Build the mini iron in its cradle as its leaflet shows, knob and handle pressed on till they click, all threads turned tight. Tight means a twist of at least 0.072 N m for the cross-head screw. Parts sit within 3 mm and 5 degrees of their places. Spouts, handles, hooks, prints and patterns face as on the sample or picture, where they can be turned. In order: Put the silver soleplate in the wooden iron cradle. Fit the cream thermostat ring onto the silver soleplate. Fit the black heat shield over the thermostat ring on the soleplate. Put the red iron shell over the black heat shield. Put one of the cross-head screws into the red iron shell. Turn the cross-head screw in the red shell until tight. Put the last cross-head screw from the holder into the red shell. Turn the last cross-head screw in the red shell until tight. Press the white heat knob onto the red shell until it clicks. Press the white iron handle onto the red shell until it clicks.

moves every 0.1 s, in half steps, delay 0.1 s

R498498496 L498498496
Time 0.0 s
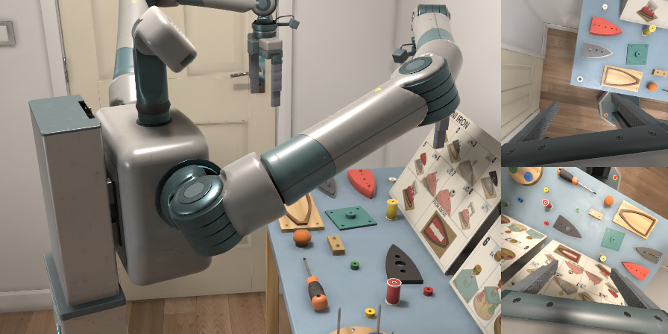C523 R595630592500600500459500591128e572577511 L506630672500600500541500409128e421556675

L495498504
L491498515
L484498530
L477498544
L474498547
L478498541
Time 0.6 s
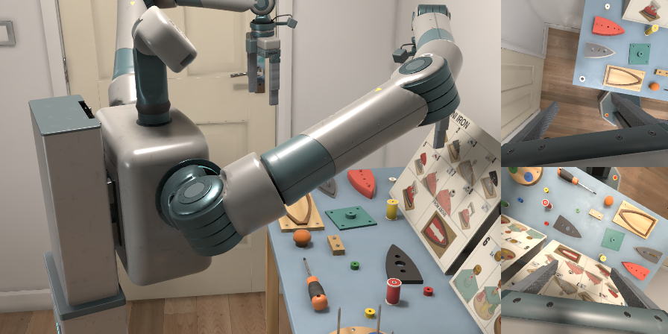C523 R595630592500600500459500591128e572577511 L505630676500600500541500409128e419558677

L485496528
hold
hold
hold
L497498499
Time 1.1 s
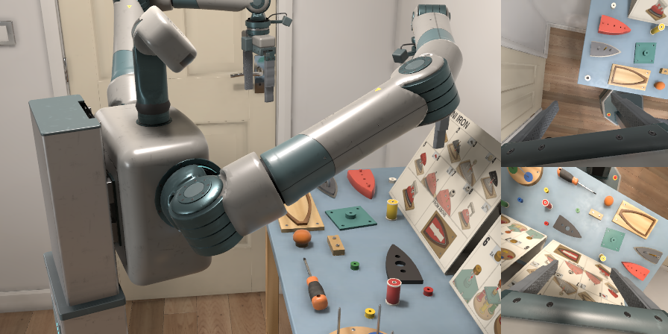C523 R595630592500600500459500591128e572577511 L502630681500600500541500409128e417561678

hold
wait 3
L498494494
L497494493
hold
hold
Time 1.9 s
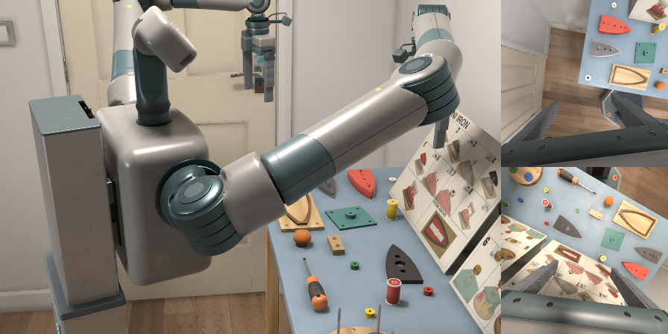C523 R595630592500600500459500591128e572577511 L502630681500600500541500409128e416561678

hold
hold
B500502501
B500510504
B501521508
B501533512
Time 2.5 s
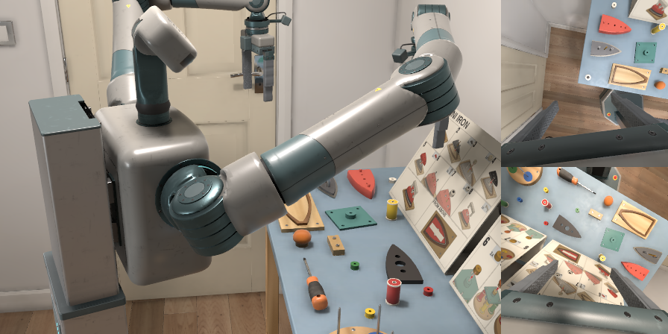C523 R595630593500600500459500591128e571577513 L501629682500600500541500409128e415560679

B501543516
B501551519
B501557522
B501562524
B501565525
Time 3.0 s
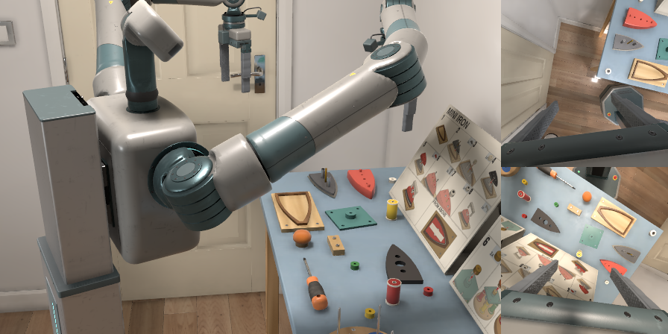C523 R581630624500600500454500589128e563577542 L482630707500600500547500412128e397561698

L499498498 B501565525
B500564524
B501560523
B501555521
B501547518
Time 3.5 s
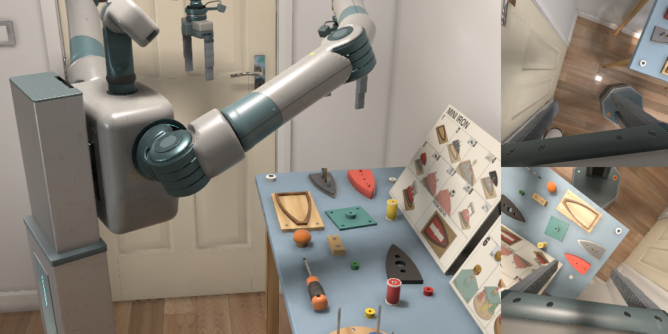C523 R558630667500600500446500584128e547577583 L452630741500600499554499416128e368560724

B501538514
B501527511
B500517507
hold
hold
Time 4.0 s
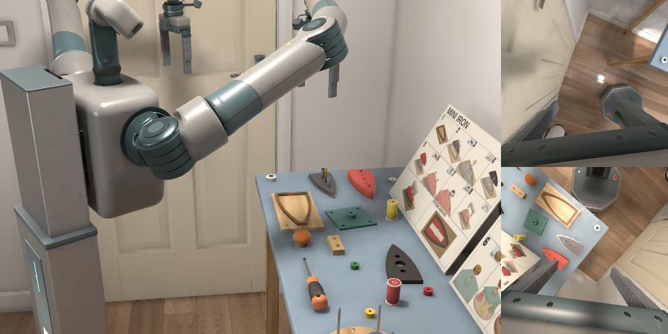C523 R544630689500600499442501581128e538577604 L435630758500600499558499419128e352560737

hold
hold
hold
hold
hold
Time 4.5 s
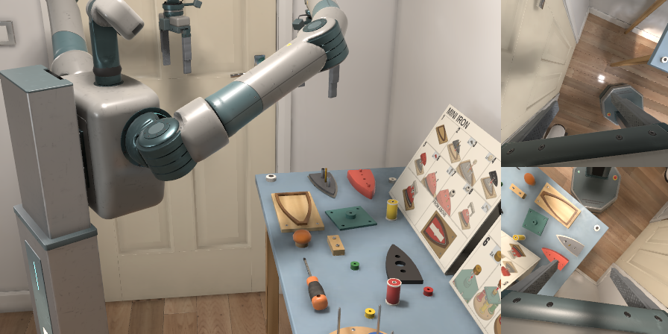C523 R544630689500600500442500581128e537577605 L435630758500600500558500419128e352560737

hold
hold
hold
hold
hold
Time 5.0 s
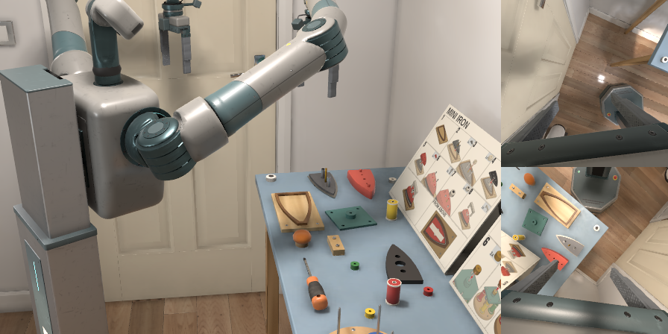C523 R544630689500600500442500581128e537577605 L435630758500600500558500419128e352560738

R501506491500504500500
R506518482500508500500
R510540468500518500500
R517560452500528500490
R522588433500540500500
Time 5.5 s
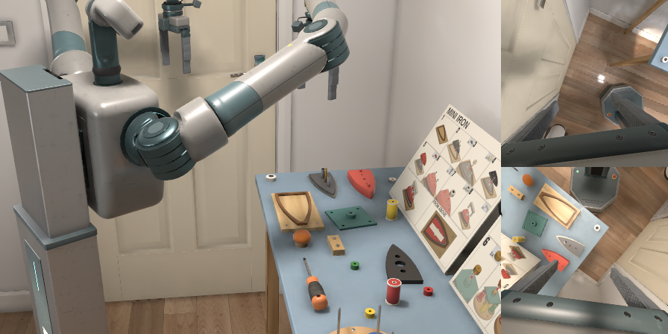C523 R544632687500600500445500583128e539578603 L435630758500600500558500419128e352560738

R527610419502550499482
R528632417500552500500e553554420
R526646422501548502490e548560428
R520646438501536502500
R512640456501526502490
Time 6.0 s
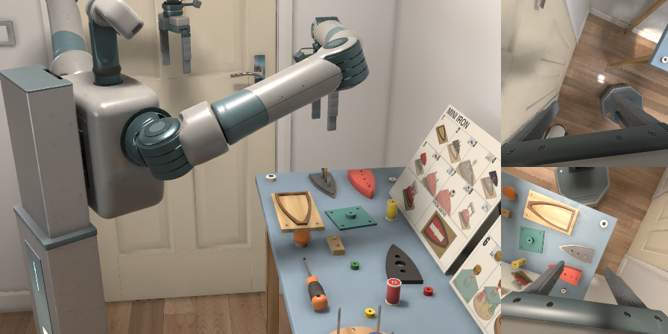C523 R550653674501600500472500596098e548586589 L435630758500600500558500419128e351560738

R506622474
R501602487500508500500
R499574492
R498550496
R500526496
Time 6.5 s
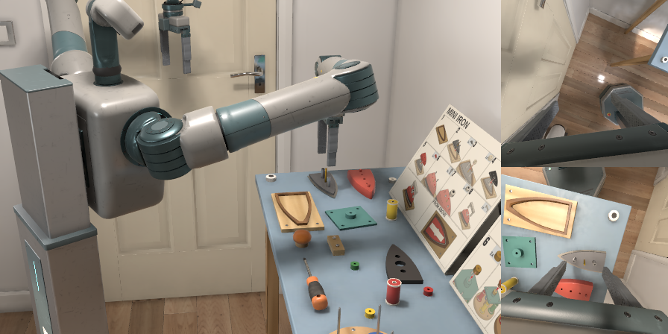C523 R551677669500600500483500599088e553597584 L435630758500600500558500419128e351560738

hold
hold
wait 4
R498498496
R498496494
hold
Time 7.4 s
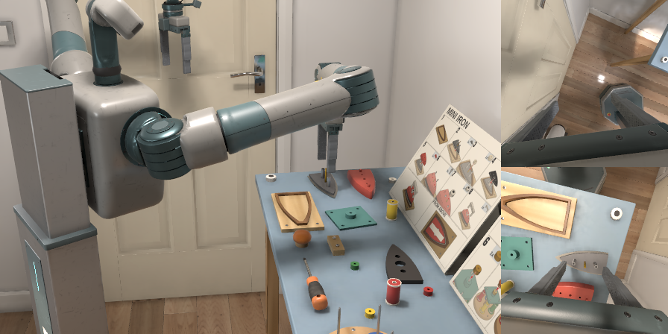C523 R551680669500600500484500599088e553599584 L435630758500600500558500419128e351560738

hold
hold
hold
R499506498
R499516498
R500532500
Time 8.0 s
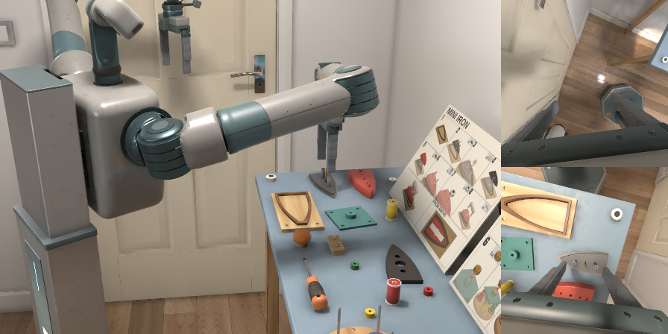C523 R551680668500600500484500599088e553599584 L435630758500600500558500419128e351560738

R502546499
R502552499
R501550497
R499540498e501522513
R499528498e499512509
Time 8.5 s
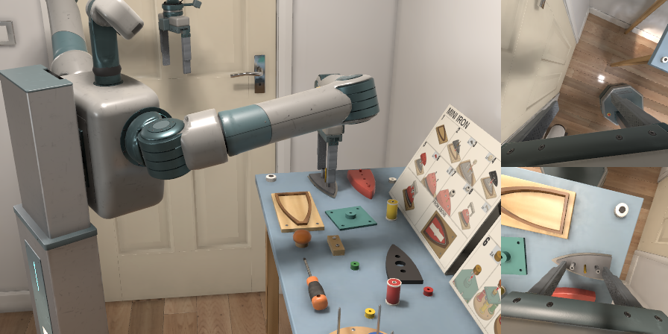C523 R551689669500600500484500599088e554604585 L435630758500600500558500419128e351560738

hold
hold
hold
R499500498500500500460
R498498496500500500460
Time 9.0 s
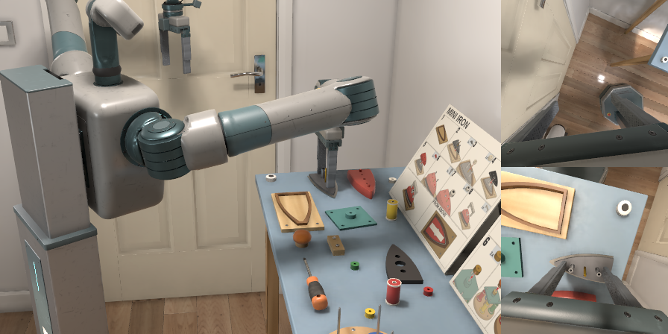C523 R551692669500600500484500599088e554605586 L435630758500600500558500419128e351561738

R498498496500500500460
R498498496500500500490
R499498498500500500490
R499498498500500500490
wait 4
R498488496
R497474493
R486456476
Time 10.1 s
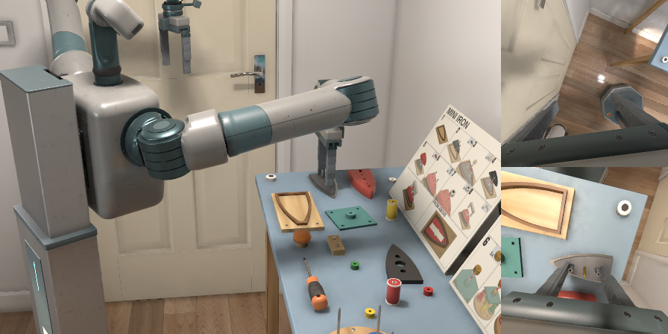C523 R551692669500600500484500599072e554605586 L435630758500600500558500419128e351561738

R471442451500502500500
R450444417500504500500
R431454386500506500500
R419464362500506500500e510466388
R412472355500506500500e506470383
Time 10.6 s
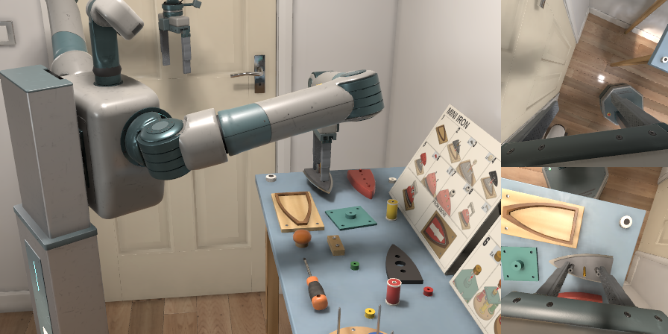C523 R545684659501600500485500599072e555599576 L435630758500600500558500419128e351561738

R416478359499506503500e502474389
R421486372499506503500
R438504396499506503500
R453520422
R469530452
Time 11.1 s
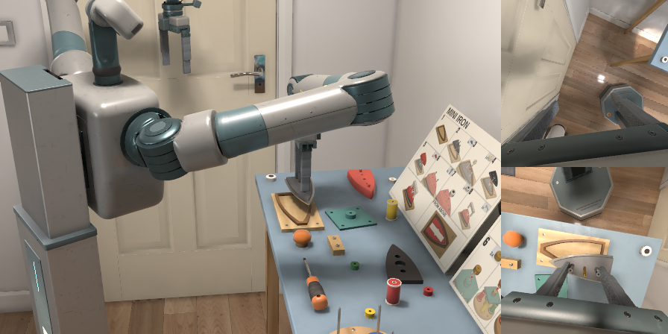C523 R530680634501600501489499599072e556594555 L435630758500600500558500419128e351561738

R483528475498502501500
R494518490
hold
R499502498
hold
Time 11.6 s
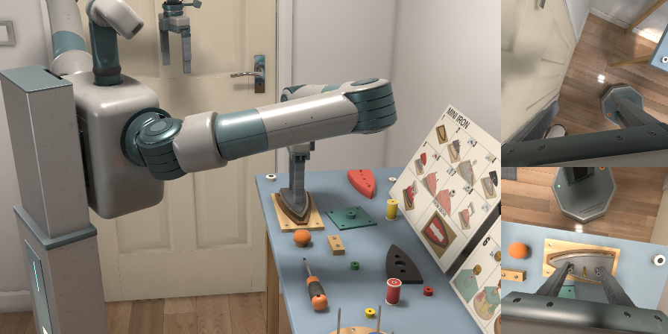C523 R526685628500600500491500600072e556597552 L435630758500600500558500419128e352560738

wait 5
R499498498
R498500501
R498504501
R498508501
R500510500
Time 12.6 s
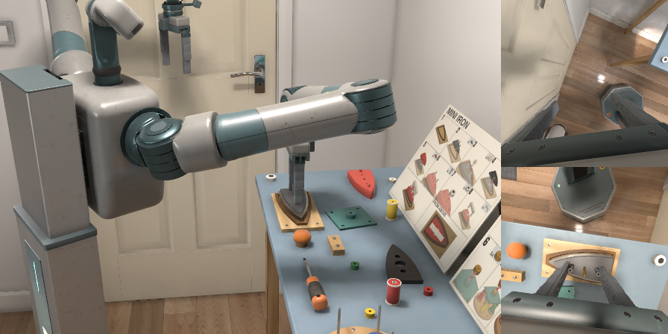C523 R526686629500600500491500600072e556597552 L435630758500600500558500419128e352560738

R499512498
R499512498
R499512498
R499508498502498499500
hold
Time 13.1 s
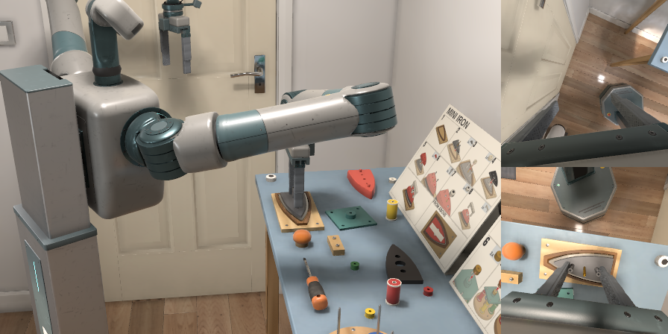C523 R527689629500600500491500600072e557599553 L435630758500600500558500419128e352560738

hold
hold
hold
R499498498500500500510
hold
hold
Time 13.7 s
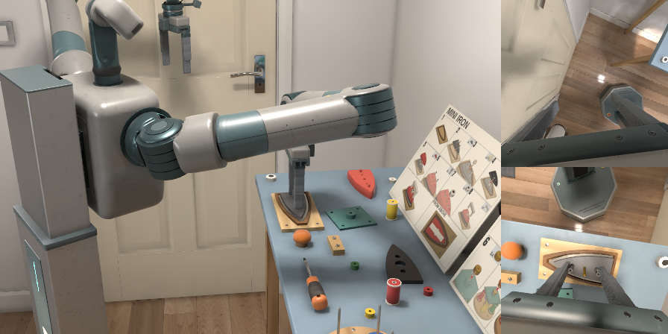C523 R527689629500600500490500599077e557600552 L435630758500600500558500419128e352560738

hold
R499494498
R499484498
R502466499500502500500e496478495
R508442503500504500500e491464495
R528432515500512500500e490462498
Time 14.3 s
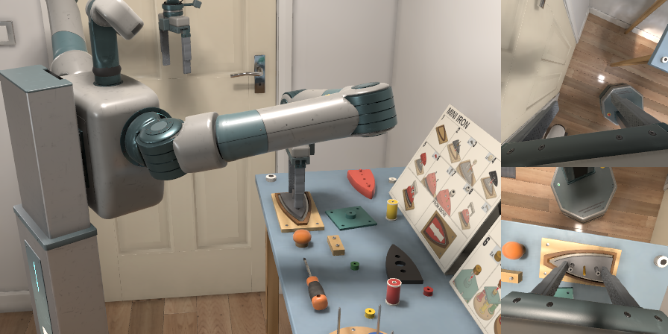C523 R527687629500600500490500599082e557599552 L435630758500600500558500419128e352560738

R554436532500524500500e493470505
R585456549500536500492e497484523
R614480566500546500500e501498539
R631500576500554500493e503510555
R641512580500558500500e504520568
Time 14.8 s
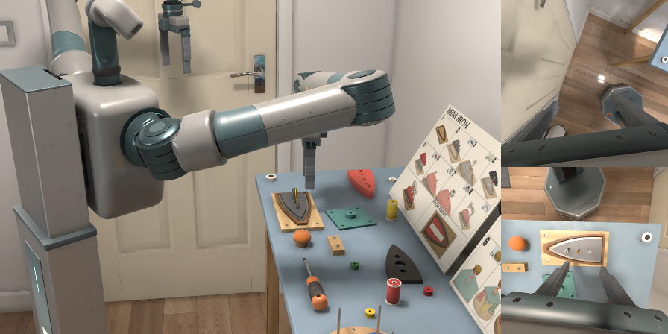C523 R538677636500600500506500600074e555593554 L435630758500600500558500419128e352560738

R644516581502560499492e503524576
R645520583502560499500e501528586
R647520582501560497492
R645520585501560497500
R645520583501560497493
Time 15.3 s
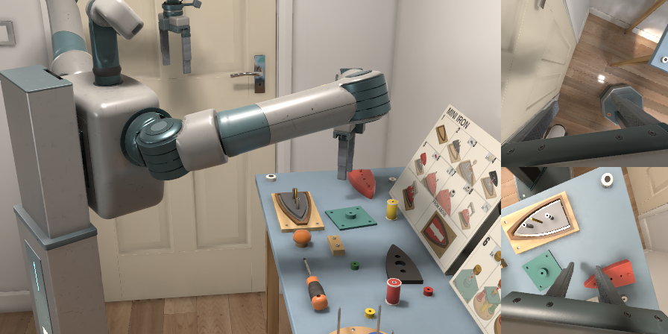C523 R565680652499600500543501590051e556597568 L435630758500600500558500419128e351561738

R639520579501556497500
R627520573501552497492
R613518564500546496500
R593520552500540496500
R574522543500532496500
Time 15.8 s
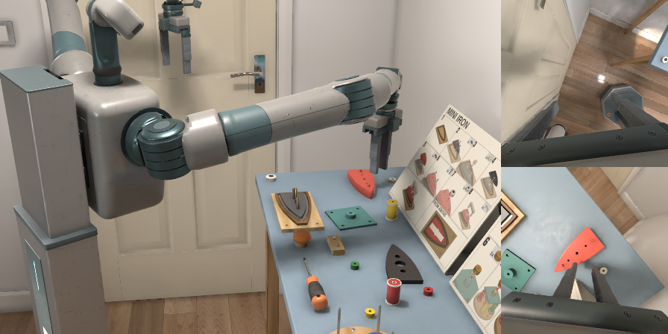C523 R591684667498600500573501569036e552606592 L435630758500600500558500419128e351561738

R553524530501522497500
R533524517501514497500
R515520505
hold
R501506497
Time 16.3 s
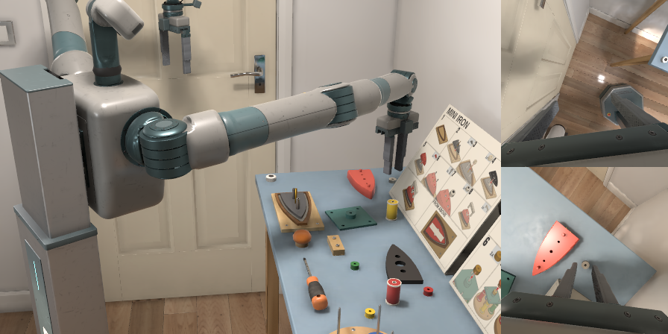C523 R602688673499600500582501557036e546615608 L435630758500600500558500419128e351561737

hold
hold
hold
hold
hold
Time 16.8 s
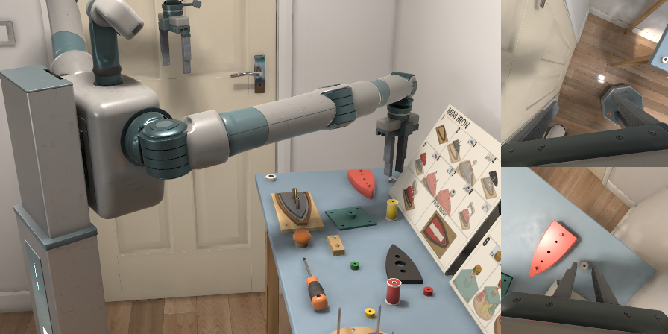C523 R602689673500600500583500556036e546615609 L435630758500600500558500419128e351561738

hold
R495498493
hold
hold
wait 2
R498504496
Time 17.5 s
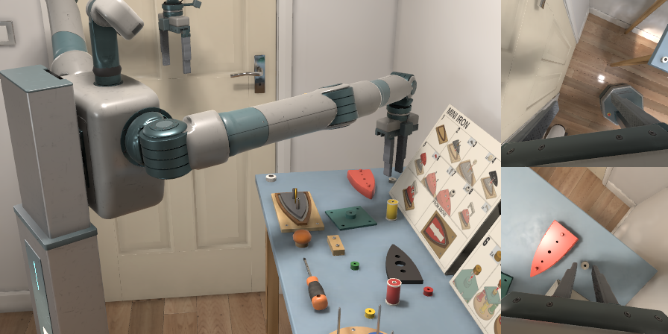C523 R602689673500600500583500556036e546615608 L435630758500600500558500419128e351561738

R498512496
R498526496
R497534497
R497532497
R497526497
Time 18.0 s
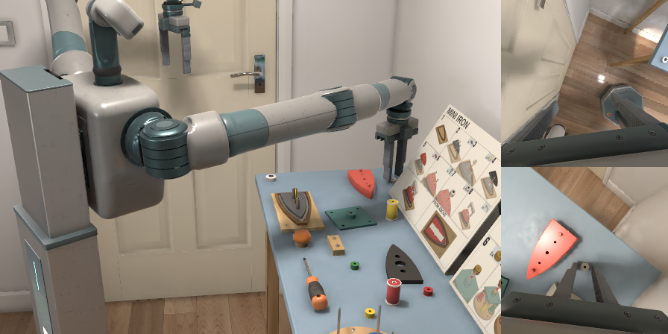C523 R602693673500600500583500556036e546617608 L435630758500600500558500419128e351561738

hold
hold
hold
R498498494500500500464
hold
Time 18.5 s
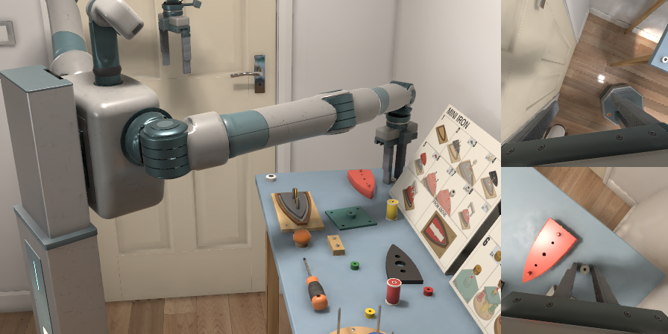C523 R602696673500600500583500556034e546619608 L435630758500600500558500419128e351561738

hold
hold
R498498496
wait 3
R497486497
R496472495
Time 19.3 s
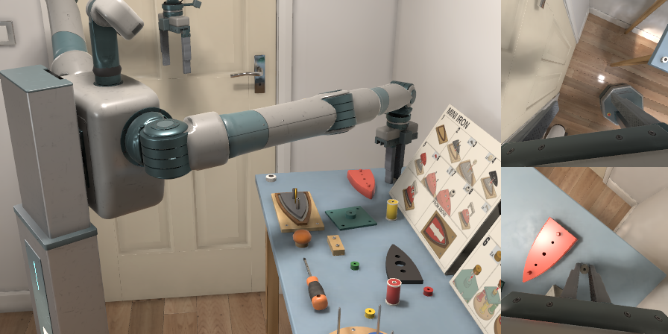C523 R602696673500600500583500556021e546619609 L435630758500600500558500419128e351561738

R486444488502504499500
R473424481502508499500
R452426468502516499500e531424422
R430436457500522500500e529424408
R415452446500526500500
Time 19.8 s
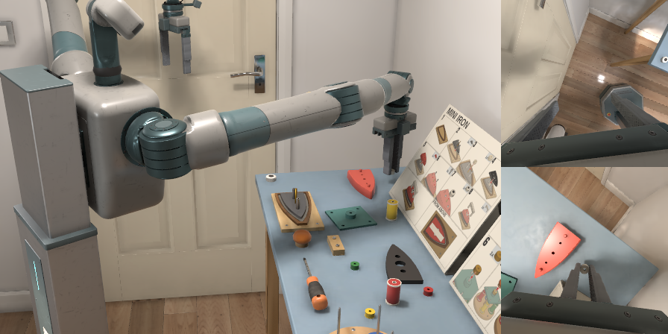C523 R599686672501600500585499553021e549611601 L435630758500600500558500419128e351561738

R396466437501532502500
R381474428501538502500
R364480418500544504500
R352482410500546504500
R344482406499550503500e501446398
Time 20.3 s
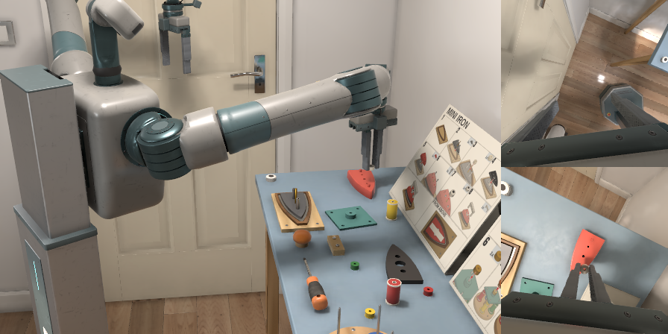C523 R580679660502600501594498534021e554597579 L435630758500600500558500419128e351561738

R341482403499550503500e496446406
R339482404499552503500e492448417
R342484405499550503500e489454427
R353486411499548503500e487460438
R367488419499544503500e487466453
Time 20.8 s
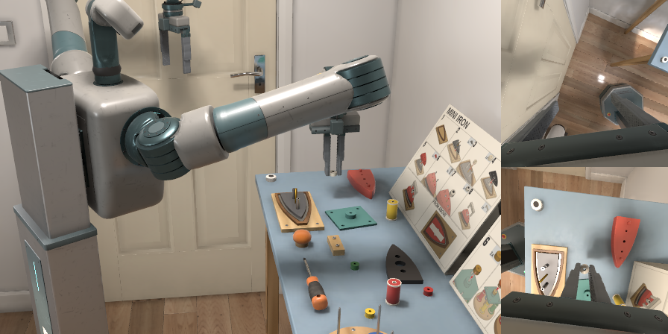C523 R550676643502600501600498502021e553587560 L435630758500600500558500419128e351560738

R387494430499538503500e491476463
R406502441499530503500e493482477
R432510457499522503500
R457516474
R478514488
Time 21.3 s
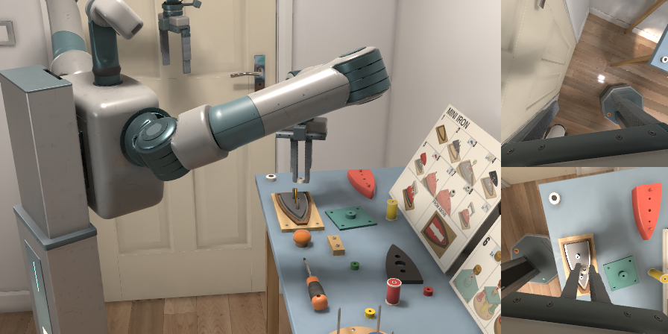C523 R529676630501600500598499478021e551581553 L435630758500600500558500419128e352560738

R491510493
hold
hold
hold
hold
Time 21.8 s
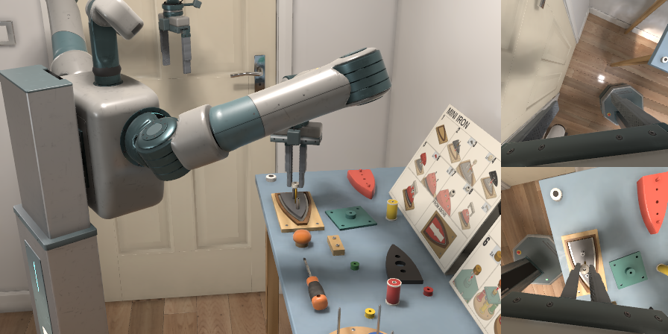C523 R526678629500600500597500475021e552582553 L435630758500600500558500419128e352560738

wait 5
R500500500
hold
hold
hold
hold
R501500497
R502502499503502501500
R502508499
R502516499
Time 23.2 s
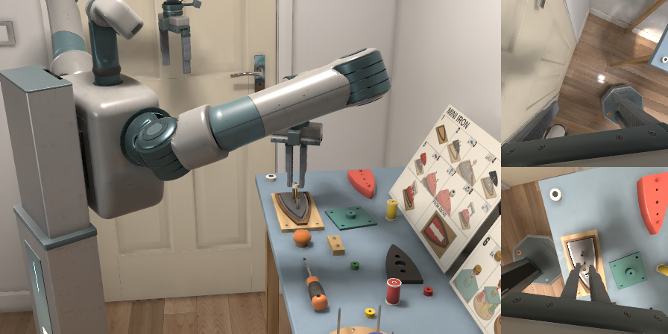C523 R527678629500600500597500475021e552582553 L435630758500600500558500419128e352560738

R499524498500500500500
R499530498
R499534498
R499534498
R499536498
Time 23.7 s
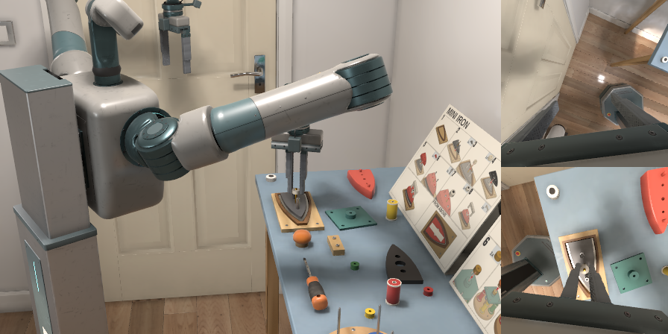C523 R527683629500600500597500475021e553585554 L435630758500600500558500419128e352560738

R499534498
R499530498e505514511
R499524498
R499516498
hold
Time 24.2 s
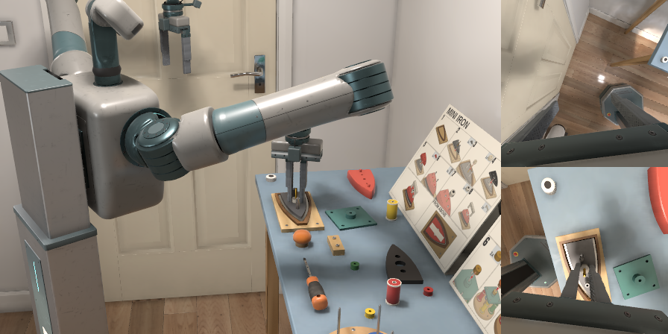C523 R527689629500600500597500475021e554589556 L435630758500600500558500419128e352561738

hold
hold
hold
R499498498500500500510
hold
hold
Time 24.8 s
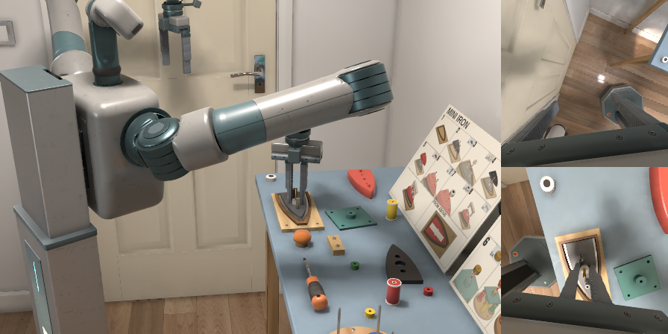C523 R527690629500600500597500475031e554589556 L435630758500600500558500419128e352561738

hold
R499492498
R499482498
R499458498
R500430496500502500500
R505408487500510500500
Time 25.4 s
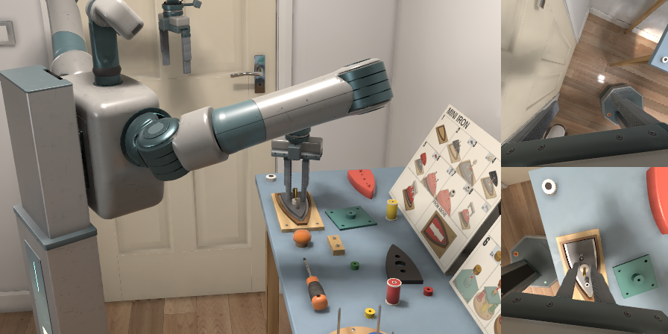C523 R527687630500600500597500475031e554588555 L435630758500600500558500419128e352561738

R515394472500526500500e477446445
R530406451500548500505e475454424
R546436429500572500500e478472405
R560470410501592502506e481498391
R569498396501606502500e483520381
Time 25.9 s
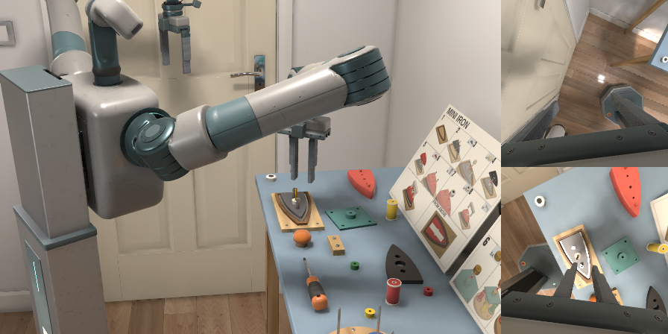C523 R532670622500600501587500450042e550579544 L434630758500600500558500419128e352561738

R575512389500614500506e486542376
R576518386500618500500e486568372
R576520384498620501506e483576379
R576522384498622501500e477580382
R577522384498622501505e471580389
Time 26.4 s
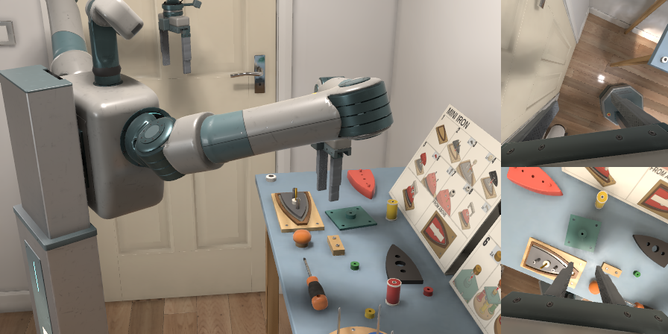C523 R546673602499600501529501404054e546588519 L435630758500600500558500419128e352561738

R577520384497622499500
R577520384497620499506
R577520384497620499500
R577522384500620500506
R577522384500620500500
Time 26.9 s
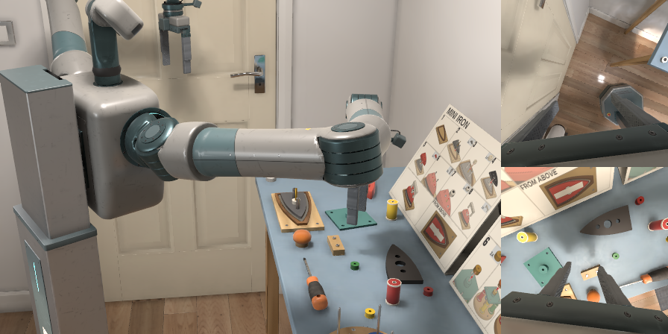C523 R561677580500600501451501413071e540602499 L435630758500600500558500419128e352561738

R574522387500618500506
R570520393497612499500
R563520402497602499505
R557522414497590499500
R546528429497574499506
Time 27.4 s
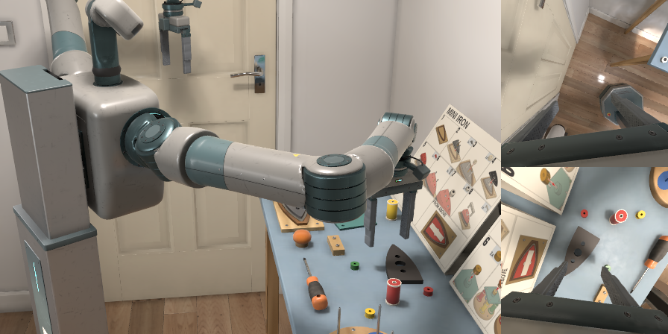C523 R575681559500600501405500470082e532611486 L435630758500600500558500419128e352561738

R534536447499556498500
R522538465499538498500
R511536480
R505526491
hold
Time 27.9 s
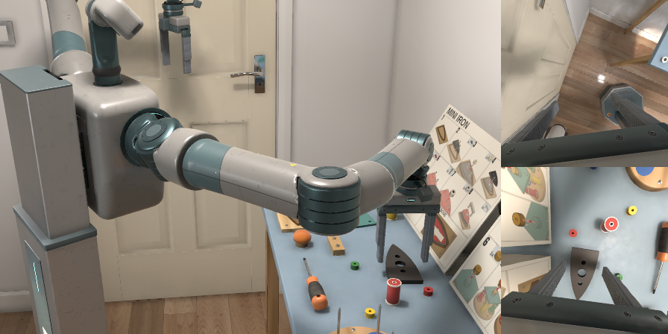C523 R581688550500600501400500502088e529615483 L435630758500600500558500419128e352560738

R499506498500500500500
hold
hold
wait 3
R497496503
hold
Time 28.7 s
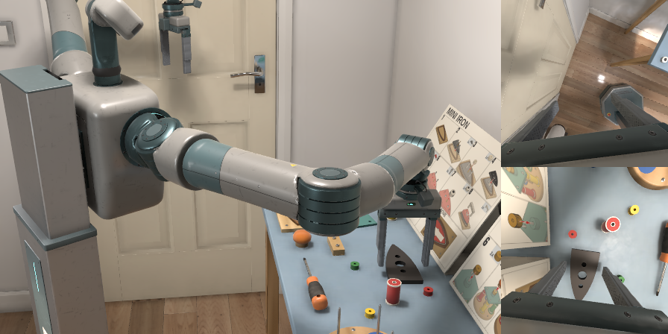C523 R581690550500600500400500502088e529616483 L435630758500600500558500419128e352560738

hold
hold
hold
R498504501
R498512501
R499524503
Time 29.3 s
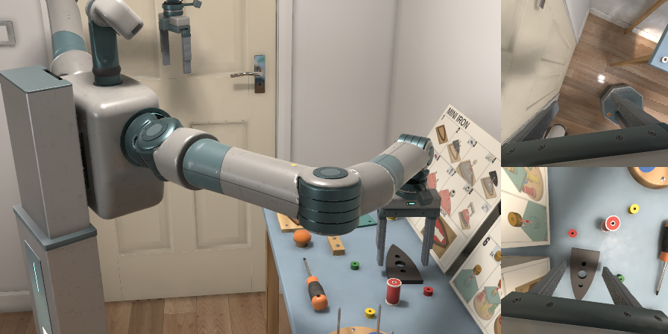C523 R581690550500600500400500502088e529616483 L435630758500600500558500419128e352560738

R501532502
R501532502
R500524500500500500500
R498514501
hold
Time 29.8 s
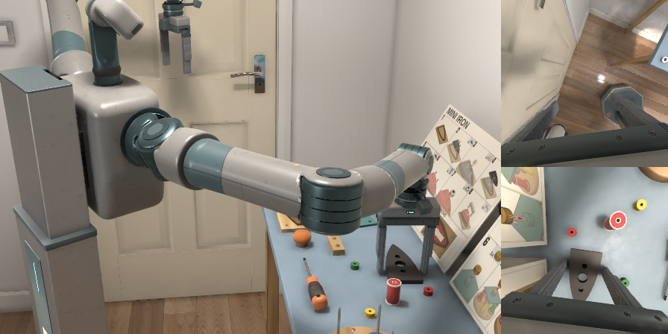C523 R581695551500600500400500502088e530616484 L435630758500600500558500419128e352560738

hold
R498498501500500500460
R497498499500500500460
R497498499500500500460
R499498498500500500490
R499498498500500500490
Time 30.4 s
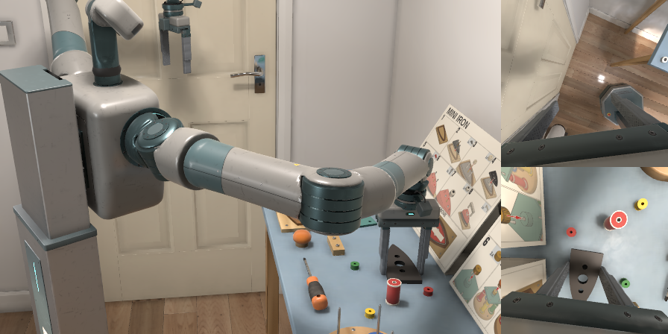C523 R581696551500600500400500502071e530616484 L435630758500600500558500419128e352560738

R500498500500500500490
R498498501
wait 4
R497486499
R497470499
R494444507500492500500
R487424516500482500500
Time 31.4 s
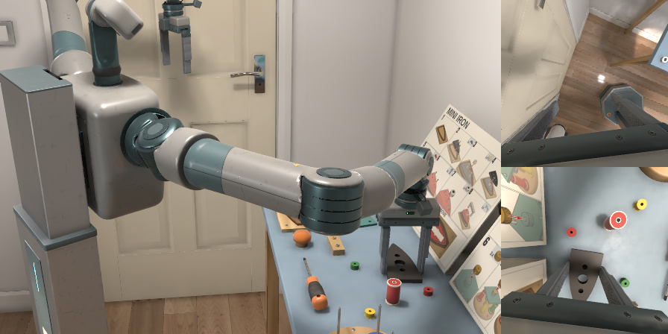C523 R581695551500600500400500502071e530616484 L435630758500600500558500419128e352560738

R472422537500458500500
R458430561499434498500
R443450582499408498500
R432468597498392501500
R427480606498382501500
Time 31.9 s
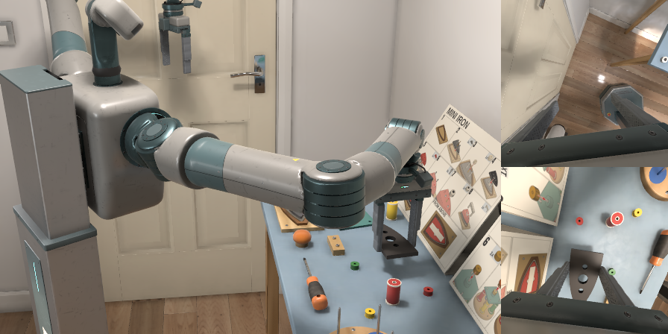C523 R577682559501600500404501473071e532613486 L435630758500600500558500419128e352560738

R424486609501378502500
R423486612501376502500e546462570
R422488610501376502500e547462576
R423486612501376502500e548458584
R424488609501376502500e547462593
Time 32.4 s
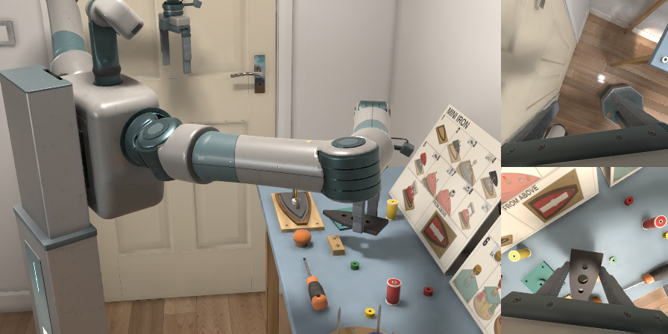C523 R563679580500600499453500412071e540607498 L435630758500600500558500419128e352560738

R425486611501376502500e546462600
R425488611503374501500e543468604
R425488611503374501500e540468613
R422488610501374502500
R422486610500376500500
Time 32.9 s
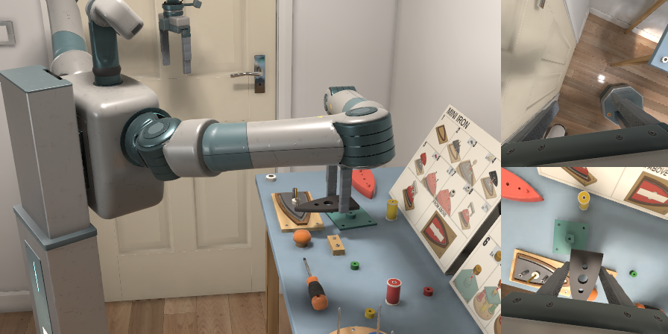C523 R549677601500600499533499406071e549600517 L435630758500600500558500419128e352560738

R424486609500376500500
R427488606501382502500e523482625
R431490600501388502500e517484621
R439492588501400502500e512488608
R445494577503412501500e507494595
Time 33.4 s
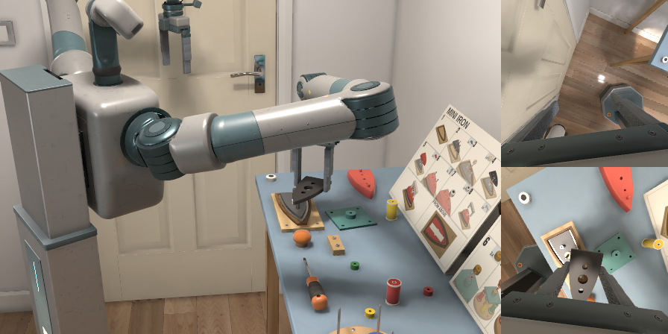C523 R535675622500600499591499459071e555595541 L435630758500600500558500419128e352560738

R456500561503428501500
R466506549503444501500
R476514531500462500500
R485518517500478500500
R492520506
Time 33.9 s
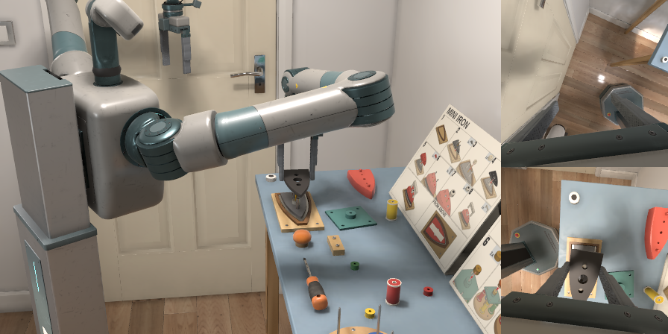C523 R527675635500600500600500506071e556594556 L435630758500600500558500419128e352561738

R498520501
R499518498
R499518498
R499514498
R499512498
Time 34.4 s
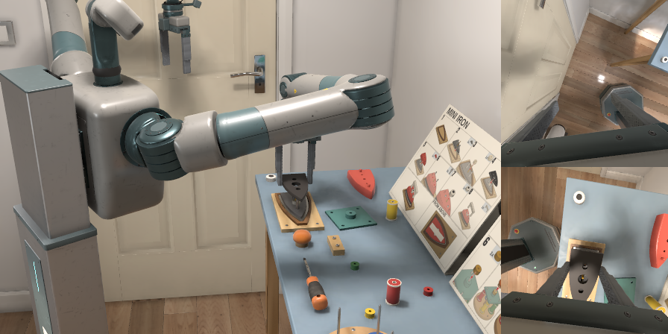C523 R526679636500600500599500510071e556597558 L435630758500600500558500419128e352561738

R499510498
R498508496
hold
hold
R501500497
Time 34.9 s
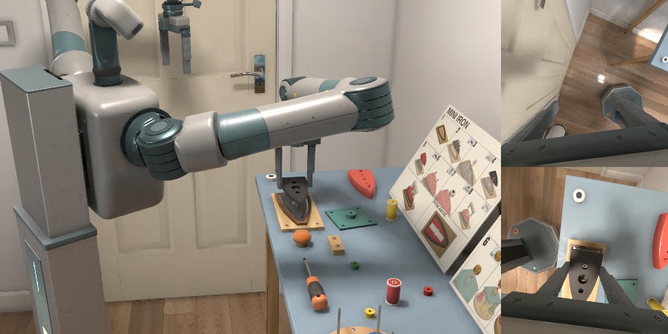C523 R526682636500600500599500510071e557598558 L435630758500600500558500419128e352561738

hold
hold
R499500498
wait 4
R500498496
hold
hold
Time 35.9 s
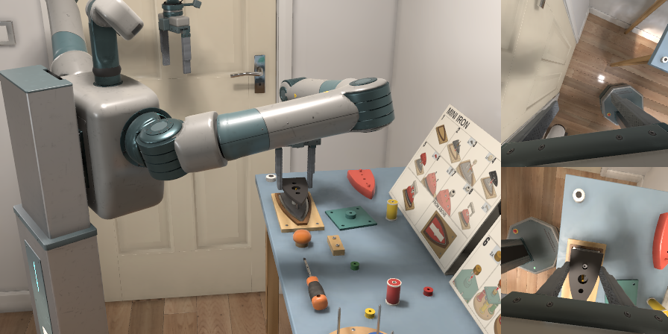C523 R526682636500600500599500510071e557598558 L435630758500600500558500419128e352561738

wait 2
R498500496
R500500494
R499502492500498500500
R500506494
R500510496
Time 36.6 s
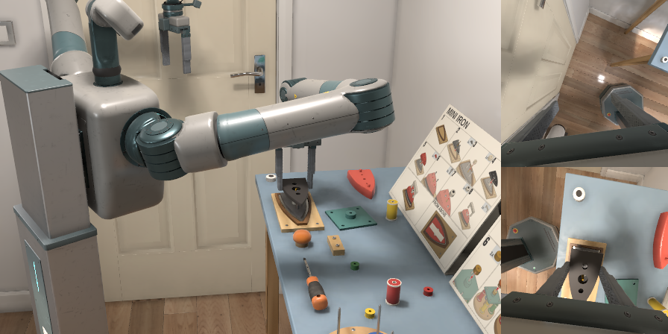C523 R526682635500600500599500510071e557599558 L435630758500600500558500419128e352561738

R498512496
R499512498
R499510498
R499510498
R499508498
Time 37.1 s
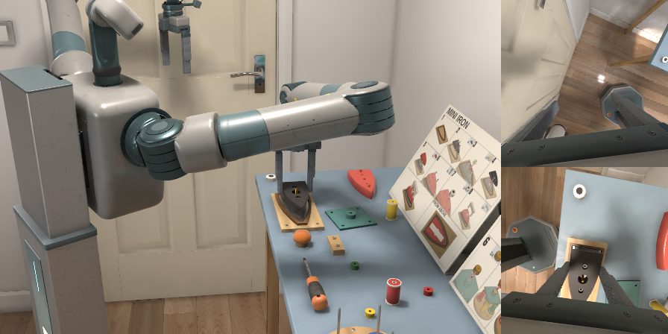C523 R526685635500600499599500511071e557600558 L435630758500600500558500419128e352561738

R499510498
R499510498
R498512496
R498512496e502506504
R498514496e502504504
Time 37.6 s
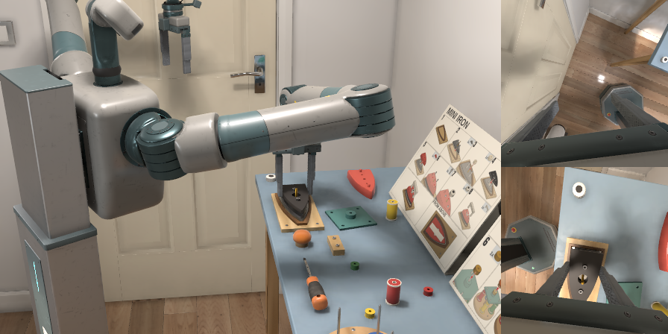C523 R526687635500600499599500511071e557602558 L435630758500600500558500419128e352561738

R499514498
R499514498
R499498498
hold
hold
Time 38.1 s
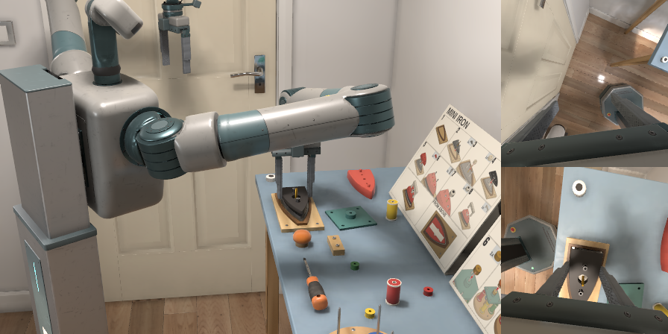C523 R526688635500600499599500511071e557602559 L434630758500600500558500419128e352560738

hold
hold
hold
R501492497
R501490497
R501490497
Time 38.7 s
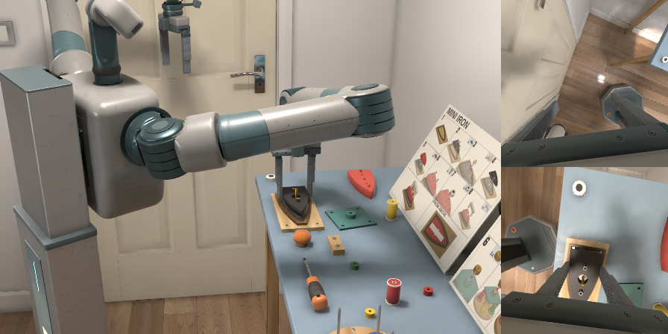C523 R526688635500600499599500511071e557602558 L435630758500600500558500419128e352560738

R498492496
hold
hold
R499498498
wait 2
R499498498502500499500
R497498499504502500500
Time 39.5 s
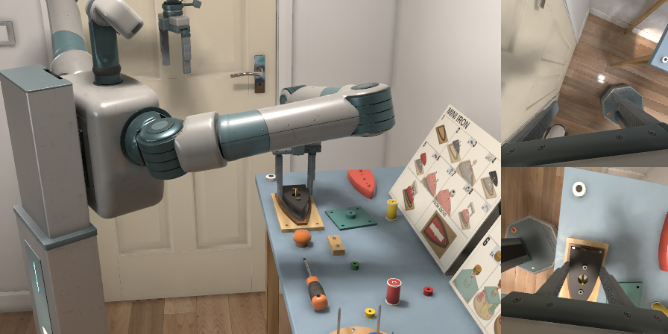C523 R526687635500600499599500511071e557601558 L435630758500600500558500419128e352560738

R497500499506502500500
R499506498
R499510498
R499514498
R499514498
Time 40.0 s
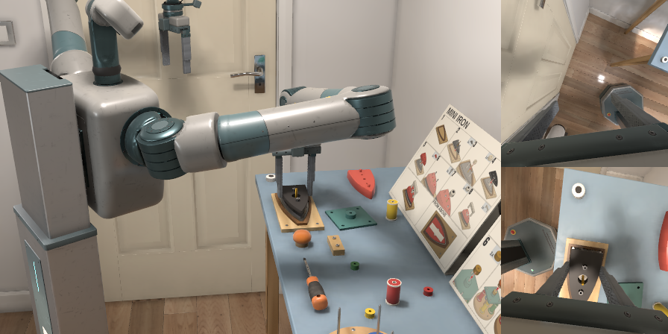C523 R526688635500600502599499510071e557602557 L435630758500600500558500419128e352560738

R499512498
R499510498
hold
R499504498
hold
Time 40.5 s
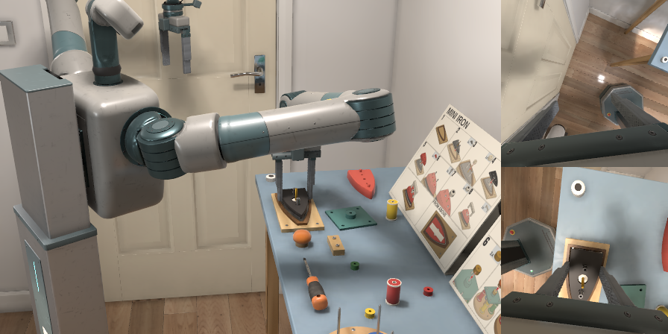C523 R526690635500600502599499510071e558604557 L435630758500600500558500419128e352560738

hold
hold
R498500496500500500511
hold
hold
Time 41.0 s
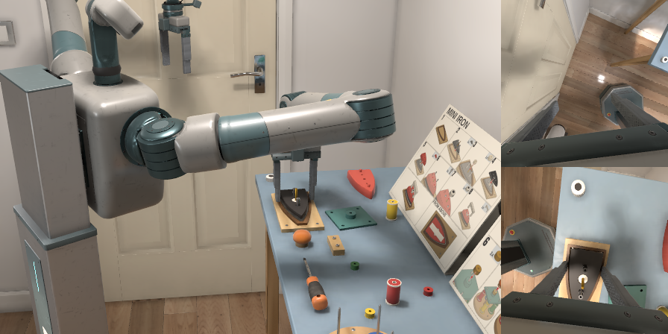C523 R526691635500600502599500510082e558604557 L435630758500600500558500419128e352560738

hold
R499496498
R499488498
R500474500
R505450502
R516430508
R541424526
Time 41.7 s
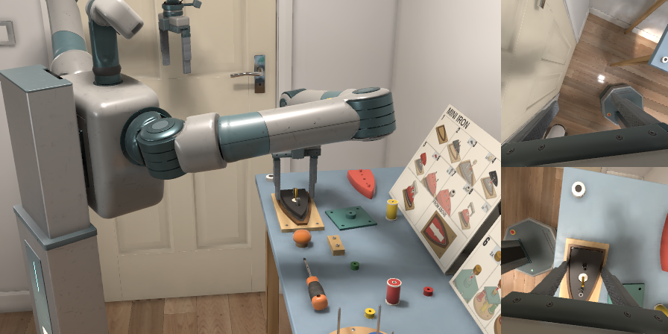C523 R526688635500600502599499510082e558602557 L435630758500600500558500419128e352560738

R570436544500502500500e493470520
R599460567e495484541
R622486580498504501500
R634504588
R638514592499504498503
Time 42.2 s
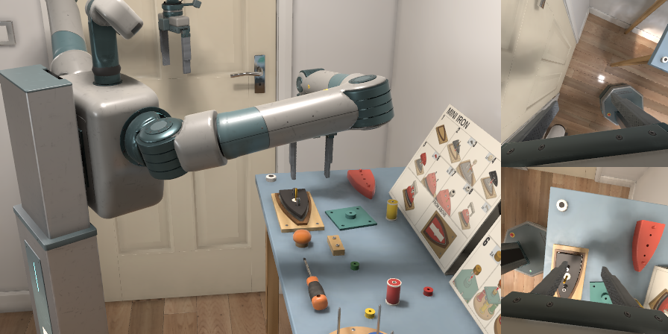C523 R540677644500600502600500509082e556598560 L435630758500600500558500419128e352560738

R637518591499502498500
R634518588499502498500
R622520580499502498500
R610520572
R589522558500502496500
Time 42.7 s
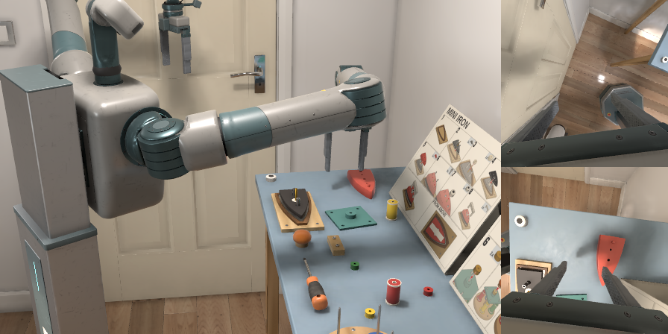C523 R565680662499600500600501507085e556603577 L435630758500600500558500419128e351560738

R570524544
R546524527
R525522513501502497500
R510516504
hold
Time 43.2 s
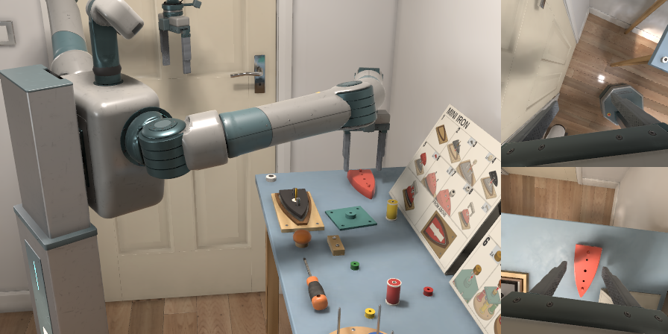C523 R578685670500600500600500506085e554609589 L435630758500600500558500419128e351560738

hold
hold
hold
R499508498
R500518500
R500534500e498516516
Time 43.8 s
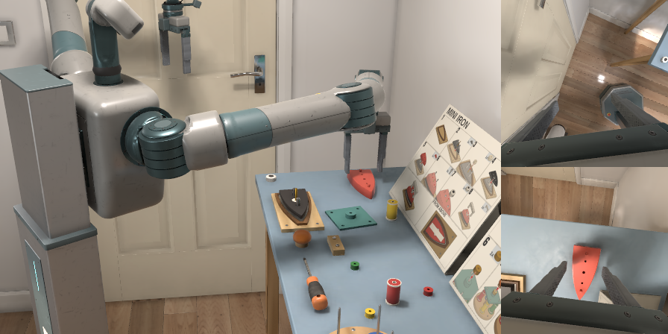C523 R579686671500600500600500506085e554609589 L435630758500600500558500419128e351560738

R503546501
R502544499
R500534500
R499518498
R499508498
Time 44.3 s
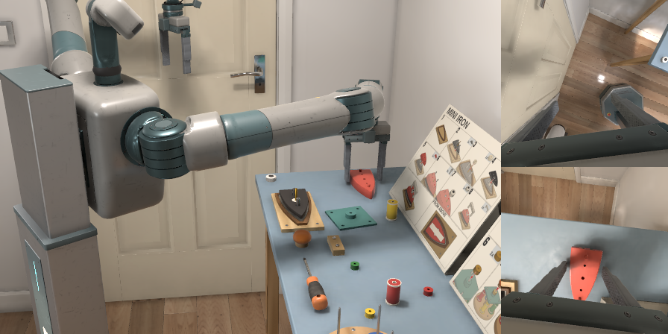C523 R579694671500600500600500506085e554613590 L435630758500600500558500419128e351560738

hold
R499500498500500500460
R499500498500500500460
R499498498500500500460
R498498496500500500490
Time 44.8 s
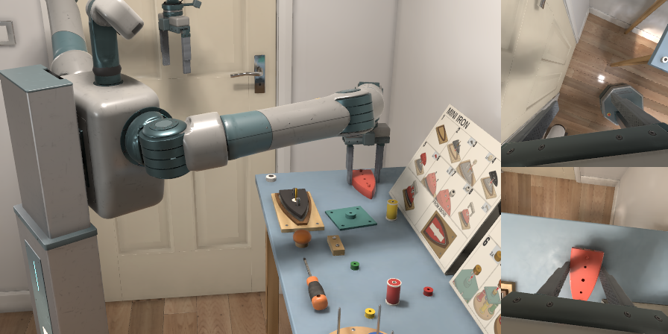C523 R579695671500600500600500506070e554613591 L435630758500600500558500419128e351560738

R498498496500500500490
R498498496500500500490
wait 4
R499488498
R498474496
R496448495
R486424488
R463408472
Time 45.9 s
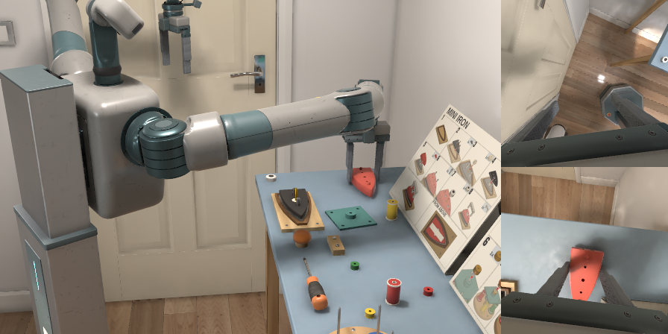C523 R579692671500600500600500506070e554612590 L435630758500600500558500419128e351560738

R434406451500498500500
R406424429
R381448411500496500500
R366468402499496503500e511462400
R360478398499496503500e507468406
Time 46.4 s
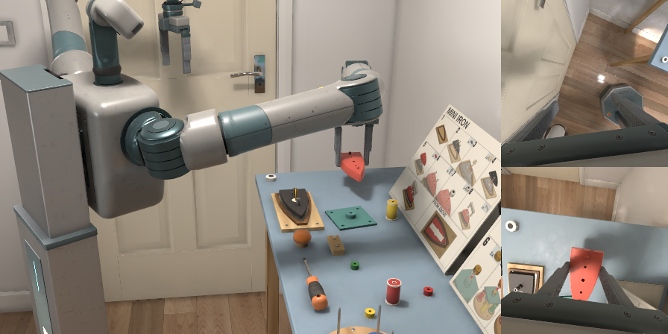C523 R567677663501600500600499507070e555601578 L435630758500600500558500419128e351560738

R360484398e503472414
R361488399499496503500e501478424
R372490406e499482435
R384494414e498488449
R403500428499498503500e498494464
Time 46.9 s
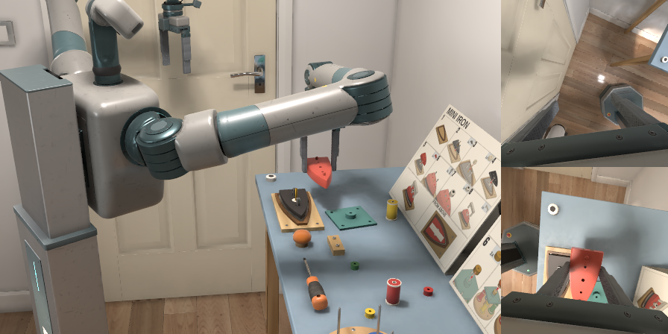C523 R541674644501600501600499509070e556595561 L435630758500600500558500419128e351560738

R422508443e499500477
R447514461
R469516478
R485514489
R493508494
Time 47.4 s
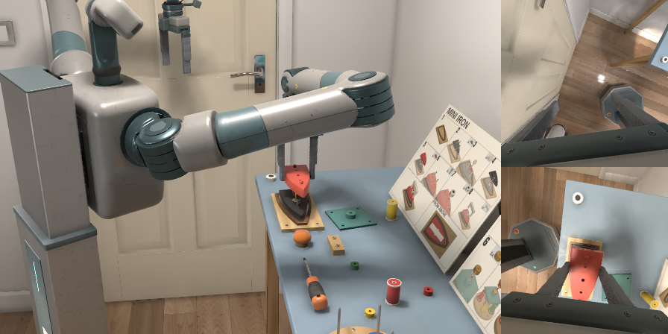C523 R527675634501600500599499510070e556595555 L435630758500600500558500419128e352560738

hold
hold
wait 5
R499502498
R499504498500498500500
R499512498
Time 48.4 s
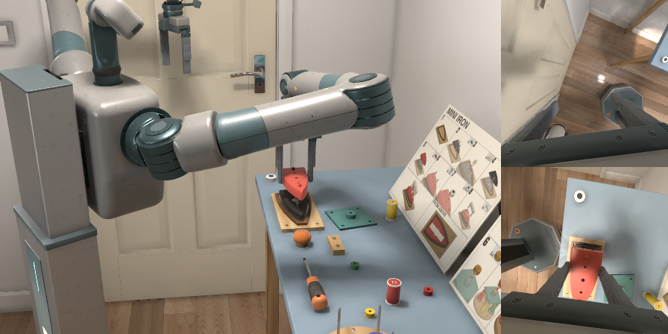C523 R526677634500600500599500510070e556596555 L435630758500600500558500419128e352560738

R499518498
R499528498
R499532498
R499536498
R499536498
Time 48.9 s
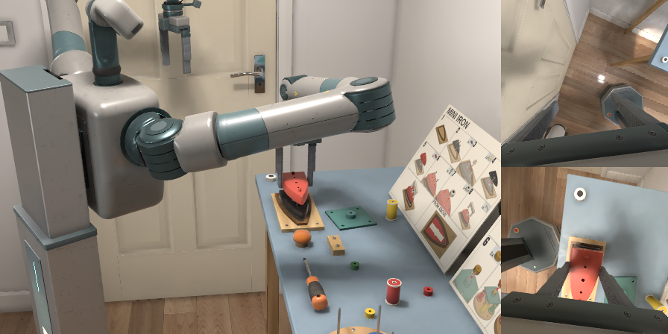C523 R526681634500600500599500511070e557598556 L435630758500600500558500419128e352560738

R499532498
R499526498
R499516498
hold
hold
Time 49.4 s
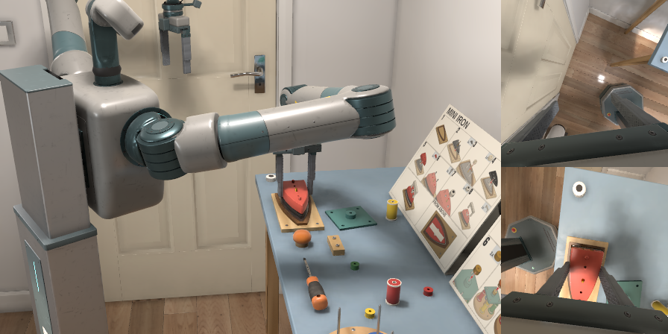C523 R526687634500600500599500511070e557602557 L435630758500600500558500419128e352560738

hold
hold
R499500498500500500512
hold
hold
hold
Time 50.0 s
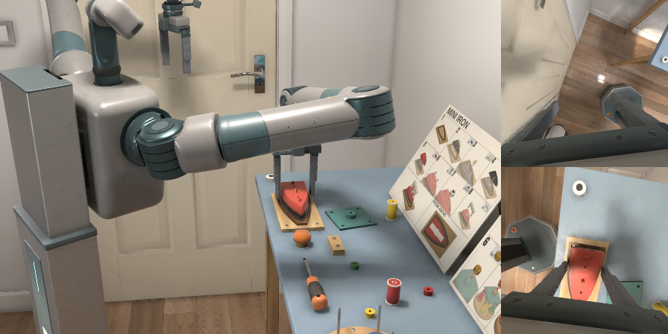C523 R526687634500600500599500511082e557602557 L435630758500600500558500419128e352560738

R499492498
R499482498
R501462493e495472489
R506440482500498500500
R515432457500494500500
R525444425500490500500
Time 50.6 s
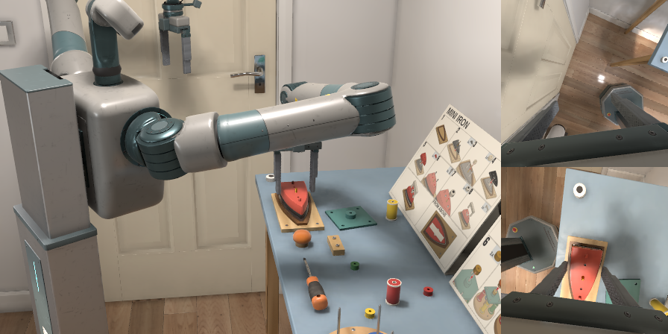C523 R527683634500600500599500511082e557599556 L435630758500600500558500419128e352560738

R540464388500484500500
R550486360500480500500
R558498342500478500484e466532319
R559506335500476500500e453540318
R559508333498476501477e441544321
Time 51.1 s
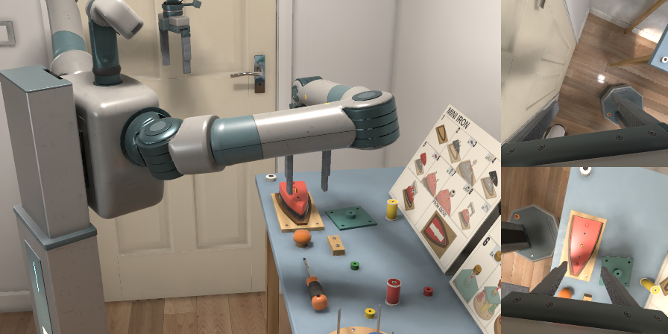C523 R534676614500600501598500521074e554599531 L435630758500600500558500419128e352560738

R557510334498476501500e430554326
R554514343497478499485e425552345
R549520356497480499500
R541532384497484499484
R528546417497488499500
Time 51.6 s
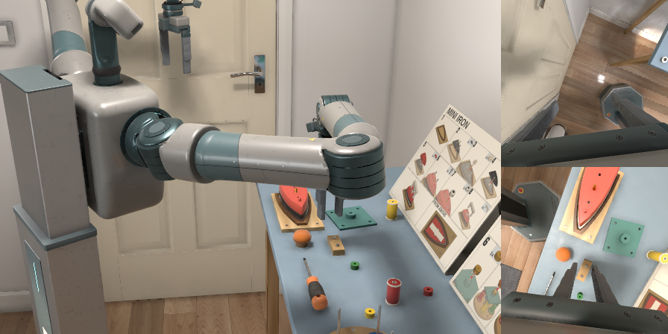C523 R545678583500600501593500536036e540609498 L435630758500600500558500419128e352561738

R517550452
R507544475
R502530490500498500500
hold
R497508499
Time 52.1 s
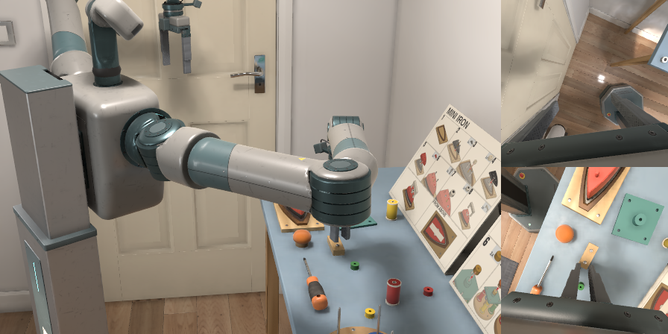C523 R549687572500600500591500541020e534615489 L435630758500600500558500419128e352561738

R497502499
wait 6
R498498501
hold
hold
R499506503
R499516503
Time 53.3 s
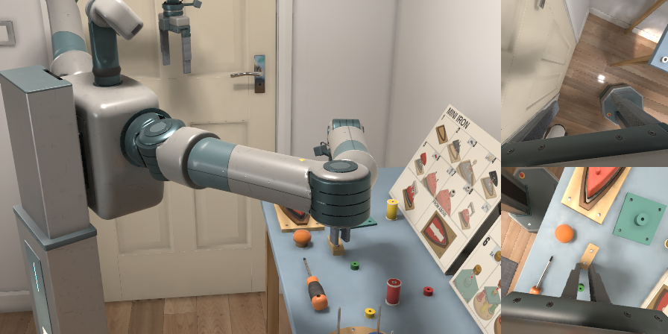C523 R549688573500600500591500541020e534615489 L435630758500600500558500419128e352561738

R499522503
R500524500
hold
hold
R497502499
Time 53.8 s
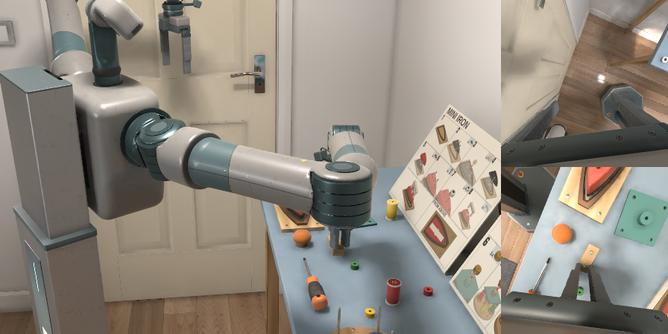C523 R549692573500600500591500541020e535616489 L435630758500600500558500419128e352561738

hold
R497500499499500498480
hold
hold
hold
hold
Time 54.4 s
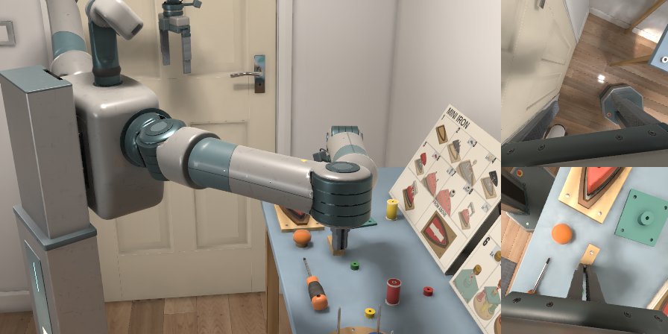C523 R549692573500600500591500541007e535616490 L435630758500600500558500419128e352561738

hold
R497486499
R498472501
R497444508500498500500
R492424523500492500500
R479420554500480500500e533456549
R468428589500468500500e553446582
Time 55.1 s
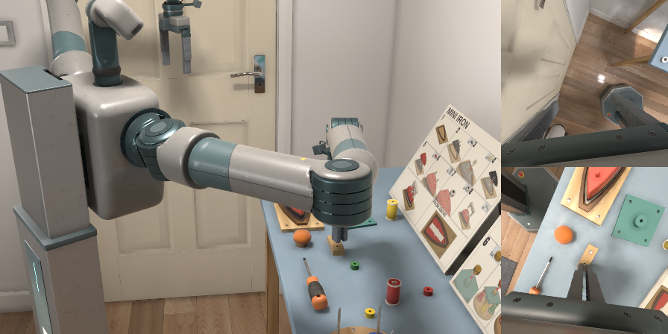C523 R549686574501600500591500542007e535615490 L435630758500600500558500419128e352561738

R454444625500454500500e571436624
R447456650501446502500e577436654
R442464664501440502500e574438675
R441466667501438502500e564444681
R439468666501438502500e552452684
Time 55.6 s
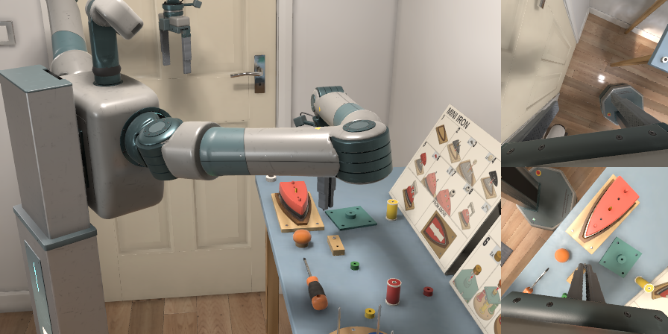C523 R541675597500600499575500566007e548603512 L435630758500600500558500419128e352560738

R441470661503440501500e537458679
R446476646503446501500e524466663
R452484630503452501500
R463506600502462499500
R473524572502472499500
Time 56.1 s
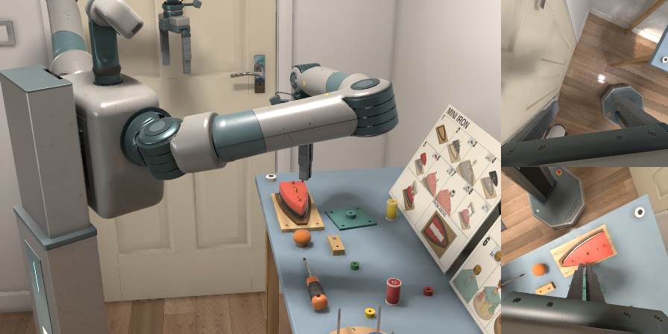C523 R531670627500600499545501589007e555595546 L435630758500600500558500419128e352560738

R485534541
R491532519
R496526506
R497518499
R499512498
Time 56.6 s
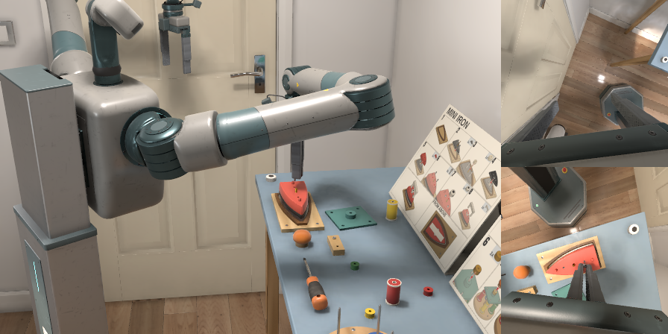C523 R528675636500600500534500594007e556597557 L435630758500600500558500419128e352560738

R501510497
R501508497
hold
R499504498
hold
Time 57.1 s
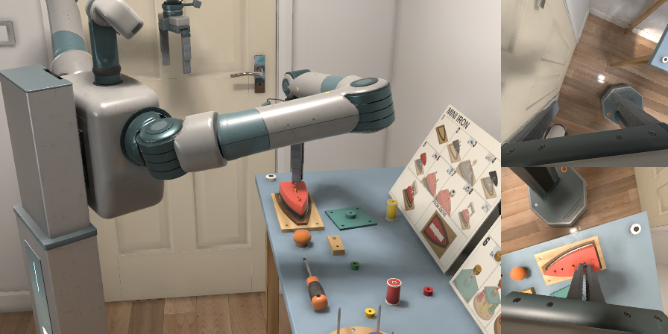C523 R528677636500600500534500594007e557598557 L435630758500600500558500419128e352560738

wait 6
R498498496
R500498496
hold
hold
hold
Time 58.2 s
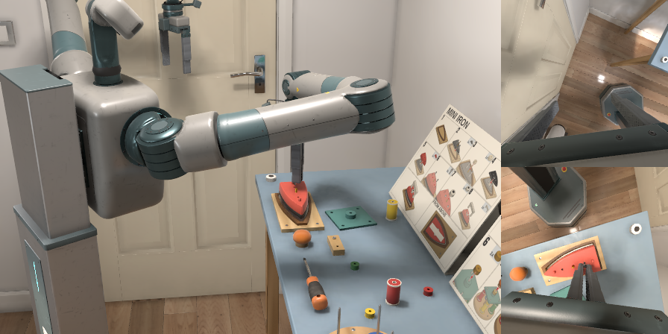C523 R528678636500600500534500594007e557599557 L435630758500600500558500419128e352560738

hold
R498500496
hold
R498506494
R498508496
R498512496
R499514498
R499514498
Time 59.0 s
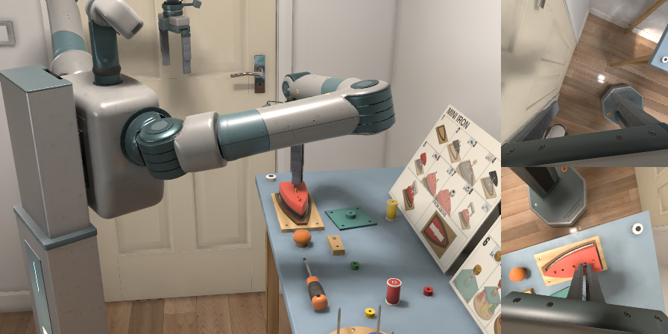C523 R528679636500600500534500594007e557599557 L435630758500600500558500419128e352560738

R499514498
hold
R499498498
hold
hold
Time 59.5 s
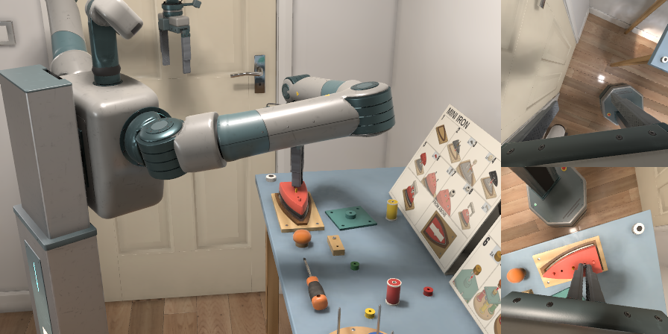C523 R528680636500600500534500594007e557600557 L434630758500600500558500419128e352560738

hold
hold
hold
R498494496
R500488496
R500484496
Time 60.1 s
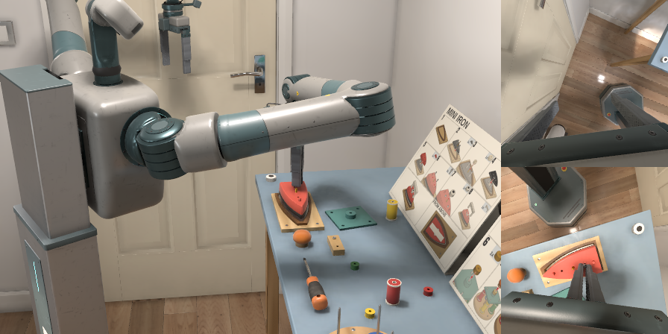C523 R528680636500600500534500594007e557600557 L435630758500600500558500419128e352560738

R499484498
R499488498
hold
hold
hold
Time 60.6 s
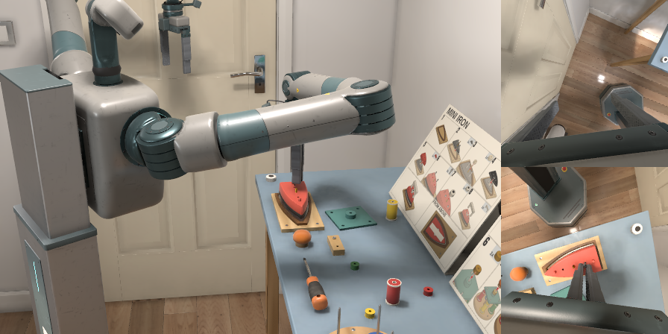C523 R528678636500600500534500594007e557599557 L435630758500600500558500419128e352560738

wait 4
R497500499
R498502501
R498506501
R497510499
R499514498
R499514498
R499514498
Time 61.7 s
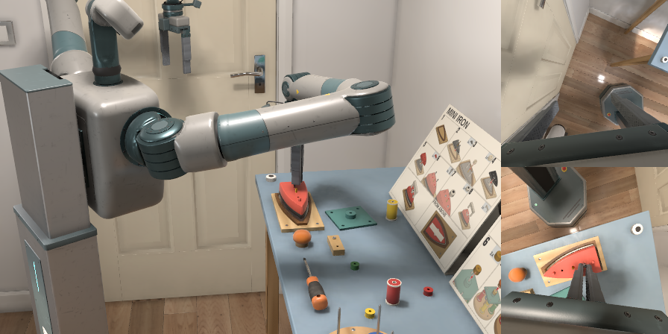C523 R528679636500600500534500594007e557600557 L435630758500600500558500419128e352560738

R499512498
hold
hold
hold
hold
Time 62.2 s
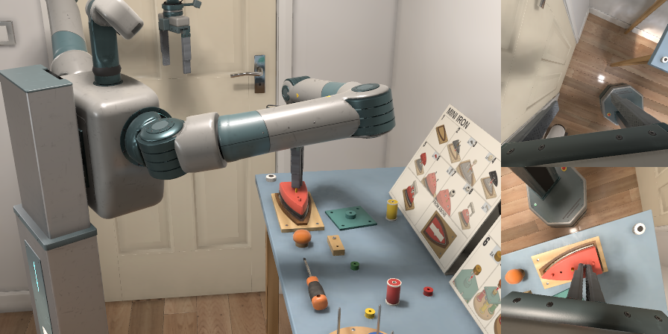C523 R528681636500600500534500594007e557601558 L435630758500600500558500419128e352560738

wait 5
R498498496500530500500
R498498494500564500500
R497498493500602500500
R494498492500628500500e497488499
R492498492500646500500e497484499
R491498493500654500500e496482502
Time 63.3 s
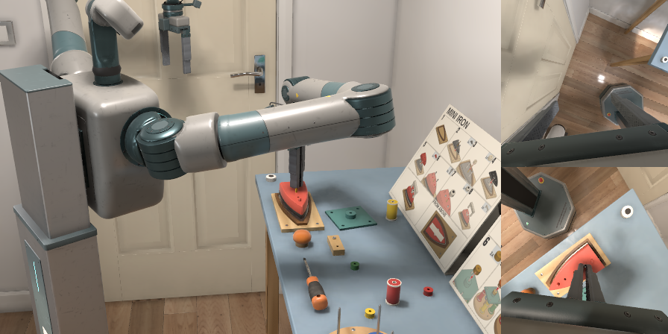C523 R527681636500600500570500572007e557601557 L435630758500600500558500419128e352560738

R491498495500656500500e497484503
R490500498500656500500e497484508
R491500499500658500500e497484508
R492500501500658500500e496482510
R494500502500648500500
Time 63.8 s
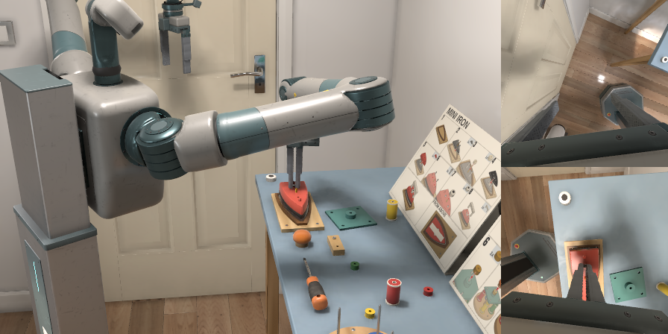C523 R526681635500600500598500478007e556597558 L435630758500600500558500419128e352560738

R494500502500632500500
R498500501500580500500
R501502497500512500510
R502504495500442500508
R504504494500390500500e505518496
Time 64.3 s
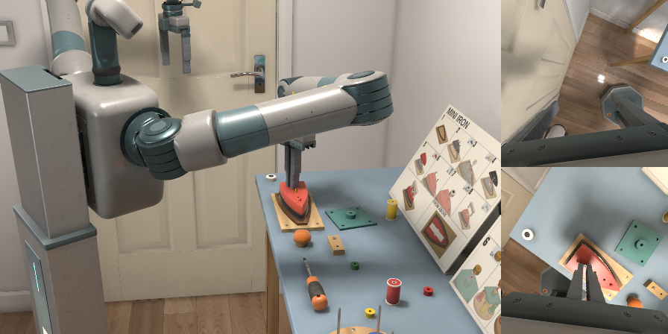C523 R525681636500600500558500419017e556595559 L434630758500600500558500419128e352560738

R506502493502362499500
R507498495502348499500e503514492
R508498494502342499500e503516492
R507498497500340500500e503514497
R508500499500340500500e504516498
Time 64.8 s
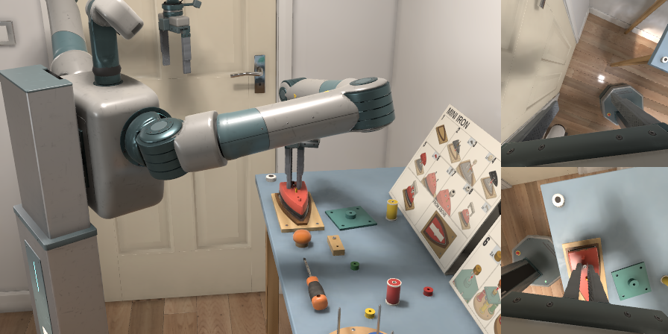C523 R526682635500600500599500489015e557598557 L435630758500600500558500419128e352560738

R507500501500340500500e503514501
R508498503500346500500
R506498504500360500500
R503498503500392500500
R500498500500460500500
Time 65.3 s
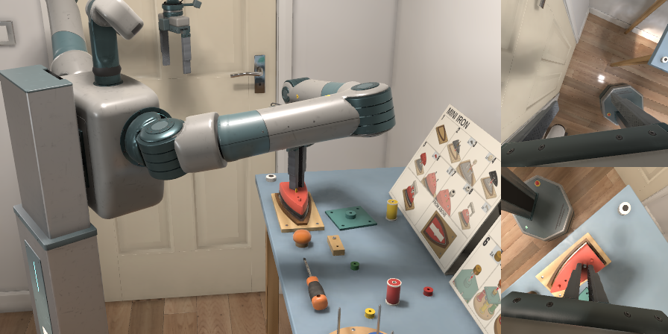C523 R528682636500600500561500580015e557601557 L435630758500600500558500419128e352561738

R498500494500530500485
R495498493500592500500e498490501
R494498492500628500500e497484499
R492498492500648500500e496482502
R491498493500656500500e496482502
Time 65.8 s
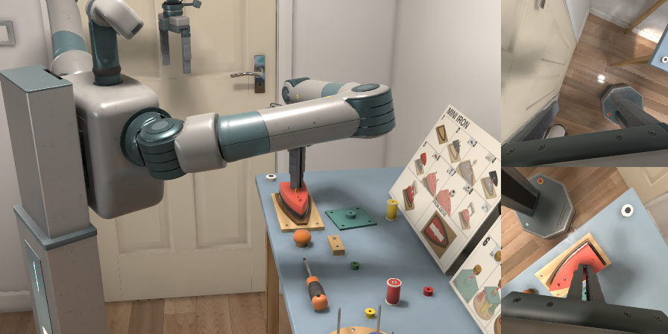C523 R527682635500600500571500571008e557601557 L435630758500600500558500419128e352560738

R490498496500658500500
R490498498500660500500
R491498499500660500500
R492498501500660500500e496482510
R493498503500648500500
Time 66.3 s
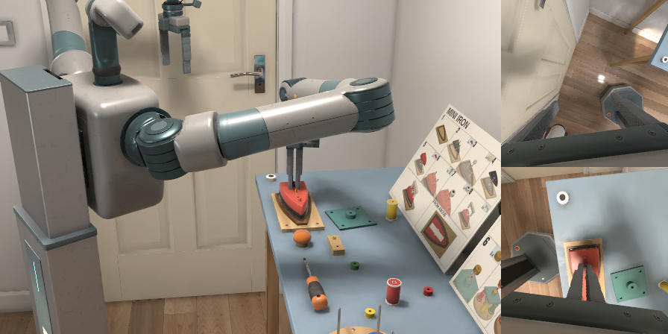C523 R525682635500600500597500475008e557598557 L435630758500600500558500419128e352560738

R495498504500628500500
R498498501499568498500
R501498497499498498510
R505498496499430498507e503504497
R506498493500382500500
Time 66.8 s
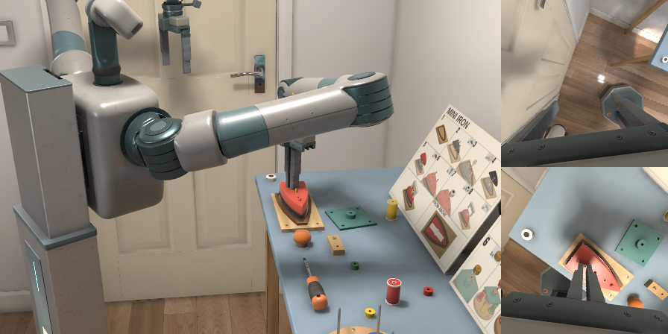C523 R524682636500600500559500419013e556596559 L435630758500600500558500419128e352560738

R506500493500356500500
R508500494500346500500e505518491
R509500496502342499500e503516492
R510498498500342500500e504516494
R508498499500340500500e504520498
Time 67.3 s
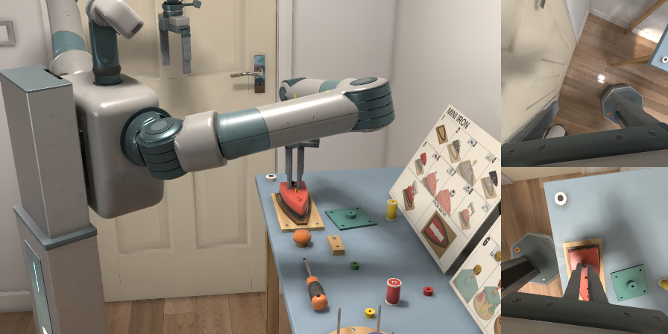C523 R526682635500600500600500493015e557598558 L435630758500600500558500419128e352560738

R507498501500340500500e503520503
R506498504500348500500
R504498505500362500500
R501500502500404500500
R499500498500472500500e501502502
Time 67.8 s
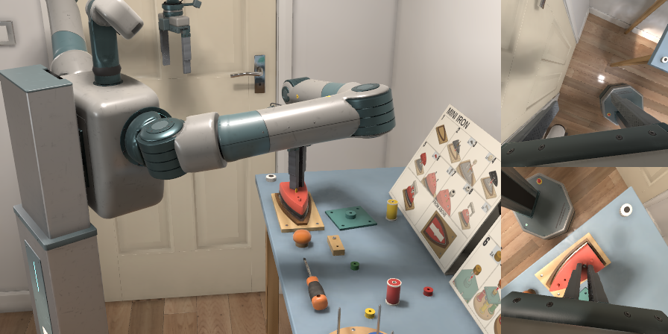C523 R528682636500600500558500582015e557602557 L435630758500600500558500419128e352560738

R498498494500542500485
R495498493500600500500e497486499
R492498492500632500500e497484499
R491498493500648500500e496482502
R491498495500654500500e497484503
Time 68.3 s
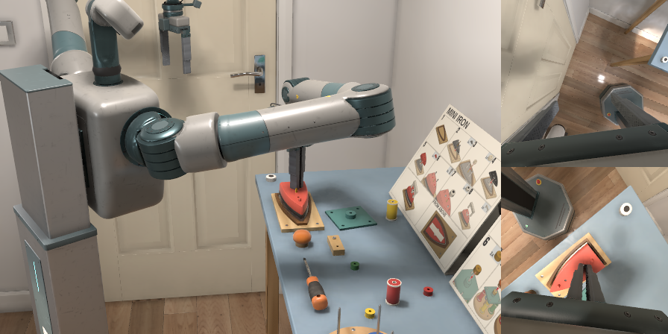C523 R527682635500600500573500569008e557601557 L435630758500600500558500419128e352560738

R490498498500656500500e498488505
R490498498500658500500e498488505
R491498499500658500500e497486508
R492498501502656499500e496484510
R493498503500642500500e496484510
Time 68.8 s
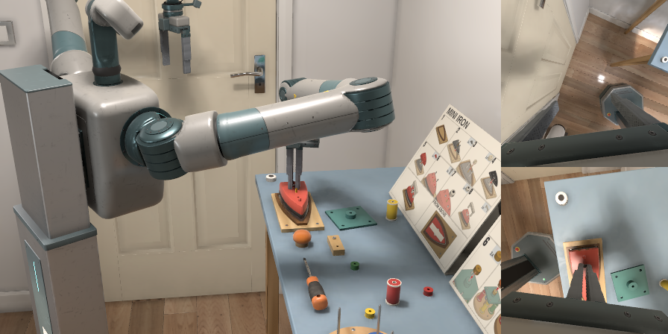C523 R525682635500600500596500473008e557598558 L435630758500600500558500419128e352560738

R495498504500622500500e496488512
R497498503500584500500
hold
R500498500
hold
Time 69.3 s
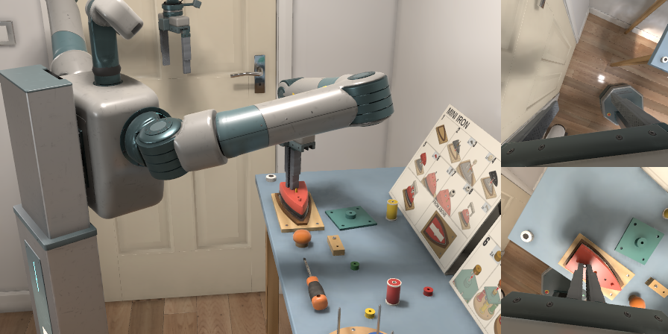C523 R524682636499600500553500415008e556595559 L435630758500600500558500419128e352560738

hold
hold
R500498496501470497510
R501496493501436497507
R503496492502396499500e502510490
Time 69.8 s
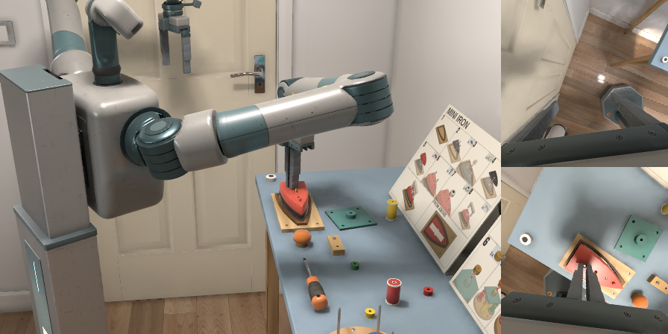C523 R524682636500600500552500415008e556595559 L435630758500600500558500419128e352560738

R505498491500370500500
R508498492500354500500
R508498494500346500500e504518494
R509498496500344500500e503516497
R508500499500344500500e504516498
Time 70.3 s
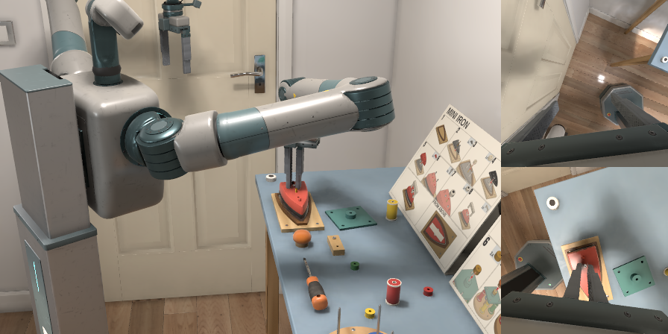C523 R526682635500600500598500479015e557598557 L435630758500600500558500419128e352560738

R507500501500342500500e503518503
R508500503500342500500
R506498504500352500500
R504498505500368500500e502512506
R501498502500420500500
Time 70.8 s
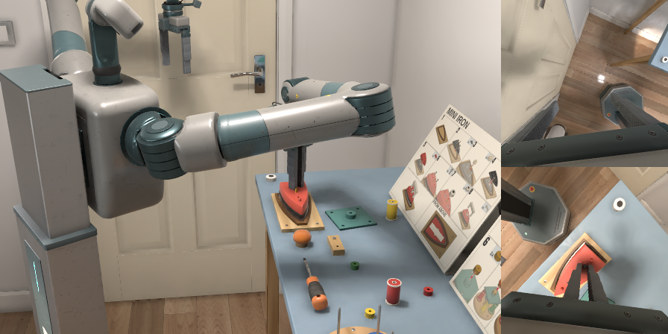C523 R527682636500600500568500573015e557601557 L435630758500600500558500419128e352560738

R499498498500488500485
R498498494500558500500
R494498492500610500500e498490496
R494498492500640500500e497486499
R492498492500652500500e497484499
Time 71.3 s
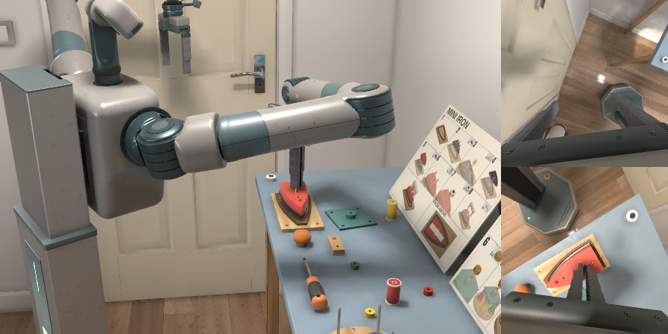C523 R527682636500600500562500578008e557601557 L435630758500600500558500419128e352560738

R491498493500658500500e496482502
R490498496500660500500
R490498498500660500500
R489498500500660500500
R492498501500654500500e496486512
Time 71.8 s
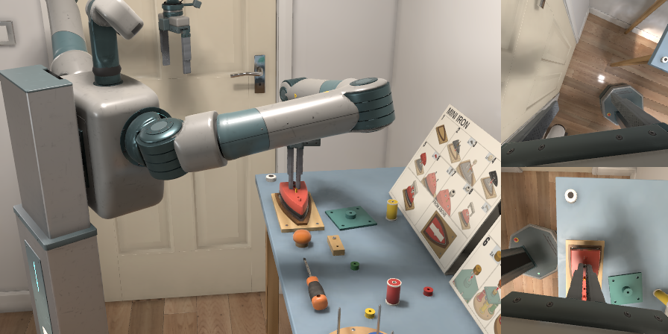C523 R526682635500600500599500487008e557598557 L435630758500600500558500419128e352560738

R493498503500640500500e496484512
R494498502500608500500e496484510
R497498499500540500500
R500498496500470500510
R504498494500408500507
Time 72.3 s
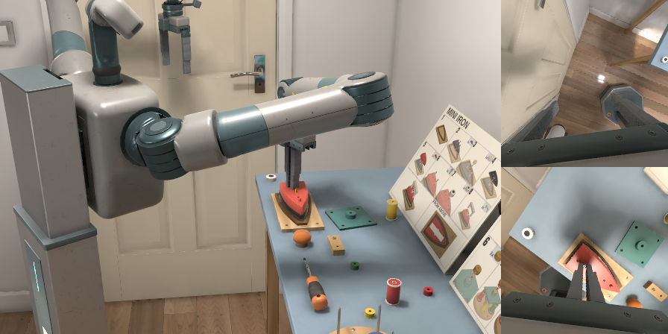C523 R525682636500600500558500418008e556595559 L435630758500600500558500419128e352560738

R506498493500372500500e504514494
R508500492500352500500e504516494
R508500494500344500500e504514494
R507500497502342499500e503518497
R508498499502340499500e503516497
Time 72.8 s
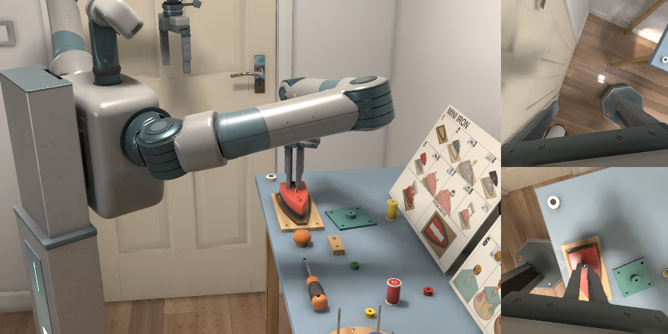C523 R526682635500600500598500481015e557598558 L435630758500600500558500419128e352560738

R507498501502340499500
R508498503500342500500
R506498504500354500500
R504498505500372500500e502512506
R500500500500432500500
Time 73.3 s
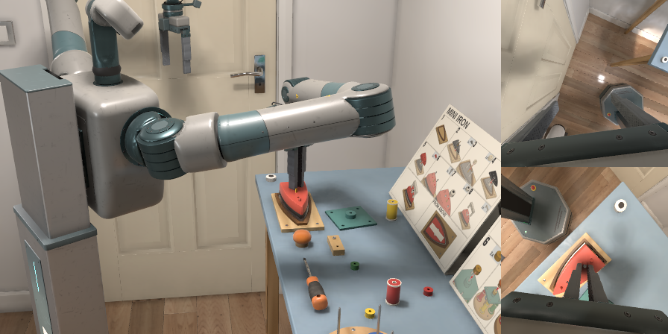C523 R527682636500600500566500575015e557601557 L435630758500600500558500419128e352560738

R498498496500502500485
R495498493500570500500
R494498492500616500500e497486499
R492498492500642500500
R491498493500654500500
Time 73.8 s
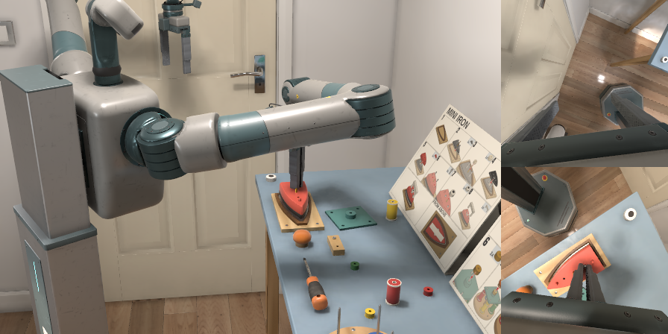C523 R527682636500600500565500576008e557601557 L435630758500600500558500419128e352560738

R491498495500658500500
R490498498500660500500e497484508
R491498499500660500500e496482510
R492498501500660500500e496480510
R492498501500652500500e496482510
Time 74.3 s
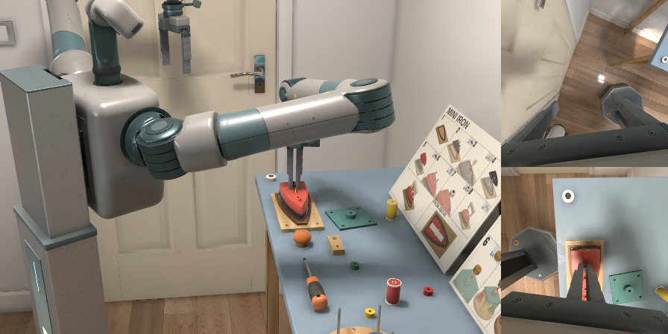C523 R526682635500600500599500483008e557598557 L435630758500600500558500419128e352560738

R493498503500638500500e496484512
R496498502500596500500
R497498499500528500500
R500498496500458500510
R504498494500400500507
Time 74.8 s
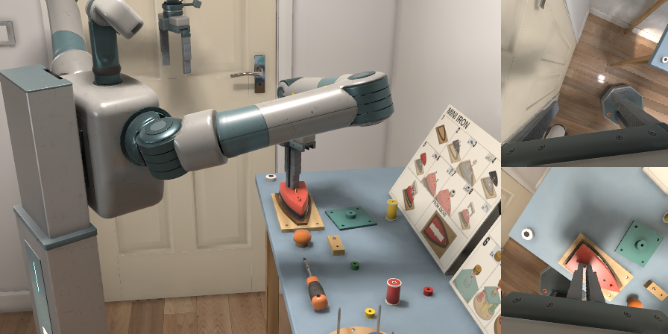C523 R525682636500600500558500418008e556595559 L435630758500600500558500419128e352560738

R506500493500368500500e503514492
R508500494500352500500
R508498494500346500500
R509498496500344500500
R508498499500342500500e504516498
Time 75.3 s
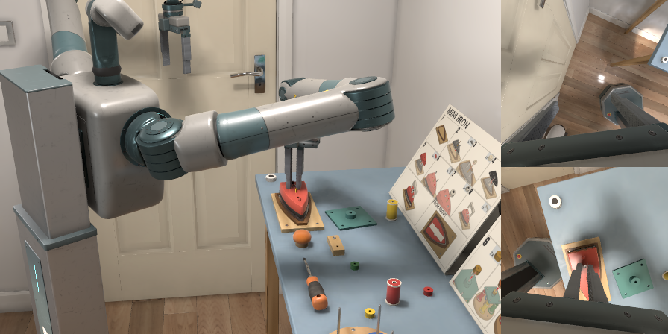C523 R526682635500600500599500483015e557598558 L435630758500600500558500419128e352560738

R507500501500342500500e503516503
R508498503500344500500
R506498504500358500500
R503498503500378500500e502514506
R501500502500416500500
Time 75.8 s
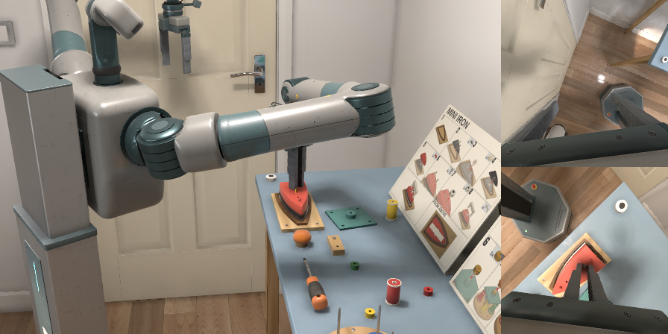C523 R527682636500600500565500576015e557601557 L435630758500600500558500419128e352560738

hold
hold
R499498498
hold
hold
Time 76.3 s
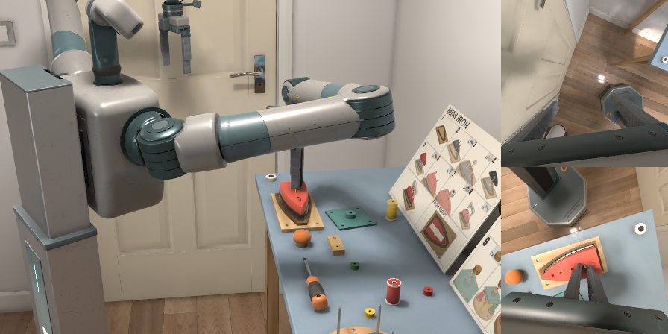C523 R527682636500600500534500594015e558602558 L435630758500600500558500419128e352560738

R498498494500530500485
R497498493502564499500e498492496
R494498492502604499500e498486494
R494498490500630500500e497488499
R492498490500646500500e497486499
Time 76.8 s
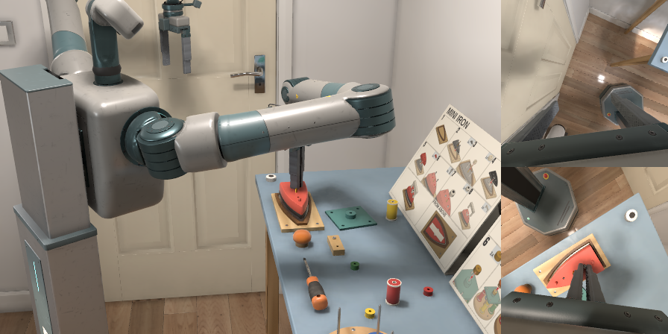C523 R527682636500600500563500578008e557601557 L435630758500600500558500419128e352560738

R491498493500652500500e498488501
R490498496500656500500e497484503
R490498498500656500500e497484508
R489498500500658500500e497482508
R490498502500658500500e498486510
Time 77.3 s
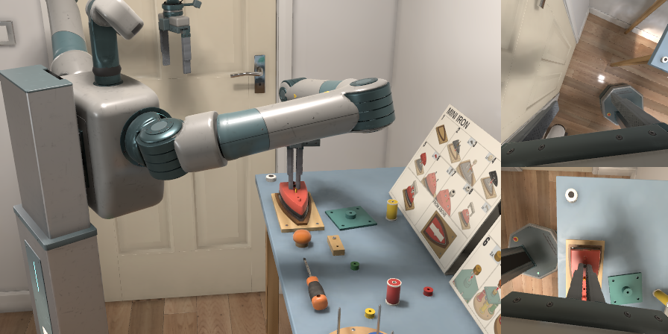C523 R526682635500600500599500488008e557598558 L435630758500600500558500419128e352560738

R492498501500648500500e497484508
R493498503500632500500
R496498502500580500500
R499498498500512500510
R502498495502442499507
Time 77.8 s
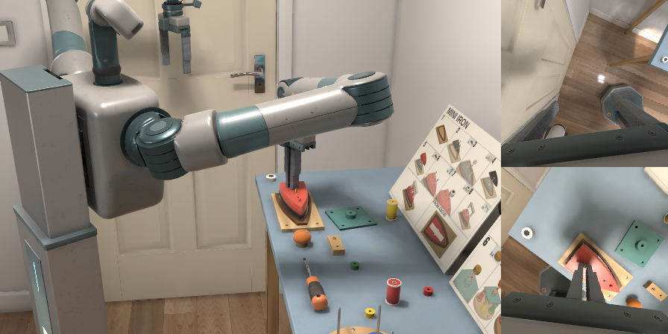C523 R524682636500600500558500418008e556596559 L435630758500600500558500419128e352560738

R504498494500390500500e504514494
R506500493500360500500
R508498494500348500500e504516494
R509498496500342500500e504516494
R508498499500342500500e504514494
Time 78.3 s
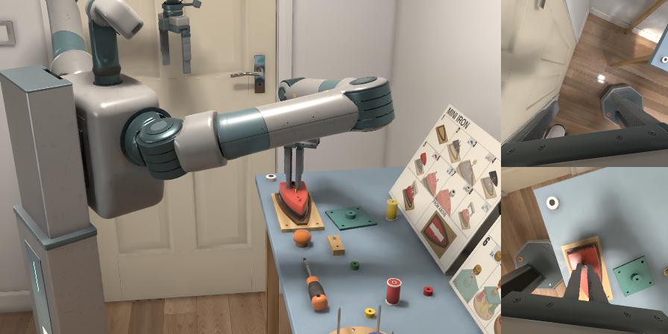C523 R525682635500600500598500479015e557598558 L435630758500600500558500419128e352560738

R508500499500340500500e504518498
R507500501500340500500e504516498
R507498501500344500500
R504498505500358500500
R503498503500392500500
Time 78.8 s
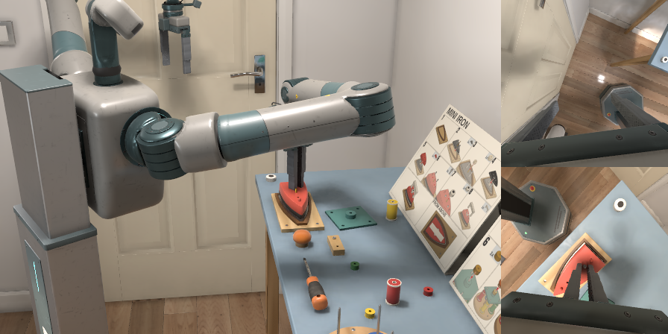C523 R527682635500600500567500574015e557601557 L435630758500600500558500419128e352560738

R500500500500460500500
R498500496500530500485e500496500
R495498493500592500500
R492498492500630500500
R492498492500648500500e497484499
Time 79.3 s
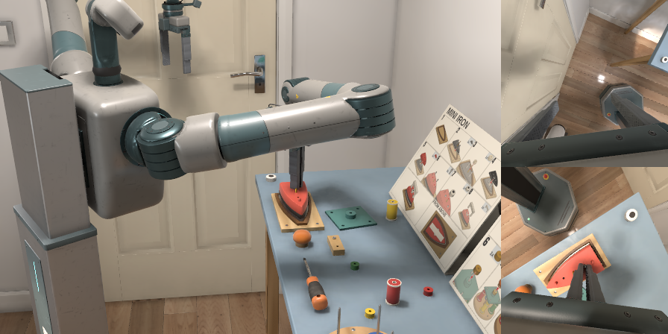C523 R527682636500600500564500577008e557602557 L435630758500600500558500419128e352560738

R491498493502656499500e496484502
R490498496500658500500e497482503
R490498498500660500500e497486508
R491498499500660500500e497484508
R492498501500660500500e496484510
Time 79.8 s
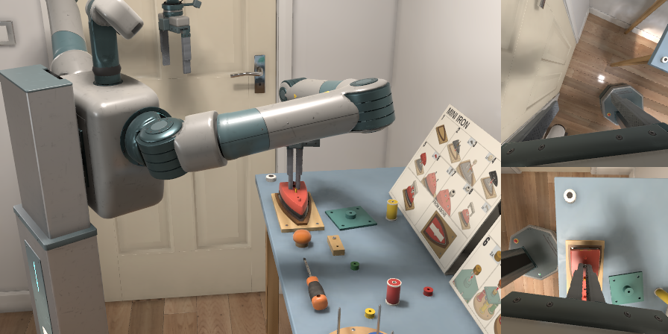C523 R525682635500600500599500485008e557599558 L435630758500600500558500419128e352560738

R492498501500648500500e496484510
R494498502500628500500e496484510
R496498500500568500500
R498498496500498500510
R502498495500430500507
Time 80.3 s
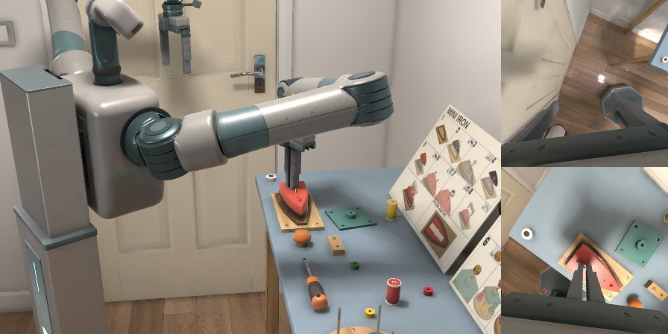C523 R524682636500600500558500418008e556595559 L435630758500600500558500419128e352560738

R506498493500382500500
R506498493500358500500e504516494
R508498494502346499500e503516492
R509498496502342499500e502514495
R508498499500340500500e505518496
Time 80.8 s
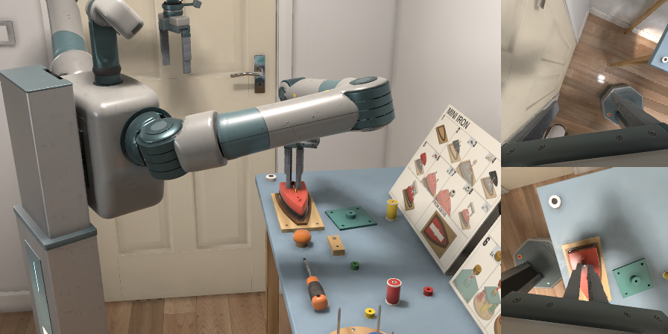C523 R525682635500600500598500483015e557598558 L435630758500600500558500419128e352560738

R509500501500340500500e504518498
R507500501500340500500e503520503
R506500504500348500500
R503498503500362500500
R503498501500406500500
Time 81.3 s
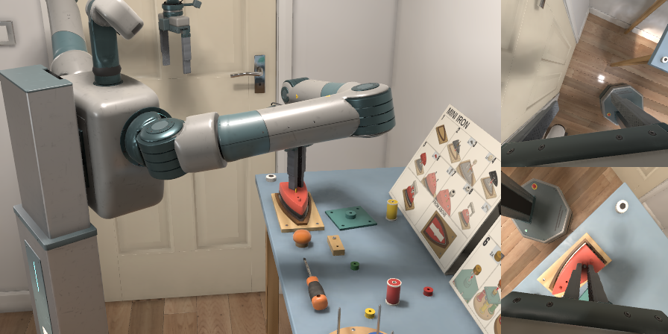C523 R527682636500600500565500576015e557601557 L435630758500600500558500419128e352560738

R499498498500474500500e501502502
R498498496500544500485
R495498493500598500500e497486499
R492498492500630500500e497486499
R492498492500648500500e496484502
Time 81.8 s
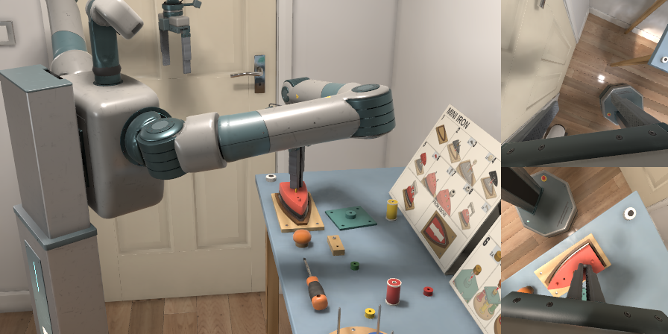C523 R527682636500600500566500575008e557602557 L435630758500600500558500419128e352560738

R491498493500654500500e497486503
R490498496500656500500e497482503
R490498498500658500500
R489498500500658500500
R490498502500656500500
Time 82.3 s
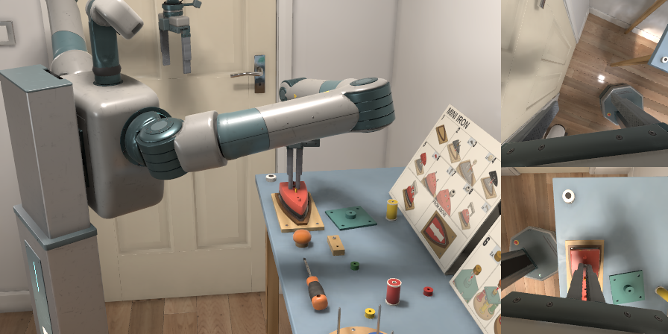C523 R525682635500600500599500483008e557598557 L435630758500600500558500419128e352560738

R493498503500642500500e496486512
R494498502500622500500e496484510
R496498502500584500500
hold
hold
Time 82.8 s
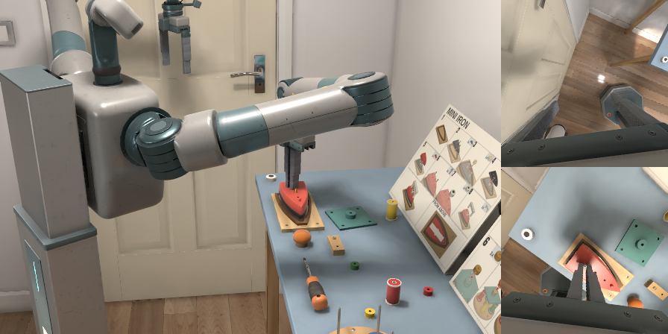C523 R524682636500600500555500416008e556596559 L435630758500600500558500419128e352560738

hold
hold
hold
R500498496500470500510
R500498494500436500507
R503498492500398500500
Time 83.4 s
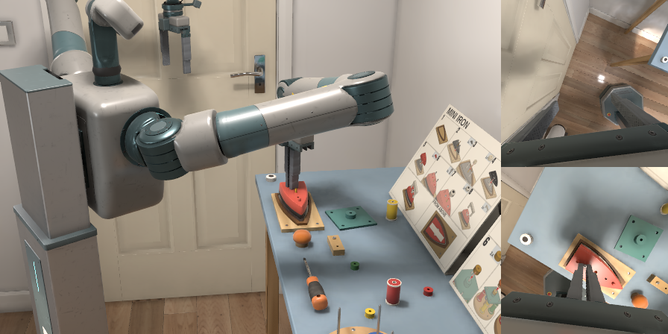C523 R524682636500600500553500415010e556595559 L435630758500600500558500419128e352560738

R505500491500370500500e504516494
R508498492500354500500e503512492
R509498496502346499500
R508498499502344499500
R508500499500344500500e505518496
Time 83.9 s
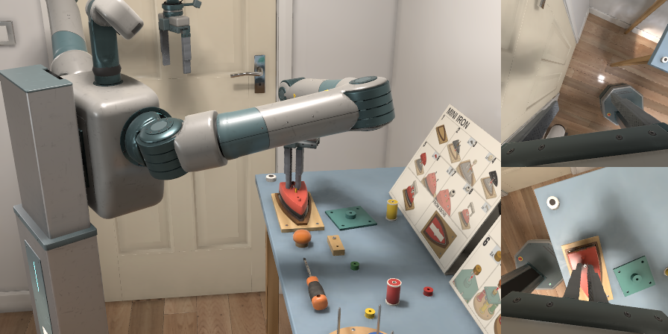C523 R525682635500600500598500479015e557598558 L435630758500600500558500419128e352560738

R507500501500344500500e504518500
R507498501500342500500
R506498504500352500500
R503498503500368500500e502514506
R503500501500420500500
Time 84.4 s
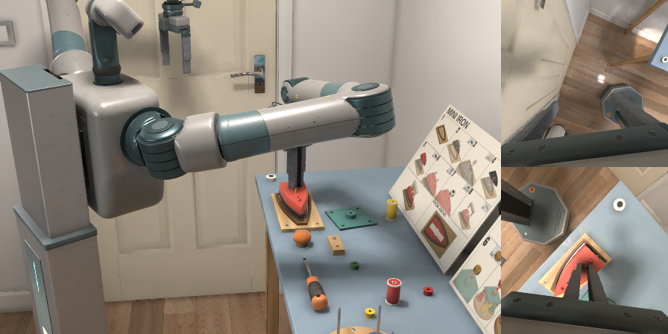C523 R527682636500600500568500573015e557601557 L435630758500600500558500419128e352560738

R499498498500488500485
R496498495500558500500
R494498492500610500500e497488499
R492498492500638500500e497484499
R491498493500652500500e496482502
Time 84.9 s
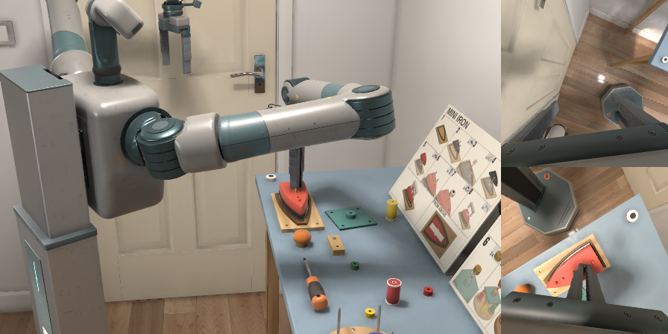C523 R527682636500600500562500578008e557602557 L435630758500600500558500419128e352560738

R491498495500658500500e497484503
R490498496500660500500e496484506
R490498498500660500500e497486508
R491498499500660500500e496484510
R492498501500654500500e496482510
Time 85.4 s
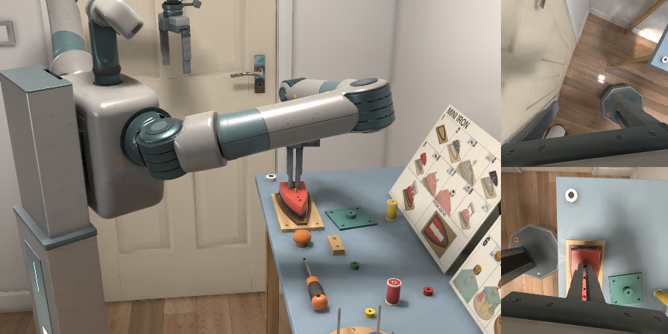C523 R525682635500600500599500487008e557598558 L435630758500600500558500419128e352560738

R493498503500640500500
R494498502500608500500
R497498499500540500500
R501498497500470500510
R504498494500408500507
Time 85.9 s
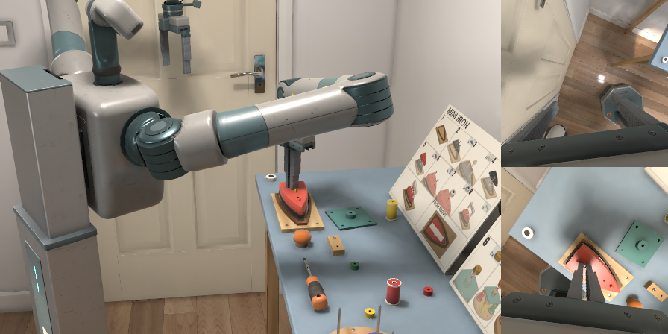C523 R524682636500600500558500418008e556596559 L435630758500600500558500419128e352560738

R506498493500372500500e504514494
R508498492500352500500e503512492
R508498494500346500500e502510495
R507498497500342500500
R508498499502340499500
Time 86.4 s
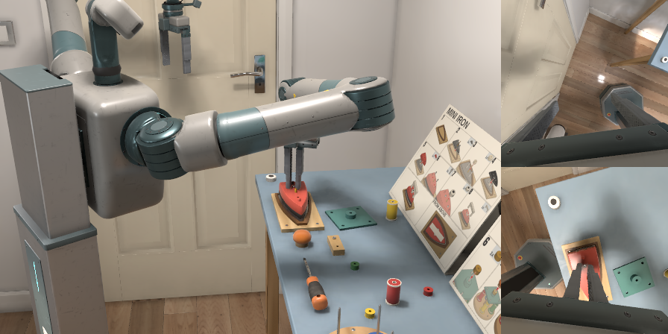C523 R525682635500600500598500481015e557598558 L435630758500600500558500419128e352560738

R507498501502340499500e504520498
R508500503500342500500
R506500504500352500500
R504500505500372500500e502512506
R500500500500432500500
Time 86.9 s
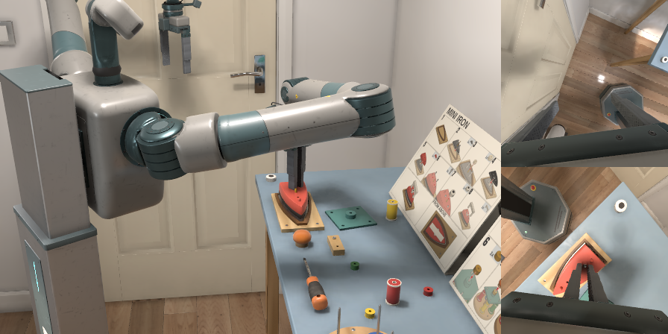C523 R527682636500600500566500575015e557601557 L435630758500600500558500419128e352560738

R498498496500502500485
R495498493500570500500
R494498492500616500500e497486499
R492498492500642500500
R491498493500654500500
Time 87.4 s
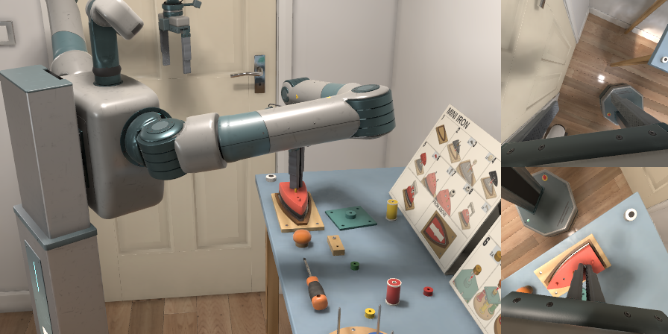C523 R527682636500600500565500576008e557602557 L435630758500600500558500419128e352561738

R491498495500658500500
R490498498500660500500e497484508
R491498499500660500500e497482508
R492498501500660500500e496480510
R492498501500652500500e496482510
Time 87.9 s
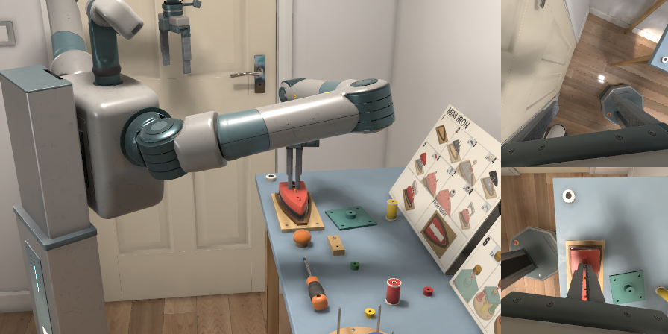C523 R525682635500600500599500483008e557598558 L435630758500600500558500419128e352560738

R493498503500638500500
R496498502500596500500
R497498499500528500500
R500498496500458500510
R504498494500400500507e504514494
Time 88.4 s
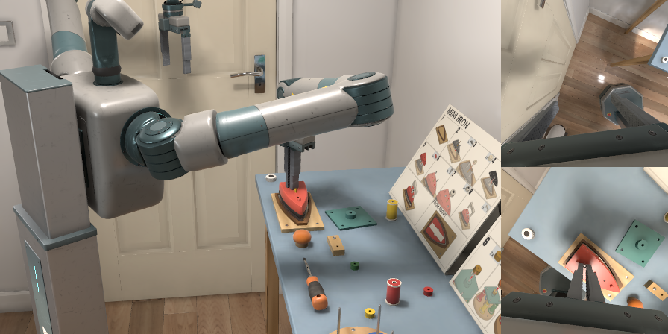C523 R524682636500600500558500418008e556596559 L435630758500600500558500419128e352560738

R506498493500368500500
R508498494500352500500e503512492
R508498494500346500500e504518494
R509498496500344500500e504516494
R508498499502342499500e503518497
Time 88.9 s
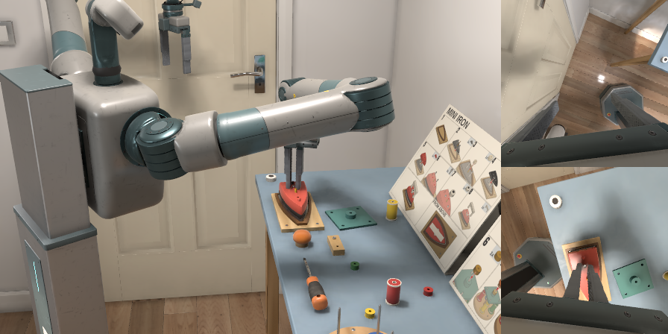C523 R525682635500600500599500483015e557598558 L435630758500600500558500419128e352560738

R507500501502342499500e503514497
R508500503500344500500
R506498504500358500500
R503498503500378500500
R501498502500416500500
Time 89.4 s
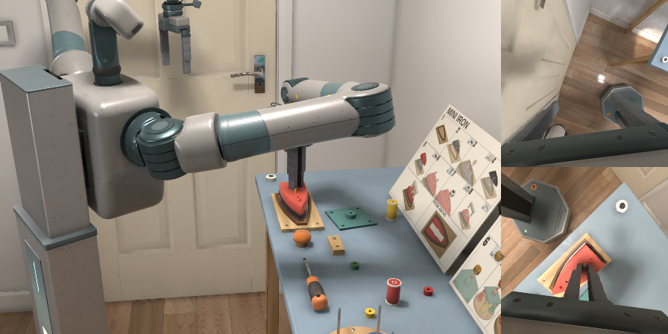C523 R527682636500600500565500576015e557601557 L435630758500600500558500419128e352560738

hold
hold
hold
hold
hold
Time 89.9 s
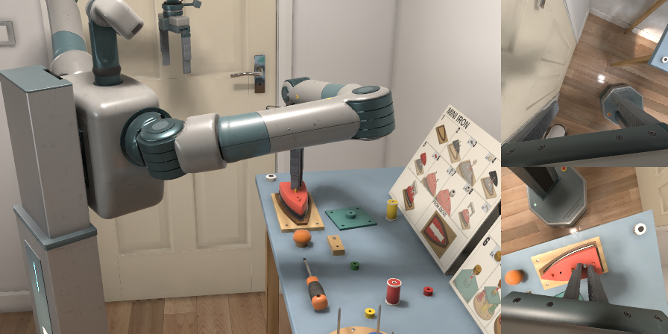C523 R527682636500600500534500594015e558603558 L435630758500600500558500419128e352560738

R498500496500530500485
R497500493500564500500e499492498
R496500491500604500500e498488496
R494500490500630500500e497486499
R492500490500646500500e497486499
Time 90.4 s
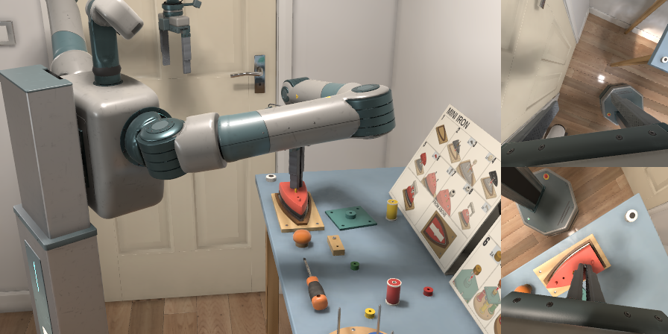C523 R527682636500600500563500578007e557602557 L435630758500600500558500419128e352560738

R491500493500652500500e497486503
R491500495500656500500e497484503
R490500496500656500500
R490500498500658500500
R491500499500658500500e497484508
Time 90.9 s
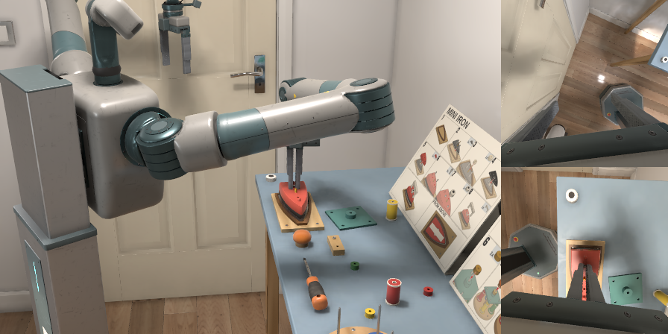C523 R525682635500600500599500488007e557599557 L435630758500600500558500419128e352560738

R492500501500648500500
R494500502500632500500
R496500500500580500500
R499500498500512500510
R502500495500442500508
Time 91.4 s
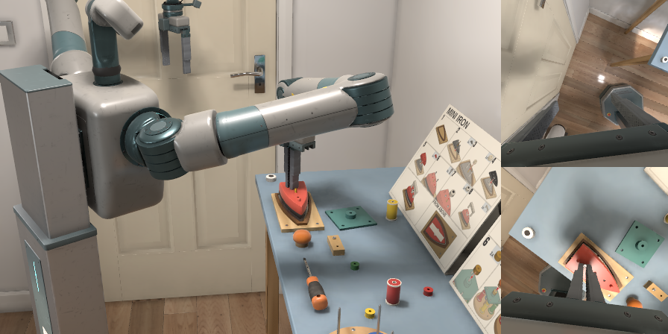C523 R524682636500600500558500418007e556596559 L435630758500600500558500419128e352560738

R506500493500390500500e504514494
R508498492500362500500e503514492
R508498494500348500500e503512492
R507498497500342500500e504516494
R508498499500340500500e505518496
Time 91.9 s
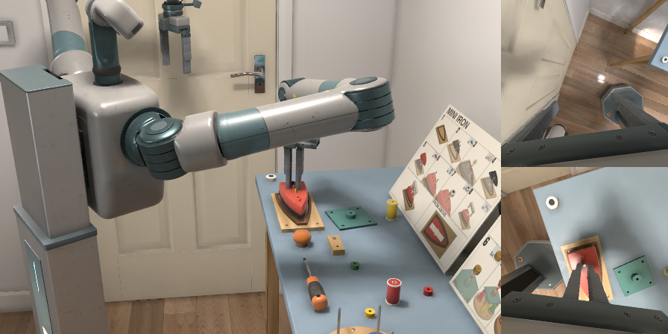C523 R525682635500600500598500478015e557598558 L435630758500600500558500419128e352560738

R509498501500340500500e504516498
R507498501500340500500e504516498
R506498504500346500500
R504498505500360500500
R503500503500392500500
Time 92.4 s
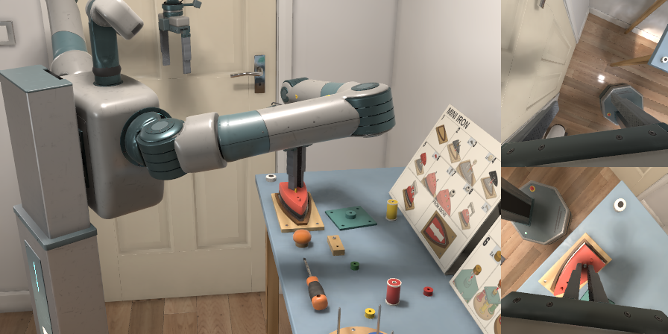C523 R527682636500600500568500574015e557601557 L435630758500600500558500419128e352561738

R501500497500460500500e501504502
R498500494500530500485
R495498493500592500500
R492498492500628500500e498490501
R492498492500648500500e497484499
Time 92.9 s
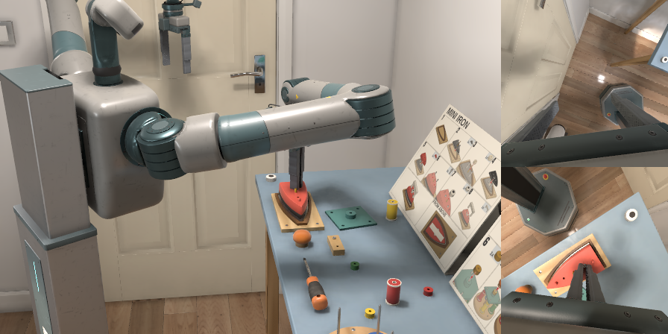C523 R527682636500600500564500577008e557602557 L435630758500600500558500419128e352560738

R491498493500656500500e496482502
R490498496500658500500e497484503
R490498498500660500500e497486508
R491498499500660500500e497484508
R492498501500660500500e496484510
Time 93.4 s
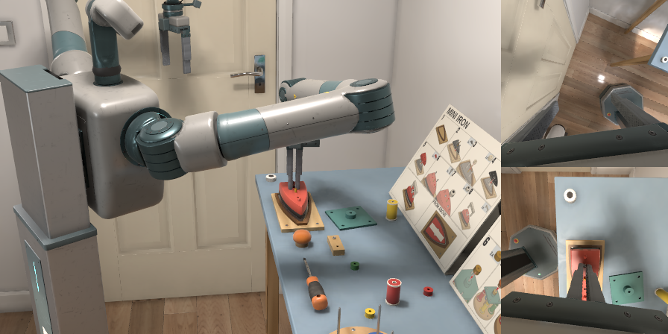C523 R525682635500600500599500485008e557599558 L435630758500600500558500419128e352560738

R493498503502648499500e496484510
R494498502502628499500
R498498501500566500500
R499498498500496500510
R503498497500428500507
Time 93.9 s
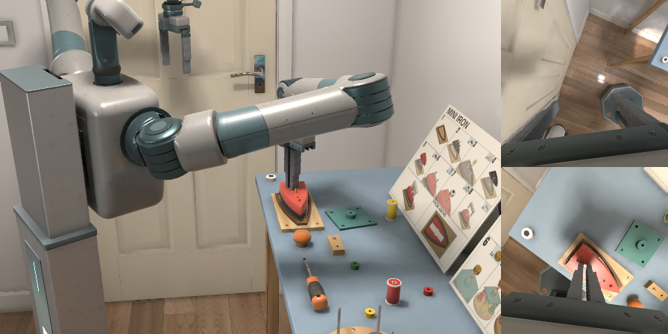C523 R524682636500600500558500419010e556596559 L435630758500600500558500419128e352560738

R505500496500386500500e503512497
R507500495500362500500
R507500495500352500500
R507500497502348499500e503518497
R506502500502348499500e503514497
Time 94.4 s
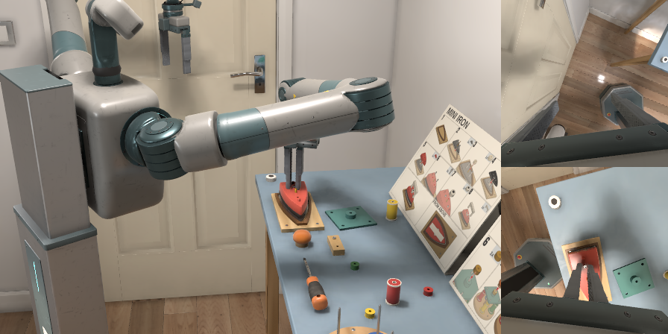C523 R525682635500600500598500482015e557598558 L435630758500600500558500419128e352560738

R507502501500348500500
R505504502500348500500
R504504500500364500500
R503504501500386500485
R502504499500426500500
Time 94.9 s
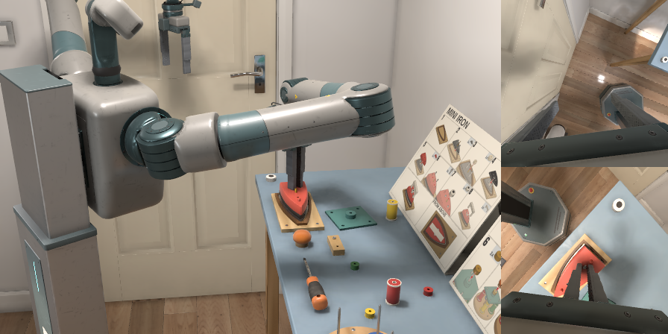C523 R526682636500600500571500571015e557601558 L435630758500600500558500419128e352560738

R499504498500466500500
R498504496500518500500e499496503
R497504497500568500500
R496504495500608500500
R494504496500634500500e499490503
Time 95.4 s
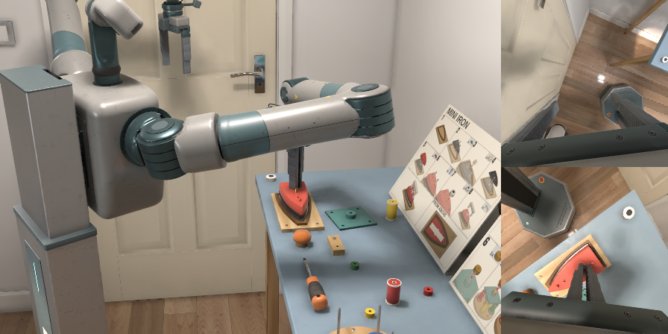C523 R526682636500600500567500574008e557602558 L435630758500600500558500419128e352560738

R494504496500646500500
R494504496500652500500
R492504497500654500500e498488505
R492502497500656500500
R493502499500650500500
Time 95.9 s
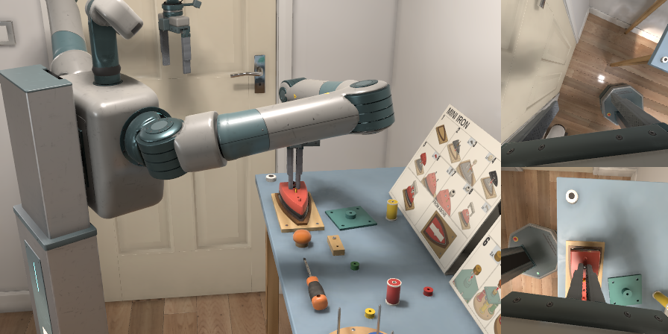C523 R526682636500600500599500489008e557600558 L435630758500600500558500419128e352560738

R493500499500638500500e496482506
R496500500500604500500
R496500500500564500500
R497500499
hold
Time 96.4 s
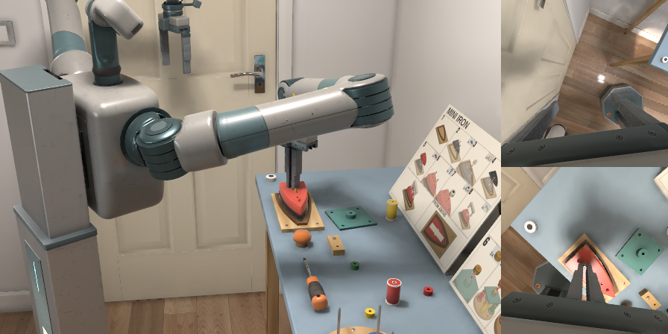C523 R525682636500600500567500426008e556597559 L435630758500600500558500419128e352560738

hold
hold
R498498496500472500510
R500498496500440500507
R502498495500400500500
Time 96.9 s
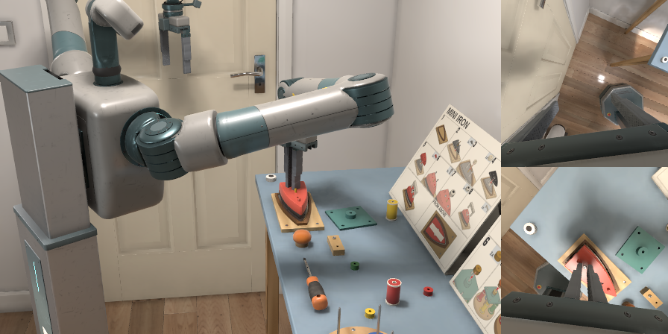C523 R525682636500600500569500428018e556596559 L435630758500600500558500419128e352560738

R504498494500376500500e504516494
R505498496500360500500
R505500496500352500500e504514494
R506500498500348500500
R506502500500348500500
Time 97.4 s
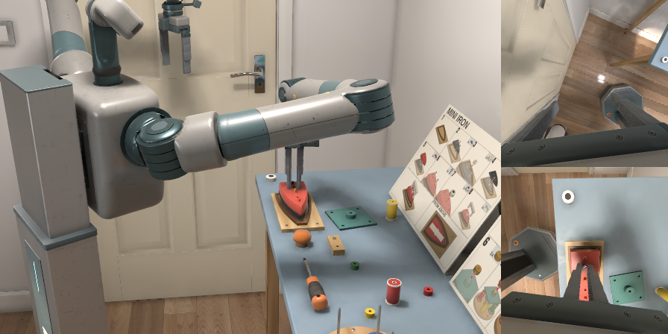C523 R526682636500600500600500503015e557599558 L435630758500600500558500419128e352560738

R504502500500348500500e504516498
R504504500500354500500
R502504499500388500500
R502504499500428500485
R501504497500468500500
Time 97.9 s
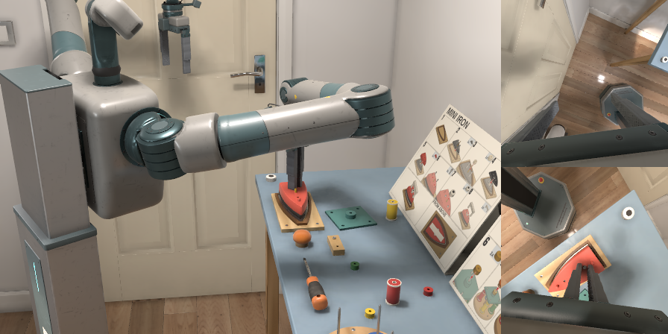C523 R526682636500600500558500581013e557602558 L434630758500600500558500419128e352561738

R501504497500498500500
R500504496500540500500
R500504494500582500500e498492501
R498504494500616500500
R496504495500638500500
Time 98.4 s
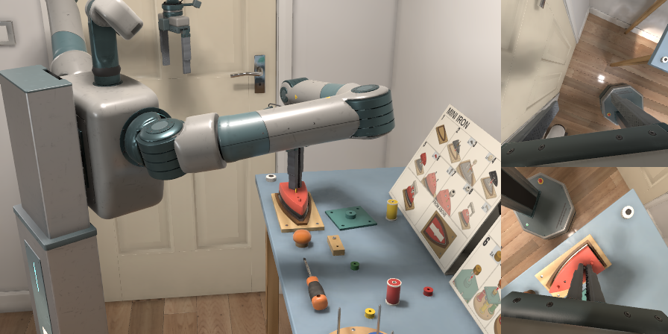C523 R526682636500600500569500572008e557602558 L435630758500600500558500419128e352561738

R494504496500648500500e499488503
R494504496500654500500
R492504497500656500500
R493502499500654500500e498486505
R493500499500648500500
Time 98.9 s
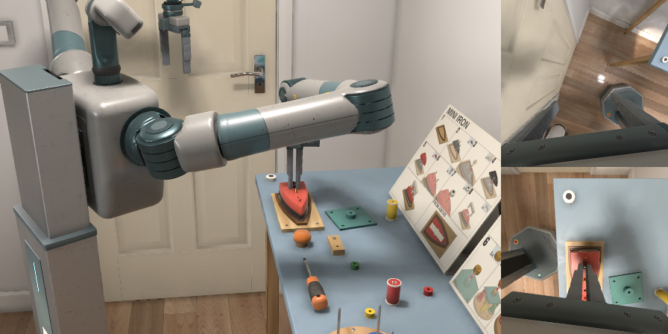C523 R526682636500600500599500485008e557600558 L435630758500600500558500419128e352560738

R493500499500634500500
R496500500500596500500
R497500499500556500500
hold
hold
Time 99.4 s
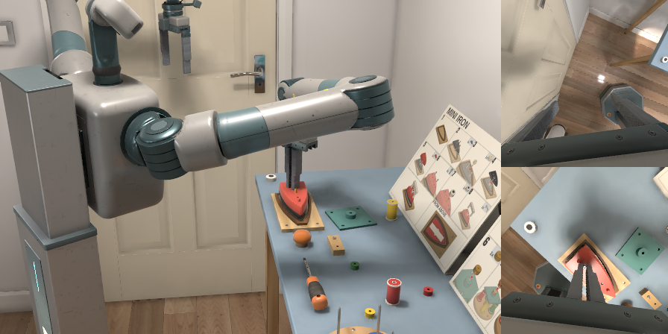C523 R525682636500600500567500426008e557597559 L435630758500600500558500419128e352560738

hold
hold
R498498496500472500510
R500498496500440500507e501502497
R500498496500402500500
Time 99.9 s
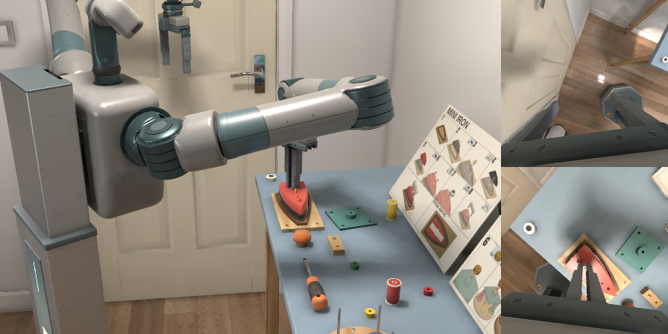C523 R525682636500600500569500428018e556597559 L435630758500600500558500419128e352560738

R503498497500376500500
R503498497500360500500e503512497
R506498498500352500500
R506500498500348500500
R506502500500348500500e505518496
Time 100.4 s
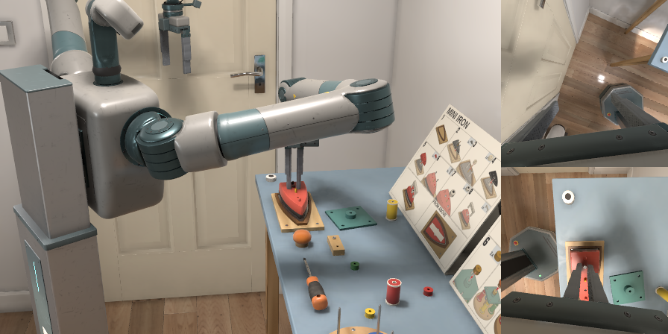C523 R525682636500600500600500503015e557599558 L435630758500600500558500419128e352560738

R504502500500348500500
R504504500500354500500
R502504499500388500500
R502504499500428500485e502510504
R501504497500468500500
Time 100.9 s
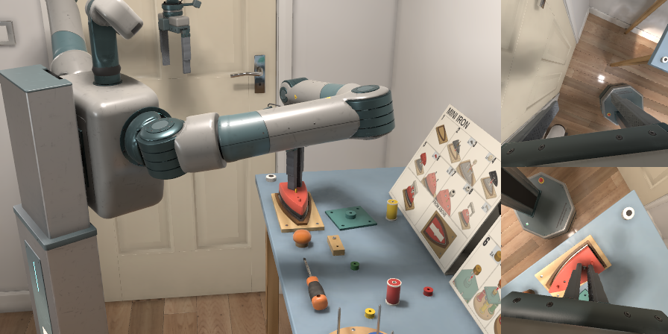C523 R526682636500600500558500581014e558602558 L434630758500600500558500419128e352560738

R501504497500498500500
R501504497500540500500
R500504496500580500500e498492501
R498504494500616500500
R495504493500638500500
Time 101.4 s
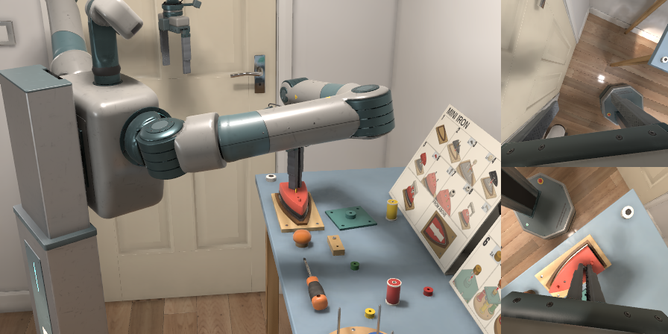C523 R526682636500600500569500572008e557602558 L435630758500600500558500419128e352560738

R493504494500650500500
R492504497500654500500e499488503
R492502497500656500500
R492502497500654500500
R493500499500648500500e497486508
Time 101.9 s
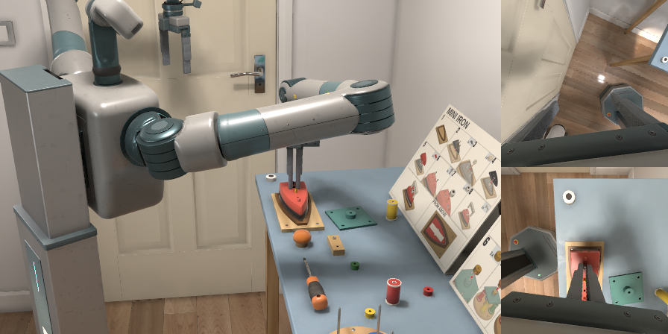C523 R526682636500600500599500485008e557600558 L435630758500600500558500419128e352560738

R493498499500632500500
R494498500500596500500
R496498500
hold
hold
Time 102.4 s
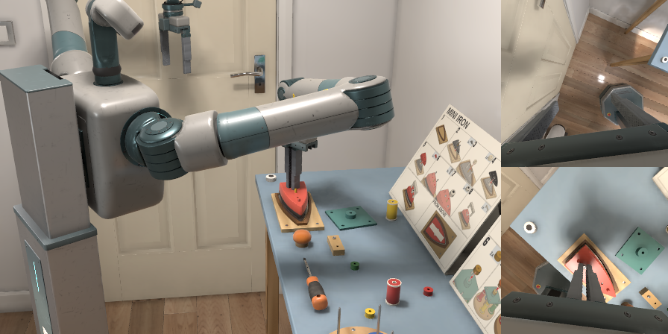C523 R525682636500600500567500425008e556597559 L435630758500600500558500419128e352560738

hold
hold
R499498498500502500510
R499498498500502500507
hold
hold
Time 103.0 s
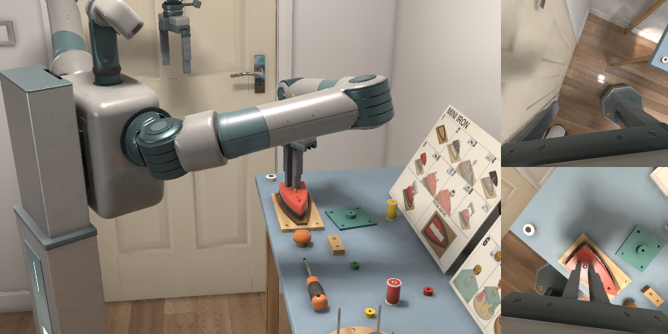C523 R525682636500600500565500424016e556597559 L435630758500600500558500419128e352560738

R499498498
R499490498
R498478496502498499500
R504458488502494499500
R509446475500486500500
R520452449500470500500e495482435
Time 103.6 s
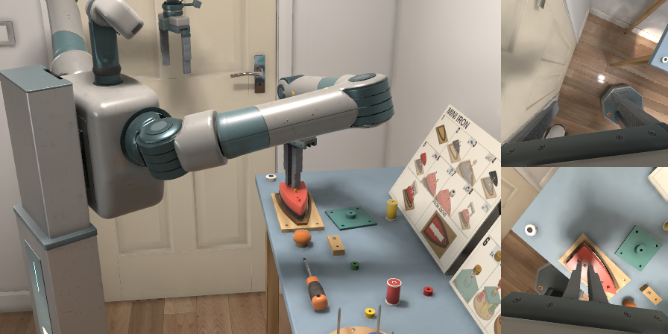C523 R525680636500600500565500424015e556596558 L435630758500600500558500419128e352560738

R533468422500452500500e494498407
R544492393500434500500e494520375
R553510372500422500503e488540356
R559522361500414500500e479550340
R560528356498412501500e470556339
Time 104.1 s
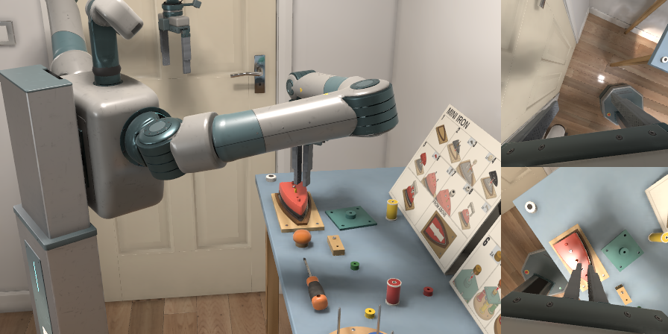C523 R531674621500600500585500448018e555596540 L435630758500600500558500419128e352560738

R557530362498414501500e461552349
R553528372498420501500
R547528388499430498500
R538528404499440498503
R531532424499452498500
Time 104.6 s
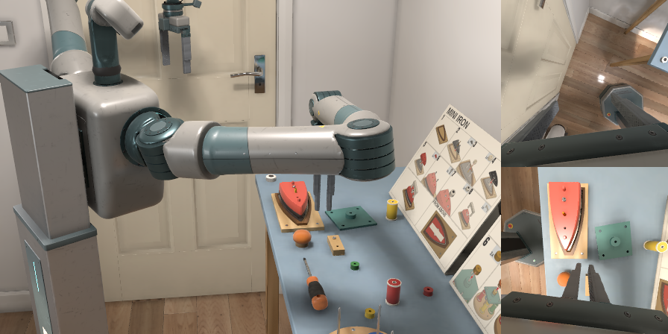C523 R542680596500600501600500500018e548606511 L435630758500600500558500419128e352560738

R522536443497464499500
R513534464498478501500
R507528480500488500500
R503518492
hold
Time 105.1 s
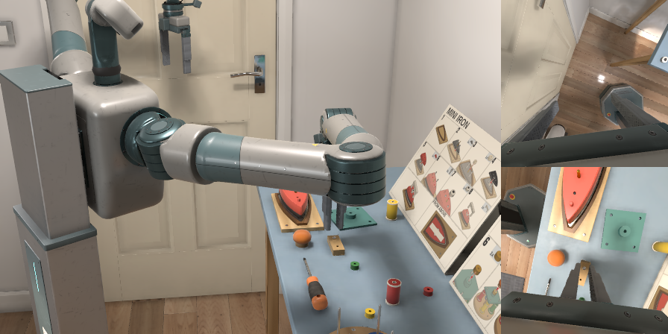C523 R547686585500600500597500523021e542612501 L435630758500600500558500419128e352560738

hold
hold
R497498499
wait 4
R498498501
hold
hold
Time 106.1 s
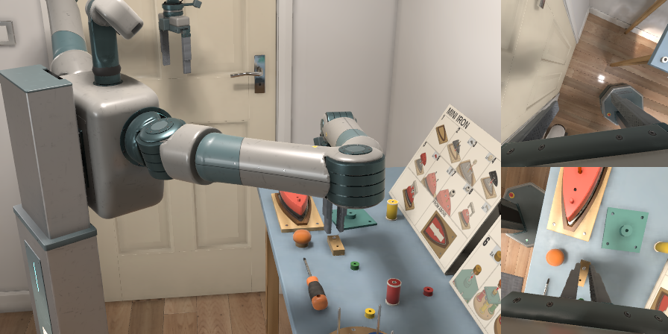C523 R547688585500600500597500524021e542613500 L435630758500600500558500419128e352560738

R497508499
R497518499
R497524499497500499500
R497524499
R497518499
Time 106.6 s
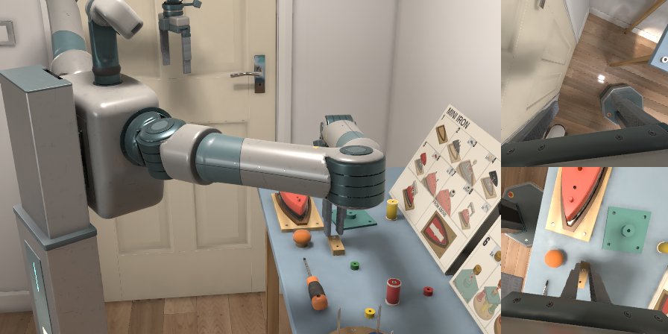C523 R547690585500600500597500524021e543613501 L435630758500600500558500419128e352560738

R497510499500500500500
hold
hold
R499498498
R499498498500500500479
hold
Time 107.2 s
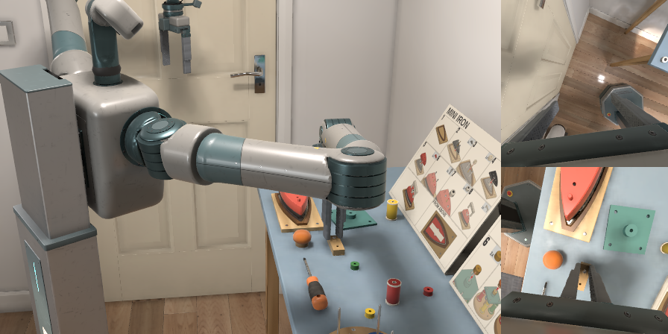C523 R546692585500600500597500524021e543614501 L435630758500600500558500419128e352560738

hold
hold
hold
hold
R500488500
R498474501
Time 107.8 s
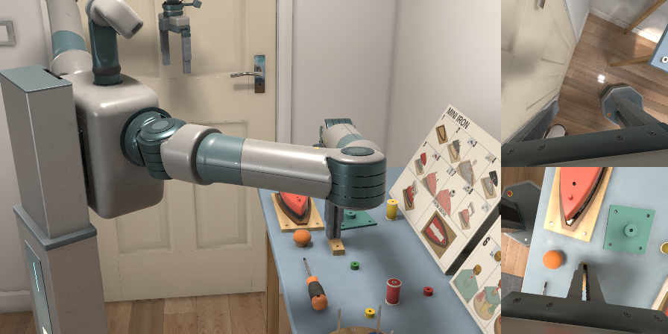C523 R547692585500600499597500524007e543614501 L435630758500600500558500419128e352560738

R497446503500496500500e500474504
R491422510500490500500
R479412533500474500500
R464414558500454500500
R447434587500432500500
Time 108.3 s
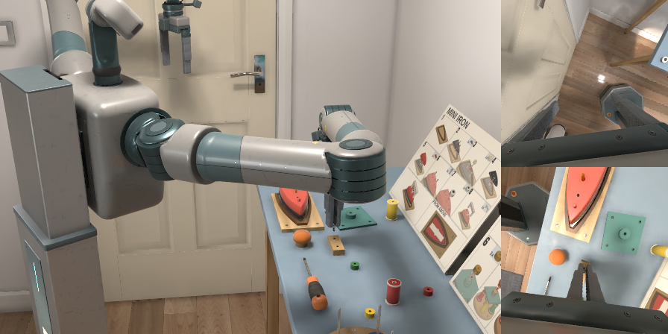C523 R546682587500600500596500529007e543610502 L435630758500600500558500419128e352561738

R437454608500416500500
R432472617500410500500e549456634
R431482615501410502500e542462638
R435490605501418502500e534468629
R442494591503428501500
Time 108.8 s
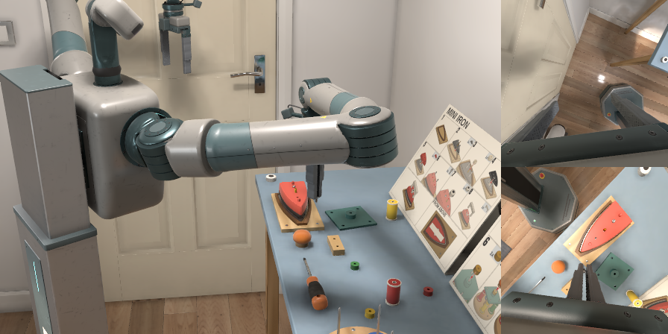C523 R535673606501600499569500572007e552601523 L435630758500600500558500419128e352560738

R453502574503442501500
R464506558503454501500
R477512538500470500500
R487516521500482500500
R492518508
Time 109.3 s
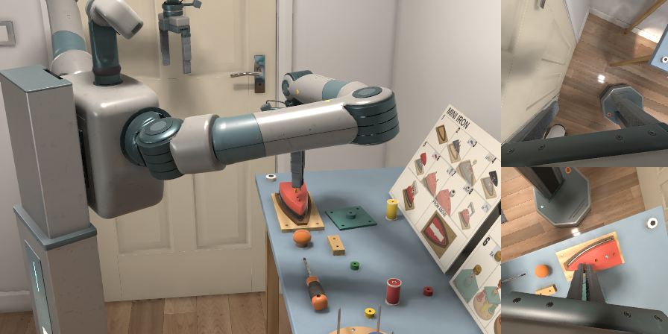C523 R526674621500600500537500593007e555599541 L435630758500600500558500419128e352560738

R496516502
R497512499
R499508498
R499506498
R499506498
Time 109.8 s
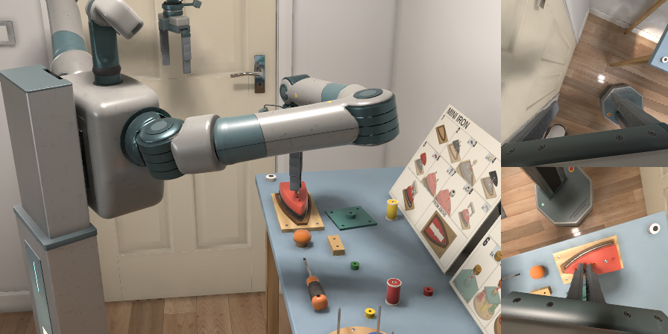C523 R526677622500600500533500594007e556600543 L435630758500600500558500419128e352560738

hold
hold
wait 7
R500500496
hold
hold
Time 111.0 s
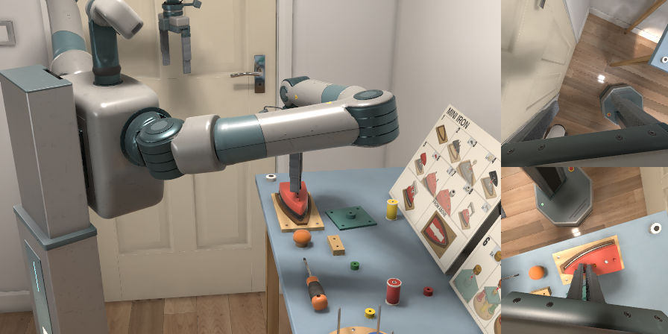C523 R526678622500600500533500594007e556601543 L435630758500600500558500419128e352560738

hold
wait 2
R496500495
R494502496
R494506496
R497510497
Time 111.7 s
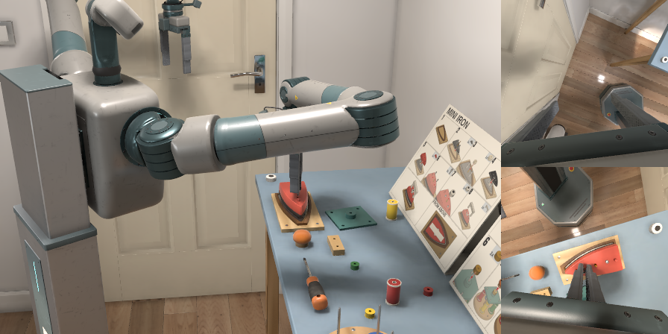C523 R526678622500600500533500594007e556601543 L435630758500600500558500419128e352560738

R499512498
R499514498
R499514498
R499512498
R499498498
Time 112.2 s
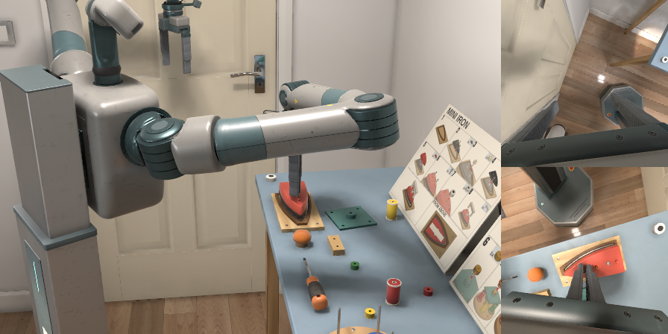C523 R525680622500600500533500594007e557602543 L435630758500600500558500419128e352560738

hold
hold
hold
hold
hold
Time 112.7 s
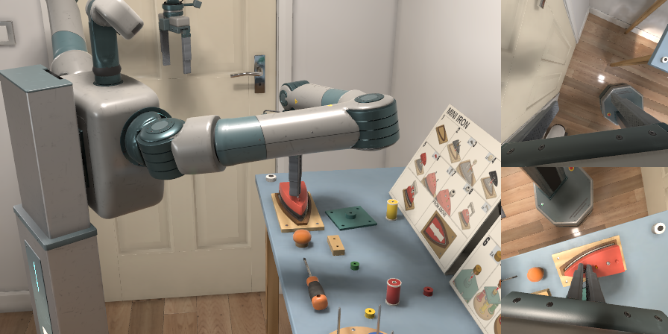C523 R525680622500600500533500594007e557603543 L435630758500600500558500419128e352560738

R499494498
R499488498
R499486498
R498484496
hold
hold
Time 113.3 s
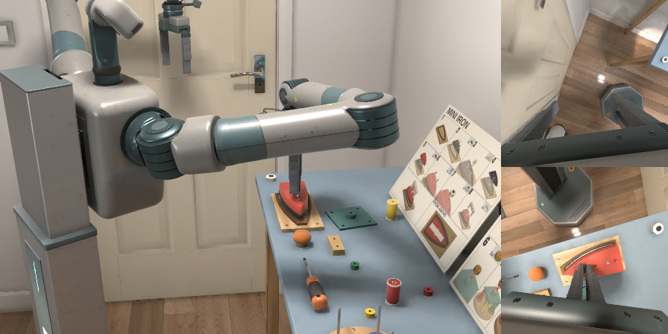C523 R525679621500600500533500594007e556602543 L435630758500600500558500419128e352560738

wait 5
R500500500
R499500503
R499502503
R498506501
R499510498
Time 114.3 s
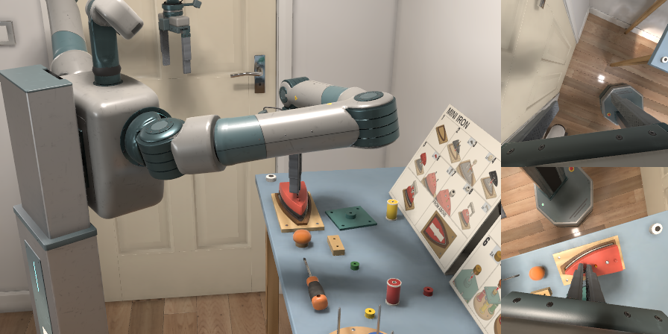C523 R525678622500600500533500594007e556602543 L435630758500600500558500419128e352560738

R499512498
R499514498
R499514498
R499512498
hold
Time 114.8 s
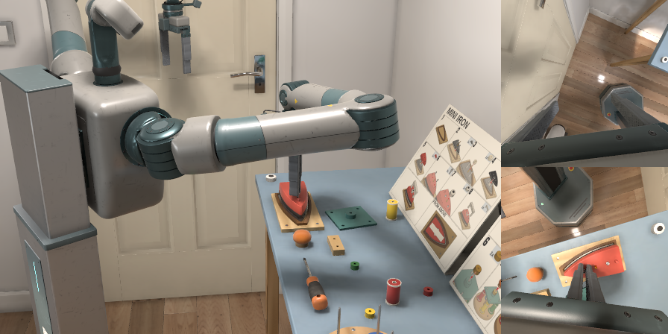C523 R525680622500600500533500594007e557603544 L435630758500600500558500419128e352560738

hold
R499498498
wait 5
R499498498499504498500
R500498500502530499500
R501498502502564499500
R503498503502604499500e500498504
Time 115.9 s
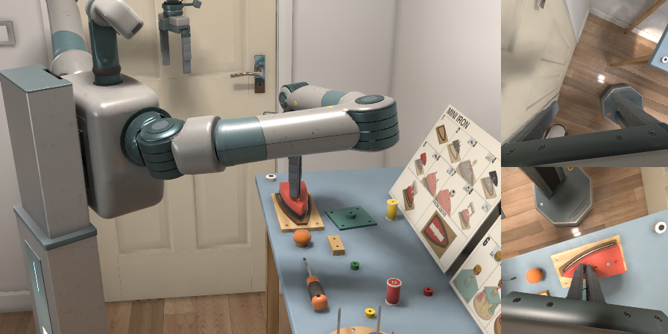C523 R525681622500600500536500593007e557604544 L435630758500600500558500419128e352560738

R506498504502632499500
R508498503502650499500e498488505
R508498503502660499500
R509498501503664501500e496488502
R508500499503666501500e497486497
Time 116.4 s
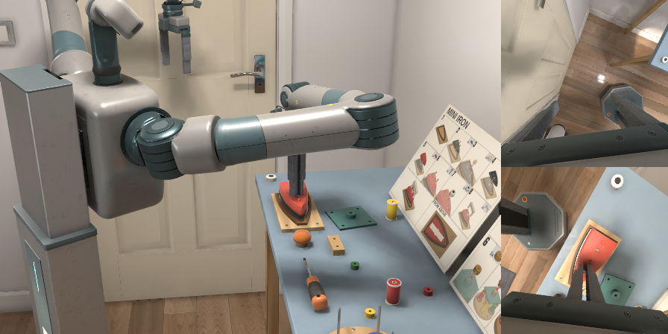C523 R526681623501600500593499537007e557602545 L435630758500600500558500419128e352560738

R509500496503666501500
R508500494500662500500
R506500493500646500500
R504500494500620500500
R500502496500554500500e499496503
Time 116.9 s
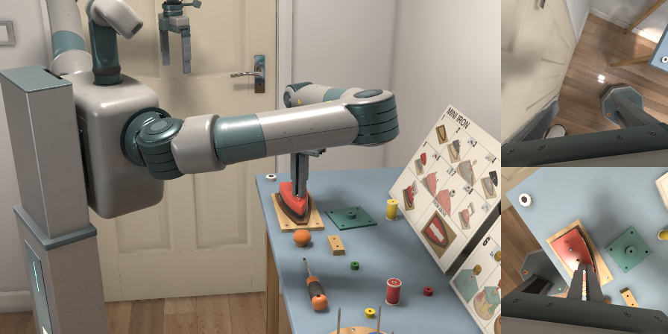C523 R528681623500600500577500436007e556600543 L435630758500600500558500419128e352560738

R497504499500484500510
R494504502500418500508
R493504503500376500500e503510507
R492500501500354500500e502506506
R491498499500346500500
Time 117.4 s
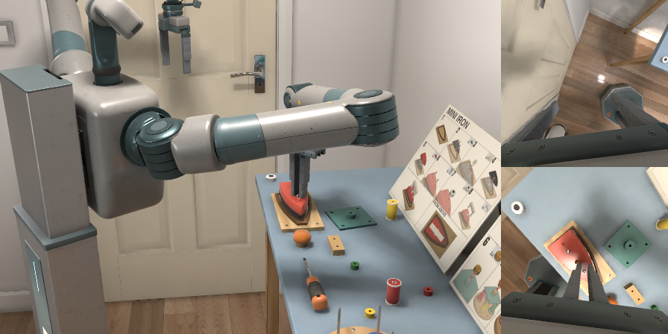C523 R528682623500600500581500441015e556601544 L435630758500600500558500419128e352560738

R490498498500342500500
R490498498500342500500
R491498495500340500500e502512504
R491498493500340500500e502508499
R492500492500350500500e501506497
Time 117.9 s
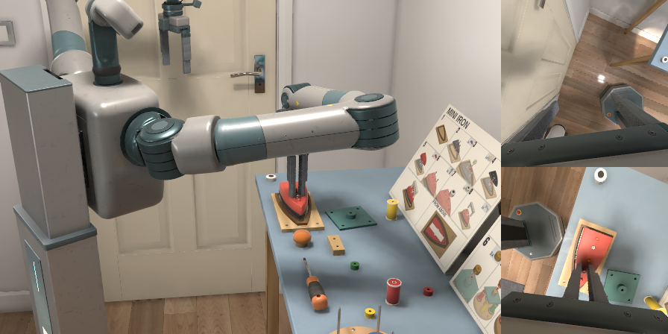C523 R527682623500600500592500539015e557603544 L435630758500600500558500419128e352560738

R492500492500366500500
R496500495500418500500
R499498498500488500485
R503498501500558500500
R503498503500610500500e500492504
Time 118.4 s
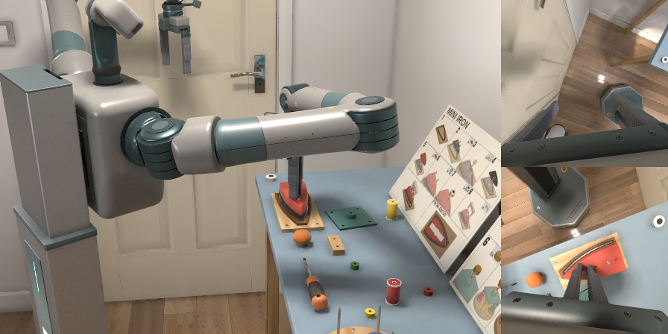C523 R525682622500600500542500591008e557604544 L435630758500600500558500419128e352560738

R503498503500638500500
R505498502500652500500
R507498501500658500500e499488503
R508498499500660500500
R507498497500660500500
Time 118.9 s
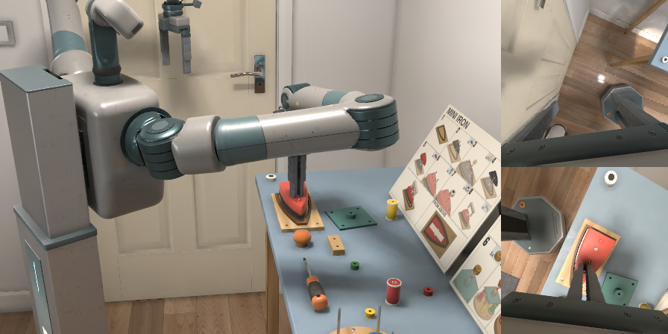C523 R527682623500600500595500530008e557603544 L435630758500600500558500419128e352560738

R508498494500660500500e497488497
R508498494500654500500e498490494
R506498493500640500500e498490494
R504496494502608499500e497490497
R501496497500540500500
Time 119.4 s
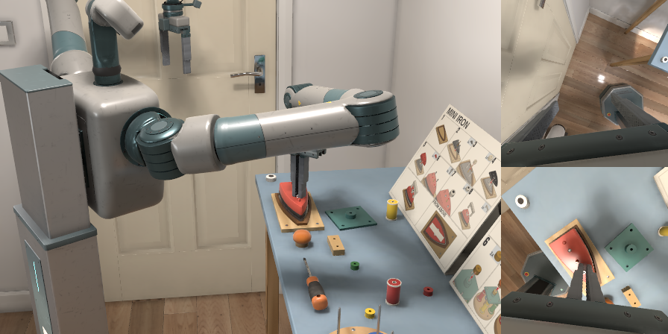C523 R528682622500600500575500433008e556601543 L435630758500600500558500419128e352560738

R497496499500470500510
R494496502500408500507
R493498503500372500500e503510507
R490500502500352500500e504510505
R489500500500344500500e502508510
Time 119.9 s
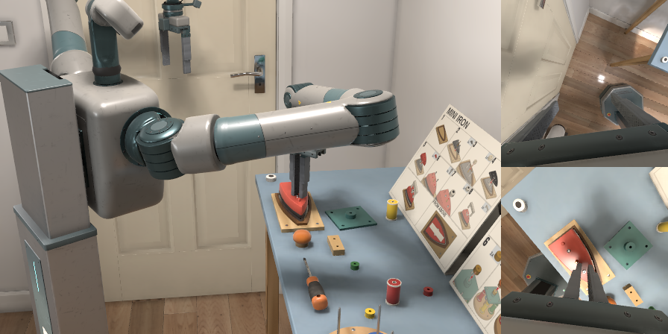C523 R528682623500600500583500444015e556601544 L435630758500600500558500419128e352560738

R490500498500342500500e502510506
R490500496500340500500e504512498
R491498495500340500500e503514501
R491498493500342500500e503514497
R492498492500354500500e501510497
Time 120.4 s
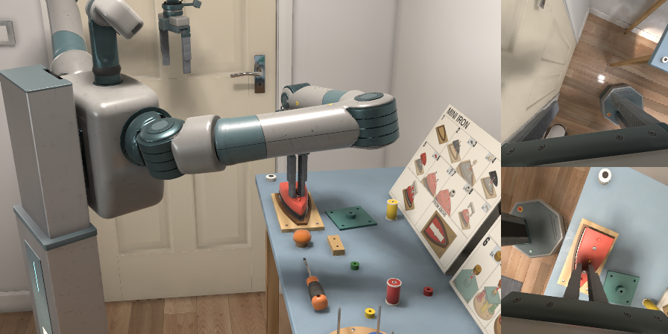C523 R526682623500600500590500543015e557603544 L435630758500600500558500419128e352560738

R494500492500372500500e501508493
R498498494500432500500
R499498498500500500485
R501498502500570500500
R504498505500618500500e500494506
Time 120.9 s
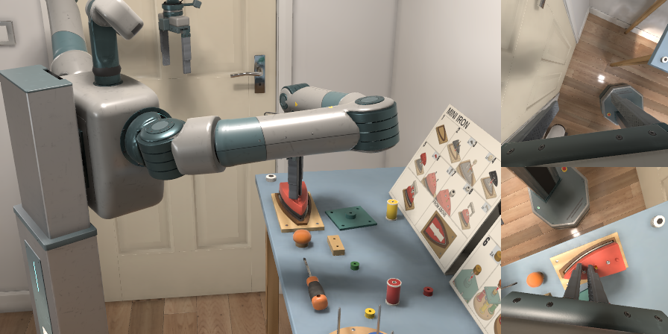C523 R526682622500600500543500590009e557604544 L435630758500600500558500419128e352560738

R506498504500646500500
R508498503502660499500e498488505
R507498501502664499500
R508498499502666499500e497488499
R507498497500666500500e497488499
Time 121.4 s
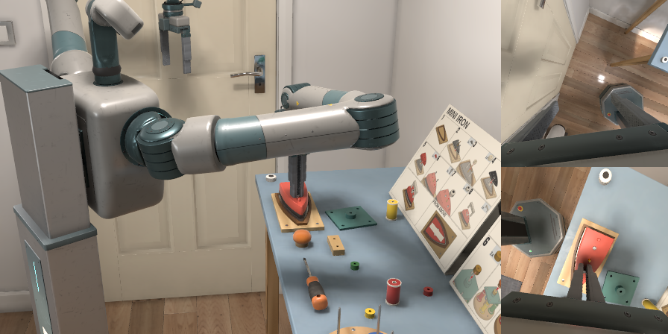C523 R527682623500600500597500524008e557602544 L435630758500600500558500419128e352560738

R509498496500664500500e497488499
R507498495500650500500e498492496
R506498493500632500500e499492492
R504498494502594499500
hold
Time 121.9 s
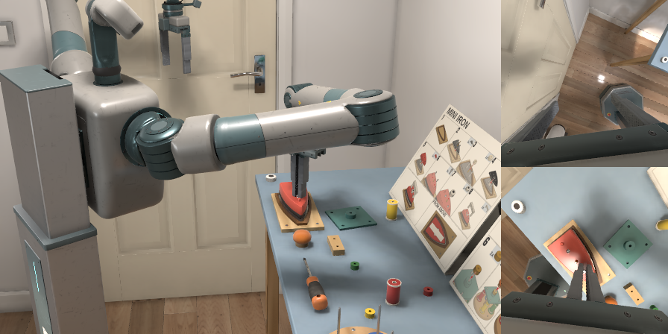C523 R528682622500600500570500429008e556600543 L435630758500600500558500419128e352560738

hold
R499498498500508500500
hold
hold
R498498501500470500510
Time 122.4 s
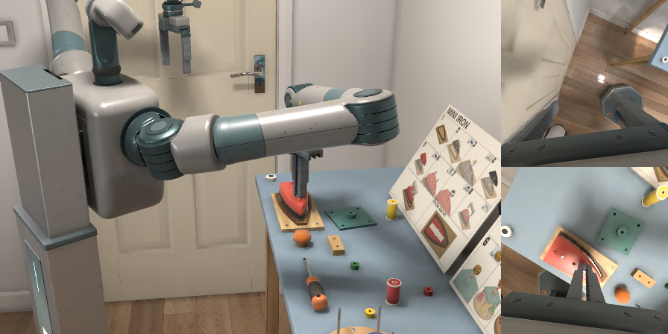C523 R529682622500600500551500414008e556600543 L435630758500600500558500419128e352560738

R496498502500436500507
R493498503500394500500e502506510
R491498504500366500500e503510512
R490498502500348500500e502508510
R489500500500340500500e503510507
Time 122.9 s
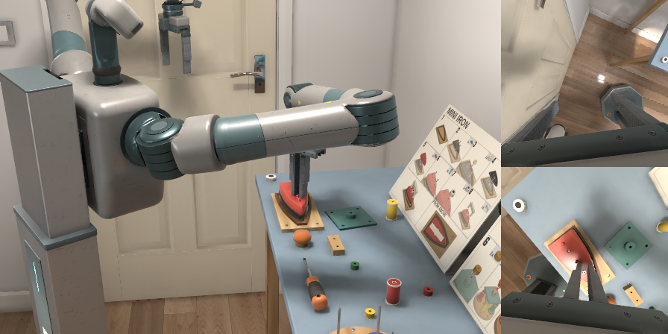C523 R528682623500600500583500444015e556601544 L435630758500600500558500419128e352560738

R490500498500336500500e502510506
R490500496500336500500e503510501
R491498495500334500500e502512504
R491498493500338500500e502512499
R492498492500352500500e502512495
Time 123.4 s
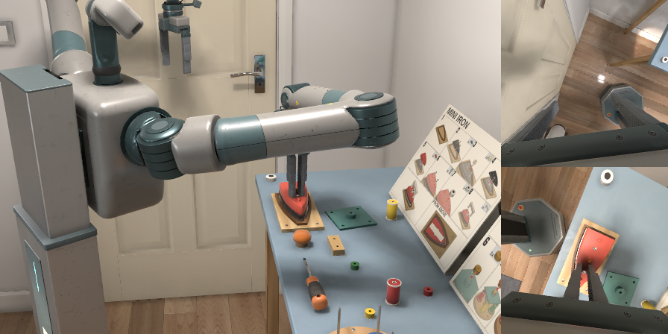C523 R526682623500600500589500546015e557602544 L435630758500600500558500419128e352560738

R494500492500380500500e501510497
R498500494500446500500
R500498500500516500485
R503498503500582500500
R504498505500624500500e499494509
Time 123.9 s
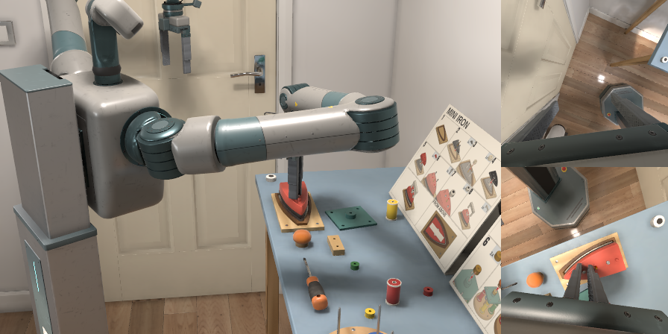C523 R525682622500600500544500590013e557604544 L435630758500600500558500419128e352560738

R506498504500646500500
R505498502500654500500e498486505
R506498500502658499500
R508498499502660499500
R507498497502660499500e498488494
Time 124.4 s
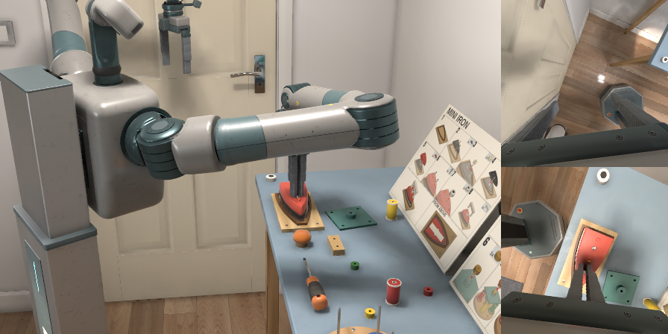C523 R527682623500600500598500522008e557602545 L435630758500600500558500419128e352560738

R508498494500660500500e497490499
R506498493500650500500e497490499
R506498493500634500500e498492496
R502498495500582500500
R499498498500512500510
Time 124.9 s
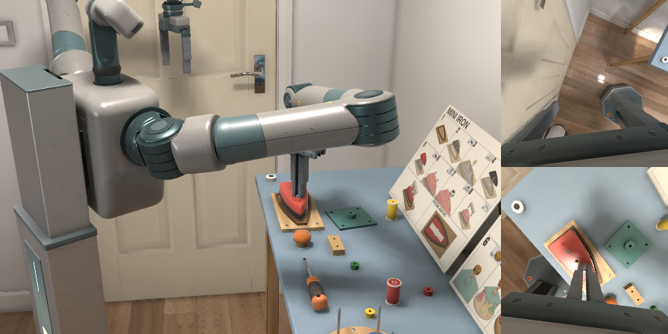C523 R528682622500600500570500428008e556601543 L435630758500600500558500419128e352560738

R496498502500442500507
R493498503500390500500e501504508
R493498503500362500500
R490498502500348500500
R491498499500342500500e502510506
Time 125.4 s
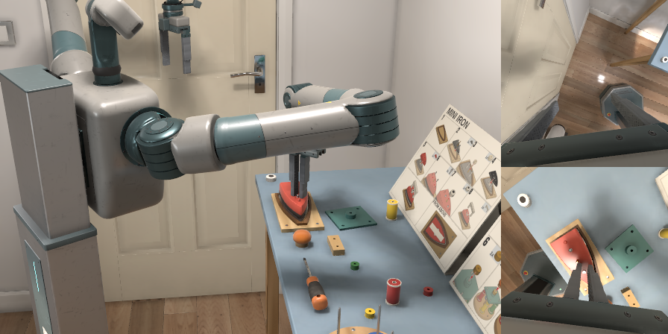C523 R528682623500600500587500451015e556601544 L435630758500600500558500419128e352560738

R490498496500340500500e503510501
R491498495500340500500e502510504
R491498493500340500500e502512499
R491500493500346500500e502512499
R492500492500360500500e501510497
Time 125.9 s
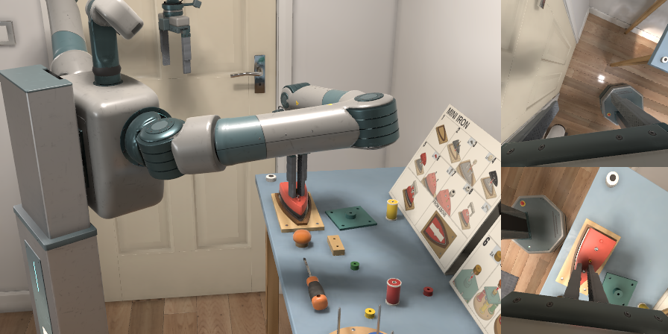C523 R526682623500600500586500551015e557603544 L435630758500600500558500419128e352560738

R495500493500392500500
R498498496500460500500
R500498500500530500485
R503498503500592500500e500494506
R504498505500628500500
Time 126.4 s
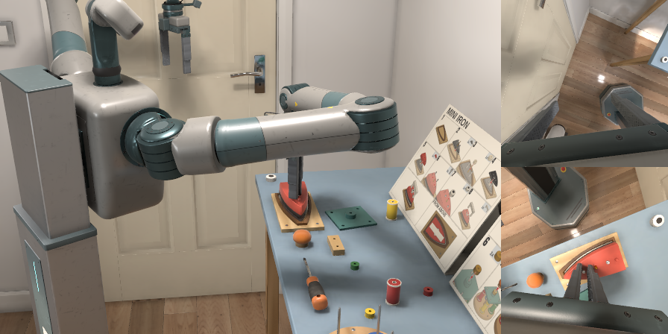C523 R525682622500600500546500589008e557604544 L435630758500600500558500419128e352561738

R506498504500648500500
R507498501500656500500e499490503
R508498499502658499500
R508498499502660499500e497484497
R507498497502660499500
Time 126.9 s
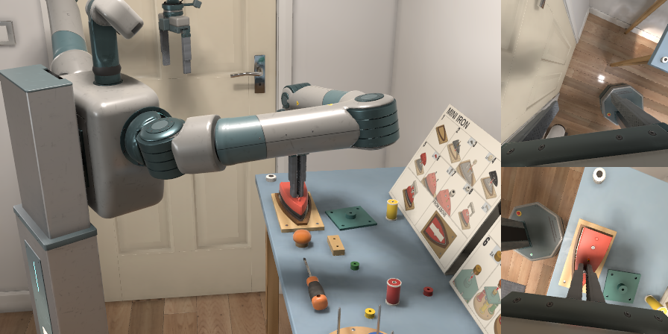C523 R527682623500600500598500517008e557602544 L435630758500600500558500419128e352560738

R508498494500660500500
R506498493500648500500
R506498493500628500500e498492496
R502498495500568500500
R499498498500498500510
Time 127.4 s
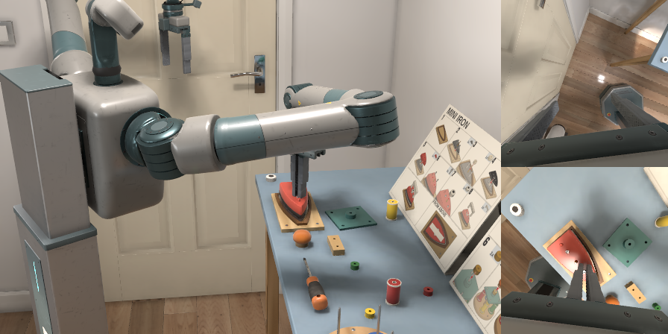C523 R528682622500600500567500426008e556601543 L435630758500600500558500419128e352560738

R496498502500428500507
R493500503500380500500e502508510
R491500504500354500500e503508507
R489500500500342500500e502508506
R488498498500338500500e502510506
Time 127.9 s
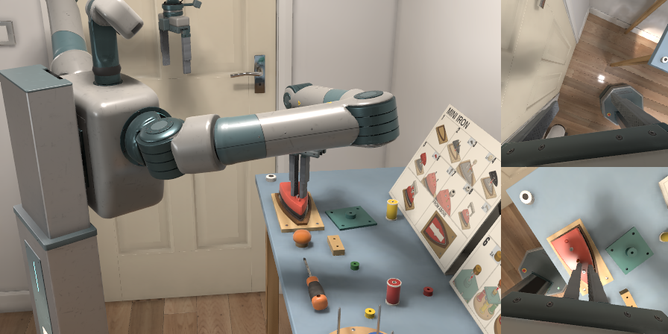C523 R528682623500600500589500455015e556601544 L435630758500600500558500419128e352560738

R490498496500336500500e503510501
R491498495500334500500e503510501
R491498493500336500500e502512499
R492498492500348500500e502514499
R492500492500368500500e502510495
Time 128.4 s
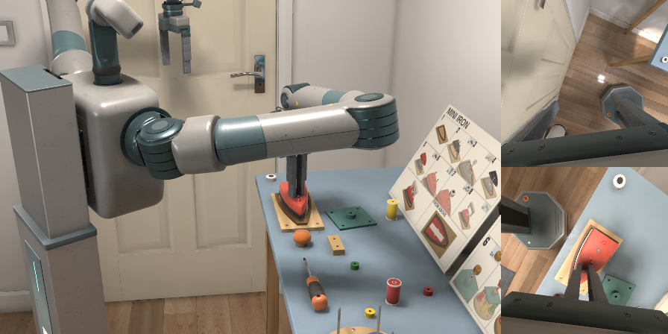C523 R526682623500600500582500557015e557603544 L435630758500600500558500419128e352560738

R495500493500406500500
hold
hold
R499498498
hold
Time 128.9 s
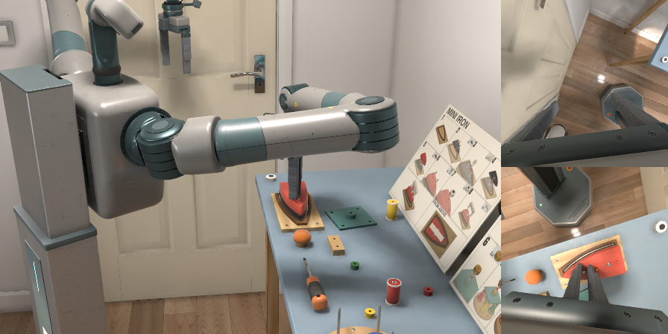C523 R525682622500600500534500594015e557604544 L435630758500600500558500419128e352560738

hold
R502498499500530500485
R503498503500564500500
R504498505500604500500
R504498505500634500500e500490504
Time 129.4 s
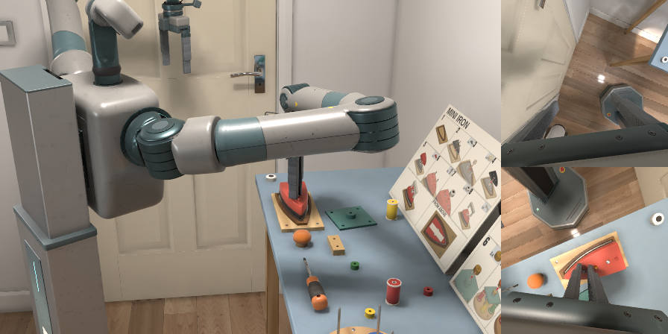C523 R526682622500600500550500587015e557604544 L435630758500600500558500419128e352560738

R506498504502652499500
R507498501502660499500
R509498501502664499500e497490503
R510498498500664500500e498488496
R509498496500666500500e497486499
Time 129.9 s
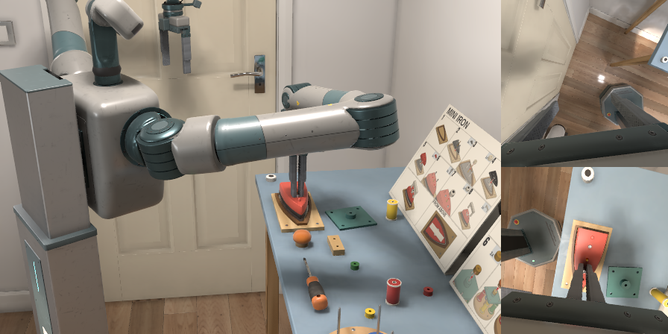C523 R527682623500600500600500505008e557603544 L435630758500600500558500419128e352560738

R508498494500662500500e498488494
R506498493500648500500e498490494
R504498494500620500500
R500498496500554500500
R497498499500484500510
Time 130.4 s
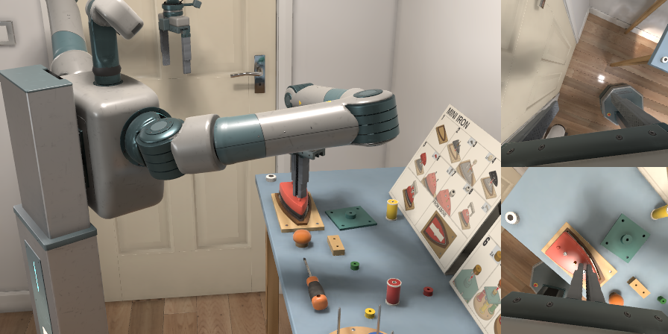C523 R529682622500600500561500421008e556600543 L435630758500600500558500419128e352560738

R496498502500418500507
R493498503500378500500e503506507
R492500501500354500500e502506510
R489500500499346498500e503506507
R490500498500342500500e502510506
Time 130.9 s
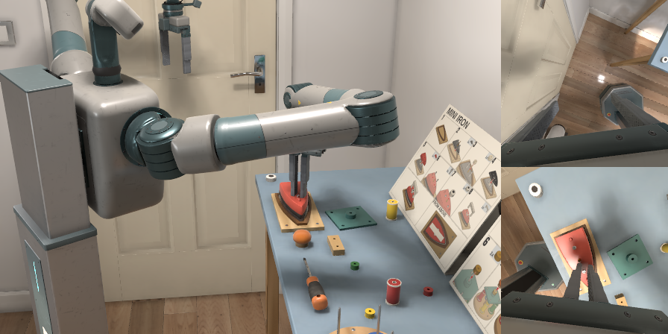C523 R528682623500600500594500467015e556601544 L435630758500600500558500419128e352560738

R490498498500340500500e502512506
R491498495500340500500e503512497
R491498493500340500500e503514497
R492498492500350500500e501510497
R494498492500366500500e501510497
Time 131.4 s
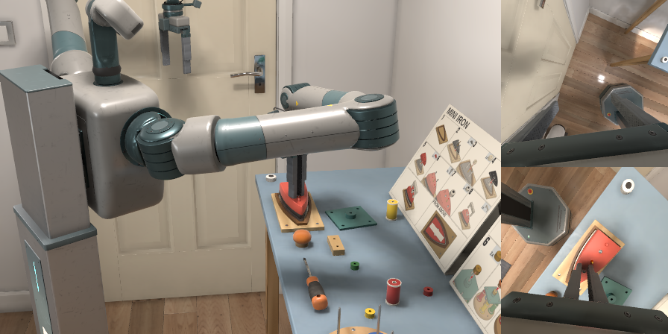C523 R526682623500600500575500566015e557603544 L435630758500600500558500419128e352560738

R496500495500418500500e502506495
R499498498500488500485
R501500502500558500500
R503498503500610500500e500490504
R506498504500638500500
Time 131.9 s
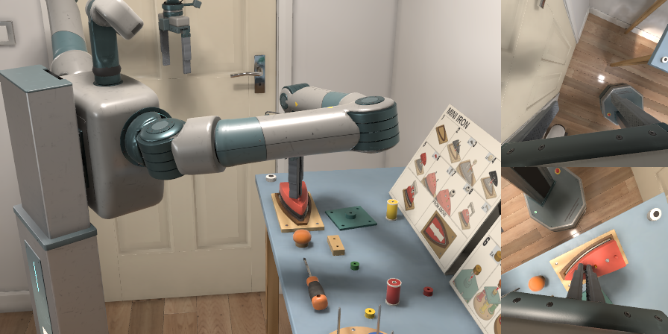C523 R526682622500600500555500583008e557604544 L435630758500600500558500419128e352560738

R506498504500652500500
R507498501500658500500e499490503
R508498499502660499500
R508498499502660499500
R507498497502660499500e499490492
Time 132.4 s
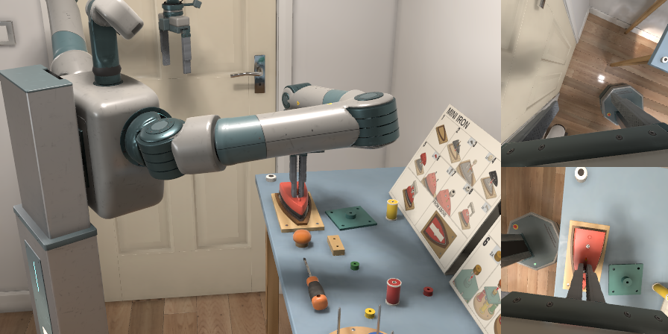C523 R527682623500600500600500498008e557602544 L435630758500600500558500419128e352560738

R507498495500654500500e498490496
R506498493500640500500e498488494
R504498494500608500500
R501498497500540500500
R497498499500470500510
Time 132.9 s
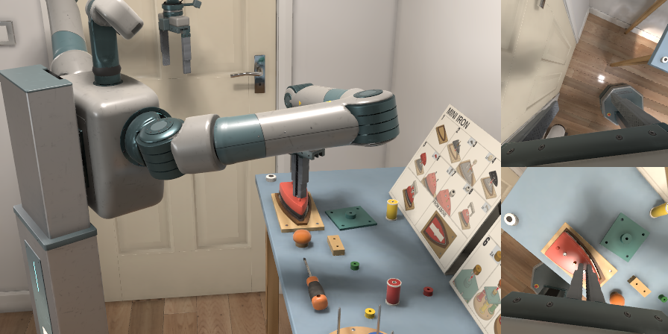C523 R529682622500600500560500420008e556600543 L435630758500600500558500419128e352560738

R494498502500408500507e502506506
R493498503500372500500
R492498501500352500500
R491498499500344500500e502508506
R490498498500342500500e502510506
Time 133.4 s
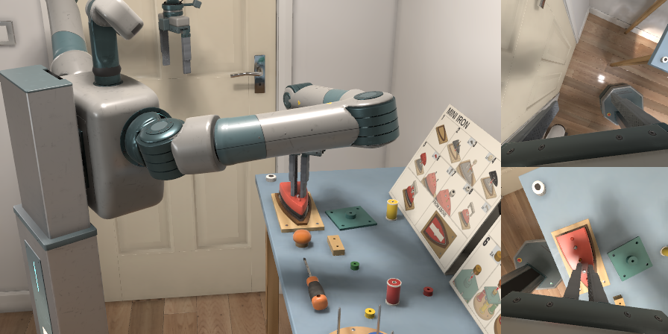C523 R528682623500600500596500471015e556602544 L435630758500600500558500419128e352560738

R490498496500340500500e502506504
R490498496500340500500e503510501
R491500493500342500500e502510499
R492500492500354500500e502510495
R494500492500372500500e501510497
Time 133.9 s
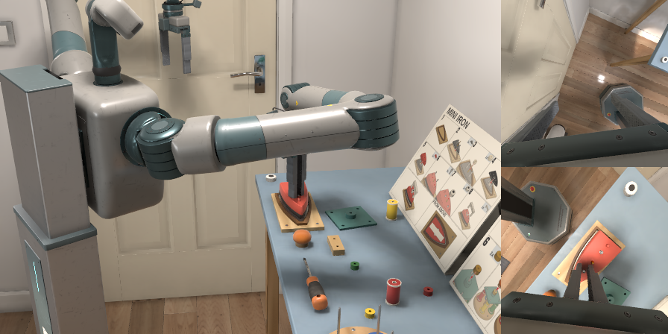C523 R526682623500600500573500569015e557603544 L435630758500600500558500419128e352560738

R498498494500432500500
R499498498500500500485
R503498501500570500500
R504498505500618500500e499492509
R506498504500646500500
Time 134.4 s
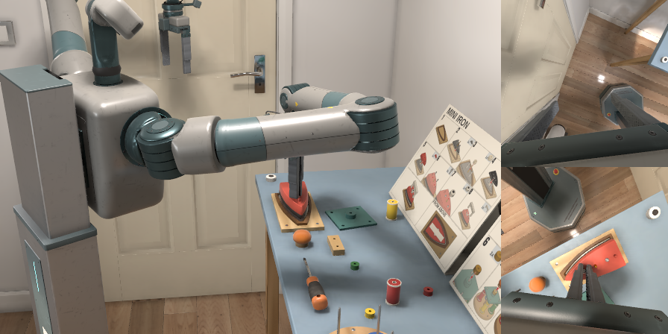C523 R526682622500600500558500582008e557604544 L435630758500600500558500419128e352560738

R508498503500660500500
R507498501502664499500e498488501
R508498499502666499500
R507498497502666499500
R508498494500664500500e498488494
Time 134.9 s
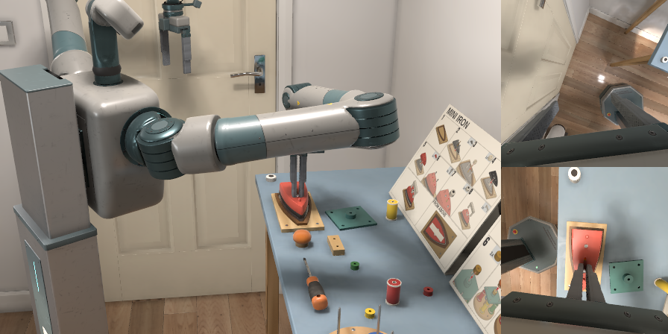C523 R527682623500600500600500491008e557602544 L435630758500600500558500419128e352560738

R507498495500650500500e498486494
R506498493500632500500
R502498495500594500500
hold
hold
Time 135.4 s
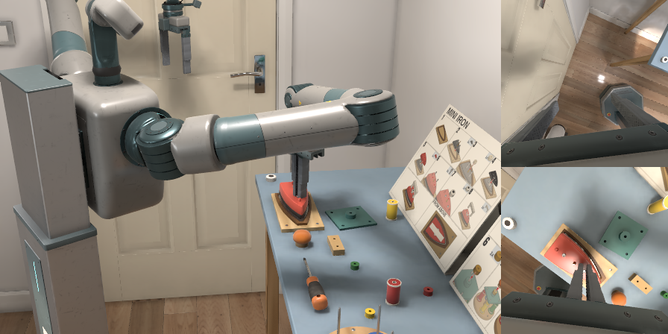C523 R529682622500600500556500417008e556600543 L435630758500600500558500419128e352560738

R499498498
hold
hold
R498498501500470500510
R496498502500436500507
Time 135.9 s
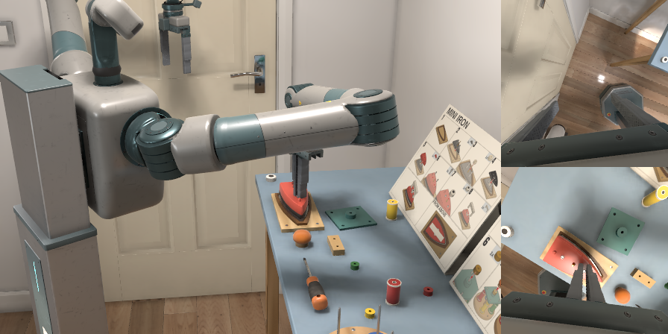C523 R529682622500600500551500414009e556600543 L435630758500600500558500419128e352560738

R494498502500396500500e502506510
R493500503500366500500
R490500502500348500500
R489500500500340500500e503512507
R490498498500336500500e502508504
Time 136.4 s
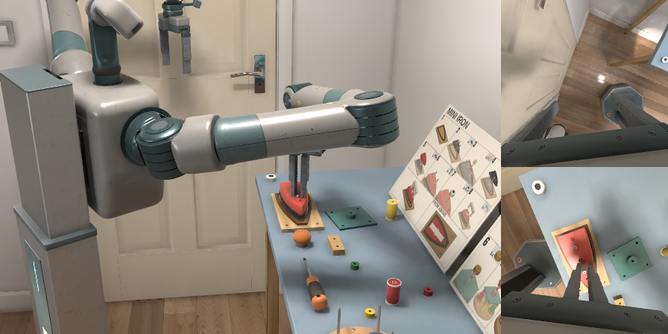C523 R528682623500600500596500472015e557602544 L435630758500600500558500419128e352560738

R490498498500336500500e502506504
R490498496500334500500e503508497
R491498493500338500500e502512499
R492498492500352500500e502510495
R494500492500380500500e501510497
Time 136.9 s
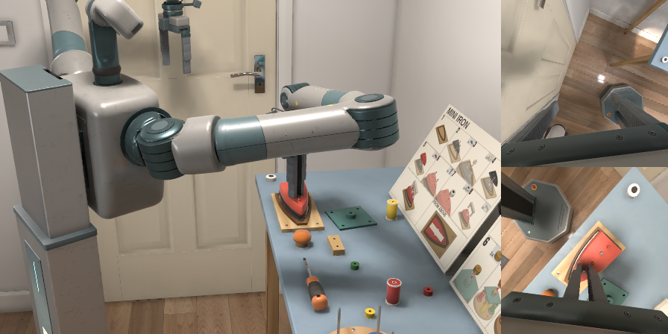C523 R526682623500600500570500571015e557603544 L435630758500600500558500419128e352560738

R498500494500446500500e501504497
R499498498500516500485
R503498501500582500500
R503498503500624500500e500492504
R506498504500646500500
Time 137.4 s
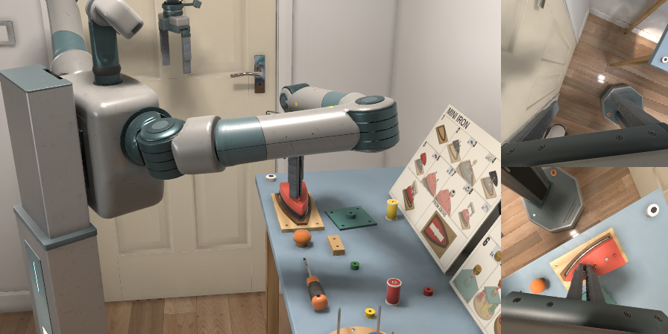C523 R526682622500600500561500580008e557604544 L435630758500600500558500419128e352560738

R507498501500654500500
R507498501500658500500e499488503
R508498499502660499500
R507498497502660499500
R508498494502660499500e497490497
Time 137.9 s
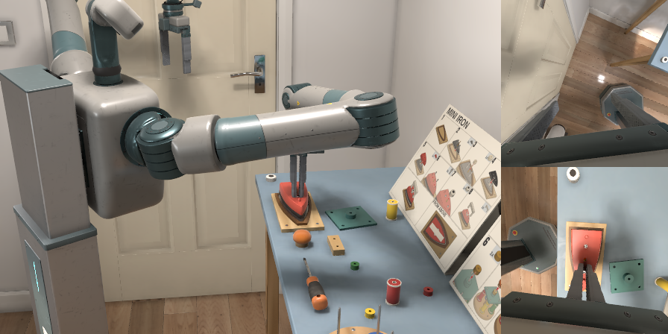C523 R527682623500600500599500490008e557602544 L435630758500600500558500419128e352560738

R507498495500650500500e498492496
R506498493500634500500e498490494
R502498495500582500500e499496498
R499498498500512500510
R496498502500442500507
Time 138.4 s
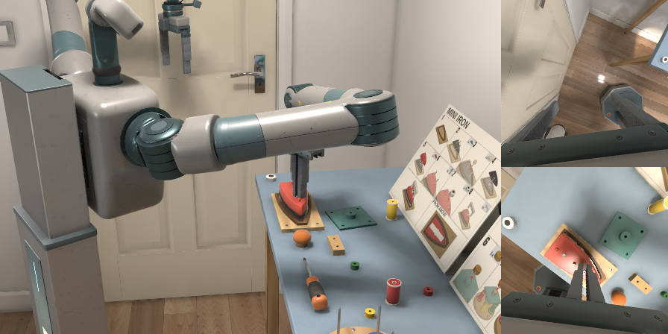C523 R529682622500600500558500419008e556600543 L435630758500600500558500419128e352560738

R494498502500390500500e502506506
R493498503500362500500
R492498501500348500500
R489498500500342500500e503510503
R490500496500340500500e502508504
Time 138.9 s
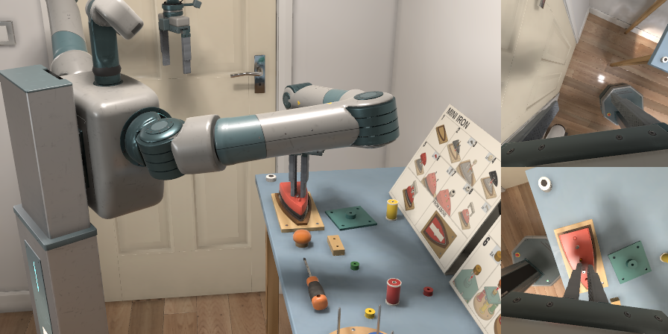C523 R528682623500600500598500479015e556602544 L435630758500600500558500419128e352560738

R490498496500340500500e502508504
R491498493500340500500e502510499
R491498493500346500500e502512499
R492500492500360500500e501510497
R495500493500392500500
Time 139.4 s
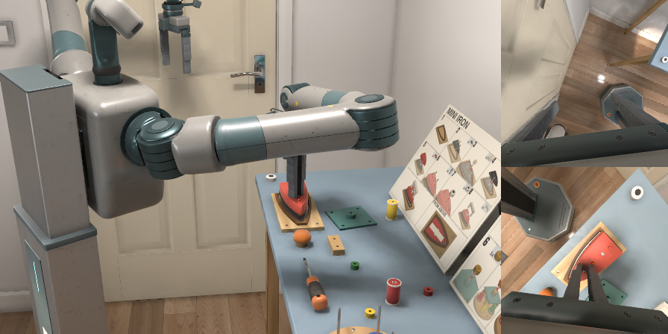C523 R526682622500600500567500574015e557603544 L435630758500600500558500419128e352560738

R498498496500460500500
R500498500500530500485
R503498501500592500500e500494504
R504498505500628500500
R506500504500648500500
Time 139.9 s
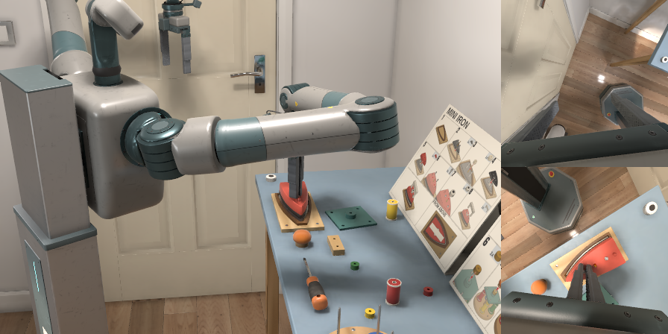C523 R526682622500600500563500577007e557604544 L435630758500600500558500419128e352560738

R507500501500656500500e499490503
R509500501502658499500
R508500499502660499500
R509500496502660499500e498490494
R508498494502658499500e497486493
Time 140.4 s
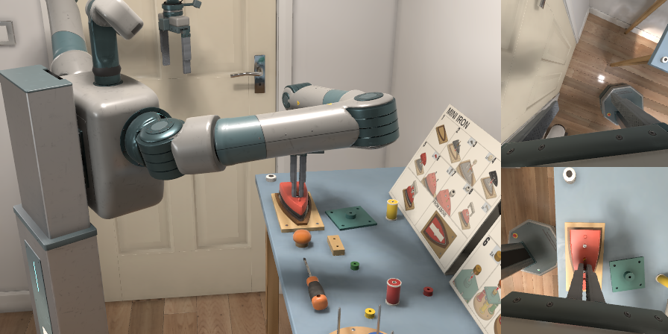C523 R527682623500600500599500486007e557602544 L435630758500600500558500419128e352560738

R506498493500646500500
R506498493500628500500
R502500495500568500500
R499500498500500500510
R496500502500430500508e501504508
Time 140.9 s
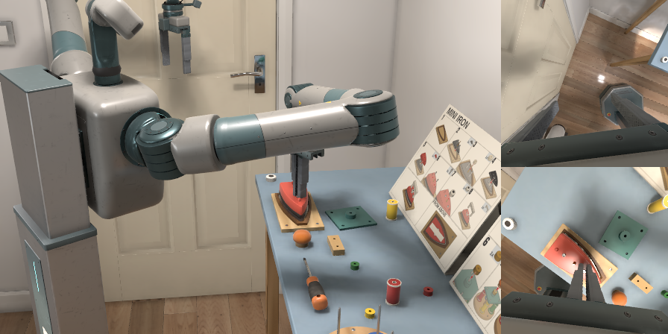C523 R529682622500600500558500419008e556600543 L435630758500600500558500419128e352560738

R493500503500382500500
R493498503500354500500
R489498500500340500500e503508507
R490498498499336498500e503510507
R490498496499334498500e502506506
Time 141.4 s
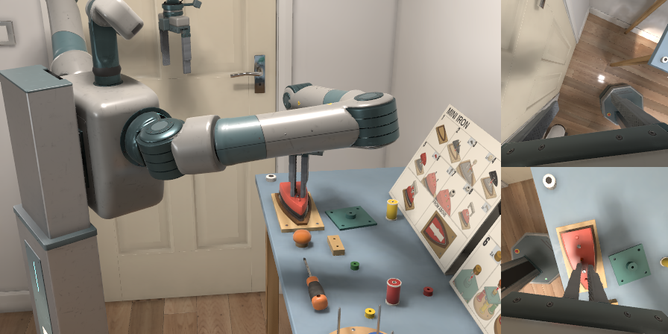C523 R527682623500600500599500485015e557602544 L435630758500600500558500419128e352560738

R490500496500334500500e503510501
R491500493500336500500e501508497
R492500492500350500500
R494498492500370500500
R495498493500408500500
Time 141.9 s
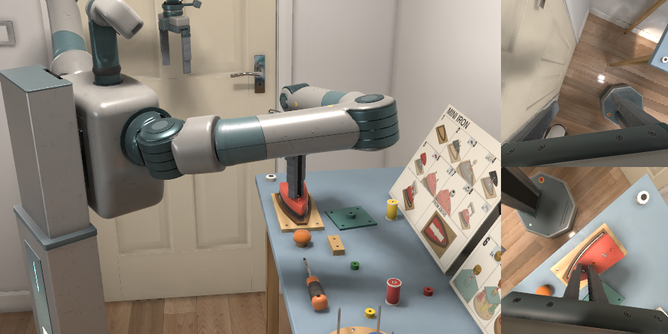C523 R526682622501600500561499579015e557603544 L435630758500600500558500419128e352560738

R497498497500446500500
hold
R499498498
hold
hold
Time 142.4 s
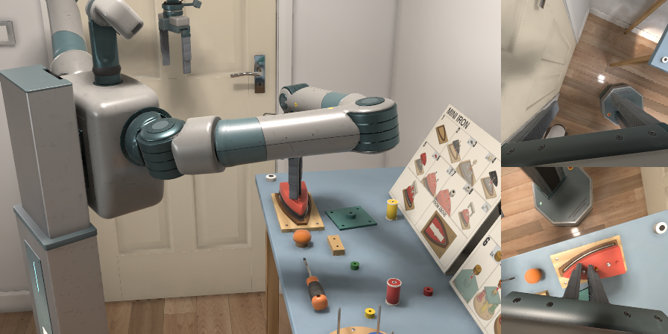C523 R525682622500600500533500594015e557604543 L435630758500600500558500419128e352560738

R500500500500530500485
R501500502500564500500
R503500503500604500500e499492509
R504500505500634500500
R506500504500652500500
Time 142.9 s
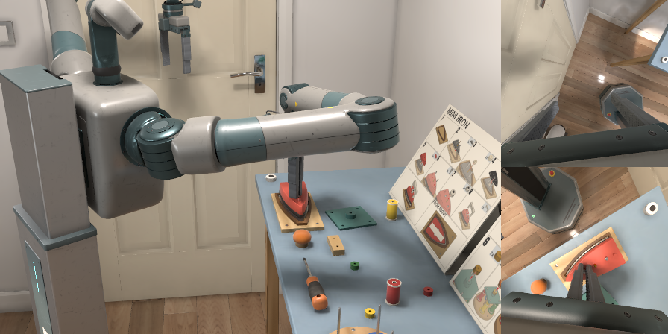C523 R526682622500600500563500578007e557604544 L435630758500600500558500419128e352560738

R508500503502660499500e499492503
R509500501502664499500
R510500498502664499500e497488497
R509500496502666499500e498488494
R508500494502662499500e497486493
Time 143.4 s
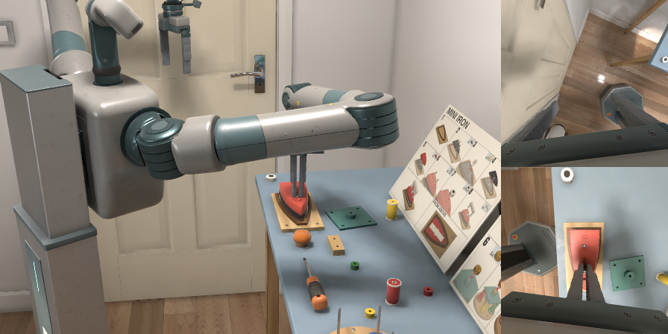C523 R527682623500600500599500483007e557602544 L435630758500600500558500419128e352560738

R506500493502648499500
R504500494500620500500
R500500496500554500500
R499500498500484500510
R496500502500418500508e502506506
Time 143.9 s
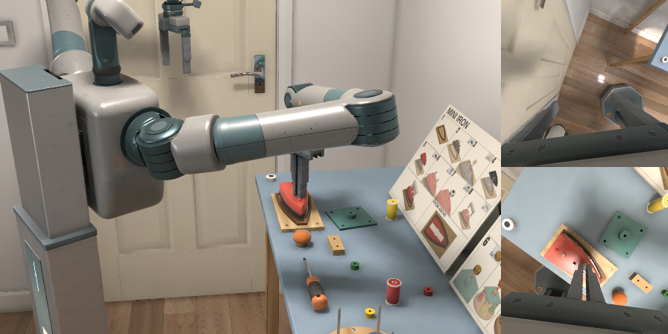C523 R529682622500600500559500419007e556600543 L435630758500600500558500419128e352560738

R493500503500378500500
R493498503500354500500
R490498502500346500500e503508507
R490498498500342500500e502506504
R490498498500340500500e502506504
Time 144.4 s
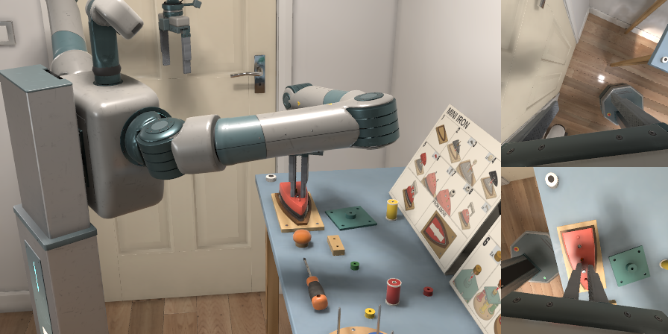C523 R527682623500600500599500487015e557602544 L435630758500600500558500419128e352560738

R490498496500340500500e503510501
R491498493500340500500e502512499
R492500492500350500500e502510495
R494500492500366500500
R495500493500418500500
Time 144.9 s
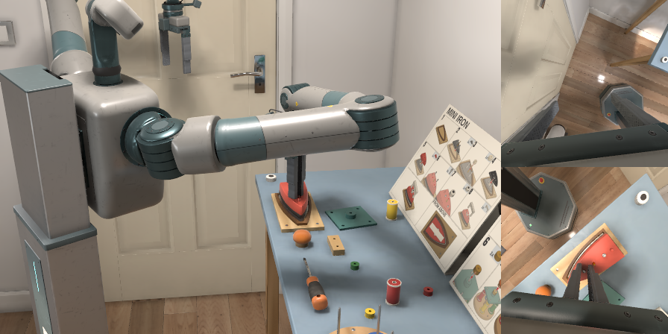C523 R526682622500600500561500579015e557603544 L435630758500600500558500419128e352560738

R499498498500488500485
R501498502500558500500
R503498503500610500500e500490504
R506498504500638500500
R508498503500652500500
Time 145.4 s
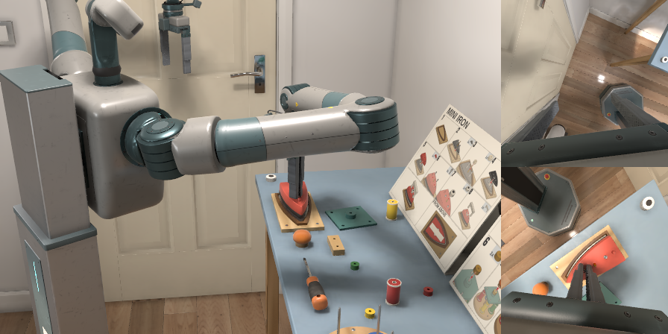C523 R526682622500600500569500572008e557604544 L435630758500600500558500419128e352560738

R507498501500658500500e499490503
R508498499502660499500
R507498497502660499500
R507498497502660499500e498488494
R507498495500654500500e497488499
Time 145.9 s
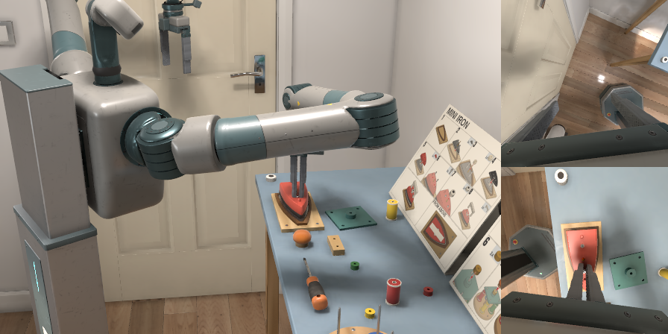C523 R528682623500600500597500477008e557602544 L435630758500600500558500419128e352560738

R506498493500640500500e497490499
R504498494500606500500e498494496
R501498497502538499500
R497498499500468500510
R494498500500408500507e502506506
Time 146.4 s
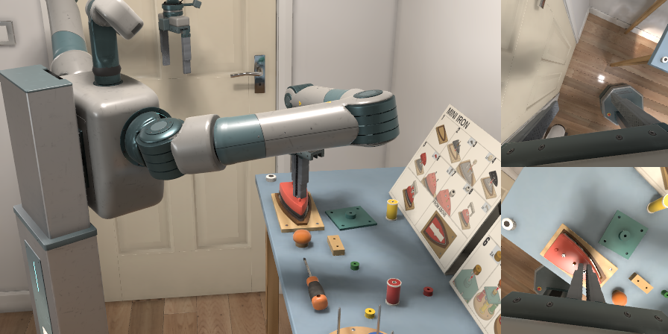C523 R529682622500600500560500420009e556601543 L435630758500600500558500419128e352560738

R492500501500374500500
R492500501500358500500
R491500499500350500500e503510503
R492500497500348500500e502508504
R491502495500348500500
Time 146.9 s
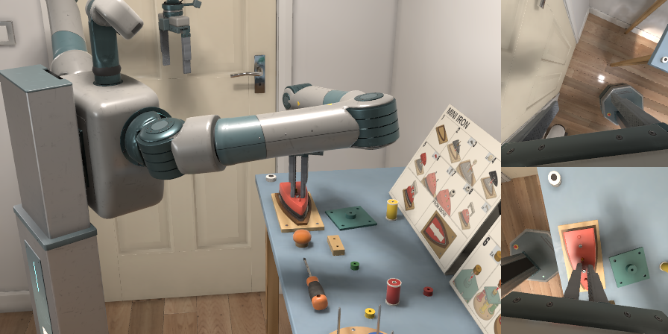C523 R527682623500600500600500490015e557602544 L435630758500600500558500419128e352560738

R493504494500348500500
R495504493500354500500e502512499
R497504493500372500500e502510495
R499506492500400500485e500506500
hold
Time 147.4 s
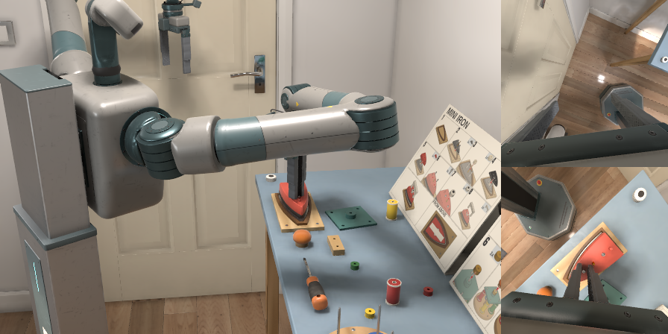C523 R526682622500600500566500575012e557604544 L434630758500600500558500419128e352560738

R500506496500486500500
R501506497500540500500
R504506498500586500500
R504506500500620500500e500496504
R504506498500640500500
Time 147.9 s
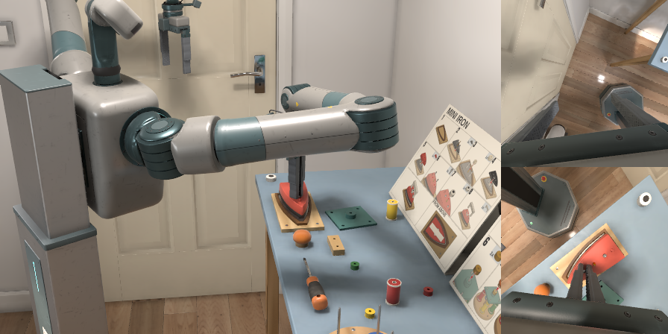C523 R526682622500600500571500570008e557604543 L434630758500600500558500419128e352560738

R506506498500650500500
R505504496500654500500e499492498
R505504496500654500500
R504502494500652500500
R504500494500646500500
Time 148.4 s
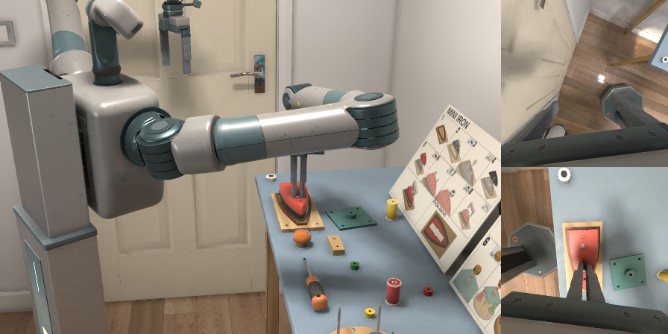C523 R528682622500600500598500482008e557602544 L435630758500600500558500419128e352560738

R502500495500628500500e499494498
R502500495500588500500
R500500496500550500500
hold
hold
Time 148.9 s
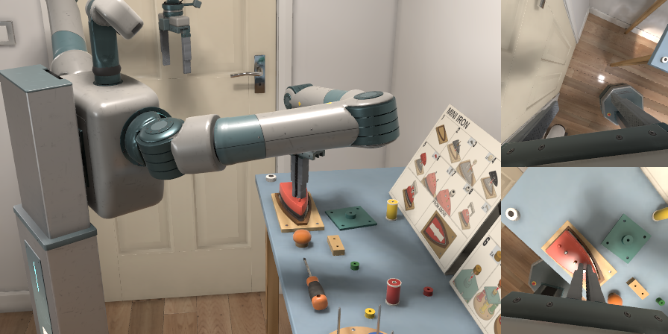C523 R528682622500600500567500426008e556601543 L435630758500600500558500419128e352560738

hold
hold
R498498501500472500510
R496498502500438500507
R494498502500400500500e501504508
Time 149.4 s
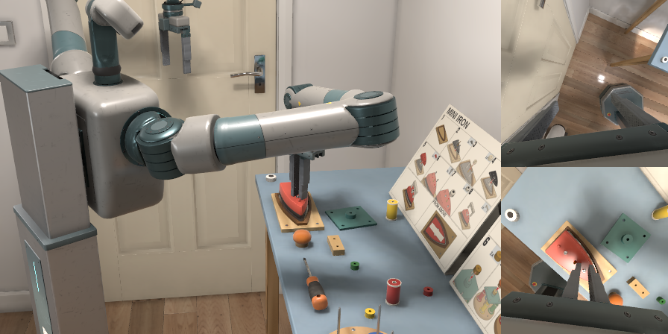C523 R528682622500600500570500428018e556601543 L435630758500600500558500419128e352560738

R494498502500374500500
R494498500500360500500
R493500499500352500500e502508506
R492500497502350499500
R494502496502348499500
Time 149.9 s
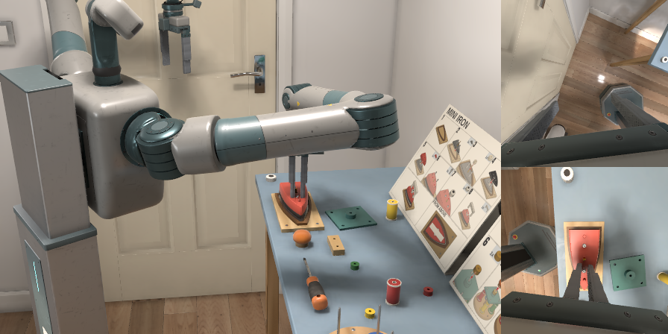C523 R527682622500600500600500504015e557603544 L435630758500600500558500419128e352560738

R494502496500348500500e503514501
R495504493500354500500
R496504495500388500500
R498504494500428500485
R500504496500468500500
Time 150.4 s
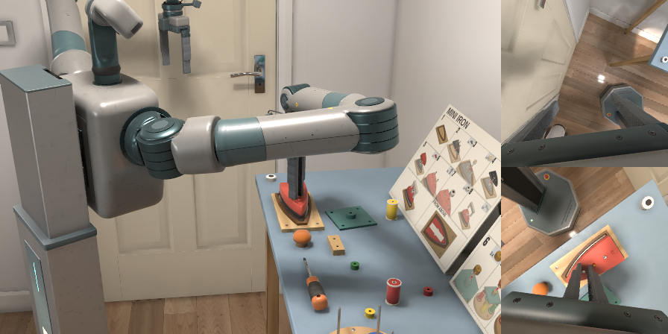C523 R526682622500600500558500582014e557605543 L434630758500600500558500419128e352560738

R501504497500498500500e500496500
R502504499500540500500e499494507
R504504498500582500500
R504504500500616500500
R504504500500638500500e500496504
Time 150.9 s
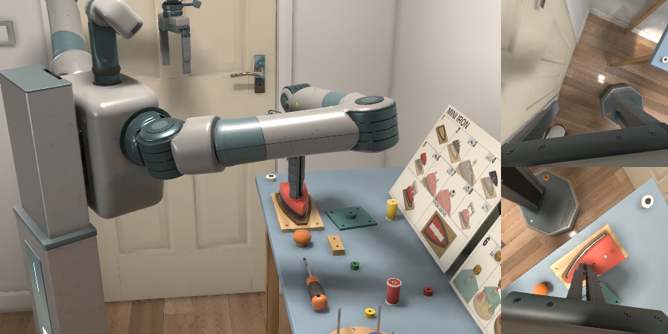C523 R526682622500600500569500573008e557604544 L435630758500600500558500419128e352560738

R504504498500648500500
R506504498500654500500e499490498
R505504496500656500500
R505502496500654500500
R502500495500648500500e498492501
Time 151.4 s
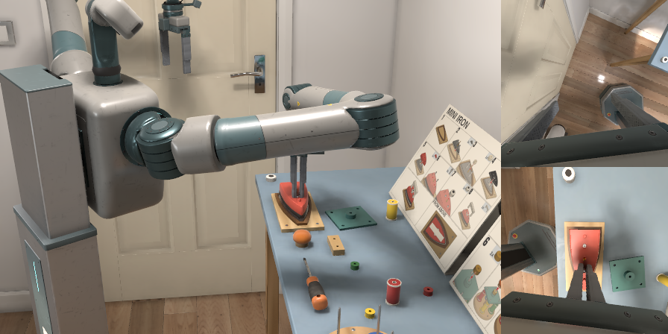C523 R527682623500600500599500486008e557603544 L435630758500600500558500419128e352560738

R502500495500634500500
R500500496500596500500
R501500497500558500500
R499500498
hold
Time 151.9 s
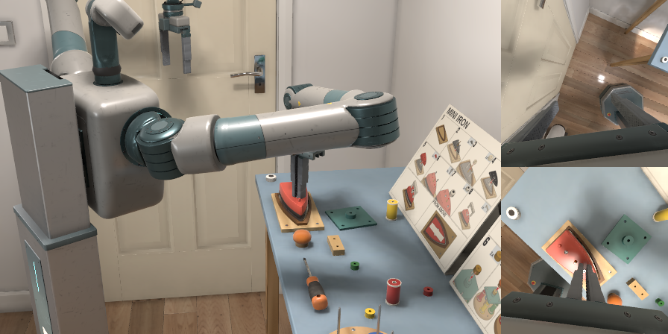C523 R528682622500600500568500426008e556601543 L435630758500600500558500419128e352560738

hold
hold
R497498499500472500510
R496498500500438500507e500502506
R494498500500400500500
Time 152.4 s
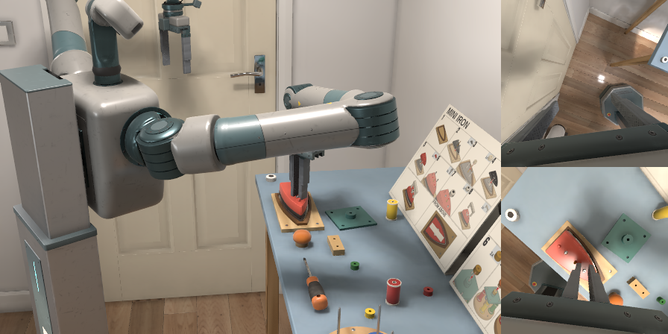C523 R528682622500600500570500428018e556601543 L435630758500600500558500419128e352560738

R494498500500376500500
R494498500500360500500e502508506
R493500499500352500500
R493500499500348500500e502504504
R494502496500348500500
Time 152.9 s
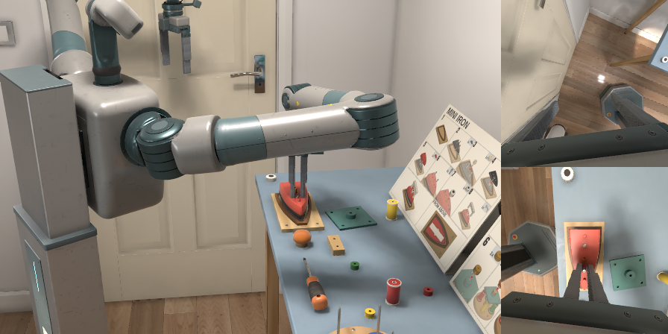C523 R527682622500600500600500504015e557603544 L435630758500600500558500419128e352560738

R494502496500348500500
R495504493500354500500
R495504493500388500500e502510495
R498504494500430500485
hold
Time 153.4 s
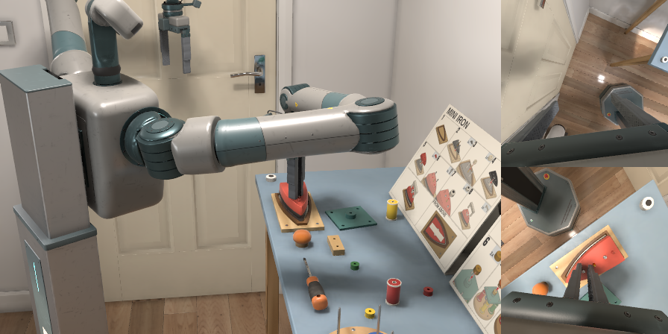C523 R526682622500600500558499582015e557605544 L434630758500600500558500419128e352560738

R501504497500498500500
R504504498500540500500
R504504500500582500500
R504504500500618500500e500496504
R504504500500638500500
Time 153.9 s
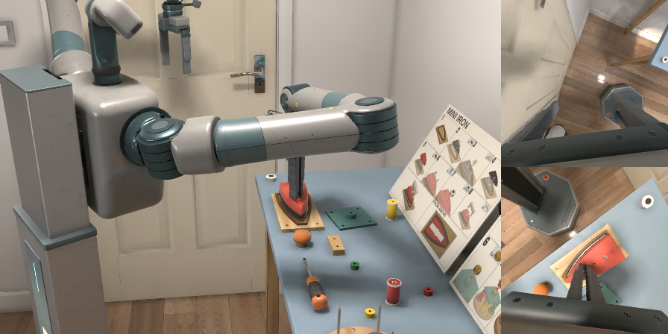C523 R526682622500600500569500573008e557604543 L435630758500600500558500419128e352560738

R504504500500648500500
R506504498500652500500e499494503
R505502496500656500500
R505502496500656500500e498490501
R502500495500648500500
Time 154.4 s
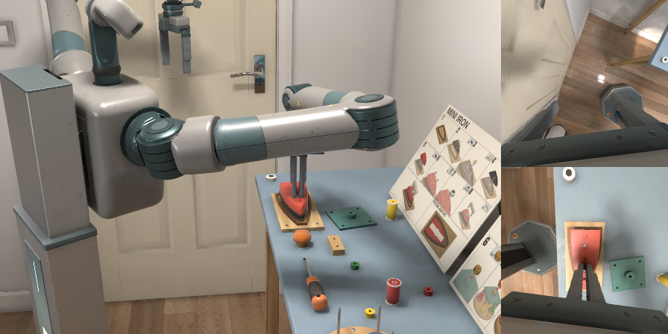C523 R527682622500600500599500486008e557603544 L435630758500600500558500419128e352560738

R502500495500634500500
R500498496500596500500
hold
hold
hold
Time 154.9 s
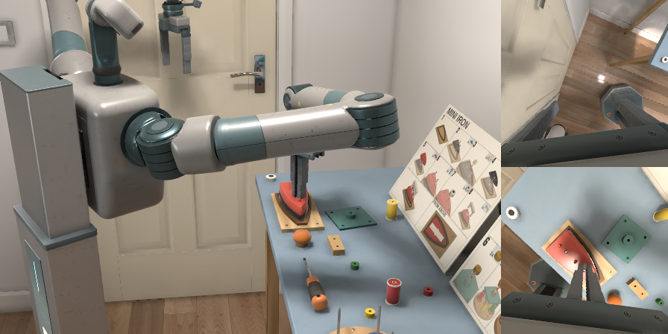C523 R528682622500600500568500426008e556602543 L435630758500600500558500419128e352560738

hold
hold
R498498501502502499510
R498498501502502499507
hold
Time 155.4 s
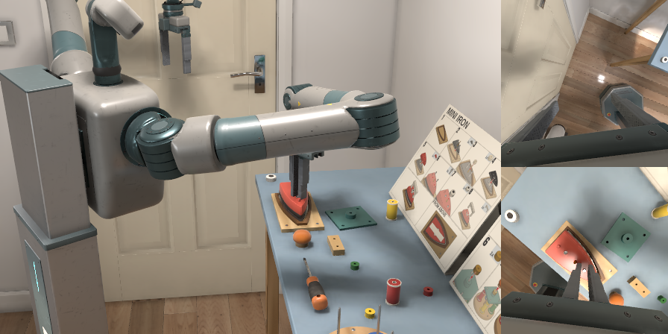C523 R528682622500600500566500425018e556602543 L435630758500600500558500419128e352560738

R499500498
R500498496
R500490496
R499476498e496482502
R497454508500498500500
R492440523500494500500
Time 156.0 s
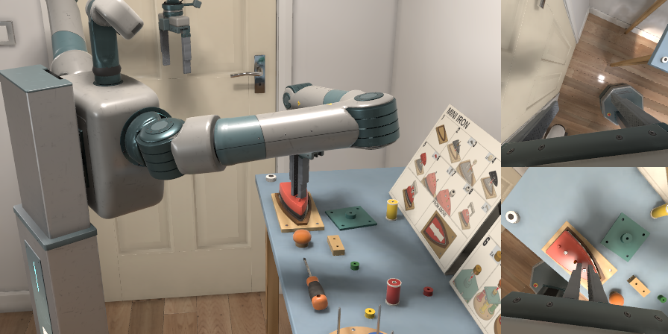C523 R528681622500600500565500424015e556601543 L435630758500600500558500419128e352560738

R482446551500484500500
R472464583500474500506
R464488617500464500500e500486636
R456504639500458500506e495494660
R451514654500454500500e486502675
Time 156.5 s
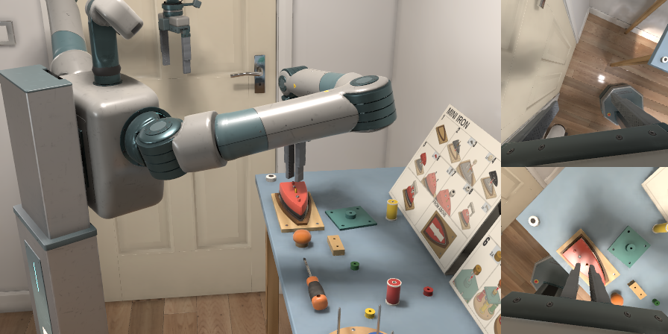C523 R525673633500600500573500432021e556595554 L435630758500600500558500419128e352560738

R449518660500454500506e478512676
R449520660502454499500e469518671
R451522652502454499506e464524658
R456530635503460501500e461530637
R464542612503466501506
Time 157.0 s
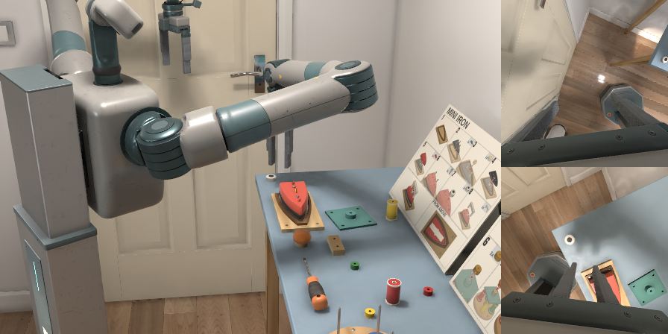C523 R516676663500600499590499457039e552597587 L435630758500600500558500419128e352560738

R476554577503476501500
R486560545
R493554520502492499500
R497540508
R498524501
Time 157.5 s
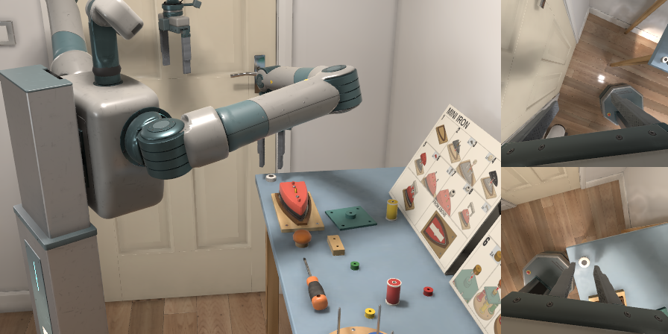C523 R511686678500600499596500472045e547604603 L435630758500600500558500419128e352560737

R500510500502500499500
hold
hold
hold
R499506498
R500514500
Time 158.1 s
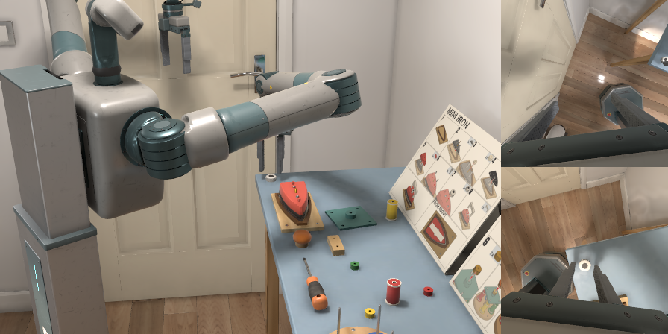C523 R511689679500600500596500473045e547606604 L435630758500600500558500419128e352560737

R501524502
R501532502
R501530502
R500524500
R499514498
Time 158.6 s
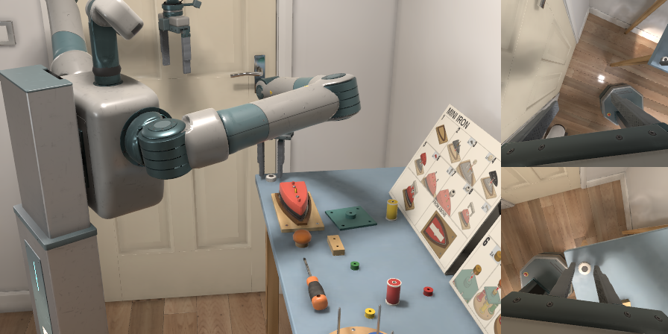C523 R511694680500600500596500473045e547609605 L435630758500600500558500419128e352560738

hold
hold
R498500496500500500460
R501498497500500500460
R501498497500500500460
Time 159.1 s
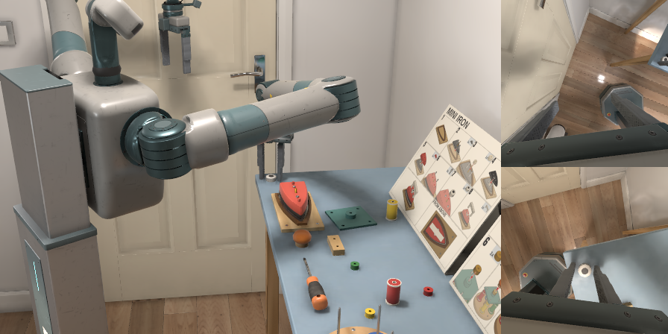C523 R511696680500600500596500473043e547610605 L435630758500600500558500419128e352560737

R501498497500500500490
R499498498500500500490
R498498496500500500490
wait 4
R499488498
R501474497
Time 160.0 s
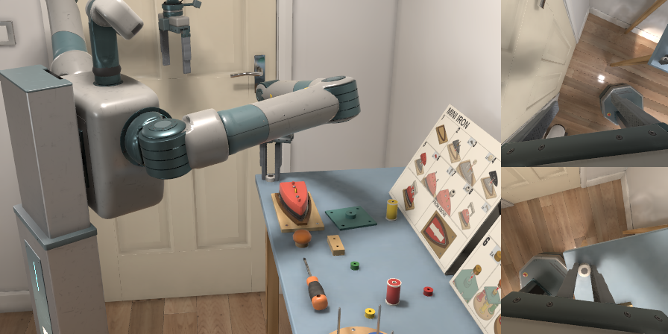C523 R511696680500600500596500473029e547610605 L435630758500600500558500419128e352560737

R501448493
R504424483
R513408453
R523406419
R534424382500498500500e536454383
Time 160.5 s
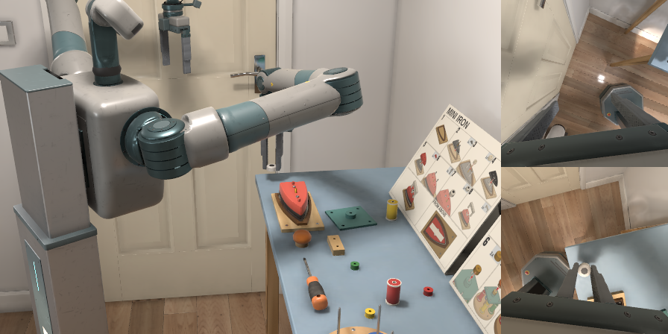C523 R512684676500600500596500473029e548604602 L435630758500600500558500419128e352560737

R543446357e541468358
R547466342e537478344
R548480339498498501500e532492337
R543486348e523498346
R539492363498498501500e515504358
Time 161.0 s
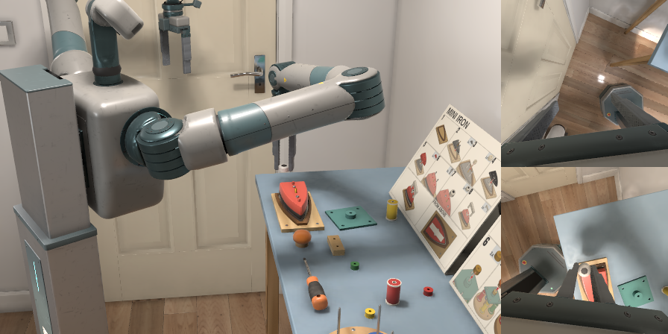C523 R520675650500600501596500474029e555597575 L435630758500600500558500419128e352560738

R532498385
R526506407
R518512439
R509516464
R504514483
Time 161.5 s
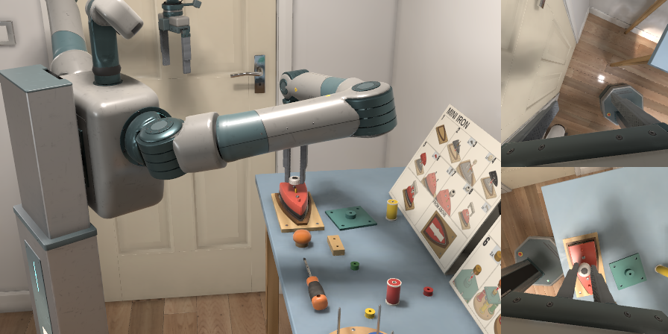C523 R526676631500600501597500474029e557599552 L435630758500600500558500419128e352560738

hold
hold
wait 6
R498502496
R498504496
R498510496
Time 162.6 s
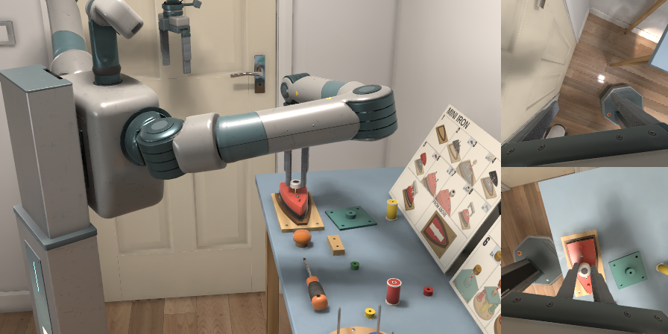C523 R526677629500600500597500474029e557600551 L435630758500600500558500419128e352560738

R499514498
R499516498
R499516498
R499512498
hold
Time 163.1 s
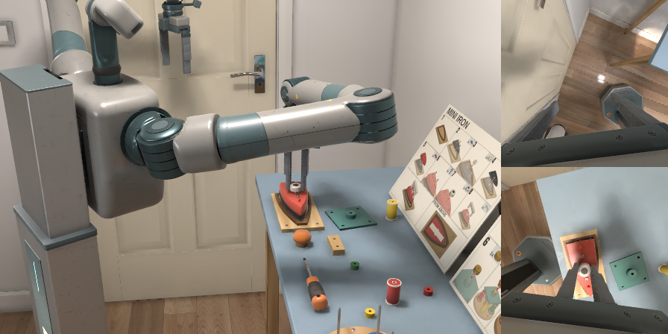C523 R526680629500600500597500474029e557602551 L435630758500600500558500419128e352560738

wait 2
R499506498
R499512498
R499518498
R499524498
hold
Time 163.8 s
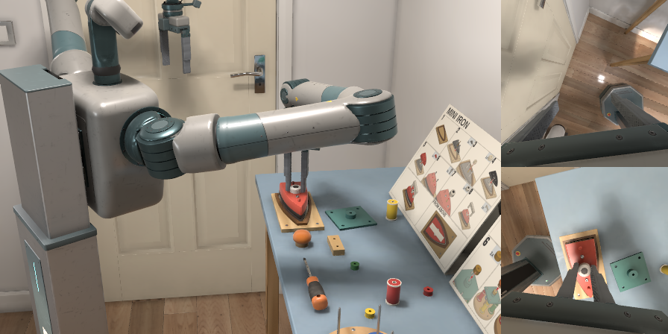C523 R526681629500600500597500474029e557603551 L434630758500600500558500419128e352560738

hold
hold
R499526498
hold
hold
R499526498
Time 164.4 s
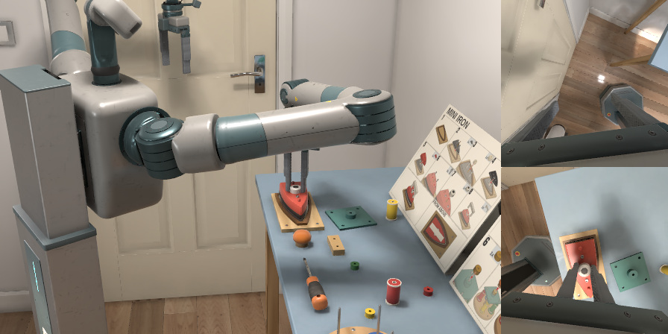C523 R526681629501600500597499474029e557603551 L434630758500600500558500419128e352560738

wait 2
R497512499
R498500501
R498498501
R498498501500500500511
hold
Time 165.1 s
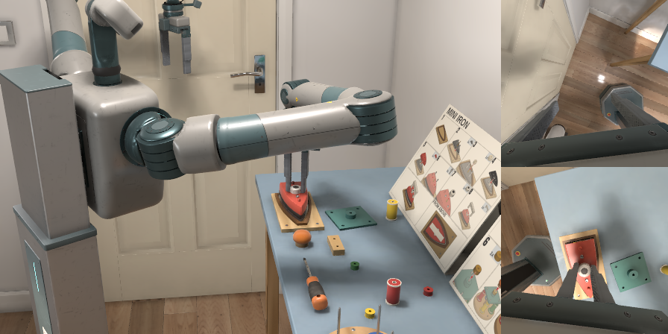C523 R527681629500600500597500474029e557603551 L435630758500600500558500419128e352560738

hold
hold
R498496496
R498488496
R500474494e497482493
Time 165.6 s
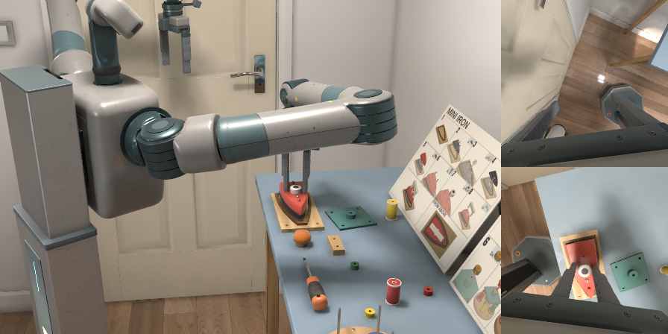C523 R526681630500600500597500474040e557603552 L435630758500600500558500419128e352560738

R502454478e493470473
R503440460
R504440442
R506448435
R506464441
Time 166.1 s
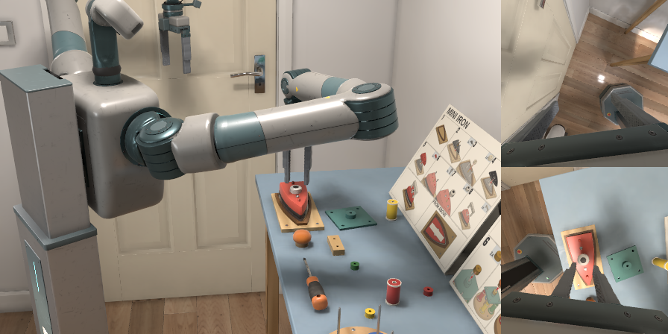C523 R527672624501600500597499474040e556598546 L435630758500600500558500419128e352560738

R505478455
R502488473
hold
hold
R498498496
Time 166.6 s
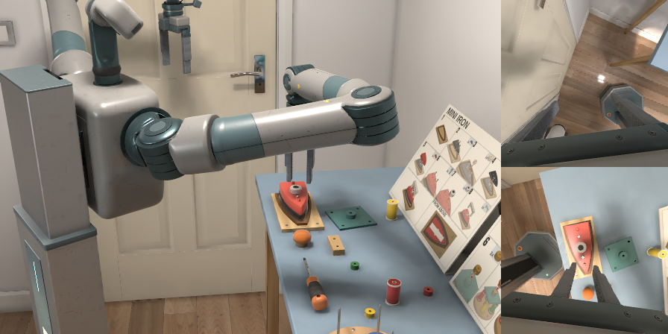C523 R528669617500600500597500474040e554597537 L435630758500600500558500419128e352560738

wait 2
B500496496
B499486484
B497471467
B496457450
B494447439
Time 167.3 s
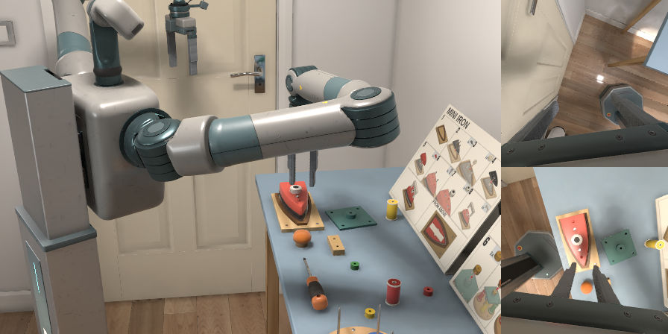C523 R530668608501600499595499470040e554597525 L444631753501600499555499416128e361560735

B493442433
B493442433
B494447438
B495456448
B497469463
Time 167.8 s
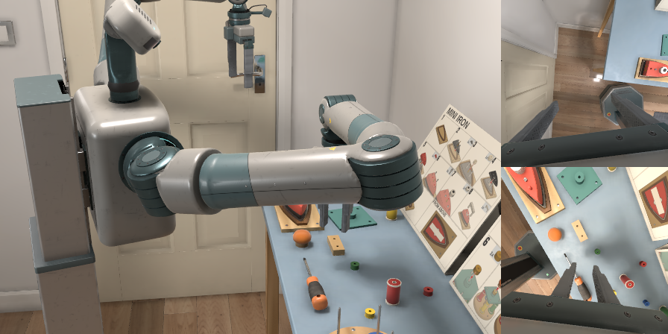C523 R543669550500600500586500449040e547597466 L492629711500600500534500406128e406560715

B499485480
hold
hold
hold
hold
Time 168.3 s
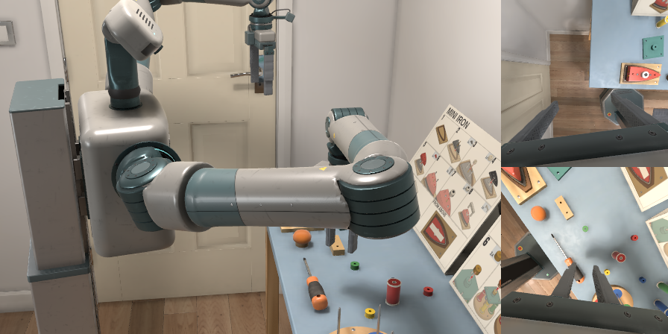C523 R544669535500600500582500443040e542597450 L504630699500600500527500404128e419561708

hold
hold
hold
hold
hold
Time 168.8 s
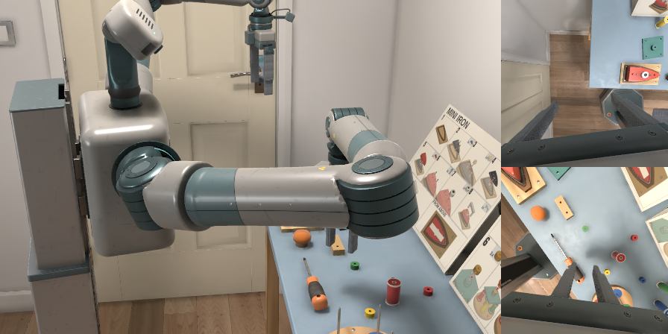C523 R544669534500600500582500443040e541597449 L504630698500600500527500404128e419560707

hold
hold
R499488498
R500476496
R513462479500504500500
R527458456501510497500
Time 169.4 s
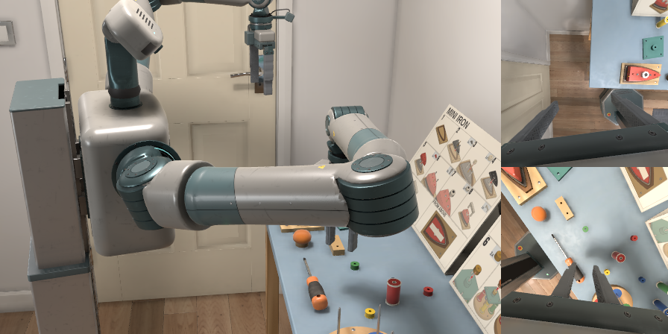C523 R544668534500600500582500443040e541596449 L504630698500600500527500404128e419560707

R550470423501518497500
R570486393500524496497
R585502372500530496500e434532404
R595512359500532496500
R599514353501534493500
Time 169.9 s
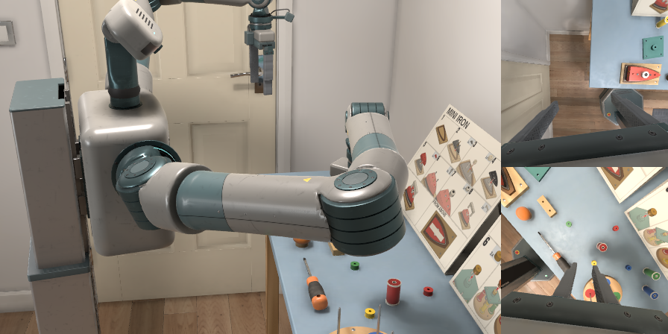C523 R554663520502600500575499434037e533599437 L504630698500600500527500404128e419560707

R600516350501534493500
R602516350501534493500
R602516350500534494497e448530448
R602516350500534494500e458522461
R602516350501534493500
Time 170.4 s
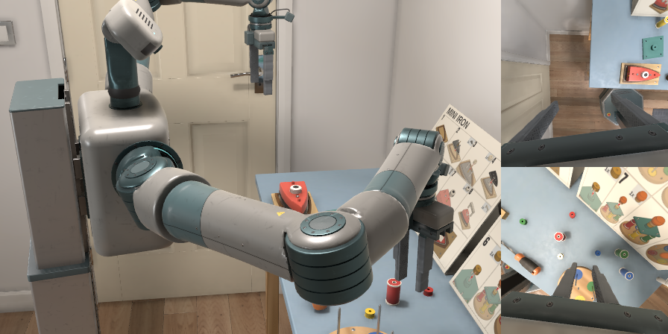C523 R573666492505600501559498419034e520607422 L504630698500600500527500404128e419560707

R602514350501534493500
R602514350501534493500
R602514350501534493500
R602516350501534493497
R601514352501534493500e515504511
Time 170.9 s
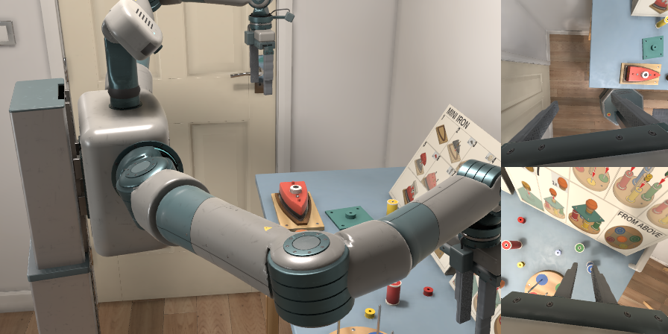C523 R593669464508600502539498408034e515610418 L504630698500600500527500404128e419560707

R601514357501534493500e524496521
R592512367501532493500
R585512381501528493500
R570514402501522493500
R555518423500518494500
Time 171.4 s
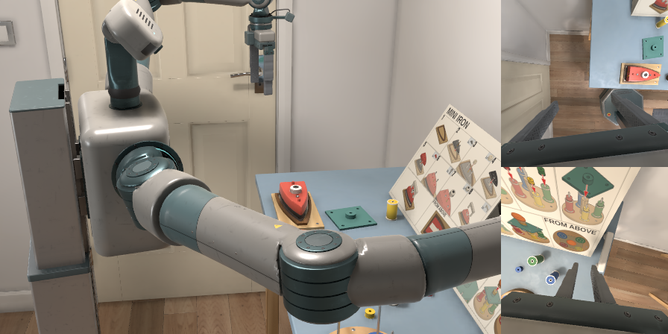C523 R611672437511599502518500402031e519611421 L504630698500600500527500404128e419560707

R536522451
R522520474
R510516492
R504508498499502498500
hold
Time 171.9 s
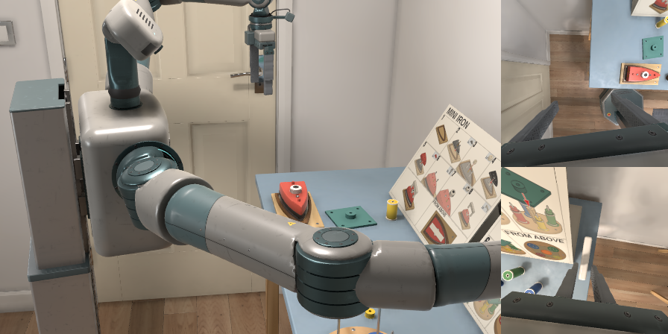C523 R618677426513599501510500401031e524612424 L504630698500600500527500404128e419560707

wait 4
R496496502
R497496503
hold
hold
hold
R499508503
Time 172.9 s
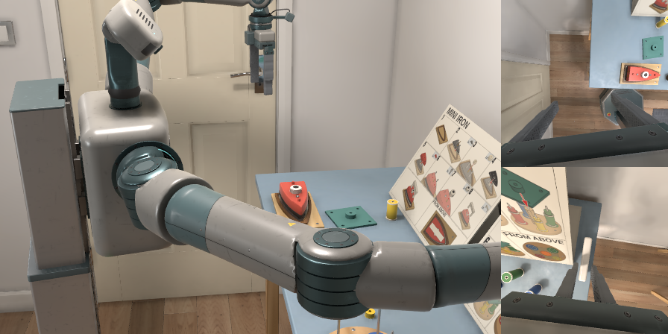C523 R619677426514599501510500400031e524612424 L504630698500600500527500404128e419560707

R501522502
R505544502
R507558501
R507556501
R505544502
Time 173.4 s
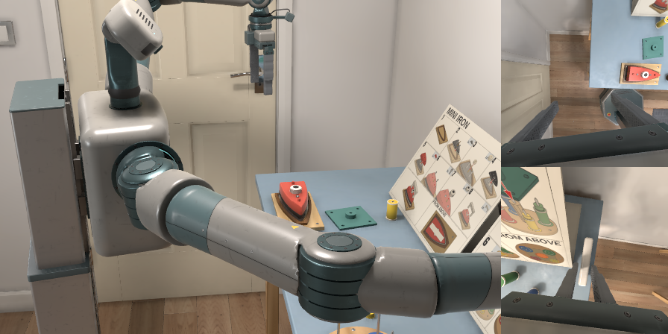C523 R620684427514599501510500400031e525614425 L504630698500600500527500404128e419560707

R503526501
hold
hold
R498498501500500500469
hold
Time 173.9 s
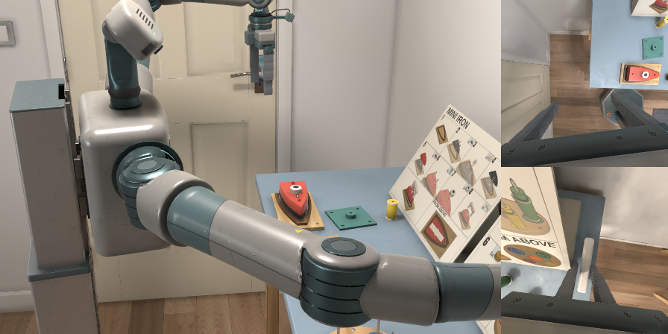C523 R620689427514599501510500400031e526617426 L504630698500600500527500404128e419560707

hold
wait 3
R498486501
R496472502
R492442501
R485414500
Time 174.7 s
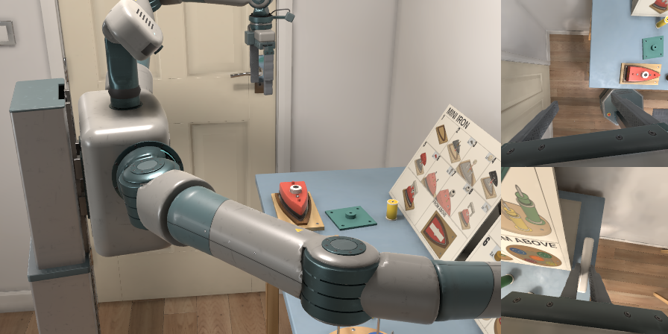C523 R620687427514599501510500400021e526616426 L504630698500600500527500404128e419560707

R475380497
R464360497
R457356500e477450486
R451368507e472454484
R434402529
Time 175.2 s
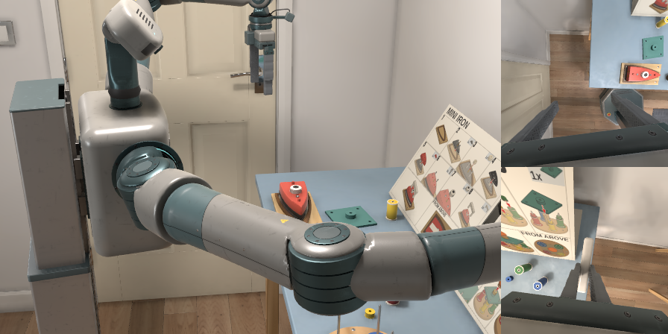C523 R615664427514599501510500400021e522609423 L504630698500600500527500404128e419560707

R418436553
R404468587501494502500
R398488616501486502500
R405500641501476502500
R416506658500468504500
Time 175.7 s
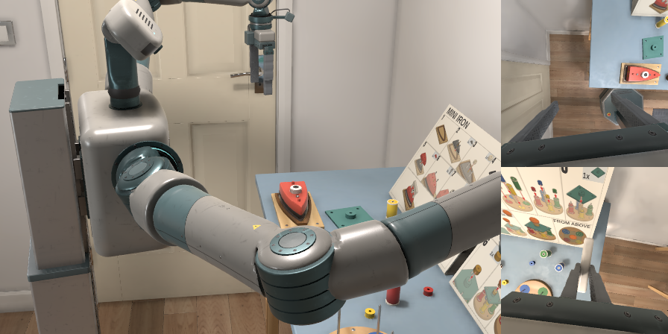C523 R600654440514599501513499401021e512607416 L504630698500600500527500404128e419560707

R424510668500462504500e513492510
R428510672500460504500e525484520
R428510672500460504500e532480526
R428512672502460504500e542480534
R428512672502458504500e553478545
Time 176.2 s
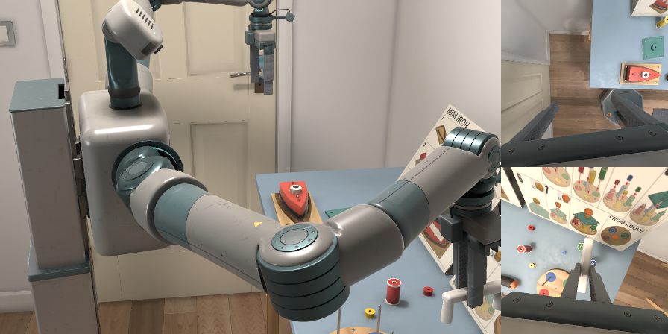C523 R587656471512599503536498407021e513606416 L504630698500600500527500404128e419560707

R430512672502458504500e562478555
R430512672502458504500e568472565
R430512672502458504500e572468574
R428510672502460504500
R428510672502460504500
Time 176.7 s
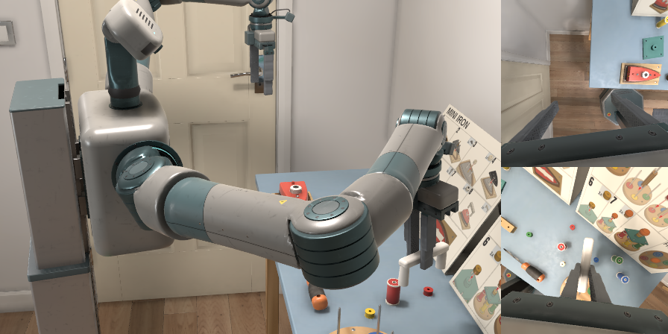C523 R574658503509599505560498420021e523602426 L504630698500600500527500404128e419560707

R428512672502460504500
R430512672503458503500e580470616
R430512672503458501500
R430510670503458501500
R430510670503460501500
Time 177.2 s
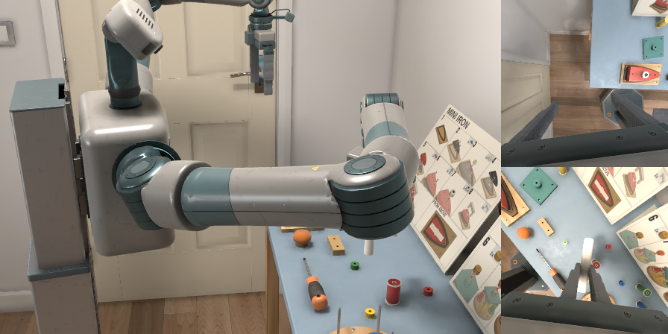C523 R562660536507600507579499439021e538595446 L504630698500600500527500404128e419560707

R430510670503460503500
R431510669503460501500e558486660
R431510667504460500500e548488662
R431508667504460500500e538490666
R431508667504460500500e529496670
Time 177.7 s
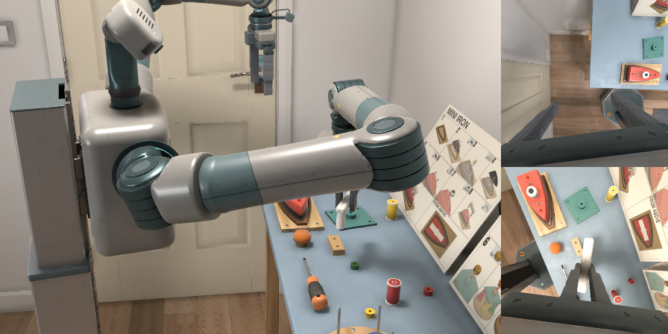C523 R549662569504600509592500462021e551592475 L504630698500600500527500404128e419560707

R431508667504460500500
R432510666504460500500
R432510665506460498500
R434508659506462498500
R439508646506464498500
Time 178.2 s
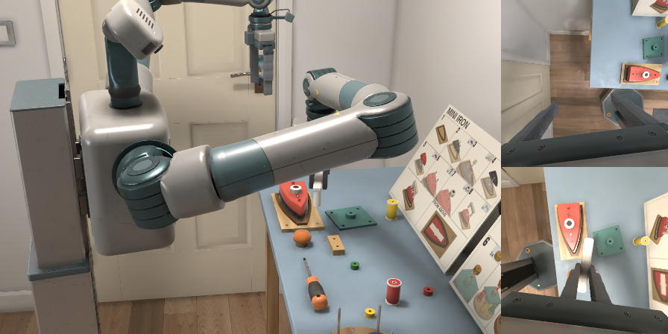C523 R537664601501599511599501488021e555591508 L504630698500600500527500404128e419560707

R445508629504468498500e479514632
R455512605504474498500e479514606
R465518582504480498500
R478522552
R488522529
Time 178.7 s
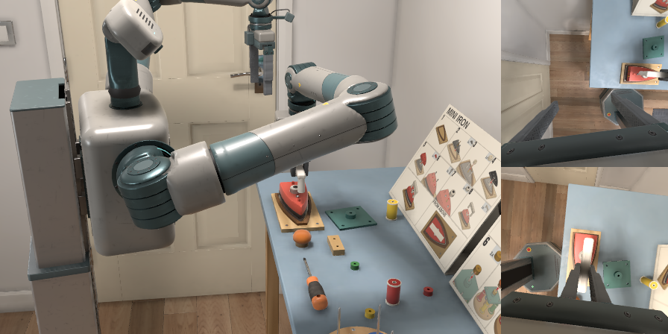C523 R527667624499599513600500507021e552594532 L504630698500600500527500404128e419560707

hold
R496508502
hold
hold
hold
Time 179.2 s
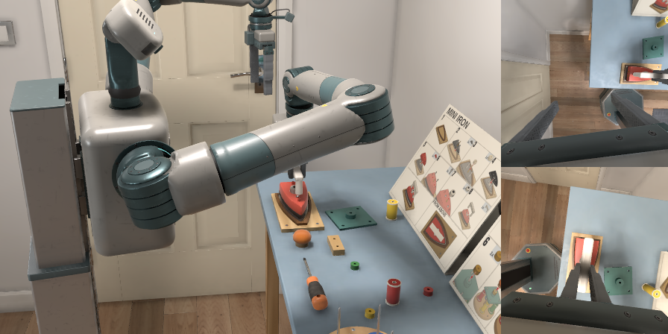C523 R526670627499599514600500508021e551596536 L504630698500600500527500404128e419560707

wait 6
R500498494
hold
hold
hold
hold
R500500496500498500500
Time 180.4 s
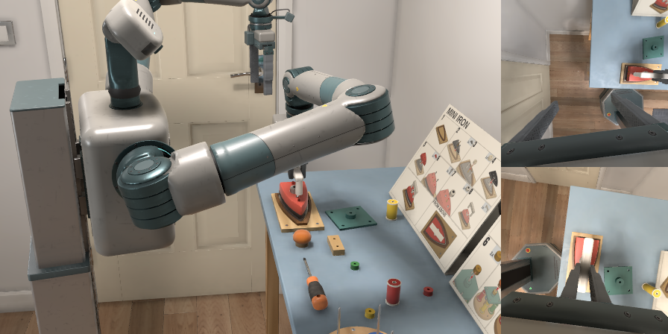C523 R527670626499599514600500508021e551596536 L504630698500600500527500404128e419560707

R501500493
R501506493
R500510494501500502500
R498516496
R499518498
R499518498
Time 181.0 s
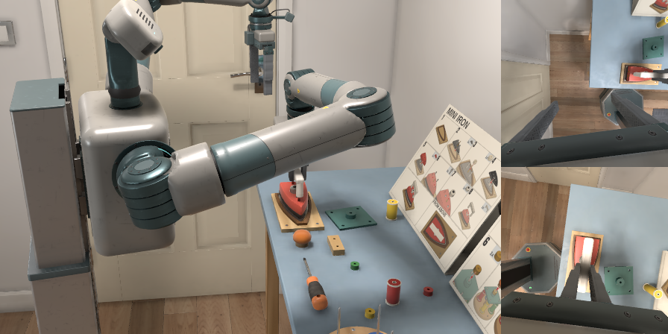C523 R527671626499599514600500509021e552597535 L504630698500600500527500404128e419560707

R497516499
R497512499
hold
hold
R498498496
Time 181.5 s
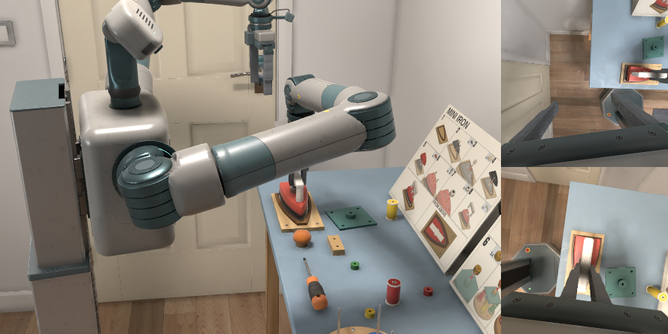C523 R527675626498599514600500509021e552599535 L504630698500600500527500404128e419560707

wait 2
R499504498
R499512498
R499518498
R497522499
hold
R499522498
hold
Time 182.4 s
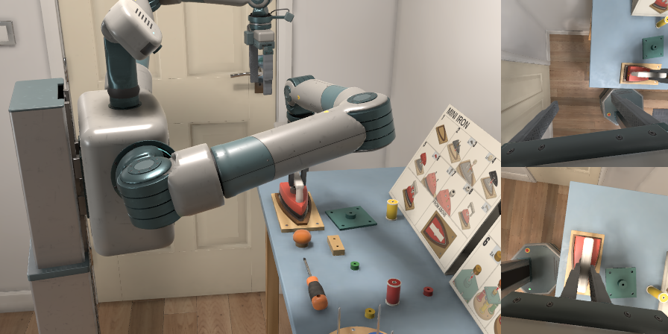C523 R527675626498599514600500509021e552600535 L504630698500600500527500404128e419560707

hold
R499510498
R498500496
R498498496
R498498496499500498513
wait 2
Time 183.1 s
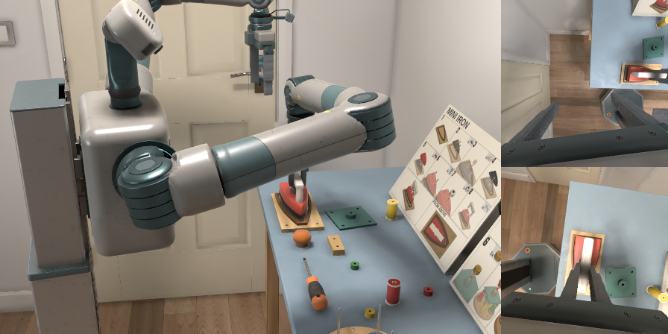C523 R527675626498599514600500509021e552600535 L504630698500600500527500404128e419560707

hold
hold
hold
hold
R499490498
R499478498
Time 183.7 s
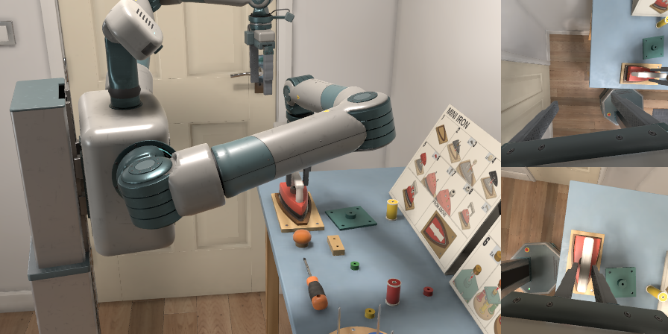C523 R527675626499599514600500509034e552599535 L504630698500600500527500404128e419560707

R499456498
R497436497500500500509
R486416493496500502500
R472404485494500500516
R453410480487500499500
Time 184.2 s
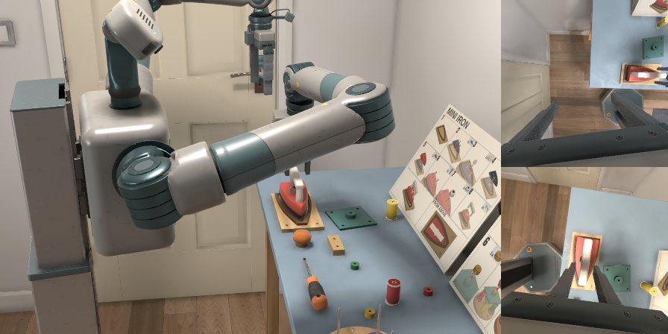C523 R526665625499599513600500509056e551595535 L504630698500600500527500404128e419560707

R437426474484500498509
R435448473482500499500
R440462475484500498503
R456474482487500499500
R468482485
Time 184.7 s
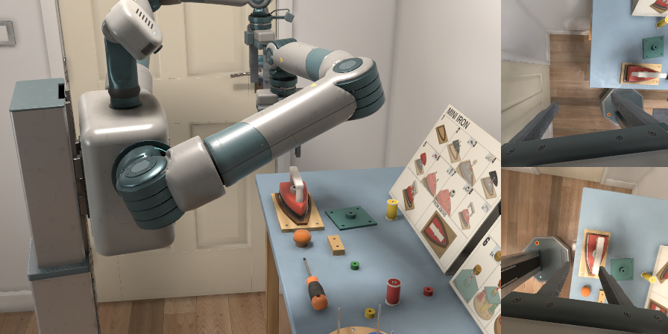C523 R516653622500600503600500509070e546584539 L504630698500600500527500404128e419560707

R481490491e490486513
hold
hold
hold
hold
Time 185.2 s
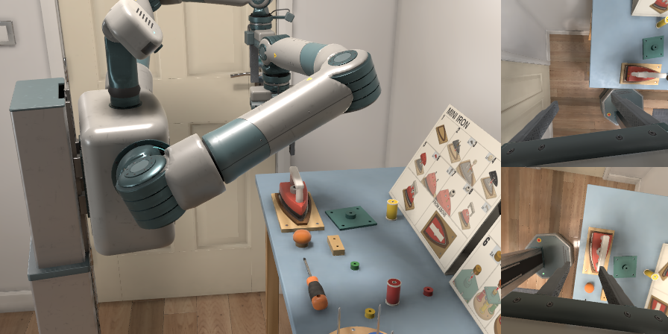C523 R513651620500600500600500509070e544581541 L504630698500600500527500404128e419560707

hold
hold
hold
hold
hold
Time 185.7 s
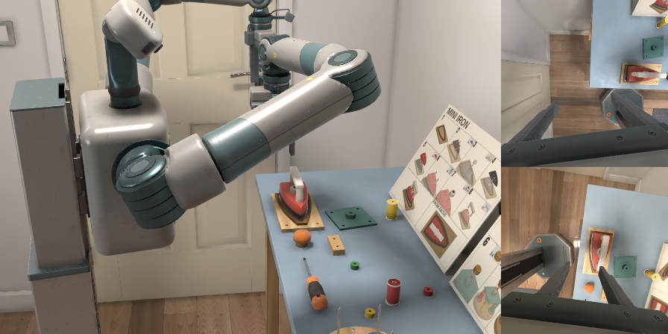C523 R513651620500600500600500509070e544581541 L504630698500600500527500404128e419560707

hold
hold
hold
hold
hold
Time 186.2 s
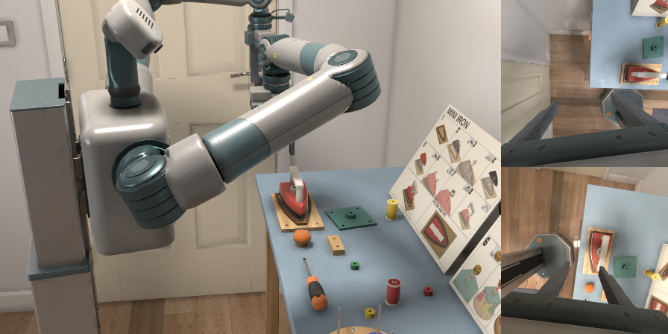C523 R513651620500600500600500509070e544581541 L504630698500600500527500404128e419560707

done
